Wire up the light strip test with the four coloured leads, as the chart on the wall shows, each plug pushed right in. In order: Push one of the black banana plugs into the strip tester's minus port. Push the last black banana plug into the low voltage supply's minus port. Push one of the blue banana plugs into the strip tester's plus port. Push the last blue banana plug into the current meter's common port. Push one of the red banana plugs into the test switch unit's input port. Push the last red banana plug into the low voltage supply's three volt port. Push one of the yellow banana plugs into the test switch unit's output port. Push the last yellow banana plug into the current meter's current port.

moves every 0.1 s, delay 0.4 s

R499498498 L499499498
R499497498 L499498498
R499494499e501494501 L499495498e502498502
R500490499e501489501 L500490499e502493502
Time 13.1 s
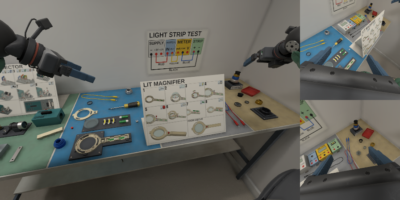C536 R629558393518567572597498478110e675607280 L443549350556564552568500427110e334601276 E479536

R500485498e501485501 L500486499e502489501
R499482498e500482501 L499483498e502486501
R499479498e500478501 L499480498e502483501
R499476498e501475501 L499476498e502479502
R499473498e501473503 L500473498e502477503
R499470499e502471504 L500470498e502475504
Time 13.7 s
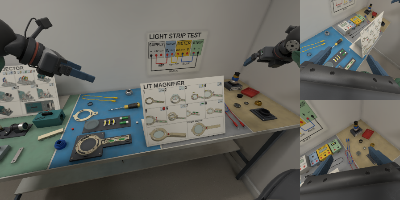C536 R629558393518567572597498478110e675607280 L444549350556564552568500427110e334600276 E479536

R500472499e501473503 L499473499e502476503
R500474498e501474502 L499474499e501477502
R499476498e501475501 L499476498e501479502
R499477498e501476501 L499478498e502481501
R499477498e501476501 L499478498e502481501
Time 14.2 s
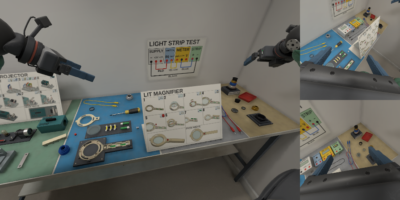C536 R629557393518567572597498478110e675606281 L444548349556564552568500427110e334600277 E479536

R499476498e501476501 L500477498e502480502
R500477498e501476501 L500477498e502480502
R500478498e501477501 L499479498e502481501
R499479498e500478501 L499479498e502482501
R499476499e501476502 L499477498e502480502
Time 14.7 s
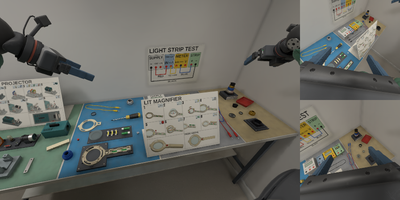C536 R629556393518567572597498478110e675606281 L443547349556564552568500427110e334600276 E479536

R499476499e501475501 L499477499e502480502
R499476498e501475501 L499477498e502480502
R499476498e501475502 L500476498e502479502
R500476498e501476501 L500477498e502479502
R500476498e501475501 L499477498e502480502
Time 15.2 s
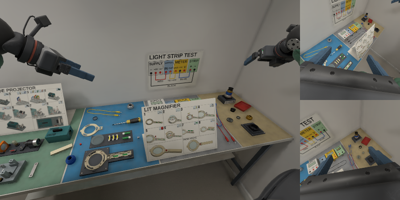C536 R629556393518567572597498478110e675606281 L443547349556564552568500427110e334600276 E479536

R499476498e501475502 L499476498e502480502
R499477498e501476501 L499477498e502481502
R499478498e501477501 L499478498e502481502
R499478498e501477501 L499479498e502481502
R499477498e501476502 L499478498e502481502
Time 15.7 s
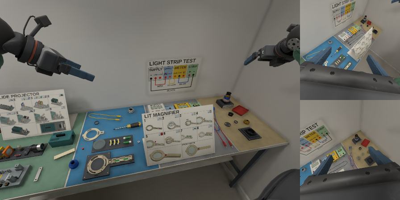C536 R629556393518567572597498478110e675606281 L444547349556564552568500427110e334600276 E479536

R499478498e501476501 L499479498e502481502
R499478498e501477501 L499479498e502481502
R499478498e501477502 L499478498e502481502
R500477498e501477502 L499478498e502481502
R500477498e501476502 L499478498e502481502
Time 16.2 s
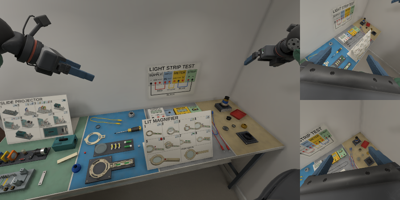C536 R629556392518567572597498478110e675606280 L443547349556564552568500427110e334599276 E479536

R499478498e501476501 L500478498e503482502
R499480498e500477500 L500480498e503483501
R499484498e500480498 L499484498e502485499
R499487498e500484500 L499488498e501489499
R499491498e501489501 L499492498
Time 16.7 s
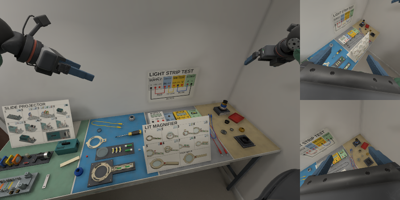C536 R629556392518567572597498478110e675606280 L443547349556564552568500427110e334599276 E479536

hold
hold
hold
B500500497
B502499490
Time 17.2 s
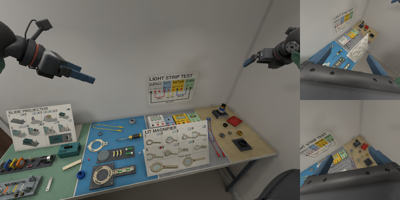C536 R629559392518567572597498478110e675608279 L444549349556564552568500427110e334601275 E479536

B504498481
B505497472
B506496462
B508495453
B510494443
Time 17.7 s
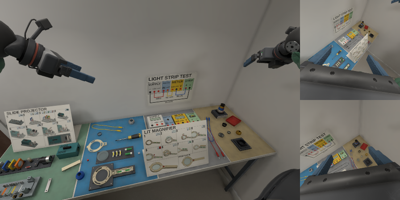C536 R629558392518567572597498478110e675607280 L444549349556564552568500427110e335601275 E479536

B511493437
B512492431
B513491425
B513491423
B513491420
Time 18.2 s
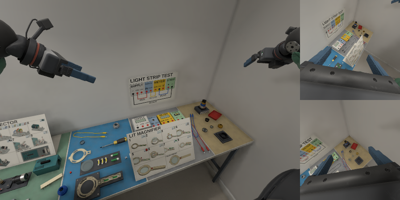C536 R629558393518567572597498478110e675608279 L444549349556564552568500427110e335601276 E479536

B514490415
B514490416
B514490416
B513491422
B513491423
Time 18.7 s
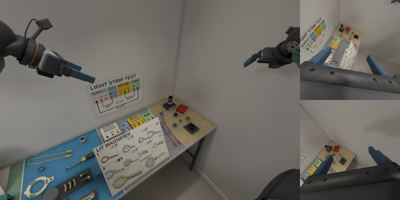C536 R629558392518567572597498478110e675608279 L444549349556564552568500427110e335601275 E479536

B512492428
B511493433
B510494440
B509494447
B508495457
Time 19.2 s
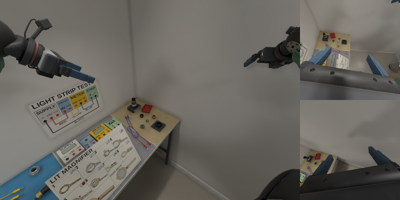C536 R629558392518567572597498478110e675607279 L444549349556564552568500427110e334601275 E479536

B506496464
B504497475
B503499486
hold
hold
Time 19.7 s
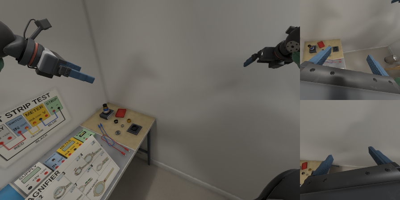C536 R629558392518567572597498478110e675607279 L443549349556564552568500427110e334601275 E479536

L498499498
hold
hold
hold
hold
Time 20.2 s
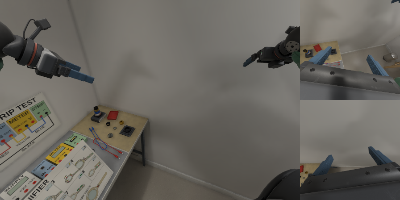C536 R628558392518567572597498478110e675607279 L443549349556564552568500427110e334601274 E479536

hold
hold
E504501
R499498498 E522506
E552515
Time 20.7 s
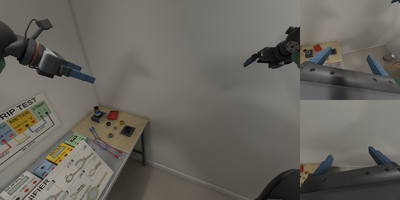C536 R629558392518567572597498478110e675607279 L444549349556564552568500427110e334601275 E479536

E587525
E615533
E632538
E631537
E616533
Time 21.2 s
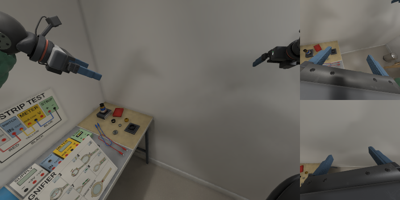C537 R641558382523567571595498470110e679607266 L453549353560564548562500422110e339600288 E483537

E587525
E552515
hold
hold
hold
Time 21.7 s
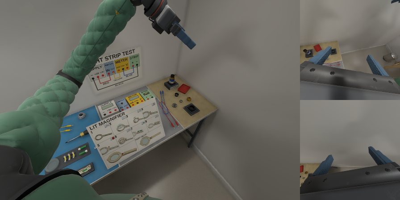C548 R708553268561567543559498419110e669602153 L539544357577564503504500400110e408596372 E519548

hold
hold
hold
hold
R498498499 L499498498499500500500
L501497497498500500500e504498501
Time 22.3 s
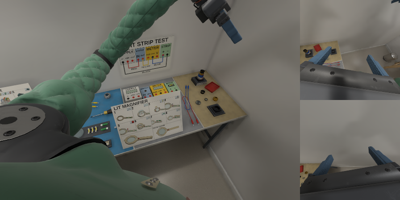C551 R712552231568567531544498410110e653601124 L562543348576564489485500401110e436594387 E530551

L503496495496500499500e501495502
L504495493494500499500e500492503
L505494490492500499500e501489503
L507492489490499499500e500486504
L509491488487499499500e498483505
L510489486484499500500e498480506
L511487486482498500500e500478505
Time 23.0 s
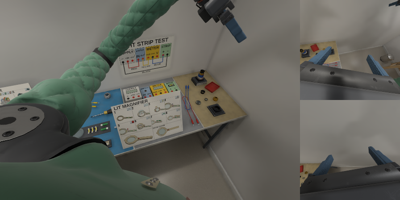C551 R712552231568567531544498410110e653601124 L564542346576563485486495401110e436592388 E530551

L511486487481497500500e497477505
L511485487478496501500e495474505
L512484489476495501500e496472504
L512481492474494502500e495470504
L512480496472493503500e492470504
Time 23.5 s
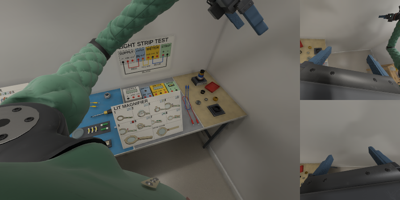C551 R712552231568567531544498410110e653601124 L570537340577558472488470405110e434581390 E530551

L513478500470492503500e491468503
L513476505469490503500e492466501
L512474511467489503500e489468500
Re502496501 L512472517466488503500e489468499
L511473525466486503500e488469498
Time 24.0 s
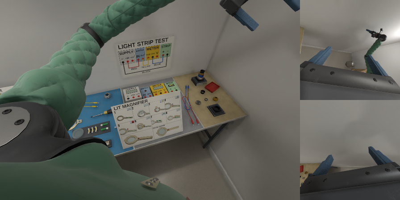C551 R712552231568567531544498410110e653601124 L578529335579544457499431427110e429565393 E530551

L510470532464485502500e488467497
L507471538464485501500e486471496
L504471544465484500500e488470494
L501472551465483499500e487471493
L498471556465483497500e487473493
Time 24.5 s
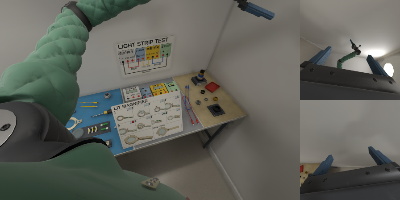C551 R712552231568567531544498410110e653601124 L586516342586521454514403481110e421546392 E530551

L493471561466483495500e486473492
L488475563468483494500
L483476565469483493500
L478477566470483491500e488482492
L474480562473484490500e489483492
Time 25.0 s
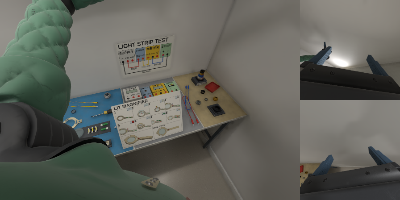C551 R712552231568567531544498410110e653601124 L589501368597496476509413549110e411530388 E530551

L470482561475484489500e489482491
L468485558477485489500e490485492
L467486553479486489500e492487493
L468488547482488490500e493489494
L468490542485489490500e494490494
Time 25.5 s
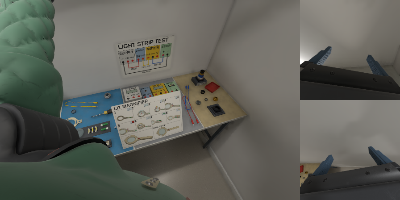C551 R712552230568567531544498410110e653601124 L580490402597478512479454586110e402518383 E530551

L470492535487490491500e497493496
L473493529489491492500e498494497
L478495523492493493500e500494498
L482496516494495495500
L488498510496496497500
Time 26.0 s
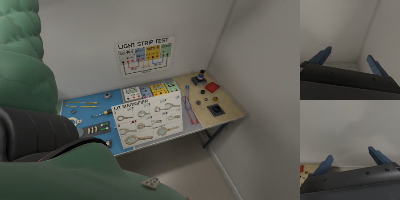C551 R712552230568567531544498410110e653601124 L565484430585471544453493588110e394511377 E530551

L493498504
hold
L497498500
hold
hold
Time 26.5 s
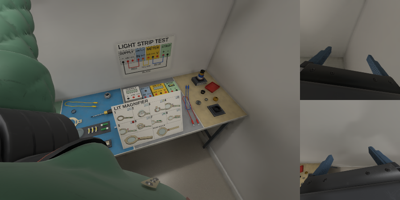C551 R713552230568567531544498410110e653601124 L555482441576469558443512581110e391509375 E530551

hold
hold
L497498498
L496497498
hold
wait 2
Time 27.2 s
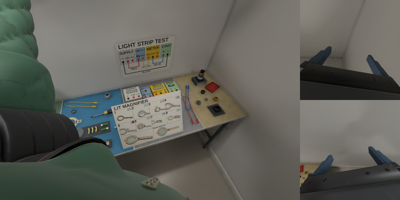C551 R712552230568567531544498410110e653601124 L554482442575469558443512581110e391509375 E530551

L496507497499501503460
L493517495497501507460e496489494
L489530492496502512460e490482488
L485540489495503516460e487478484
L482550487495503518460e487478483
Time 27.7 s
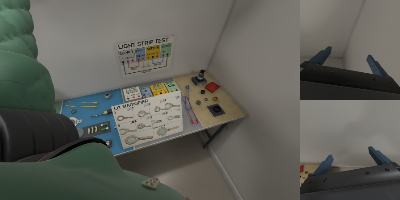C551 R713552230568567531544498410110e653601124 L554481442576470558443512581110e390509375 E530551

L481554487495503519464e490474482
L481556487494503519500e494474483
L481557487494503519500e497477486
L481558487494503519500e500478487
L481556487494503518500e504475488
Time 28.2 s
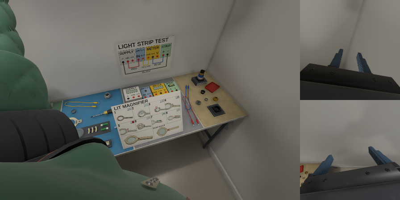C551 R712552230568567531544498410110e653601124 L548502437583494556444503583032e382500367 E530551

L481549488495503516500e506479491
L483540489496502514500e504492498
L484540490496502514500e502503503
L482547489495502515500e501509506
L480553487495503517500e501511507
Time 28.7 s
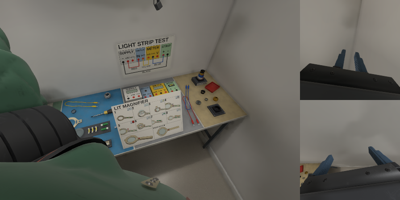C551 R713552231568567531544498410110e653601124 L539533430582527550449494586028e378490358 E530551

L479555486495503518500e502513509
L479554485495503518500e501518511
L478556485494503518500e500527514
L477556485494503518500e500535516
L477555485494503518500e500537516
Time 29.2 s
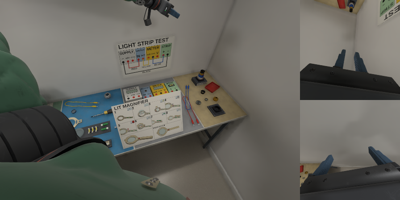C551 R713552231568567531544498410110e654601124 L530557424574552544456488589028e375493358 E530551

L477555485495504518500e503537516
L476556485495504519500e506538517
L477554486495503518500e507536516
L477554486494502518500e508537516
L476554486494503518500e509539515
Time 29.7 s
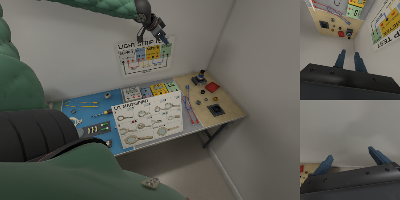C551 R713552231568567531544498410110e653601124 L519587417554577534466484593028e372508364 E530551

L476554486495503518500e514529515
L476554486495503518500e518519515
L476553485495503518500e522520516
L476551486495503518500e524519516
L476552486495503518500e528514517
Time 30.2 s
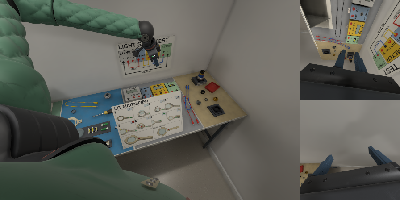C551 R713552231568567531544498410110e653601124 L508617409527594522477484596028e373529371 E530551

L476552487495503518500e532511518
L475552487495503518500e534513518
L475551487495503518500e536514518
L476550487495503518500e539516518
L476551487495503518500e543519518
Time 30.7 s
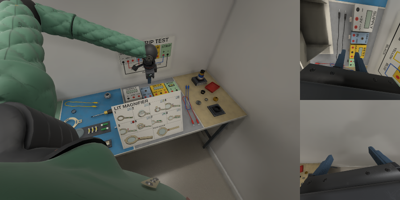C551 R713552231568567531544498410110e653601124 L496646402496599513488487598028e382539377 E530551

L476550488495503518500e543523517
L475550488495503518500
L477546490495503516500e529540508
L479541492496502514500e513551501
L483530495498501509500e500547496
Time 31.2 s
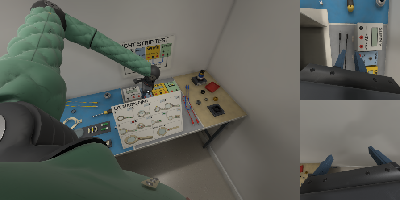C551 R713552230568567531544498410110e653601124 L483673396464593505497494600028e399546386 E530551

L489519498e494534494
L494510499
hold
L500499500
hold
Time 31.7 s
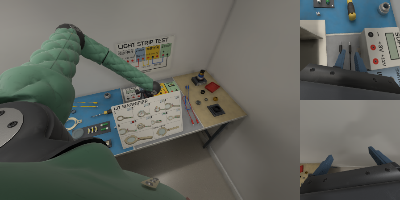C551 R712552230568567531544498410110e653601123 L473694392443582500501500600028e408566388 E530551

hold
hold
hold
hold
L499499500
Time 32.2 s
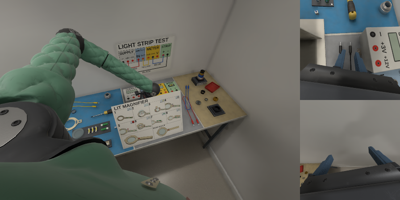C551 R713552230568567531544498410110e653601124 L473696392443582501501500600028e407571387 E530551

hold
hold
hold
L496505500
L492511501
L488518501
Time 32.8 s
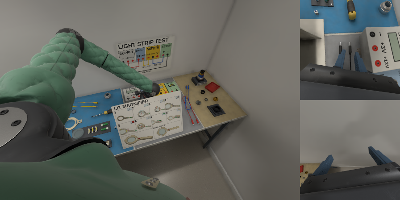C551 R713552230568567531544498410110e653601124 L473696392443582501501500600028e407570387 E530551

L487521501
L489519499
L493513500500499500500e501512498
L496506500e500510498
hold
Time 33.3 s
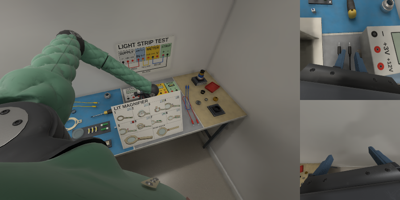C551 R712552230568567531544498410110e653601124 L470701393443582501501500600028e406573386 E530551

hold
L498500499500500500472
hold
hold
hold
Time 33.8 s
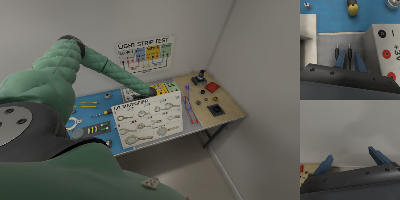C551 R713552230568567531544498410110e653601124 L468707393443582500500500600028e405577385 E530551

L499499500
L499496500
L499491499
L499484499
L499480500
L498483500
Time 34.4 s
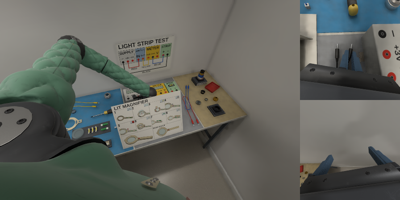C551 R712552231568567531544498410110e653601124 L467707393443582500500500600010e405577385 E530551

L498488499
L499493500
hold
hold
hold
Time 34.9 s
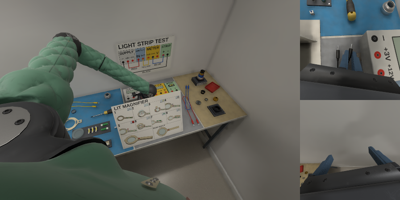C551 R713552230568567531544498410110e653601124 L467700393443582500500500600010e402574385 E530551

L499492499500500498500
L499483499501499496500
L500470500503498492500e480482495
L500460500504496489500
L501450500504496487500
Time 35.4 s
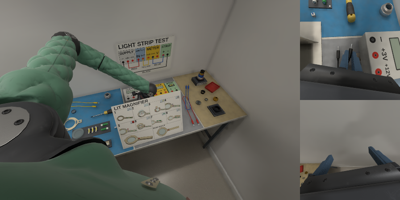C551 R713552231568567531544498410110e653601124 L468698393443582500500500600010e402573385 E530551

L501447500504496487500
L501444500504495487500e464478482
L502443500504495487500e466479481
L502444501504496488500e467482480
L502445501504496487500e469483479
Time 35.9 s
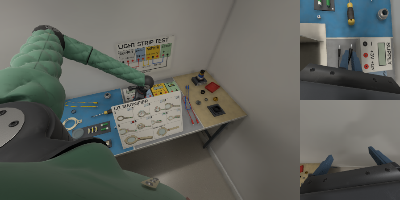C551 R712552230568567531544498410110e653601124 L468682393456590502495495600010e387564380 E530551

L502445501504496487500
L501444500504495487500
L502442500504495487500
L506447500504496487500
L523467497504496487500
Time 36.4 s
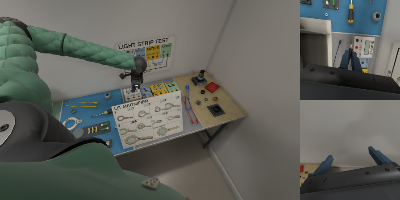C551 R713552231568567531544498410110e653601124 L470652393478597507486490598010e367553368 E530551

L542488495504496487500e515496514
L553508497504496487500e527500525
L554519503504496487500e532505527
L552526508504496486500e532509526
L549529510505496486500
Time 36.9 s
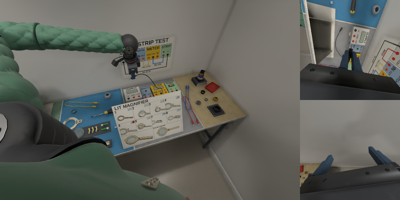C551 R713552231568567531544498410110e654601124 L476626394500599514475487596010e355549358 E530551

L544529513505495486500
L545530516505495486500
L543531519505496486500
L543532521505496486500e533522518
L541532524505496486500
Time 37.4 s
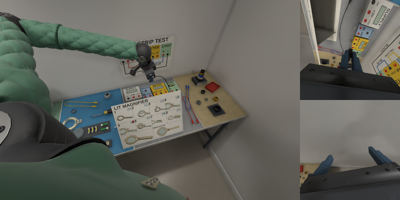C551 R713552231568567531544498410110e653601124 L503635395521595522465487593010e369551370 E530551

L541532526505496486500
L537533527505496486500
L535533529505495486500
L532533530505495486500e530540505
L530533531505496486500
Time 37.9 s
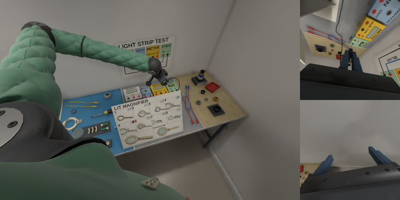C551 R713552231568567531544498410110e653601124 L527652406541585532454490588010e385563379 E530551

L529535534505496486500
L525536534505495487500
L519536530505496488500
L512535524504497491500e520548488
L504530514503498494500e516535490
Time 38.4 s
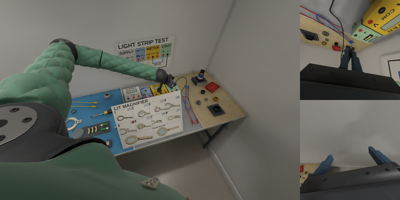C551 R712552230568567531544498410110e653601124 L546669421558570541446495584010e398581382 E530551

L500520504e511521494
L498511500e508511497
Le507505500
hold
hold
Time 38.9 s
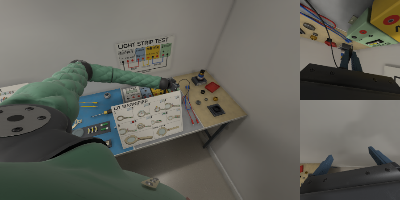C551 R712552230568567531544498410110e653601123 L556687435566557549441500580010e407605376 E530551

hold
hold
hold
L497501500499500499500
L497503500
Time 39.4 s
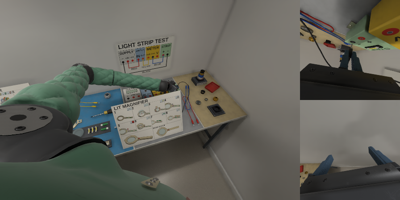C551 R712552230568567531544498410110e653601124 L556690435567556549440500580010e408607376 E530551

L497504500499500499500
L498503499
L498504499
L499504499
L498504499
hold
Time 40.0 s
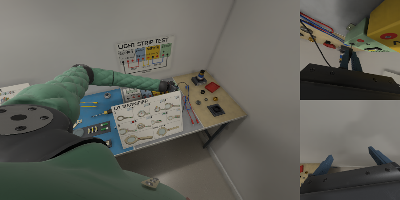C551 R712552230568567531544498410110e653601124 L555692436567556549440502580010e408608375 E530551

hold
hold
L498503499
L498506499
L498508499
L497509499
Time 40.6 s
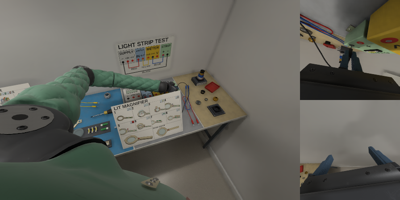C551 R712552230568567531544498410110e653601124 L555693436568555549440502580010e408610374 E530551

L497511499
L498512499
hold
hold
L498504499
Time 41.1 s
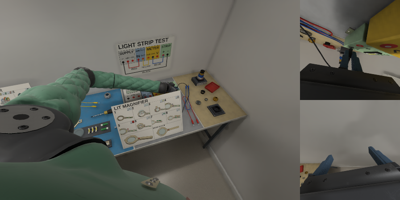C551 R712552231568567531544498410110e653601124 L556696436568554549440502580010e409613374 E530551

L498500499
hold
hold
hold
hold
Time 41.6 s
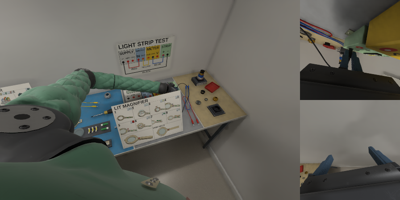C551 R713552231568567531544498410110e653601125 L556696437568554549440502580010e409613374 E530551

hold
hold
L498500499499500500515
L498500499499500500514
hold
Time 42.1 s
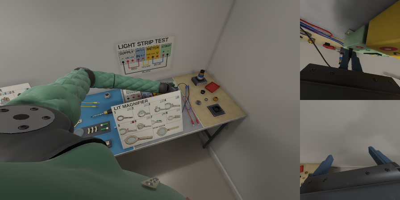C551 R712552230568567531544498410110e653601124 L556695436568555549440502580010e409612374 E530551

hold
L498498499
L494494496
L490489493
L484483490
L481480487500500502497
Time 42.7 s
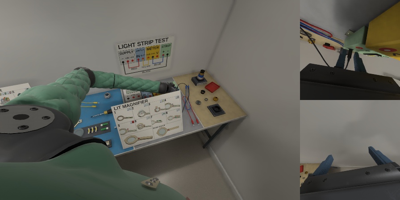C551 R712552230568567531544498410110e653601124 L555696436568556548440503580024e409612374 E530551

L477482485497501506507e489466512
L476487483494502511500
L473491482492503515500
L471494480491504518500
L469495480490504519500
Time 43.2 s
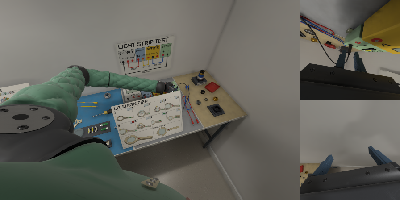C551 R712552230568567531544498410110e653601124 L550690432567556549440502580024e401607373 E530551

L468496480490504519500
L468497480490503518500e508464511
L468498479490503518500e510468510
L468498479491504519500
L468499479491504519500
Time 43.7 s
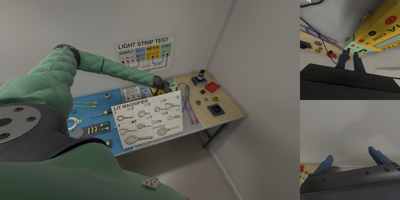C551 R713552230568567531544498410110e653601124 L536685422551577537444497583021e398583381 E530551

L468499479490504519500
L467499480490503519500
L467499480490503519500e513488506
L467500480491503519500e514491506
L469500481491504518500e515493506
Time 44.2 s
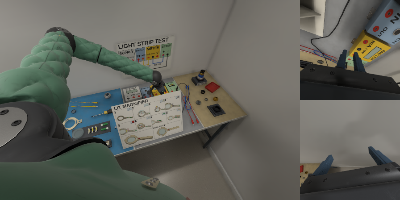C551 R713552230568567531544498410110e653601124 L520685412525594521451494587021e398568384 E530551

L468501480491503518500e516495506
L468501481491503518500
L468502481491503519500
L467504481490504519500
L467504481491504519500e515510504
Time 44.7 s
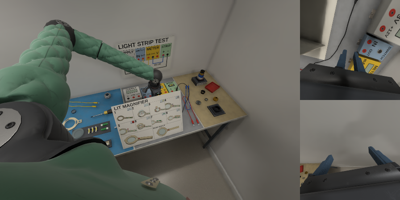C551 R713552230568567531544498410110e653601124 L503685401494600504459494591021e401562386 E530551

L467507482491503518500e512518502
L469509483491503518500e513520502
L471512486492503517500e520516504
L475515488493503514500e520514504
L481516492496501509500e509519500
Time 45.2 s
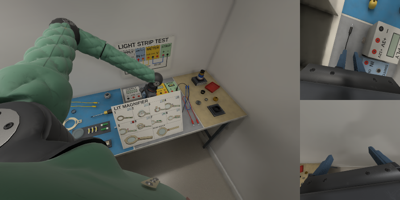C551 R712552230568567531544498410110e653601124 L487687392462592490466496594021e406561388 E530551

L488514495e499523496
L493508498e496516496
hold
hold
hold
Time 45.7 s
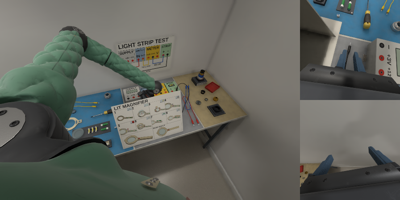C551 R712552230568567531544498410110e653601124 L474694385439577481471500596021e410570388 E530551

hold
hold
L499505500500501500500
L499511501500502500500
L500518501500503500500
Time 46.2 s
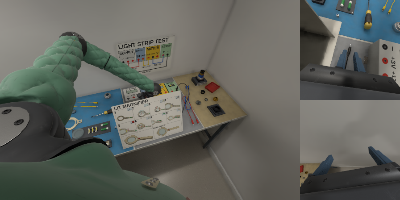C551 R713552230568567531544498410110e653601124 L473696384439577481471500596021e409574387 E530551

L500521501
L500518500
L499512500
L497506499
L494502498500501499512
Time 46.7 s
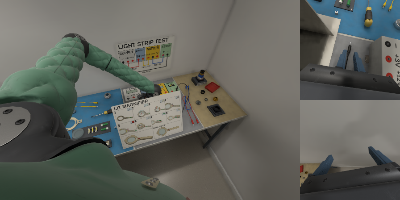C551 R712552230568567531544498410110e653601124 L473701385438577483473500596021e411577387 E530551

hold
L497499499500500500500
L499499500
L499499500
L495499498
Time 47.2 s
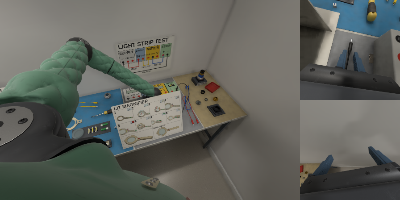C551 R712552230568567531544498410110e653601124 L472707385438577483474500597021e412580386 E530551

L490499496
L487500495e498498500
L488500495
L491500496
hold
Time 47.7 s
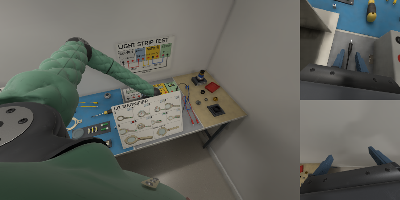C551 R712552230568567531544498410110e653601124 L471707384438576483474500597033e411580386 E530551

L498500500500500500467
hold
hold
hold
L499499499
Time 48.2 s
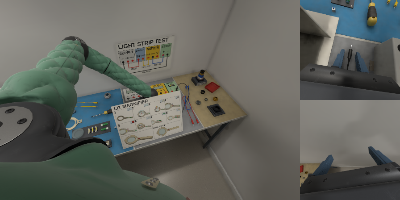C551 R712552230568567531544498410110e653601124 L467707383438577483474500597033e409579386 E530551

L499496499
L499491499
L499484500
L498481500
L498482500
L499487500
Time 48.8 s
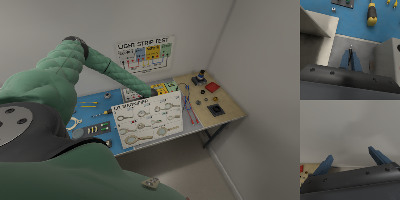C551 R712552231568567531544498410110e653601124 L467706383438577483474500597010e408578386 E530551

L499493500
L499497499
hold
hold
L499493500501499499500
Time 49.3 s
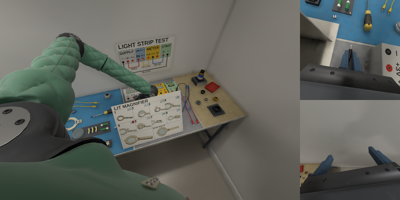C551 R712552230568567531544498410110e653601124 L467699383438577484474500597010e405575386 E530551

L498486500503496499500
L498480501507492498500
L497478502511489498500e488486498
L497478502513487498500
L497478503513486497500
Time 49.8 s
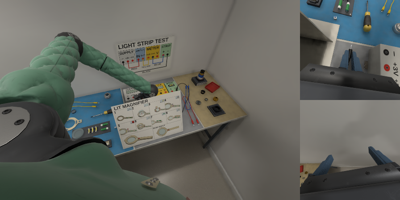C551 R712552230568567531544498410110e653601124 L467696383439577484473499596010e404574385 E530551

L497479503513487497500
L497479503513487498500
L497477503514486498500
L497477504514486497500
L496478504513486497500
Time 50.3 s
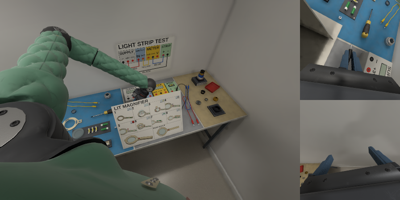C551 R713552230568567531544498410110e653601124 L467685384445583488453482586010e395567383 E530551

L496478504513486497500
L496477505514486498500e489491495
L496478505514486498500e491490496
L496478505513486498500
L495478505513487498500
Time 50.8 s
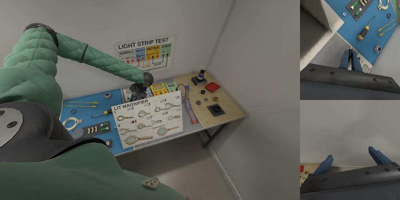C551 R713552230568567531544498410110e653601124 L466674386451587496432465565010e385563379 E530551

L495478506513487498500
L495478507514486498500
L494478507514486498500
L493478508514486498500
L493479509513486498500
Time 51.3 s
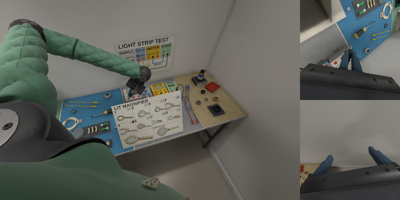C551 R713552231568567531544498410110e653601124 L464662389455589506418456536010e377558375 E530551

L493479511514486499500e496494498
L492484513514487499500e497493499
L491490516514487498500
L491502515514486499500
L493512513514486499500
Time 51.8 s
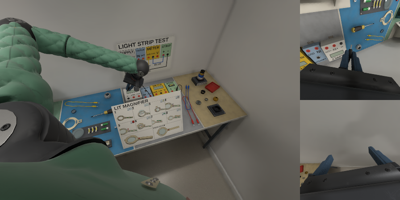C551 R713552231568567531544498410110e654601124 L462651394455588516411454502010e371555371 E530551

L495518510514487499500
L496519508514488498500
L496520506515487498500
L497520504514487498500
L497520503514487499500e517511510
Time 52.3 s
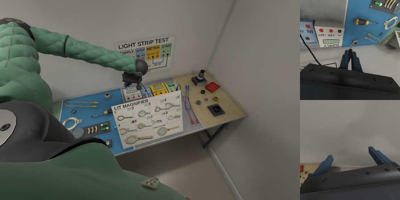C551 R713552231568567531544498410110e654601124 L459652401451583526414460468010e370555370 E530551

L497520502514487499500
L498520502515487499500
L498521502514488499500
L497521502515487498500
L497520501514488498500
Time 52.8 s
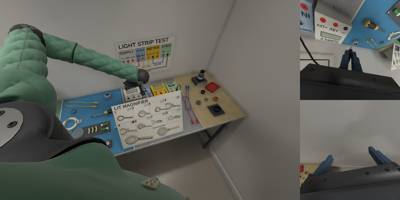C551 R713552231568567531544498410110e654601124 L457663404446576535425474440010e375561373 E530551

L497520500512490499500e518516507
L498520499510492499500e518514507
L499518500506495499500e515510506
L499516499e511509504
L499509500e506506502
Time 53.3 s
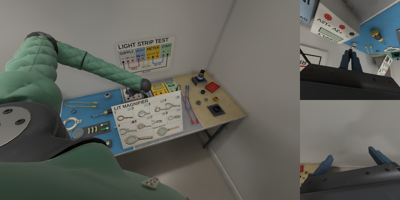C551 R713552231568567531544498410110e653601124 L457674405439568540441494420010e382570376 E530551

hold
hold
L498499499
hold
hold
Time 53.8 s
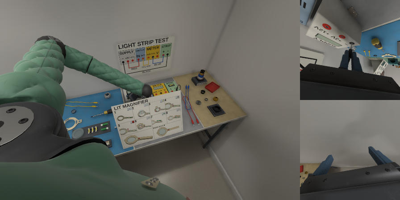C551 R713552231568567531544498410110e653601124 L456682405437565541445500416010e387575378 E530551

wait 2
L499501499501500501500
L499503499
L499504499
L498503500
L498504500
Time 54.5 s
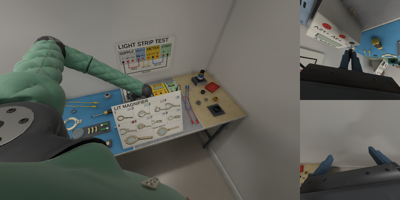C551 R713552231568567531544498410110e653601124 L456682405437565541445500416010e387575378 E530551

L498504500
L499502499
hold
hold
L499503500
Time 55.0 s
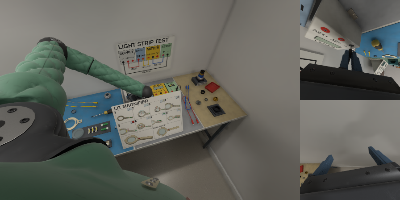C551 R713552231568567531544498410110e653601124 L456685405436565542445500416010e388576378 E530551

L499506500
L499508500
L499508499
L499510499
L499510500
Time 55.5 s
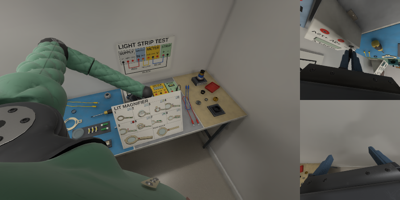C551 R713552231568567531544498410110e653601124 L456686406436564542445500416010e389577379 E530551

L499508500
hold
L498503500
L498499500e500496501
hold
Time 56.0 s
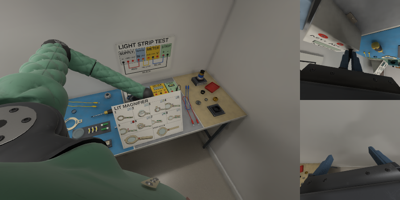C551 R713552231568567531544498410110e653601125 L457688406435563542446500416010e390579380 E530551

hold
hold
L499500499
hold
hold
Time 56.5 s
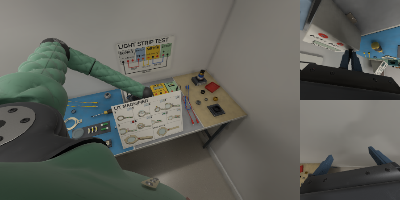C551 R713552231568567531544498410110e654601124 L456687405435564541446499416010e390577379 E530551

hold
L499500500500500500514
hold
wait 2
L499498499
L502492497
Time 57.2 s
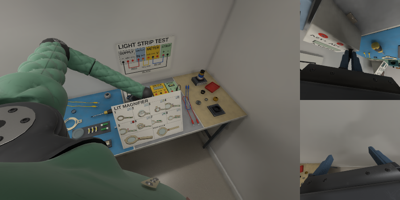C551 R713552231568567531544498410110e653601124 L456687405436564542445500416010e390577379 E530551

L505485495
L505476495499501500500
L503470497498502501497
L502467498495505503507e497483502
L501466499492509505500e497481502
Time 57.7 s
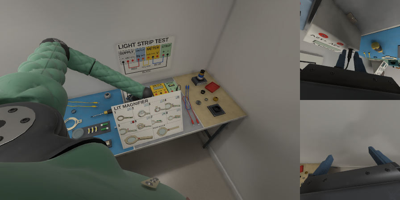C551 R713552231568567531544498410110e653601124 L457687405436564542445500416024e390577379 E530551

L500466499489512507500e496481501
L499467499488513508500e495482500
L498467500487513507500e496479500
L500467501488513507500
L506468504489514507500
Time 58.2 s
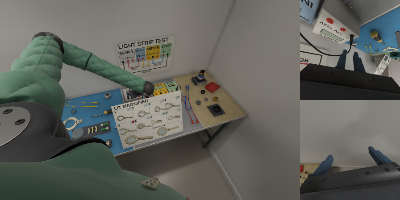C551 R713552231568567531544498410110e653601124 L459671404437565542439492421021e386570379 E530551

L513472506490515507500
L519475508490516507500
L523478509490516506500
L525480510491516506500e521485511
L526481510491517506500
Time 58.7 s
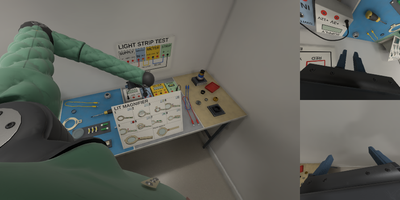C551 R713552231568567531544498410110e653601124 L462653405439566544423465446021e383558378 E530551

L527483510492517506500
L527484510493517506500
L528484510494518506500
L528485510495518505500e524486509
L529487509495518505500
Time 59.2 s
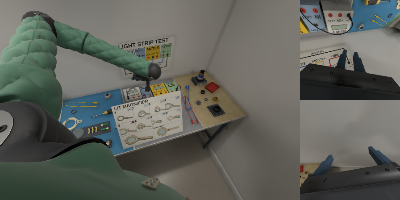C551 R713552231568567531544498410110e653601124 L474643409445567550417450475021e389552382 E530551

L530487509495518506500
L530488509496519506500
L530489510497519506500
L531489509498519506500e525489507
L531489509499518507500e526488507
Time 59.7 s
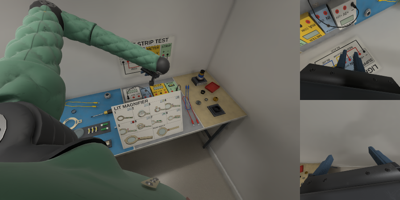C551 R713552230568567531544498410110e653601124 L489636415455568558420440509021e399545386 E530551

L531491509499518507500e527489507
L532492509498519507500e525489506
L532492509499519507500e526489505
L531495509500518507500e527492505
L532494509500518508500
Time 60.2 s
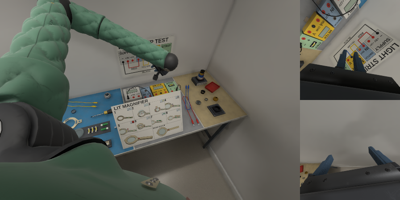C551 R712551230568567531544498410110e653601124 L507630420469566568436432537021e410539389 E530551

L533495509501518509500
L532499508501518509500
L533498509501518509500e523509504
L532500508501518509500e520512504
L532503508502518509500e523507504
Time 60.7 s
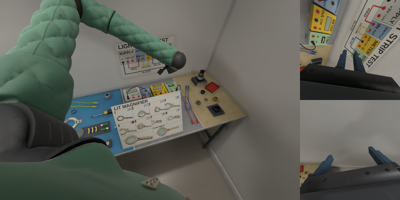C551 R712552230568567531544498410110e653601124 L524627425483564575463426555021e421533391 E530551

L532503508502518509500e530498503
L531506507502517511500e534498502
L531508507502516511500e527512503
L531509508502516511500e525517503
L528513508503516511500e528511502
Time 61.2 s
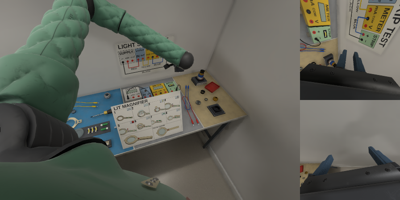C551 R712552230568567531544498410110e652601124 L542628430498561579495421561021e431534393 E530551

L527515507503517512500e531507501
L526517506502517512500e523519502
L524518506502516512500e522523502
L522522506502515513500
L520523505502514513500e527519499
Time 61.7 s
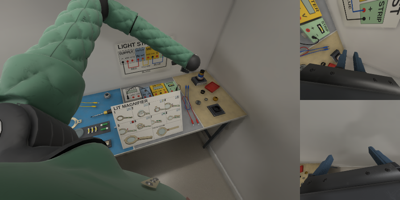C551 R712552230568567531544498410110e652601124 L559632434509558581529421554021e444536394 E530551

L519526505502514514500e523526500
L516528505502514514500e521526499
L514525505503514513500e520523498
L510531503502514514500e520527497
L509528503502514514500
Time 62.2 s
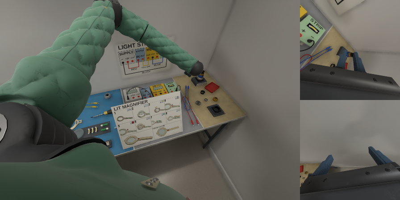C551 R712552230568567531544498410110e652601124 L573644438518559579561430538021e455543394 E530550

L509529503502514514500e523520496
L506532503502512515500e521528496
L505531503501511516500e518531495
L503531503501511516500e517531495
L502531504501512516500e521524494
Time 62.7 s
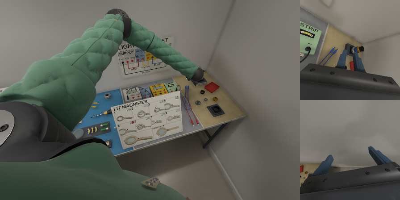C551 R711553230568567531544498410110e652602123 L580661440522561576584449517021e463555393 E530551

L501534503501512516500e521528493
L501530504502511516500e520525491
L498533503501510515500
L500530503501509512500e522525491
L499524505501505507500e512530492
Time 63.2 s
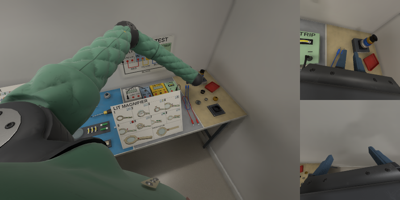C551 R712551230568567531544498410110e652601124 L583677442519566573597475496021e470566391 E530551

L499518505500502503500e507527492
L498507504
hold
hold
hold
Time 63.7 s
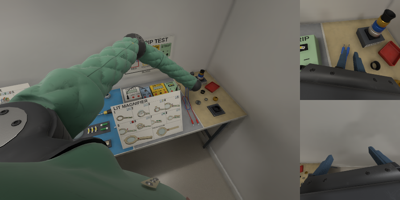C551 R711552230568567531544498410110e652601124 L584694445515568571598499480021e476578388 E530551

hold
hold
L499504500500501500500
L499510500
L498516500
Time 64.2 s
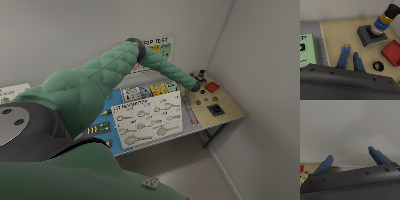C551 R711552230568567531544498410110e652601124 L584697446515569571598500479021e476581387 E530551

L498520500
L498517500
L499511500
L500505501
L500501503500501500512
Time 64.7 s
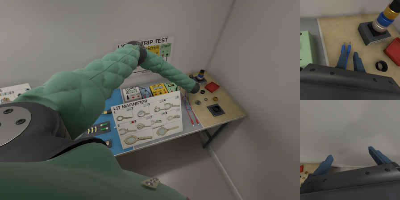C551 R711552230568567531544498410110e652601124 L584702446516569571598500478021e477584386 E530551

hold
hold
hold
L499499501
L499499506
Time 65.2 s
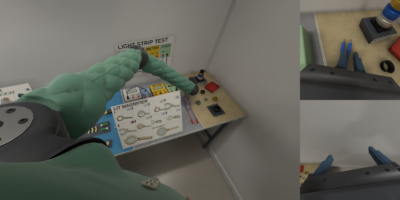C551 R711552230568567531544498410110e652601124 L584707447516569571597500478021e479589385 E530551

L499499510
L500500512
L500500512
L498500509
hold
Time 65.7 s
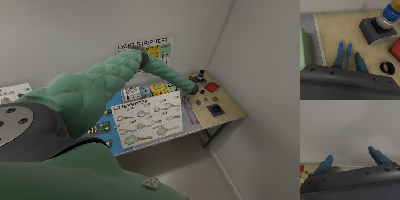C551 R711552231568567531544498410110e652601124 L585707449516569571597500478033e479589385 E530551

L499500501500500500467
hold
hold
hold
hold
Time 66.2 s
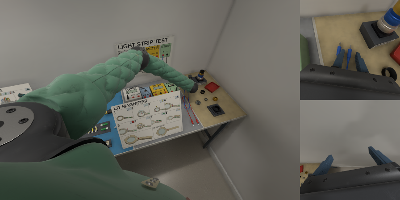C551 R712552231568567531544498410110e652601124 L585707452516569571597500478033e481590384 E530551

hold
L498497500
L498493500
L499487499
L499481499e505491502
L499480499
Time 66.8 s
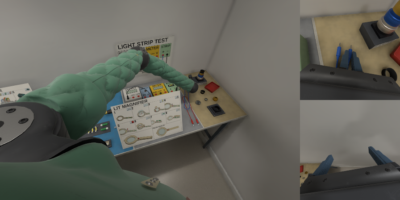C551 R711552231568567531544498410110e652601124 L585707453516569571597500478010e481590384 E530551

L499483499
L499489499
hold
L498499499
hold
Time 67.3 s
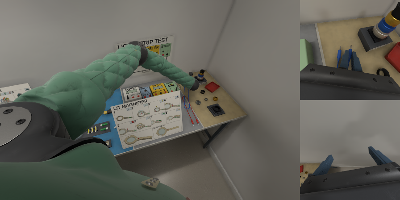C551 R711552230568567531544498410110e652601124 L585699452516569571597500478010e479584386 E530551

hold
L498491499500498498500
L498483499499496497500
L498474499496493493500
L498468499493490490500
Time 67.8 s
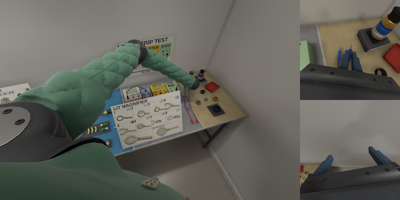C551 R711552230568567531544498410110e652601124 L585698452516569571597500478010e478583386 E530551

L499466499492488489500e492488503
L499466499492487489500e495489503
L499465499492487488500e493491503
L498466499493487488500e492493503
L499464499493487488500e491492502
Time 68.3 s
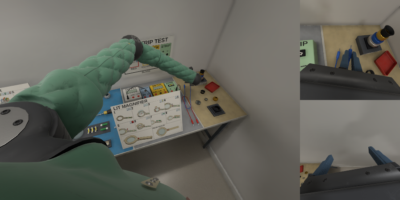C551 R711552230568567531544498410110e652601124 L585687452516572568599488490010e473578389 E530551

L499466498492487488500e493494502
L499464499492487488500e493493502
L499465498492487488500e495494502
L498465499492487488500
L499466499492487488500
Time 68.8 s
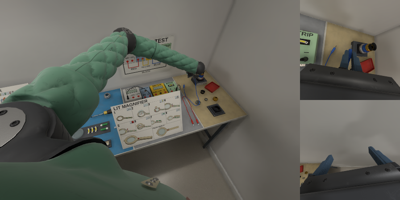C551 R712552230568567531544498410110e652602123 L585670451516577561593468516010e465572391 E530551

L499465499493487488500
L500465499493488489500
L500464499492488488500
L498466499492487488500e497493501
L493468497492487488500e493496501
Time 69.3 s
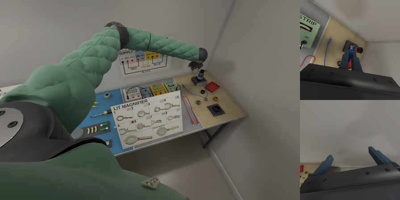C551 R712552230568567531544498410110e652601124 L585651451520582554577453543010e457566393 E530551

L488474494492487488500e486501500
L479492491492487488500e479510499
L475507488493487488500e476515498
L474518488493488488500e477520497
L476521489492488488500
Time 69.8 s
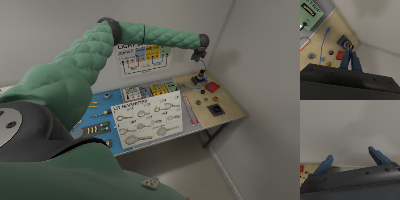C551 R712552230568567531544498410110e652601123 L584635450525584548553447566010e450563394 E530551

L477522490492487488500
L478523490492487489500
L478523490492487488500
L478523490492487488500
L478524490493487488500
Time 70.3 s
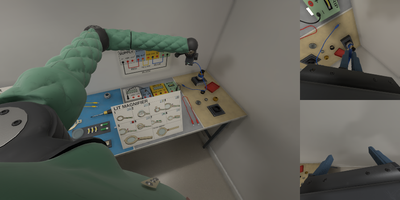C551 R712552230568567531544498410110e653601123 L573641445533584543524449582010e434570392 E530551

L479524491493488488500e481521491
L479525491492488488500e483521491
L480525491492487488500e483521490
L480526491493487488500
L481526492493487487500
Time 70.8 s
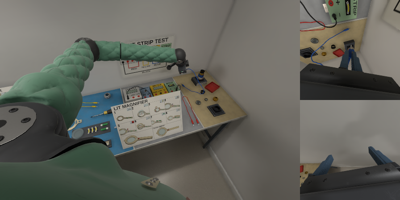C551 R712552230568567531544498410110e652602123 L562654440541582540493459591010e420581388 E530551

L482526492492487488500
L482527492492487488500
L484526493493488488500
L484529494493487488500
L488529496494489490500
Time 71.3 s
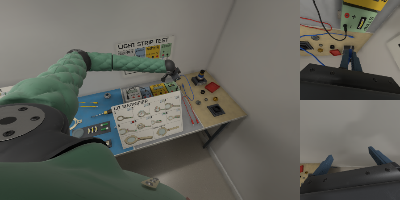C551 R712552230568567531544498410110e653601124 L553668436549578540464477590010e408592382 E530551

L491530496495492492500e500523489
L495525497497495495500e504516494
L497518499
L498510499
hold
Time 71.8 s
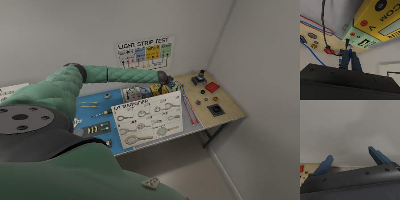C551 R712552230568567531544498410110e653601124 L546684433555573541443498582010e400605374 E530551

hold
hold
L499499500
L499499500
hold
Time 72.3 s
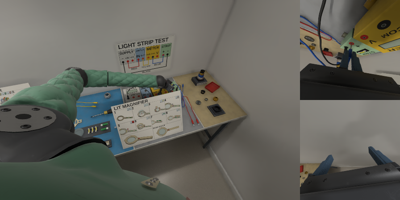C551 R712552230568567531544498410110e653601124 L545690432556572541440500580010e400610371 E530551

hold
hold
hold
L499498499
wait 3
L499500499501500500500
L499502499
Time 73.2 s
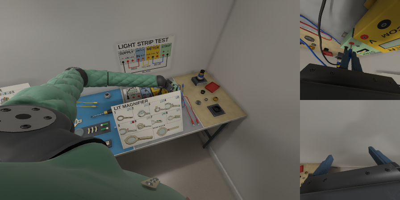C551 R712552230568567531544498410110e653601124 L545690432556572541440500580010e400610371 E530551

L499503499
L498503499
L498504499
L499504499
hold
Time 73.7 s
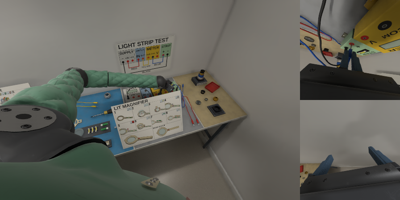C551 R712552230568567531544498410110e653601124 L545691432556572542440500580010e400611371 E530551

hold
L499500499
hold
hold
L499503499
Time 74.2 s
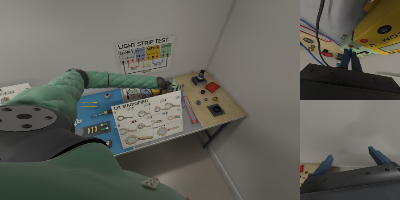C551 R713552231568567531544498410110e653601124 L545693432556572542440499580010e401612371 E530551

L499506499
L499508499
L499508499
L499509499
L500510499499500501500
L500508499
L499506499
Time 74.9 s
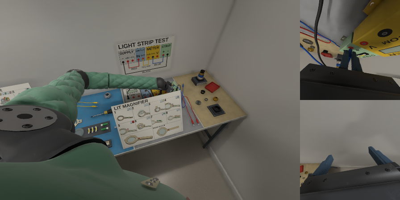C551 R713552231568567531544498410110e653601124 L545694432556571542440499580010e401613371 E530551

L499502499
L499498499
hold
hold
hold
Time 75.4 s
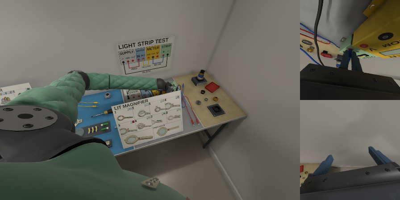C551 R713552231568567531544498410110e654601125 L545696433556571543440499580010e402614371 E530551

hold
hold
hold
L499499499500500500514
hold
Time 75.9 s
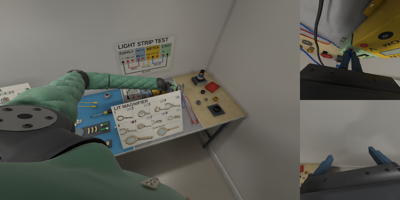C551 R712552230568567531544498410110e653601124 L545696432555572542440499580010e402613370 E530551

hold
hold
L498497500
L496493498
L493489495
L491486494
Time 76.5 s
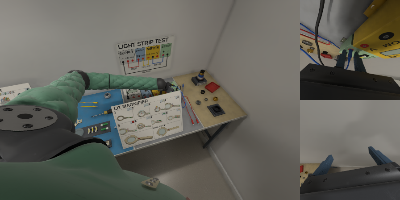C551 R712552230568567531544498410110e653601124 L545696432555572542440499580024e402613370 E530551

L490484493500501500500
L490483494501502501500e494487504
L492483494502504503504
L495483495503508507500
L496482497505511510500
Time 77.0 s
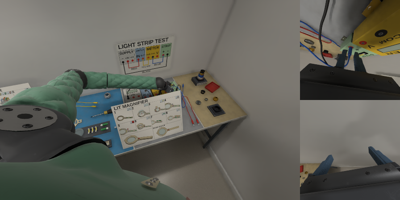C551 R712552230568567531544498410110e653601124 L543692430555572542440499580024e399612370 E530551

L499482499506513512500
L502482499506514513500
L504482500506514512500
L505483501506514512500
L507485502506514513500
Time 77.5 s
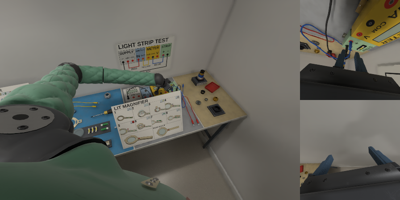C551 R713552231568567531544498410110e653601124 L540684428553575540449490586028e395603373 E530551

L509487503506514513500
L511488504506514512500
L512490505506513512500e528485514
L513492505506513513500
L513493506506514513500
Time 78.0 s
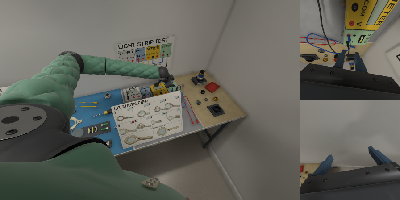C551 R712552230568567531544498410110e653601124 L543675429545582537477471593028e401592379 E530551

L513495506506514512500
L513496507506513512500
L514498507506514512500
L513500507506514512500
L513501507507513512500
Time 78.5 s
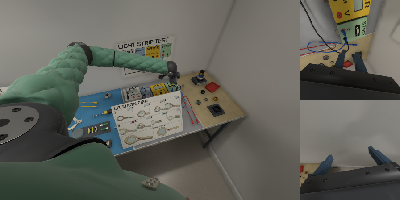C551 R712552230568567531544498410110e653601124 L550671431534587536510459590028e413584386 E530551

L513503507507513512500
L513504507507514513500
L512505508507514513500e537493505
L512506507506514512500
L511506508506514512500
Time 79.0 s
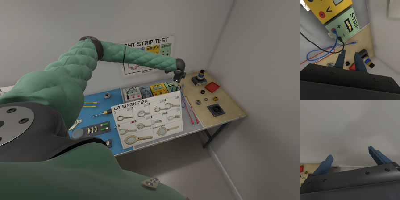C551 R712552230568567531544498410110e653601124 L557671435524589539541454579028e427580390 E530551

L510509508506514513500
L510510507507513512500
L510510507507513512500
L508511507507514512500
L507511508507514512500
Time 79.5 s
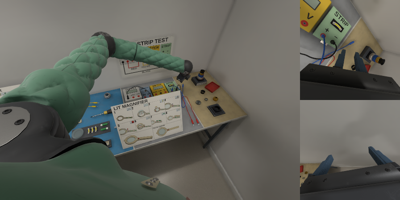C551 R712552230568567531544498410110e652601124 L565675440515589544569459559028e441576392 E530551

L506512507506514512500
L505513507506514513500
L505513507507514512500e532503496
L504513507507513512500
L503513507506513512500
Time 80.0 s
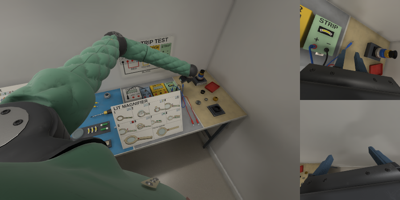C551 R712552230568567531544498410110e652601124 L570681444507585552589471535028e455576392 E530551

L502514507505512511500
L500514508505511509500
L500513507504507506500
L498511506
L499506503
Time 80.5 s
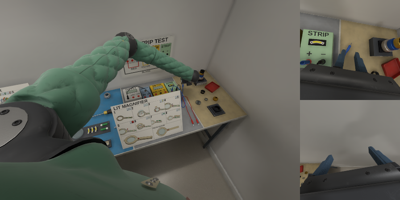C551 R712552230568567531544498410110e652601124 L573689448502580560599491508028e467576390 E530551

hold
hold
hold
L499504502
L499511505500499500500
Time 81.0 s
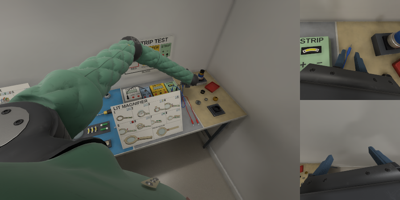C551 R711552230568567531544498410110e652601124 L573696452501577564600500498028e472580388 E530551

L498518507500498500500
L498521509
L499519508500499500500
L499511506
L498505502
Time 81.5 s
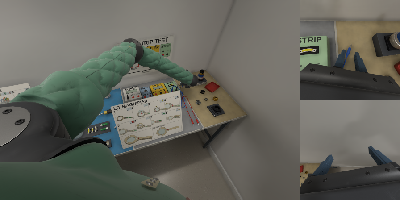C551 R712552230568567531544498410110e652601124 L574699453501577564600500499028e474582388 E530551

L498500500
Le511503496
L498499499500500500472
hold
hold
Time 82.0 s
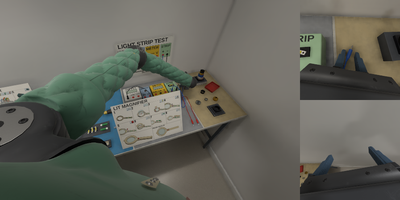C551 R711552230568567531544498410110e652601123 L574707456499577564600500500028e477589385 E530551

L498499500
L498498500
L498495500
L499490500
L499483500
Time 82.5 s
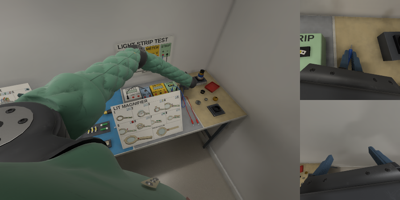C551 R711552230568567531544498410110e652601124 L574707457500577564600500500011e478588385 E530551

L498480499
L498482499
L499487499
L499492500
hold
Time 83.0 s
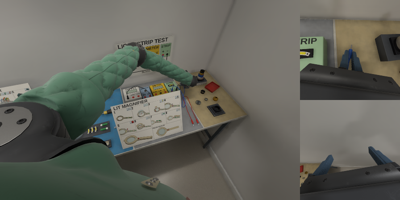C551 R711552230568567531544498410110e652601123 L574702457500577564600500500011e477586386 E530551

hold
hold
L499491497499499498500
L498484495498497496500
L497478491497493493500
L496477487495490490500e489493503
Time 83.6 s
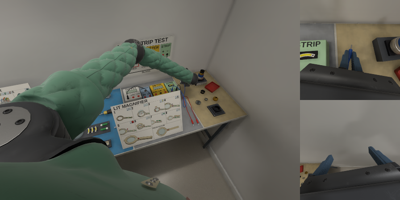C551 R712552230568567531544498410110e652601124 L574698457499577564600501500011e475582387 E530551

L497475485494488487500e487492504
L495477484493487487500
L495479482493487487500
L494478482493488487500
L493479482493488487500
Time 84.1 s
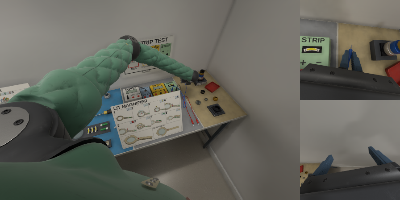C551 R711552230568567531544498410110e652601123 L573691453501579561599491510011e468578389 E530551

L492480482493488487500
L491480481493487487500
L490481481494488487500
L490482481494488487500
L489482480493488487500e477501499
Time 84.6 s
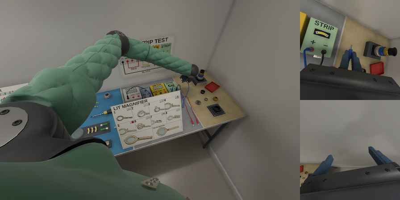C551 R712552230568567531544498410110e652601124 L571679444508585552589471534011e455575392 E530551

L488482480493487487500e478500499
L486484481493488487500
L485486482493488487500
L483486482493488487500
L481487482494487487500
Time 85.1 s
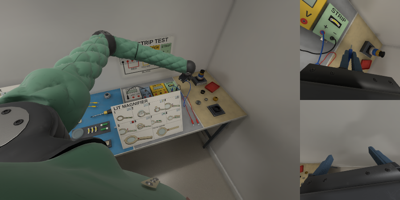C551 R712552230568567531544498410110e652601124 L567670434518588544570457557011e440575392 E530551

L480489483494487487500
L479491485493488487500
L478494486493488487500
L476497488494488487500
L474500490494488487500
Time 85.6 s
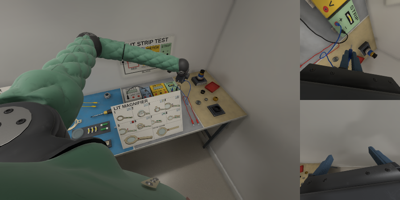C551 R712552230568567531544498410110e653601124 L559662424529587539544451576011e423576390 E530551

L474502493494488486500
L475504495494488486500e472508487
L475507497493488487500e475508487
L476510499493488487500
L476513502494487487500
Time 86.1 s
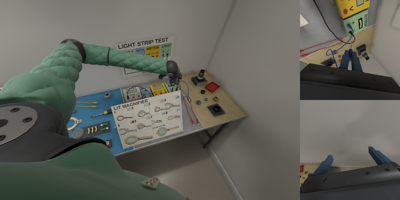C551 R712552230568567531544498410110e653601124 L547660417542583537511455589011e400582382 E530551

L477514503494487487500
L479514505494488487500
L480516506493488486500
L482517507494488486500
L483518508494488487500
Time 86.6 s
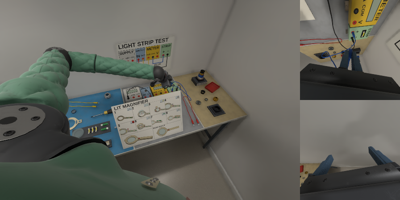C551 R713552230568567531544498410110e653601124 L536665417551577538483466592011e388587375 E530551

L484519509494487487500
L485520509494487487500
L488521508495490489500
L491522507496492491500
L494520505498495495500
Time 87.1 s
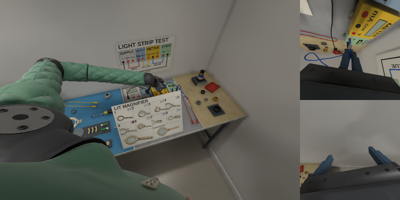C551 R713552231568567531544498410110e653601124 L527674421560568542456484588011e378595367 E530551

L497517502e507512498
L499509500e507505502
hold
hold
hold
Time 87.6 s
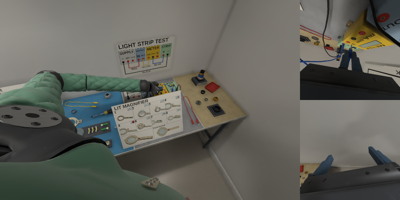C551 R713552231568567531544498410110e653601124 L522686425563561547441500580011e376607359 E530551

hold
hold
hold
hold
hold
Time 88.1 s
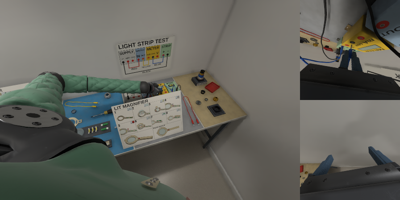C551 R713552231568567531544498410110e653601124 L522688425563561547440500580011e376608359 E530551

hold
hold
hold
hold
hold
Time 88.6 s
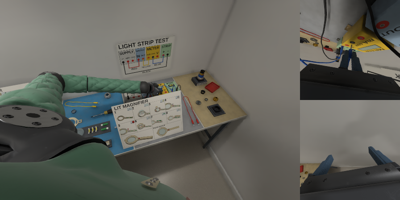C551 R713552231568567531544498410110e653601124 L522688425563561547440500580011e376608359 E530551

hold
hold
L498501500
L498503500499500499500
L498504500
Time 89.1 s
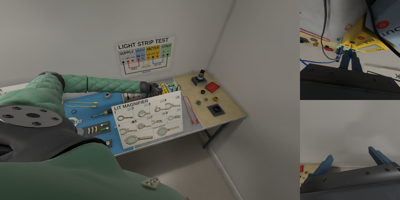C551 R713552231568567531544498410110e653601124 L522688425563561547440500580011e376608359 E530551

L498504500
L498504499
L499504499
hold
hold
hold
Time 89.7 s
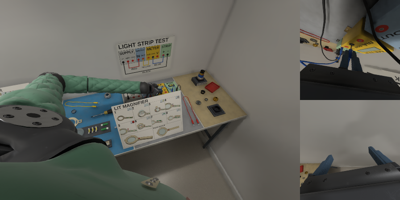C551 R713552231568567531544498410110e653601124 L521690425564561546440501580011e376608359 E530551

hold
hold
L499503499
L499506499
L499508499
L499508499
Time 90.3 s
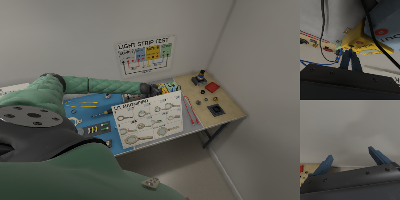C551 R713552231568567531544498410110e653601124 L521691425564561547440501580011e377609359 E530551

L499509499
L499511500
hold
L499507499
L499503499
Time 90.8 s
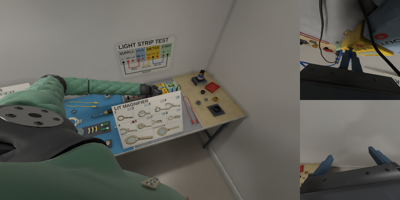C551 R713552231568567531544498410110e654601124 L522694426564561547440501580011e377611359 E530551

L499499499
hold
hold
L499499499
hold
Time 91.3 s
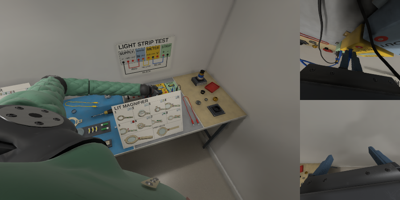C551 R713552231568567531544498410110e654601125 L521694426564561547440501580011e377612358 E530551

hold
hold
hold
L499499499500500500515
L499499499500500500513
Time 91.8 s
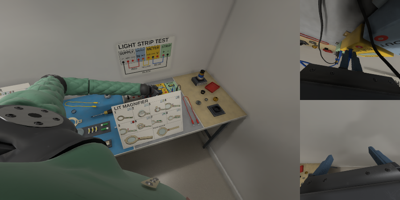C551 R713552231568567531544498410110e653601124 L521694425564561547440501580011e377611358 E530551

hold
hold
hold
hold
Le504495506
Le506489511
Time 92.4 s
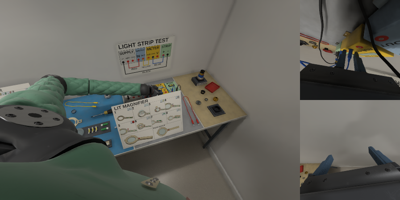C551 R713552231568567531544498410110e653601124 L522694425564561547440501580024e377611358 E530551

Le507484514
Le508483515
Le508483514
Le509484514
Le510483514
Le511484514
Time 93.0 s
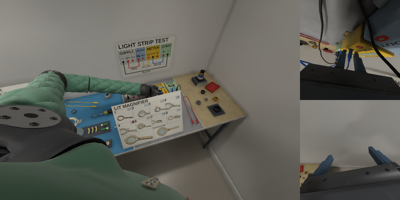C551 R713552231568567531544498410110e653601124 L522694425564561547440501580024e378607361 E530551

Le510484513
Le511485513
Le512484513
Le512484513
Le513485513
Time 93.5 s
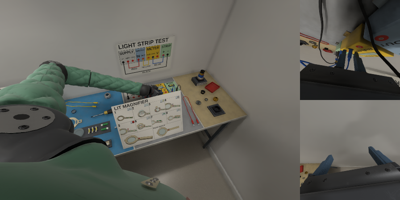C551 R713552231568567531544498410110e653601124 L521694425564561547440501580024e381598367 E530551

Le513486512
Le514485512
hold
Le508494506
hold
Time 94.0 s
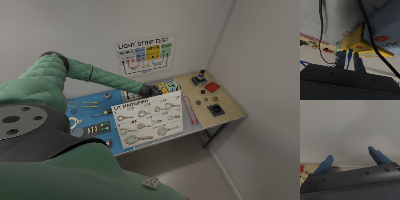C551 R713552231568567531544498410110e653601124 L521694425564561547440501580024e385590373 E530551

hold
hold
L496493498
L493486495
L491478495
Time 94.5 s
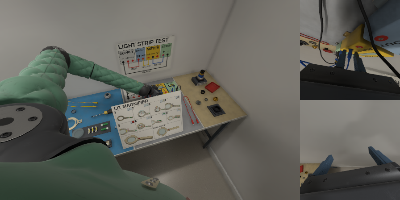C551 R713552230568567531544498410110e653601124 L521694425564561547440501580024e387585376 E530551

L492473495498500500504
L495470497494498502500e500470507
L496469498489496505500e505465510
L497471498485495507500e509464511
L498472497484494507500e511464511
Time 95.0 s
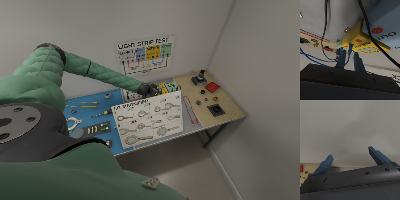C551 R713552230568567531544498410110e653601124 L519688423563561547440501580024e384581375 E530551

L503474494483494507500e519461514
L509477489482494508500e527467516
L516483486482494508500e531478516
L521491482482494508500
L524496481482494508500
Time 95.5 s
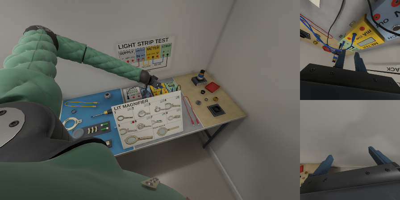C551 R713552231568567531544498410110e653601124 L518673422554576536433512573028e384564378 E530551

L525500481483494508500
L525501482483494507500
L524502481482494507500
L523504482482494508500e542504512
L523505482483494508500e544507511
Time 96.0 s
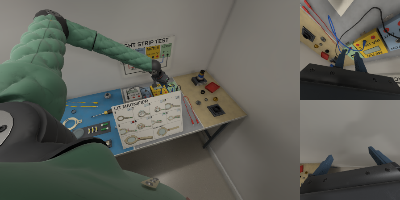C551 R713552230568567531544498410110e653601124 L528668414539591514423524559028e398553385 E530551

L524506481483494507500e542512509
L523506482483494507500
L522508482483494507500
L523508481483494507500
L522509482483494507500
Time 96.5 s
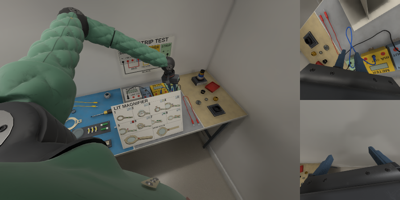C551 R712552230568567531544498410110e653601124 L541669404525596488413528541028e417553391 E530551

L521510482483494507500e540524501
L521511481483494507500e539527499
L521511481483494507500e538529497
L520513482483494507500e540530496
L519514482483494507500
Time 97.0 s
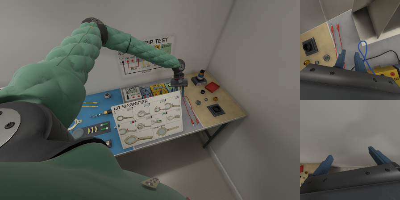C551 R712552230568567531544498410110e652601124 L554675395516590460406526522028e434562393 E530551

L517515481483494507500
L517515481483493507500
L515516482483493507500
L514518481483494507500
L511519481484495507500
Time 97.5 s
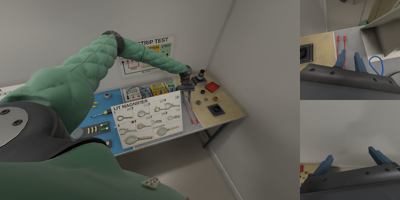C551 R712552230568567531544498410110e652601124 L565682386510575435402517505028e451575392 E530551

L509519481486495506500e524541482
L505517484492497503500e516534485
L501513487497499501500
L499506493
L498502497
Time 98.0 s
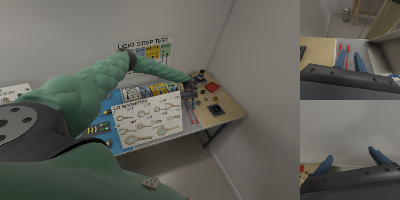C551 R712552230568567531544498410110e652601124 L573692376509554416400503491028e464593386 E530551

hold
hold
hold
L499501496500499500500
L500504492
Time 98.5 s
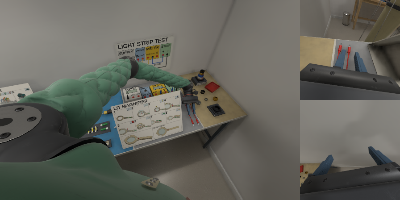C551 R711552230568567531544498410110e652601124 L574697372510550414401500489028e466602383 E530551

L500509486
L500512483
L500514482
L501513485500499500500
L501510488
L500507492
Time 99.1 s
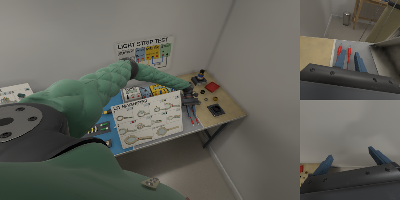C551 R712552230568567531544498410110e652601124 L574700368511550414401500488028e466603382 E530551

L499502496
hold
L499499499500500500472
hold
hold
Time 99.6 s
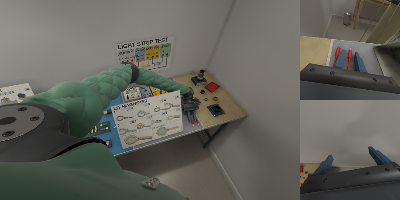C551 R712552230568567531544498410110e652601124 L575706362511550414401500487027e467608380 E530551

hold
L498498499
L498495499
L498490500e506495501
L498483500e504491503
L499480500e502491503
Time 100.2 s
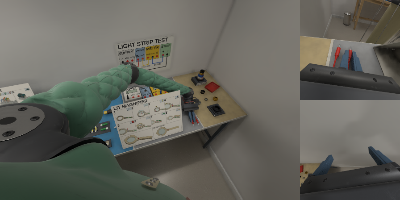C551 R712552230568567531544498410110e652601124 L575706362511549414401500487010e467608380 E530551

L499483500
L499486500
hold
hold
L498499499
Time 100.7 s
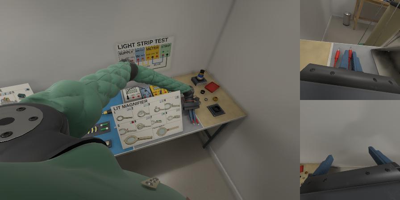C551 R712552230568567531544498410110e652601124 L575701361511550414401500487010e465605382 E530551

hold
hold
L499498499
L499495499501500500500
L499488500502500500500
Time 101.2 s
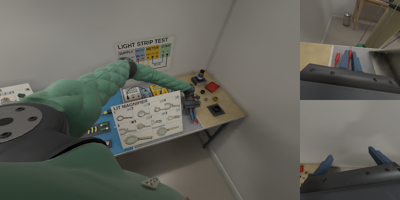C551 R712552230568567531544498410110e652601124 L575698362511550414401500487010e464603383 E530551

L498478500505500501500
L498467501508499502500e496470512
L498456502511499502500e494458515
L499449502512499502500e493455514
L498447502512499503500e495455512
L498445502512500503500e499451511
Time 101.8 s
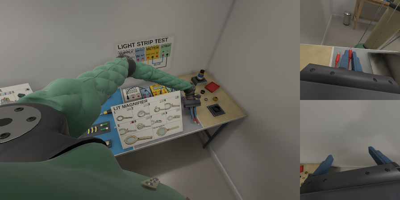C551 R712552230568567531544498410110e652601124 L575693361511553416401500487010e462599384 E530551

L498445503512500503500e499452508
L499446502512499502500e500453506
L499444503512499502500e501450504
L497446502512499503500e503452503
L498444502512499503500e505451500
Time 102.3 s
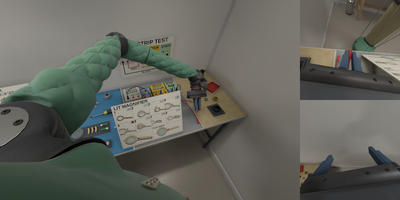C551 R712552230568567531544498410110e652601124 L575668363510570429401498485010e456573392 E530551

L498446502512499503500e505453498
L498445505512500503500e506454496
L498445508512500503500e504457495
L499445510512499503500e506457493
L500443513512499502500e508455491
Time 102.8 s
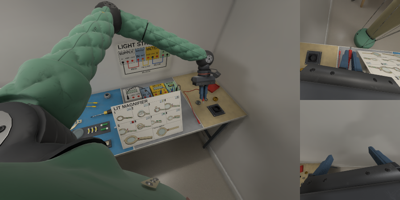C551 R712552230568567531544498410110e652601124 L575640364507584447402497482010e452546394 E530551

L500445515512499502500
L500444516512499503500
L500446518513499503500e510462488
L500452521513499503500e512465488
L501461526512499503500e513472489
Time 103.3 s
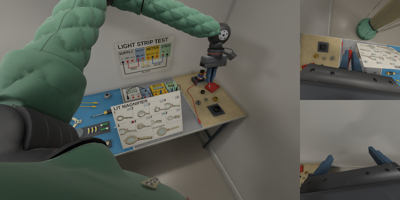C551 R712552230568567531544498410110e652601124 L575611369504594467402497480010e452520391 E530551

L502471532512499503500e516480491
L503481537512499503500e518486493
L503486541513499502500e519489494
L504488543513499502500e521491494
L503490542513499502500e522494495
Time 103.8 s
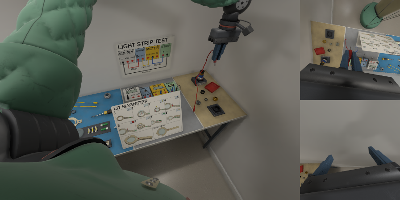C551 R712552231568567531544498410110e652601124 L576586380499599489403497477010e453500385 E530551

L503492542513499503500e523497496
L504493542513499503500e525498496
L504496542513500502500e526500496
L504498542513500502500e526502497
L503501543513499502500e527505498
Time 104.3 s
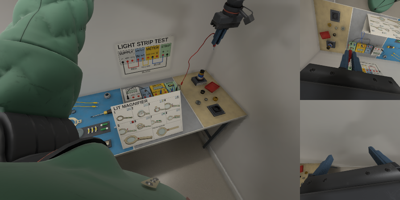C551 R712552231568567531544498410110e652601124 L579578401494599511403497475010e458493381 E530551

L504505544513499503500
L504514541513499503500
L503523537512499502500e524532509
L502526531509500501500e519535511
L500524525506500501500
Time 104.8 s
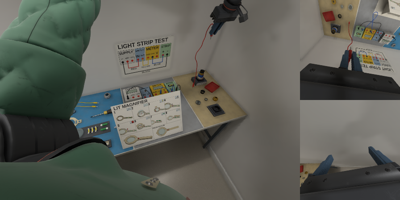C551 R712552230568567531544498410110e652601124 L582577424489594532404498473010e467491379 E530551

L500515520503500500500
L500506514
L500500512
L501498511
L500498511
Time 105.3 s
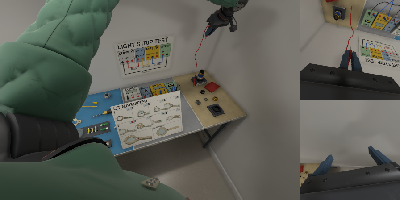C551 R711552230568567531544498410110e652601123 L584588443485586548404499471010e475501382 E530551

L500499509
hold
L498499501
hold
hold
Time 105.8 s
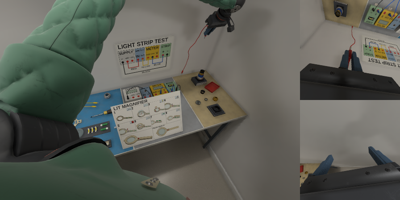C551 R711552230568567531544498410110e652601124 L585589450485586548404500471010e477505383 E530551

hold
hold
hold
hold
L498499500
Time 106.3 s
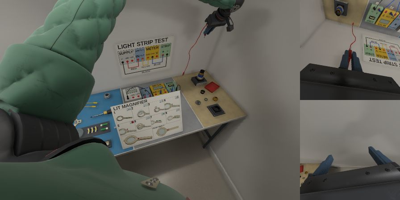C551 R711552230568567531544498410110e652601123 L585589451485586549404500471010e477506383 E530551

hold
hold
L498498499
hold
hold
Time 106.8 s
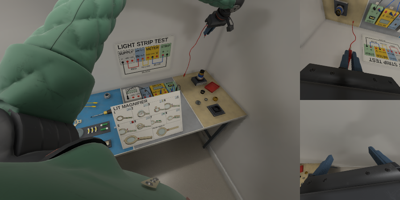C551 R711552230568567531544498410110e652601124 L586589451485586549404500471010e477506383 E530551

hold
hold
hold
hold
L496506499
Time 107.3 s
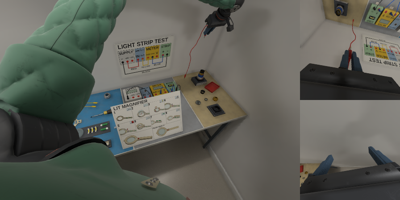C551 R711552230568567531544498410110e652601124 L586589451485586549404500471010e477506383 E530551

L494515498e510511501
L488527496e502523507
L482535494e492533512
L474543493e487531512
L469546492e486526510
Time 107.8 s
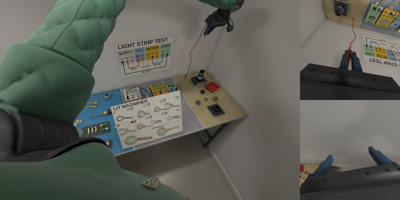C551 R711552230568567531544498410110e652601124 L585590451485586549404500471010e477507383 E530551

L466545490e487521508
L465544488e482530510
L464541487e475536511
L461540487e475532509
L458537486e476522506
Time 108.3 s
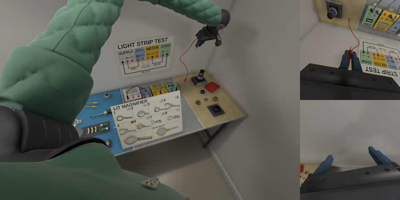C551 R711552230568567531544498410110e652601123 L576610449485586549404500471010e469516388 E530551

L455534483e469524505
L454530482e463529504
L452530481
L452527481
L452526481
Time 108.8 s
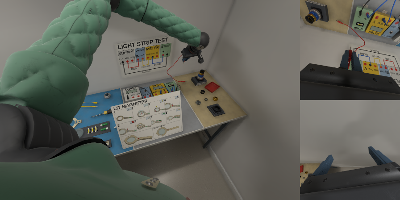C551 R712552230568567531544498410110e652601123 L557633442485586549404500471010e452528392 E530551

L452527481e462527498
L452527481e462528496
L451528481
L453528481
Re504495501 L454528481e463528490
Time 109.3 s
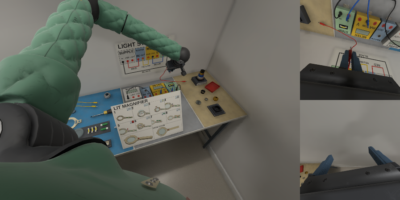C551 R712551230568567531544498410110e653601124 L533648432486586549404500471010e430538393 E530551

L454530482e464529489
L454535482
L459536484
L468538487e485526492
L476539490e488532492
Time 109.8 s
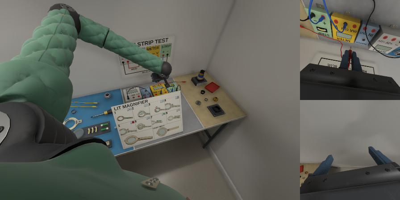C551 R712552230568567531544498410110e653602124 L509664423486586549404500471010e408551389 E530551

L486531494e497524496
L494522497
L499509500
L499503499
hold
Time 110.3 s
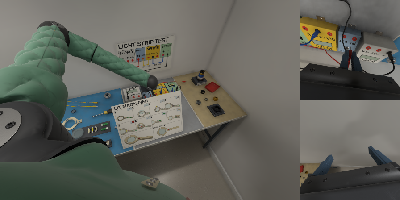C551 R713552230568567531544498410110e653601124 L491683416485586548404500471010e395564383 E530551

hold
hold
hold
hold
hold
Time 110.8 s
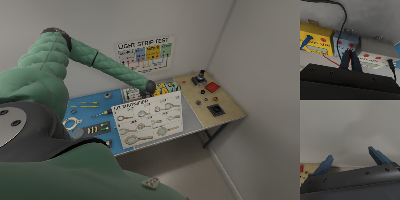C551 R713552230568567531544498410110e653601124 L489690415485586549404500471010e395568383 E530551

L499501499
L498503499
L498503499
L498503500
L499504500
L499504500
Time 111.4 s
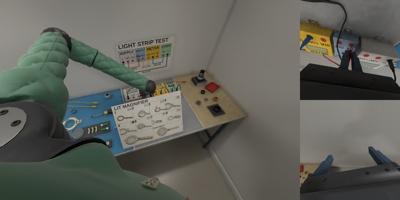C551 R713552231568567531544498410110e653601124 L489690415485586549404500471010e395568383 E530551

L499502500
hold
hold
L499503500
L499506500
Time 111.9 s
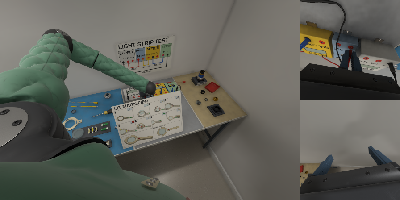C551 R713552230568567531544498410110e653601124 L489692415485586549404500471010e396570383 E530551

L498509500
L499509500
L499510500
L499511500
Le508502503
L498508500
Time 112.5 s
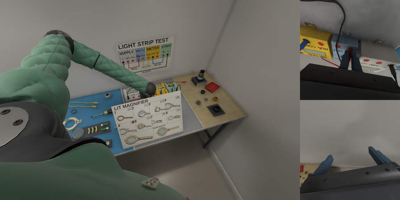C551 R713552231568567531544498410110e653601124 L489694415485586549404500471010e396571383 E530551

L498503500
L498499500
L498498500
hold
L499499500
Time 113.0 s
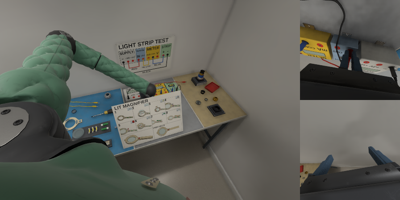C551 R713552231568567531544498410110e654601125 L489695416485585550404500471010e398571385 E530551

hold
hold
hold
L499499500501500500515
L499499500501500500514
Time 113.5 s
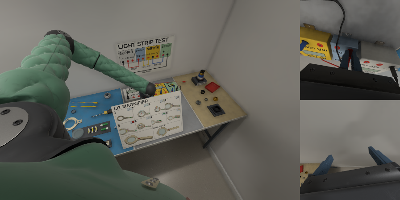C551 R713552231568567531544498410110e653601124 L489695415485586548404500471010e397571383 E530551

hold
hold
L498498498
L499492497
L500485495500500500504
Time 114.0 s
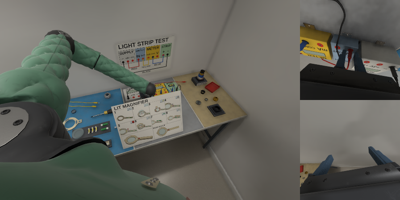C551 R713552231568567531544498410110e653601124 L489695415485586549404500471024e397571383 E530551

L500475495499500499500e496488500
L499466496499498498500e493484499
L500460497498495495500e486483496
L500460497496491492500e484486494
L501460500494488490500e482486493
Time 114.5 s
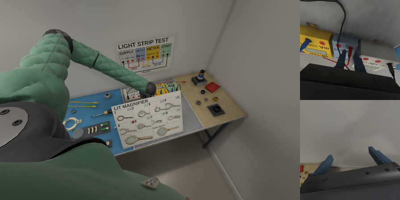C551 R713552230568567531544498410110e653601124 L489691413485586549404500471028e396570383 E530551

L506463503493487489500e488489495
L516472511493487488500e501492501
L525481518493486488500
L530490522494486488500
L532495522494487488500
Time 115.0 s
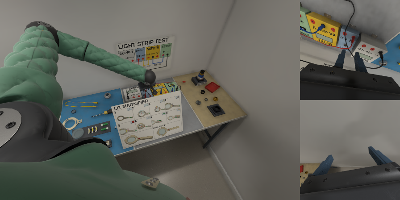C551 R713552231568567531544498410110e653601124 L491671413490591541410509458028e386561380 E530551

L532498522494487488500e523507510
L532500523494487488500e526506511
L532501523494487488500
L530502522494487488500
L531503522494487487500
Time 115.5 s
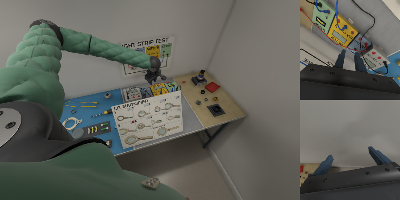C551 R713552231568567531544498410110e653601124 L505664423501596529426520436028e390560381 E530551

L532506523494487487500e528515508
L532507523494487488500e530515508
L532507522494487488500e530518507
L532509522494486488500e530519506
L530509522495487488500
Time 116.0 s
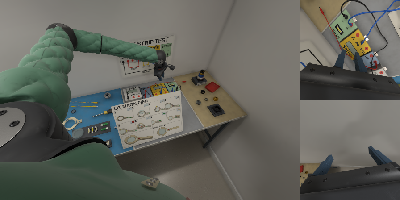C551 R712552230568567531544498410110e653601124 L523666435517597519450525417028e401565385 E530551

L530510522495487488500
L529512522494486488500
L530513521494486487500
L529515520495487488500e533525500
L529518520495487488500e535526499
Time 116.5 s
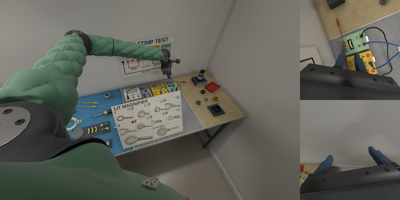C551 R712552230568567531544498410110e653601123 L540671447533593514477523405028e413573388 E530551

L529518519495487488500e535528497
L527522518494487488500e537532495
L526522517494487488500
L523525514495487489500
L519526511496489490500
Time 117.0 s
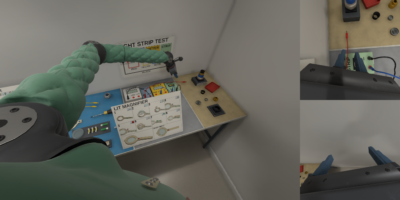C551 R712552230568567531544498410110e653601123 L557680458549586514505513401028e427585388 E530551

L514522507498493494500
L508515503
L503507501
hold
hold
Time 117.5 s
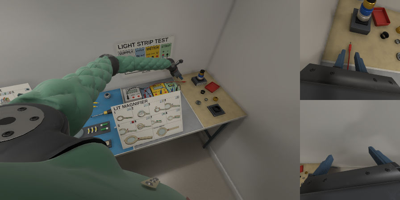C551 R712552230568567531544498410110e652601123 L569693466561577517528500404028e442600385 E530551

hold
L499498499
hold
hold
L498498499500500499500
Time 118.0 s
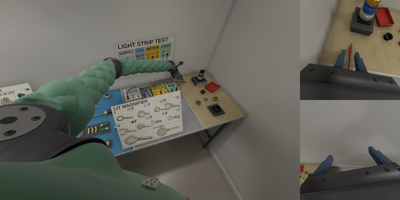C551 R712552230568567531544498410110e652601123 L571696467561577518529500404028e446604383 E530551

L500500499
L502504500
L507508500
L510512500
L511514500
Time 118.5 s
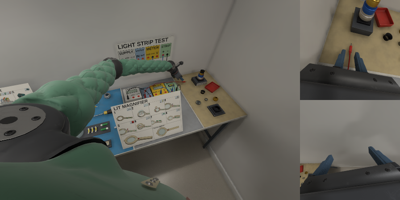C551 R712552230568567531544498410110e652601123 L571696467562577518529500404028e446604383 E530551

L510516501
L508515501
L505509500
L501503501
L499500499
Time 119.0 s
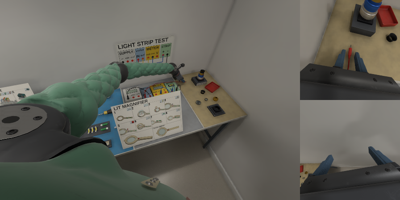C551 R712552230568567531544498410110e652601123 L576703468562576518529499404028e453609381 E530551

L498499499
hold
L499499499500500500472
hold
hold
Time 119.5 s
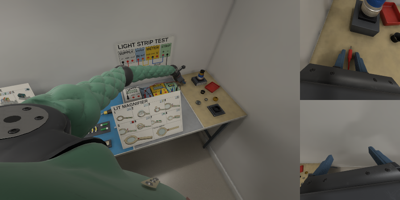C551 R712552230568567531544498410110e652601124 L578707468562576518529500404028e459612379 E530551

hold
hold
hold
L499497499
L499493499e511496501
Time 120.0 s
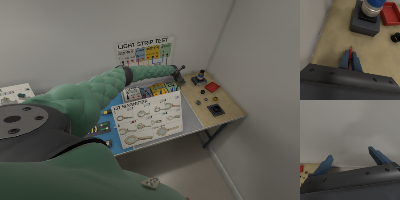C551 R712552230568567531544498410110e652601123 L578707469562576518529500404011e460612379 E530551

L499486499e507492503
L498479500e502491504
L498480498
L498483499
L499488500
L500494499
hold
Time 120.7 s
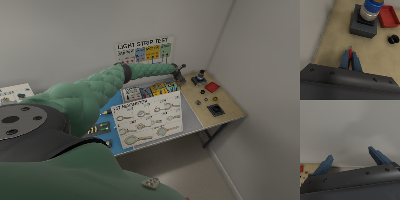C551 R712552230568567531544498410110e652601123 L578702468562576518529500404011e456608381 E530551

hold
hold
L497490498500501502500
L494482498501502504500
L490471496501504507500
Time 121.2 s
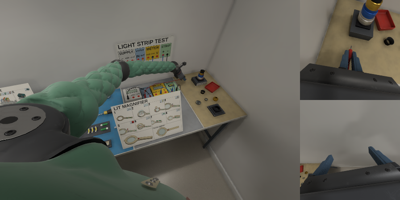C551 R712552230568567531544498410110e652601123 L578698468562576518529500404011e455606382 E530551

L484464493501506511500
L478456490502507513500e489460515
L473453487502507514500
L468454485501507514500
L465455483501508515500
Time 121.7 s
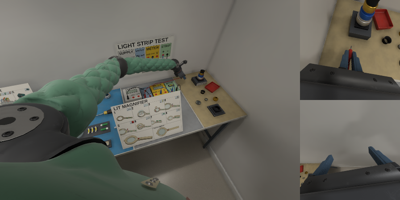C551 R712552230568567531544498410110e652601123 L576692467558580517526502403011e452601384 E530551

L463460482501508514500e481465506
L461461480502507514500
L458464479502507515500
L457468477501508515500
L454471476501507514500e478475499
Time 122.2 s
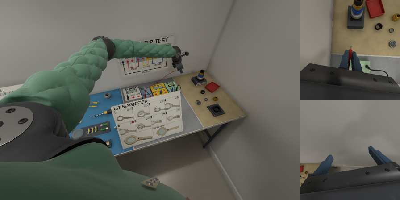C551 R712552230568567531544498410110e652602123 L563670461539591514512511401011e437579391 E530551

L452475475501507514500e478475498
L450478474501507515500
L449482473501508515500
L448486473501508515500e476485494
L448492472501507515500e478486494
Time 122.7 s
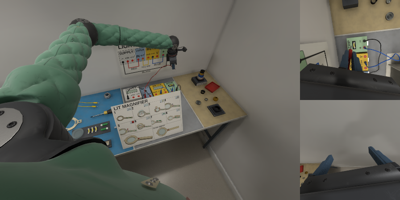C551 R712552230568567531544498410110e652601123 L542652450517597515496516401011e421561391 E530551

L448497472502507514500e479491493
L447502471502507515500e478493492
L448508472501507515500e481499493
L450513472501507515500e483501493
L452518473502507514500e486503494
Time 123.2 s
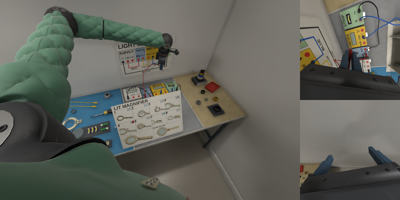C551 R712552230568567531544498410110e653601124 L516644436494598517478516404011e405551388 E530551

L453523474502507514500e490506496
L457528476501507514500e496508498
L459533477501507515500e496518498
L464537480502507514500e500527499
L469540482502507513500
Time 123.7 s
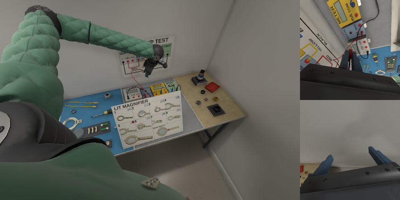C551 R713552230568567531544498410110e653601124 L491650422472593523462512408011e392549383 E530551

L476540487502506512500
L483538490502505509500e511531502
L491529494501503505500e507528500
L495519497e507516501
L499509500
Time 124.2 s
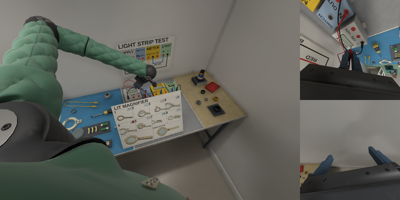C551 R713552231568567531544498410110e653601124 L471668411453583531449503414011e388558381 E530551

hold
hold
hold
hold
hold
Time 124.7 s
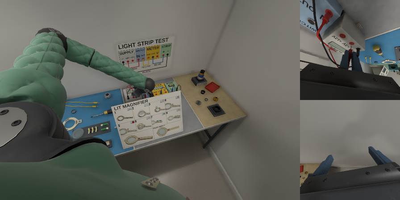C551 R713552230568567531544498410110e653601124 L467682408447578535445500417011e391568381 E530551

hold
L498499500
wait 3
L499501499500500499500
L499503499499500498500
L498504499
L498503499
L499504499
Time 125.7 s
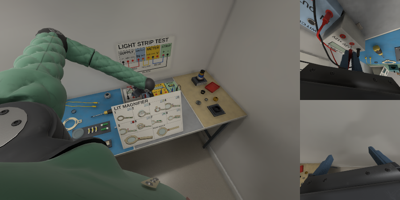C551 R713552230568567531544498410110e653601124 L467682409447578535445500417011e391568381 E530551

L499504500
L499503500
hold
hold
L499505499
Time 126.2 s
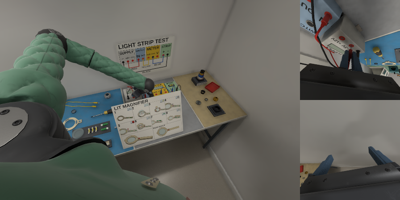C551 R713552231568567531544498410110e653601124 L467684408449579534445500417011e391569381 E530551

L499509499
L499513499
L498517499
L498519500
L499514500
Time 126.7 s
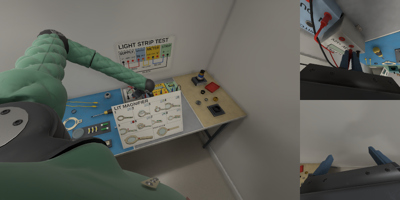C551 R713552231568567531544498410110e653601124 L467684409448578534445500416011e392570382 E530551

hold
hold
L499504499
L499499499e501496501
L500498499e502498501
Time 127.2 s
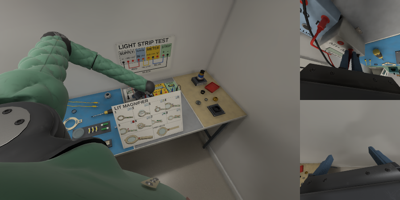C551 R713552231568567531544498410110e654601125 L467688410447578534445499416011e393572383 E530551

L500499499e503501501
Le503502501
hold
hold
hold
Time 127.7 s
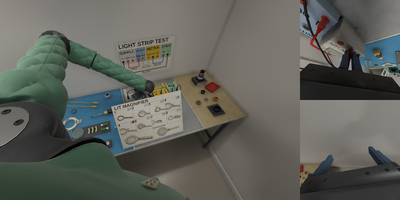C551 R713552231568567531544498410110e654601124 L467688408448579533445499416011e393571381 E530551

L500499499500500500514
hold
hold
hold
L499498500
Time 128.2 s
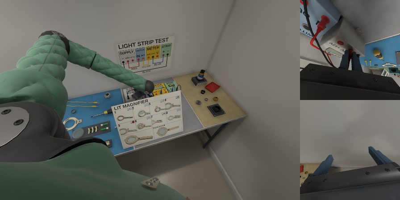C551 R713552231568567531544498410110e654601124 L467688409448579534445500416011e392571381 E530551

L500493498
L502485497500500500503
L503473496500500499500e499488501
L503462496500499498500
L503453497499498495500
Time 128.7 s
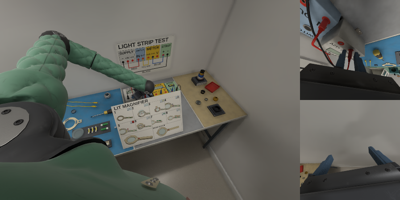C551 R713552230568567531544498410110e653601124 L467687408448579534445499417025e392571381 E530551

L502450498497497490500
L499449500496496487500e469479485
L495454500496496486500e466479482
L487463500497496486500
L479475500497496488500
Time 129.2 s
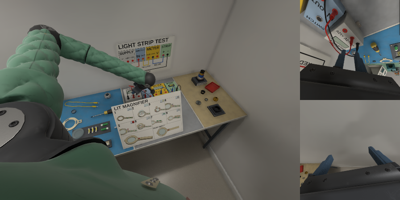C551 R713552230568567531544498410110e653601124 L469670407452582532446502416028e387564379 E530551

L477483500497497490500
L481488501498498493500
L489494500499499496500
hold
L499499499
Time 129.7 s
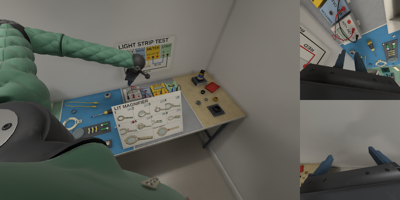C551 R713552231568567531544498410110e653601124 L464650407471593524454508412028e366556368 E530551

hold
hold
hold
hold
L498499498
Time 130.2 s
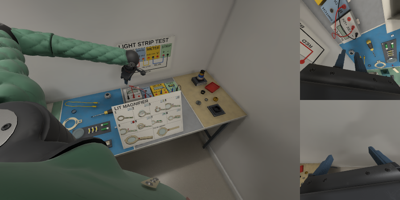C551 R713552231568567531544498410110e654601124 L460648407476594522455509411028e359555362 E530551

hold
hold
hold
hold
Le502508501
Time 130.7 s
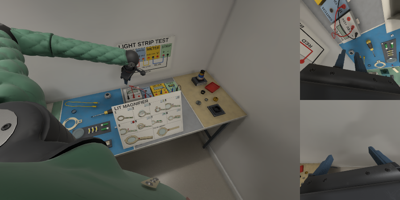C551 R713552231568567531544498410110e654601124 L460648407476594522455509411028e359555361 E530551

Le501512500
Le501512500
Le502513500
Le500513499
Le501514499
hold
Le502512500
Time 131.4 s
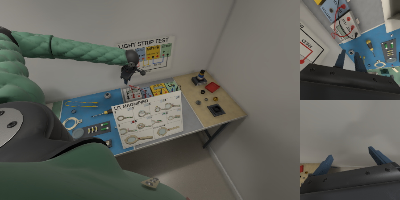C551 R713552231568567531544498410110e654601124 L460648407476594522455509411028e358558361 E530551

L499499500e503514500
Le502515499
Le502514499
Le502514499
Le502514499
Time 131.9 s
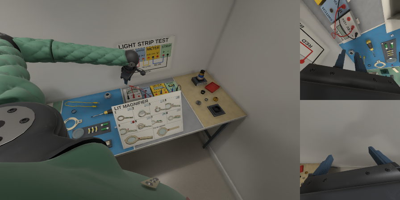C551 R713552231568567531544498410110e654601124 L460648407476594522455509411028e357564359 E530551

Le502514499
Le502513499
Le503514499
Le503514499
Le503517498
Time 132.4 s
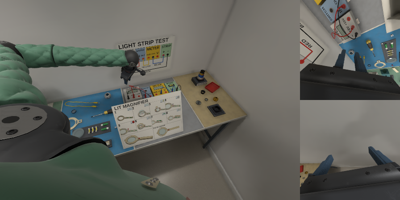C551 R713552231568567531544498410110e654601124 L460648407476594522455509411028e356570357 E530551

Le503517498
Le503516498
Le504517498
Le503518497
Le504519497
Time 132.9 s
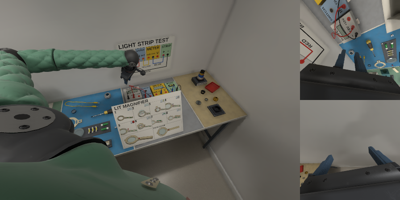C551 R713552231568567531544498410110e654601124 L460648407476594522455509411028e355577355 E530551

Le505520497
Le505520497
Le505521496
Le506522496
Le506523495
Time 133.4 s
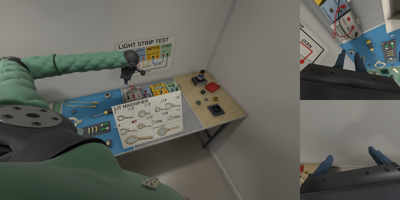C551 R713552231568567531544498410110e654601124 L460648407476595522455509411028e355584352 E530551

Le507524495
Le507524494
Le508526494
Le509527493
Le510527493
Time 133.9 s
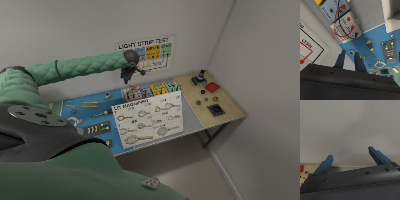C551 R713552231568567531544498410110e654601124 L460648407476595522455509411028e356594349 E530551

L499499499500499500500
hold
L498499500
hold
hold
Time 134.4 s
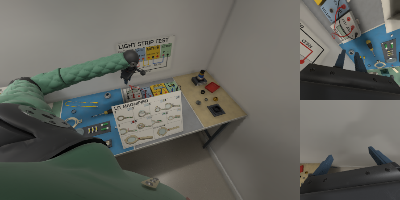C551 R713552231568567531544498410110e654601124 L460648407476595522455509411028e358605345 E530551

hold
Le505508500
Le508517497
L499499499e510522495
Le511523494
L495499499500500499500e507522490
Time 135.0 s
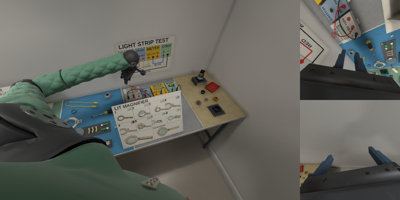C551 R713552231568567531544498410110e654601124 L460648407476595522456509411028e358607345 E530551

L487498499499499496500e497513486
L477497498498498494500e483498483
L468496498497497491500e471483479
L465497497497497489500e467477476
L465498497497497489500e468478474
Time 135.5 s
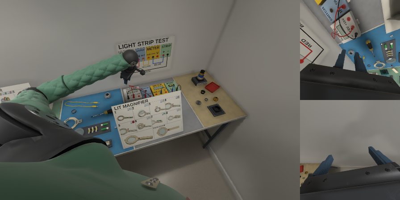C551 R713552231568567531544498410110e654601124 L459648407477595521456509411028e361616341 E530551

L469499497497497490500e475488474
L470500498497497490500e482503470
L469503497497497490500e486511466
L468504497497497490500e489514465
L465505496497497489500
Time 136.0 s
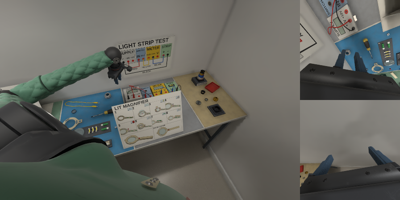C551 R713552231568567532544498410110e654601124 L444647406493599515462512408028e346607328 E530551

L458508495496497487500
L453512495496496485500
L450516495495496483500
L453518495495496484500
L455520495495496485500
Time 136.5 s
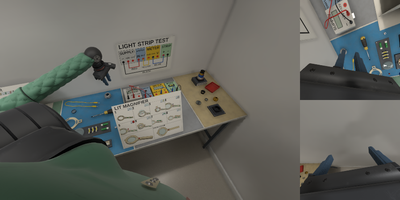C551 R713552231568567531544498410110e654601124 L427649405512599510470513406028e338612308 E530551

L455524495494496484500
L458527496494496484500
L461530496494496484500
L463534495494496484500
L468537495494497484500
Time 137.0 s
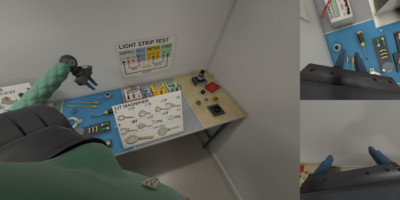C551 R713552232568567531544498410110e655601125 L402658403541591503481512403028e339627285 E530551

L473542496494497484500
L480542497495497485500
L488542497495497488500
L497536498497498492500
L503526498
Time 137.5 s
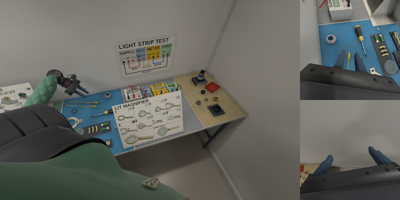C551 R713552232568567531544498410110e655601125 L383676401566575497490505401028e345637277 E530551

L506515498500499499500
L504505499
hold
hold
hold
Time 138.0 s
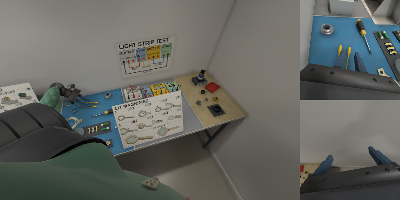C551 R714552232568567531544498410110e655601125 L380695400578563495494500400028e353645279 E530551

hold
hold
hold
L501499500
hold
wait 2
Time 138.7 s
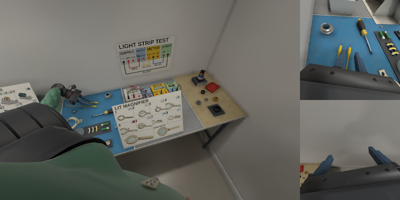C551 R713552232568567531544498410110e655601125 L381696400578563496494500400028e354646279 E530551

L502502499
L505506499
L508510498
L511514498500501500500
L512516498
L511514499
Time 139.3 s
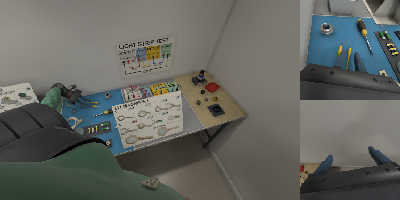C551 R713552232568567531544498410110e655601125 L381697400578563496494500400028e354646279 E530551

L508511498
L505507499
L502503499
hold
hold
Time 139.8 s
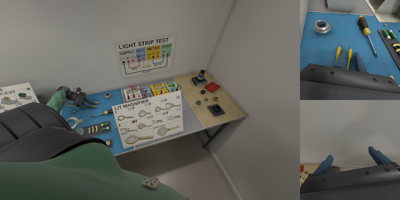C551 R713552232568567531544498410110e655601125 L387704400578563495493500400028e357649279 E530551

L499499499500500500472
hold
hold
hold
hold
hold
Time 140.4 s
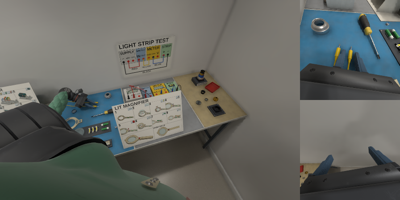C551 R713552232568567531544498410110e655601125 L388706400578563495494500400028e358650279 E530551

L500497500
L500493500
L499487499
L499482499
L500481499
L500484499
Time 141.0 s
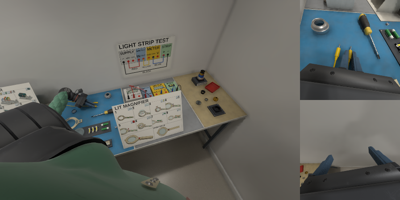C551 R713552232568567531544498410110e655601125 L388706400578563495494500400010e358650279 E530551

L499490499
L499495500
hold
hold
hold
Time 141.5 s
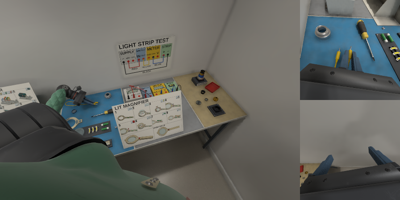C551 R713552232568567531544498410110e655601125 L389699400578563495494500400010e356648278 E530551

L499492499501500501500
L499483499502501503500
L498471499503503506500
L498461499505505508500
L498452499506505510500
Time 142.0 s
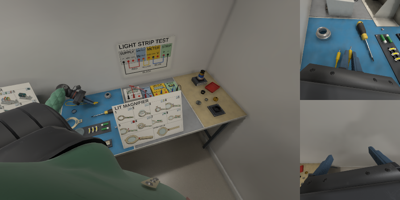C551 R713552232568567531544498410110e655601125 L388697400578563495494500400010e356648278 E530551

L498447500506505510500
L498446500506505510500
L497444500506506510500
L497444500506506510500
L497446500506505510500
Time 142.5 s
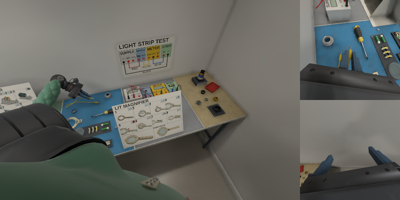C551 R713552232568567531544498410110e655601125 L388679400568573496487507401010e349641276 E530551

L497446500507505510500
L499446499507505510500
L507448498506505511500
L518455496506505511500
L533468496506505511500e491479517
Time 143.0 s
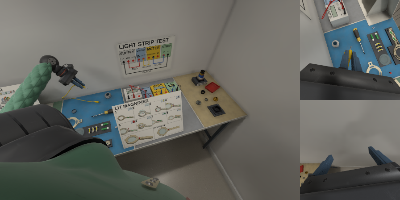C551 R714552232568567531544498410110e655601125 L386650400552585499475514404010e339629278 E530551

L545484497506505510500e493480521
L551495499506505510500
L553502501506505510500
L552506502506505510500
L552510503506505511500
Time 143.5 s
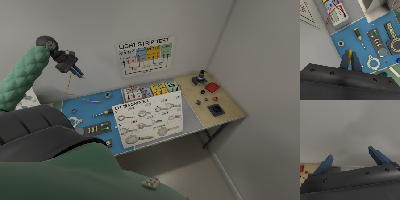C551 R714552232568567531544498410110e655601125 L396629399534594506463519409010e333618284 E530551

L550513505506505510500
L549514506506505510500e502455552
L535511504505504507500e503459542
L524508502504503505500e504466533
L518507501503502503500e506473528
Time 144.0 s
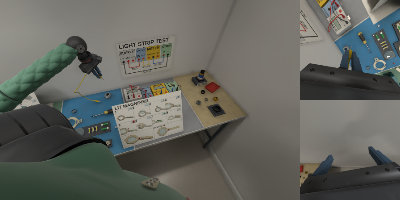C551 R713552232568567531544498410110e655600125 L424632401515598514451520415010e331606300 E530551

L518506502502502503500e507466532
L518506502502502504500e508455536
L514505503502502504500
L511504503502501503500
L511506501502501502500
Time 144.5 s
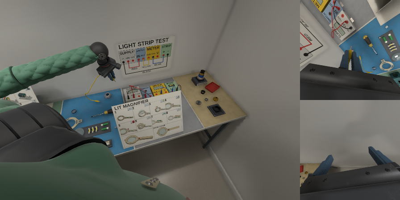C551 R713552231568567531544498410110e654601124 L440638403505598520444519420010e332587320 E530551

L512505501502502503500e516542506
L512505501502502503500e518542506
L512505502502501503500
L512505502502501503500
L520510504503502505500
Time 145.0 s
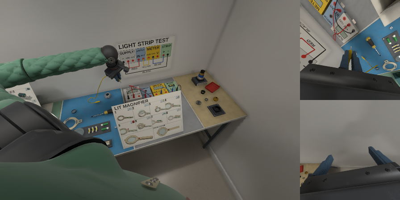C551 R713552231568567531544498410110e654601124 L448641404499597524440518422010e337580331 E530551

L531516506504503508500
L536518507505504509500
L535517507505504508500
L528515506504503507500
L521512504503502505500
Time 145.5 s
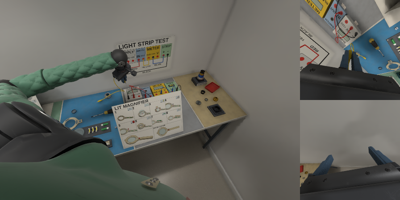C551 R713552231568567531544498410110e654601124 L458646406492596528436517425010e346599335 E530551

L512506502502502503500
L504502500
hold
hold
hold
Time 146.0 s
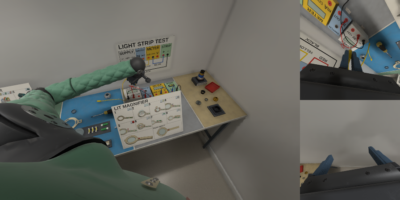C551 R713552231568567531544498410110e653601124 L473655409482592534431513429010e365619343 E530551

hold
hold
L497500500
hold
hold
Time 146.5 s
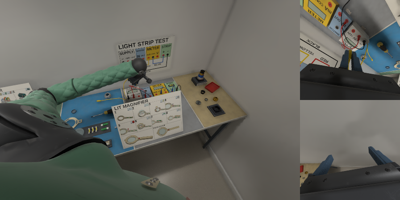C551 R713552231568567531544498410110e654601124 L474655410482592535430513430010e367620344 E530551

hold
hold
hold
hold
hold
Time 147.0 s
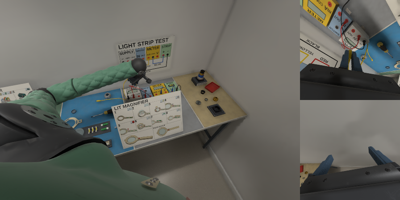C551 R713552231568567531544498410110e653601124 L473655410482592535430513430010e367620344 E530551

hold
hold
L498499499
hold
Le501491508
Le498481513
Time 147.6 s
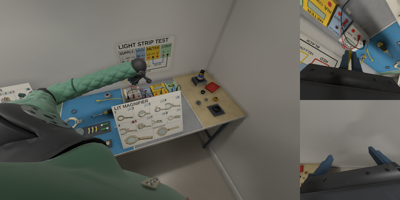C551 R713552231568567531544498410110e653601124 L473655410482592535430513430010e367620344 E530551

Le497477514
Le498477513
Le498477513
Le499480512
hold
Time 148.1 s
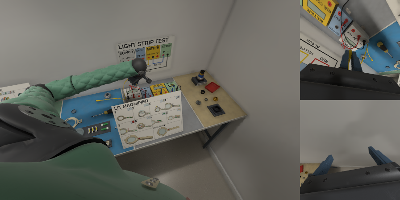C551 R713552231568567531544498410110e654601124 L473655410481592535430513430010e366615346 E530551

Le503496504
hold
hold
hold
hold
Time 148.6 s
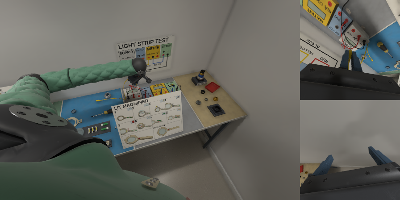C551 R713552231568567531544498410110e654601124 L473655410482592535430513430010e363604351 E530551

L506504501501500502500
L514509504502501504500
L522515506503503506500
L526519508504503507500
L531525509505504509500
L533528510505505510500
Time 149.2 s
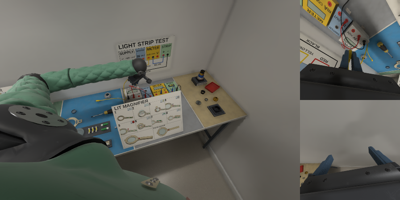C551 R713552231568567531544498410110e654601124 L474656410481592535430512430010e365605352 E530551

L532533510505505510500e546525513
L530538510506505510500e546523511
L521539508505504509500e537520505
L512538505504503506500e528517501
L504530502502502503500
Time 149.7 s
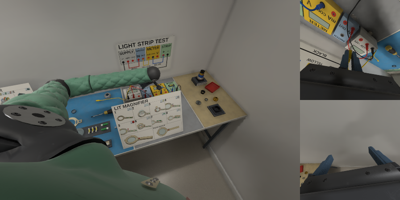C551 R713552231568567531544498410110e653601124 L489668414470585543424506435010e383618357 E530551

L500520500
L498510500
hold
hold
hold
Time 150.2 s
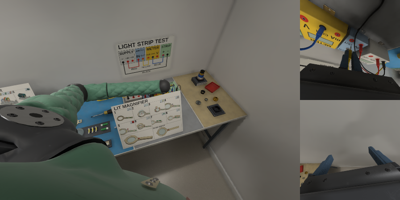C551 R712552231568567531544498410110e653601124 L499687418462577551420500440010e398628359 E530551

hold
hold
hold
hold
hold
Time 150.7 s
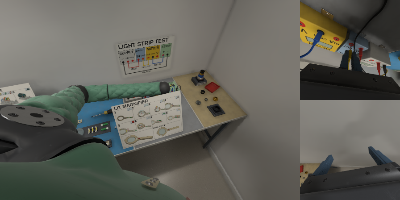C551 R713552231568567531544498410110e653601124 L499690418462577551420500440010e399629359 E530551

L499498499
hold
hold
hold
hold
hold
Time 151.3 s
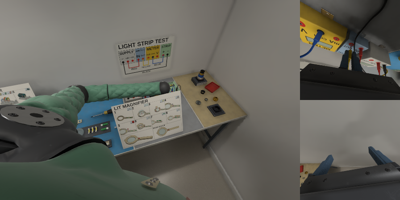C551 R712552231568567531544498410110e653601124 L499690418462577551420500440010e399629359 E530551

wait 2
L498501499
L498503499
L499504499
L499504500
L499504500
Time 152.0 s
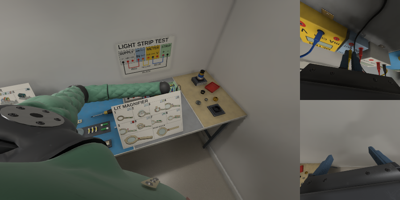C551 R712552231568567531544498410110e653601124 L499690418462577551420500440010e399629359 E530551

L499504500
hold
hold
hold
hold
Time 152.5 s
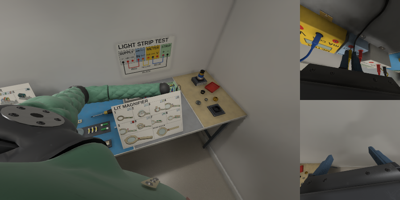C551 R712552231568567531544498410110e653601124 L499692418462577551420500440010e399630358 E530551

hold
hold
hold
hold
hold
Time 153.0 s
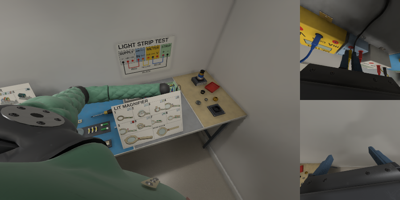C551 R712552231568567531544498410110e653601124 L499693418462577551420500440010e399630358 E530551

hold
hold
hold
L498503499
L498506500
L498508500
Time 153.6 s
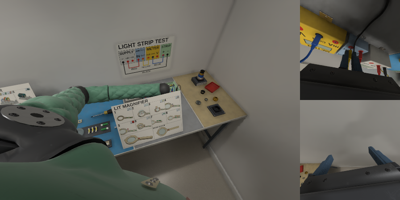C551 R712552231568567531544498410110e653601124 L499693418462577551420500440010e399630358 E530551

L498508500
L498510500
L498511500
L498508500
hold
L498503500
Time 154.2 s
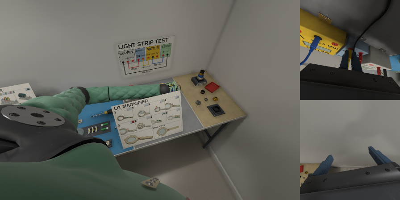C551 R712552231568567531544498410110e653601124 L499695419462577551420500440010e400631358 E530551

L498499500e501498503
hold
hold
hold
hold
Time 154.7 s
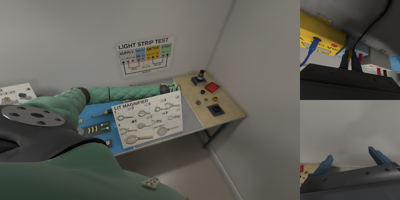C551 R713552232568567531544498410110e653601125 L499696419462577552420500440010e400631358 E530551

hold
hold
L498499499500500500514
hold
hold
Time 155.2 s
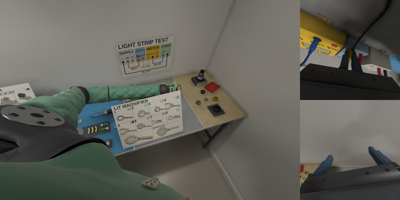C551 R712552231568567531544498410110e653601124 L499695418462577551420500440010e399630358 E530551

hold
L499498499
L501492498
L502485496500500500504
L502474496
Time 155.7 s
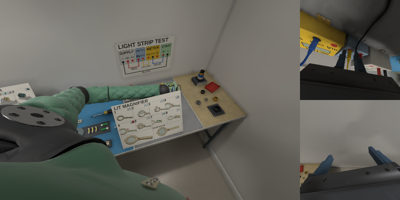C551 R712552231568567531544498410110e653601124 L499695418462577551420500440024e399630358 E530551

L501466498498501500500
L500461499493505501500e498484511
L498459500489509501500e496479513
L498459501486511501500e496478513
L497462500485511502500e498481512
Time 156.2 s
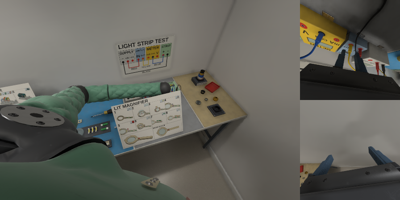C551 R712552231568567531544498410110e653601124 L500688417462577551420500441028e399629359 E530551

L492463501485512502500e495479511
L486465500484513502500
L476470501484513502500
L469476501485512501500
L463481501485512501500
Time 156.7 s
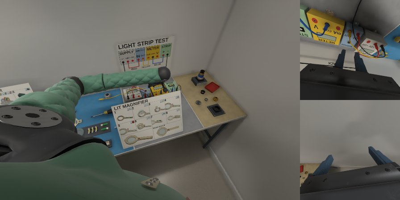C551 R712552231568567531544498410110e653601124 L500667417468586539411486457028e395619364 E530551

L461486501485513501500
L460491502485513502500
L460494502486513502500
L459497502486514502500
L458500501486514502500
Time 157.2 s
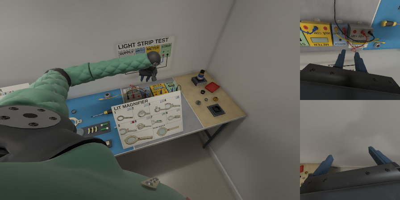C551 R712552231568567531544498410110e653601124 L486654417472594520404475485028e383606365 E530551

L458503501486514502500e482482494
L458505502486514502500
L459507502486514502500
L459510501487514503500
L459512501487515503500
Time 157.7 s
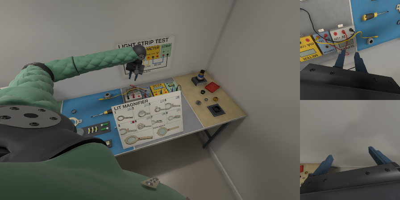C551 R713552231568567531544498410110e653601124 L465653418472596503406472517028e369595360 E530551

L461514501488515503500
L461516500488515504500
L463517500488515504500
L463519500488516504500
L465520500489515504500
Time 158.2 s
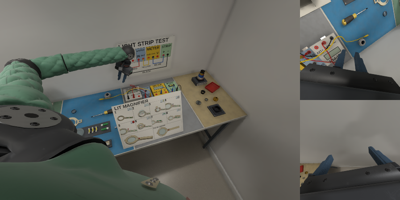C551 R713552231568567531544498410110e654601124 L444658420466593487416476548028e360588356 E530551

L466522500489515505500
L467523500489515506500
L468524500489515506500
L469526499489516506500
L471528499489516506500
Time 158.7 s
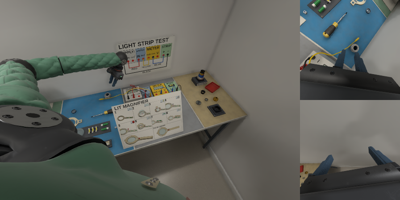C551 R713552231568567531544498410110e654601124 L425669420455587479434484574028e357586353 E530551

L473529498489515506500
L475529497492511505500
L477529497495507503500
L483523497498504501500e505506502
L489516496
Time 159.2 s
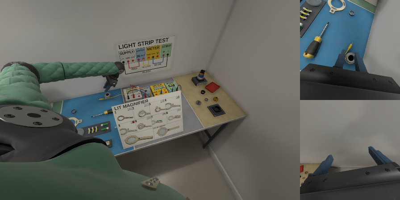C551 R713552231568567531544498410110e654601124 L409683420439576477459496591028e358590353 E530551

L495507498
L498502498
hold
hold
hold
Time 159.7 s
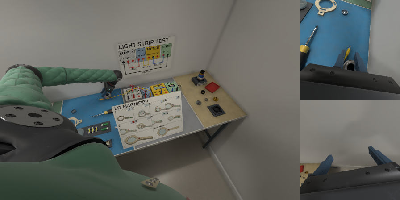C551 R713552231568567531544498410110e654601124 L400696419434572477468501595028e360593353 E530551

hold
hold
L500499499
L501499499
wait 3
L502492500500500500503
L504484501
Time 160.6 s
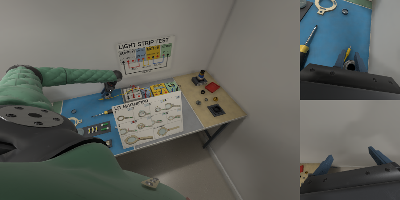C551 R713552231568567531544498410110e654601124 L400696419434572478468500595028e360593353 E530551

L504473503
L503463503501500501500
L501453504505501501500
L500449506509502502500
L503455508514503503500
L510468509516503504500
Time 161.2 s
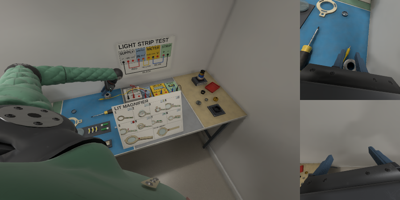C551 R713552231568567531544498410110e654601124 L402690420434572478468500595031e359591353 E530551

L514496502510498502500
L514522495502493499500
L503541493493490497500
L491546495487488496500
L486546495486489496500e519524508
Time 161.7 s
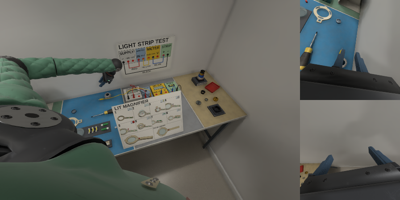C551 R713552231568567531544498410110e654601124 L404668424431572494473481594031e353581351 E530551

L489539495489491496500
L491527495493495498500
L494517495497498499500
L496507496
L499501498
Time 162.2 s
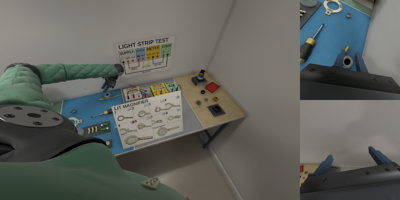C551 R713552231568567531544498410110e654601124 L404687421436572474456494590031e360592354 E530551

hold
hold
hold
hold
L497502498
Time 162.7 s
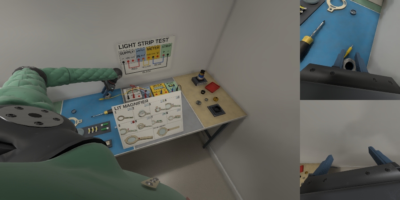C551 R713552231568567531544498410110e654601124 L402696420439572466452501587031e363596354 E530551

L495506497
L493511496500499500500
L491515495
L490517494
L491516494
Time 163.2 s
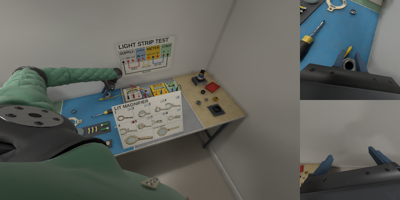C551 R713552231568567531544498410110e654601124 L402696420439572466452500588031e363596354 E530551

L494512496
L496507497
L497502498
hold
L499499499500500500469
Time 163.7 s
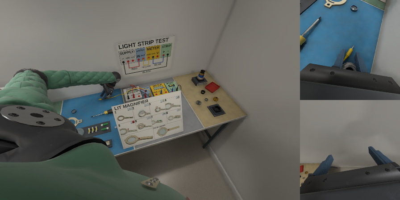C551 R713552231568567531544498410110e654601124 L397704418439572465451501587031e363599353 E530551

hold
hold
hold
hold
hold
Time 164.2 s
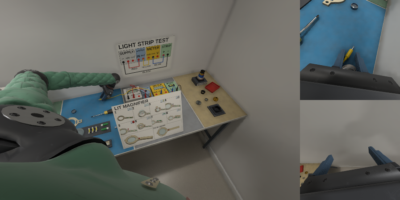C551 R713552231568567531544498410110e654601124 L396707417439572465451500587031e363600353 E530551

hold
L499495499
L499490499
L500484499
L500481499
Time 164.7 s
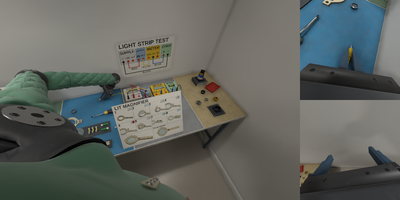C551 R713552231568567531544498410110e654601124 L396707417439572465451500587010e363600353 E530551

L500482499
L499486500
L499492500
hold
hold
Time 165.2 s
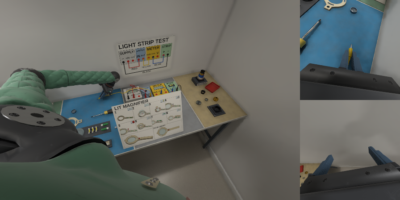C551 R713552231568567531544498410110e654601124 L396701417439572466451500587010e361597352 E530551

L502492499
L504484499
L510473500502499499500
L516465501503498499500
L523459502508496498500
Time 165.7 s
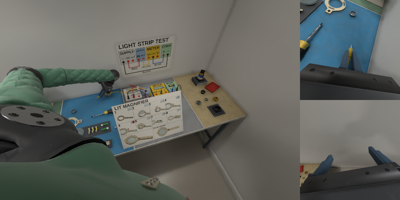C551 R713552231568567531544498410110e654601124 L396698417439572465451501587010e360595352 E530551

L529458503513494496500e494483501
L531459504516493495500
L534459505517493495500
L536462504517494494500
L537464505518494494500
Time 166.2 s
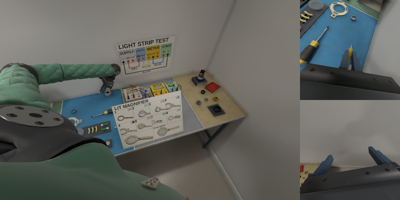C551 R713552231568567531544498410110e654601124 L403684418442575468448496586010e357589352 E530551

L539467505518494494500
L542468505518494494500
L543471505518495494500
L546472506518496493500
L547476505518496493500
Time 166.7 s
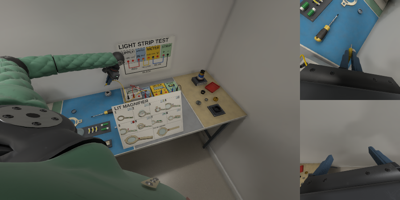C551 R713552231568567531544498410110e654601124 L421664421452587488438476574010e353582351 E530551

L548481504518496493500
L552486504518497492500e521516514
L551491504517498492500e523518514
L552497503517499491500e525521513
L552504502517500490500
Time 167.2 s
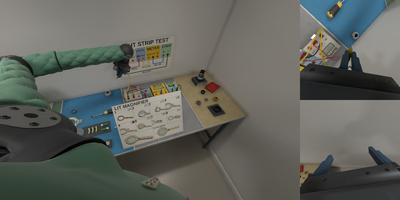C551 R713552231568567531544498410110e654601124 L445649424462592514428462558010e357583354 E530551

L551511500517500488500
L550518499516501487500
L545525498514502486500
L542530496511503484500
L538535495509504482500
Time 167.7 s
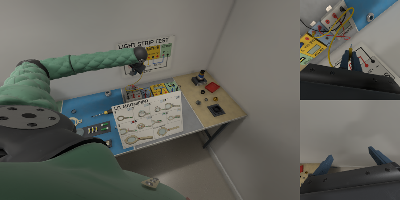C551 R713552231568567531544498410110e653601124 L473646426475588541420458542010e368593360 E530551

L535538494507504481500e508526491
L531543493505504481500
L525544493503503481500
L519544493502502483500
L511539495501502487500
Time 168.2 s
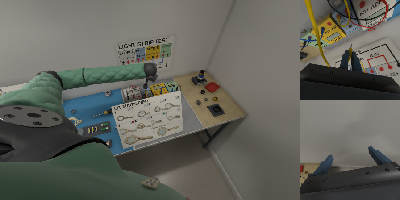C551 R713552231568567531544498410110e653601124 L498659425500579561411472536010e376608359 E530551

L505531496500502493500
L500522498500501497500e505509496
L498510499e504504500
L497503500e504502501
L498500500e504502502
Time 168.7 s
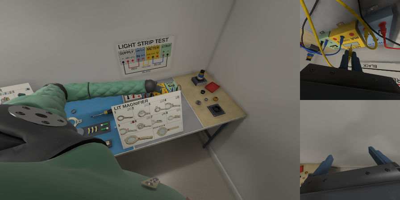C551 R713552231568567531544498410110e653601124 L511681422526572564408498539010e377621352 E530551

hold
hold
hold
hold
hold
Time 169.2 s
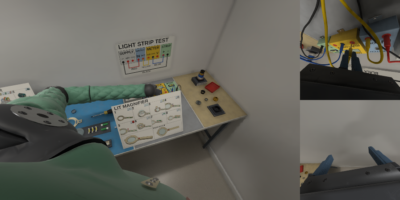C551 R713552231568567531544498410110e653601124 L512688422528571564408500540010e378623350 E530551

hold
L498499500
hold
hold
hold
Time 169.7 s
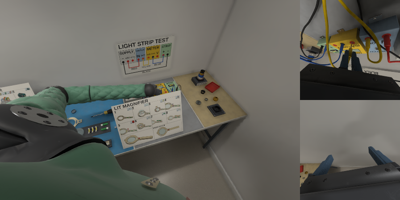C551 R713552231568567531544498410110e653601124 L512687422528571564408500540010e378622351 E530551

hold
L498500499498500501500
L497502499496500502500
L497503500496500502500
L498503500
L499504500
L499504499
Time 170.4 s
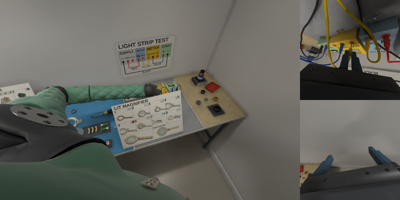C551 R713552231568567531544498410110e654601124 L511688422528572563408500540010e378622351 E530551

hold
L498503499
hold
hold
L498498499
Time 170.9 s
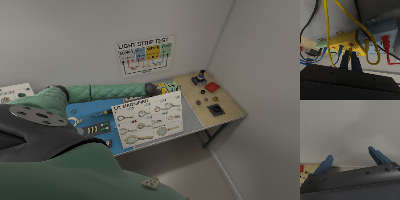C551 R713552231568567531544498410110e653601124 L511689422527574561408500540010e378622351 E530551

L498492498
L498492499
L499496501
L499501501
L499503501
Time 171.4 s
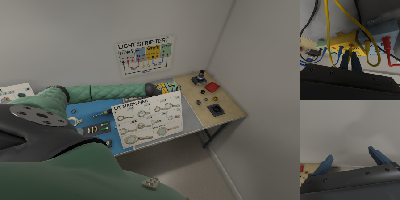C551 R713552231568567531544498410110e653601124 L511690422527574561408500540010e378622351 E530551

L499504500
L499504500
hold
hold
hold
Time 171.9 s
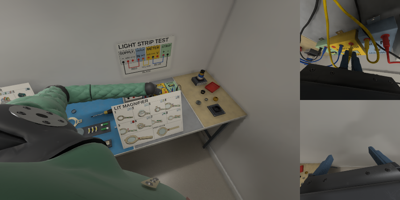C551 R713552231568567531544498410110e654601124 L511689423526575561408500540010e379622352 E530551

L498503500
L498507500
L498510500
L498510500
L498512500
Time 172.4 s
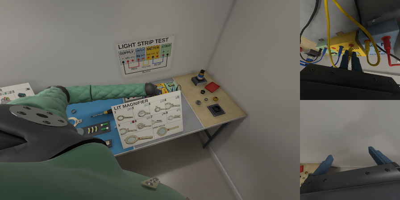C551 R713552231568567531544498410110e653601124 L511690423527575561408500540010e379623352 E530551

L498512501
L498511500
L498510500e506502503
L498505500
L498500500
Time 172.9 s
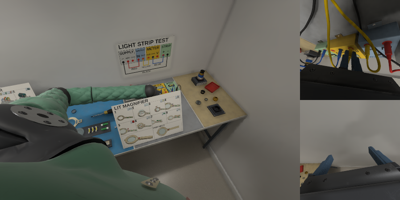C551 R713552231568567531544498410110e654601125 L511693423527574562408500540010e379625351 E530551

L498499500
L498500500
hold
hold
hold
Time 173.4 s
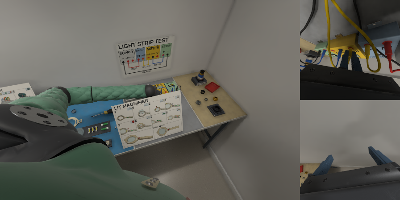C551 R713552232568567531544498410110e654600125 L511693423527575561408500540010e379624351 E530551

hold
L498500500500499500514
hold
hold
L498500500500500501500
L499498499
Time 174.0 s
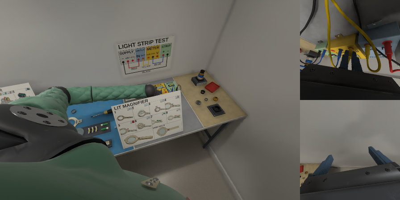C551 R713552231568567531544498410110e653601124 L511693423527575561408500540010e379624351 E530551

L498492496
L496485492
L494474490500501500500
L493465492500502501500
L497458506499504503500e497477514
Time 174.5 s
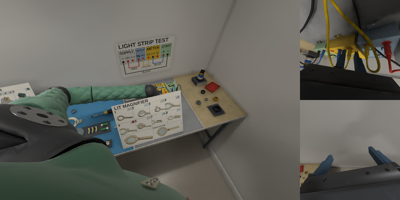C551 R713552231568567531544498410110e654601124 L511693422526575561408500539024e379624351 E530551

L505459521497507505500
L516460529496510505500
L526463525496511505500
L534464512496511504500
L538462499497512503500
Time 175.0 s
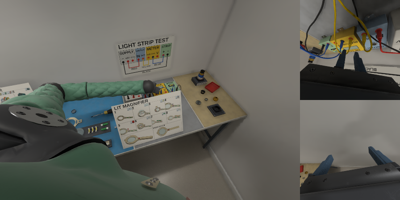C551 R713552231568567531544498410110e654601124 L510679421526576560409498542024e375617353 E530551

L540462489499513500500
L539464485500512497535e523496515
L536467488501510494500
L533468494503509492500
L524477499503507493500
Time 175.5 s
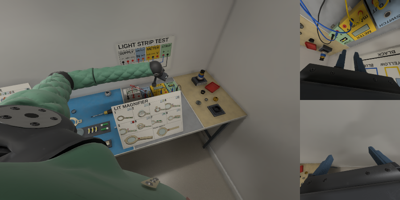C551 R713552231568567531544498410110e653601123 L524660429531582549420494560024e386610364 E530551

L515484502502505495500
L507491502501503497500
L501496500501501498500
hold
hold
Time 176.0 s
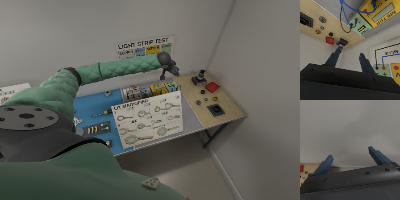C551 R712552231568567531544498410110e653601124 L543644425546577545432499573059e395609370 E530551

hold
hold
hold
hold
hold
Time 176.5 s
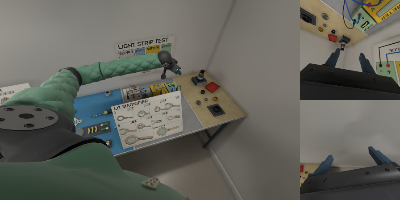C551 R712552230568567531544498410110e653601124 L545642425550575545433500575059e395609370 E530551

hold
hold
hold
hold
hold
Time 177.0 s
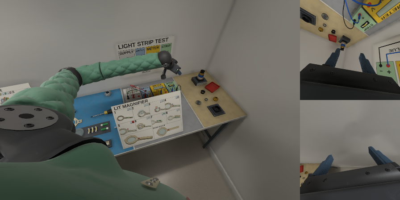C551 R712552231568567531544498410110e653601124 L545642425550575545433500575059e395609370 E530551

hold
hold
hold
hold
hold
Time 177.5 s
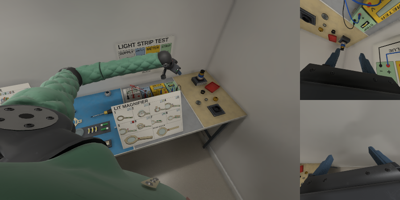C551 R712552231568567531544498410110e653601124 L545642425550575545433500575059e395609370 E530551

done
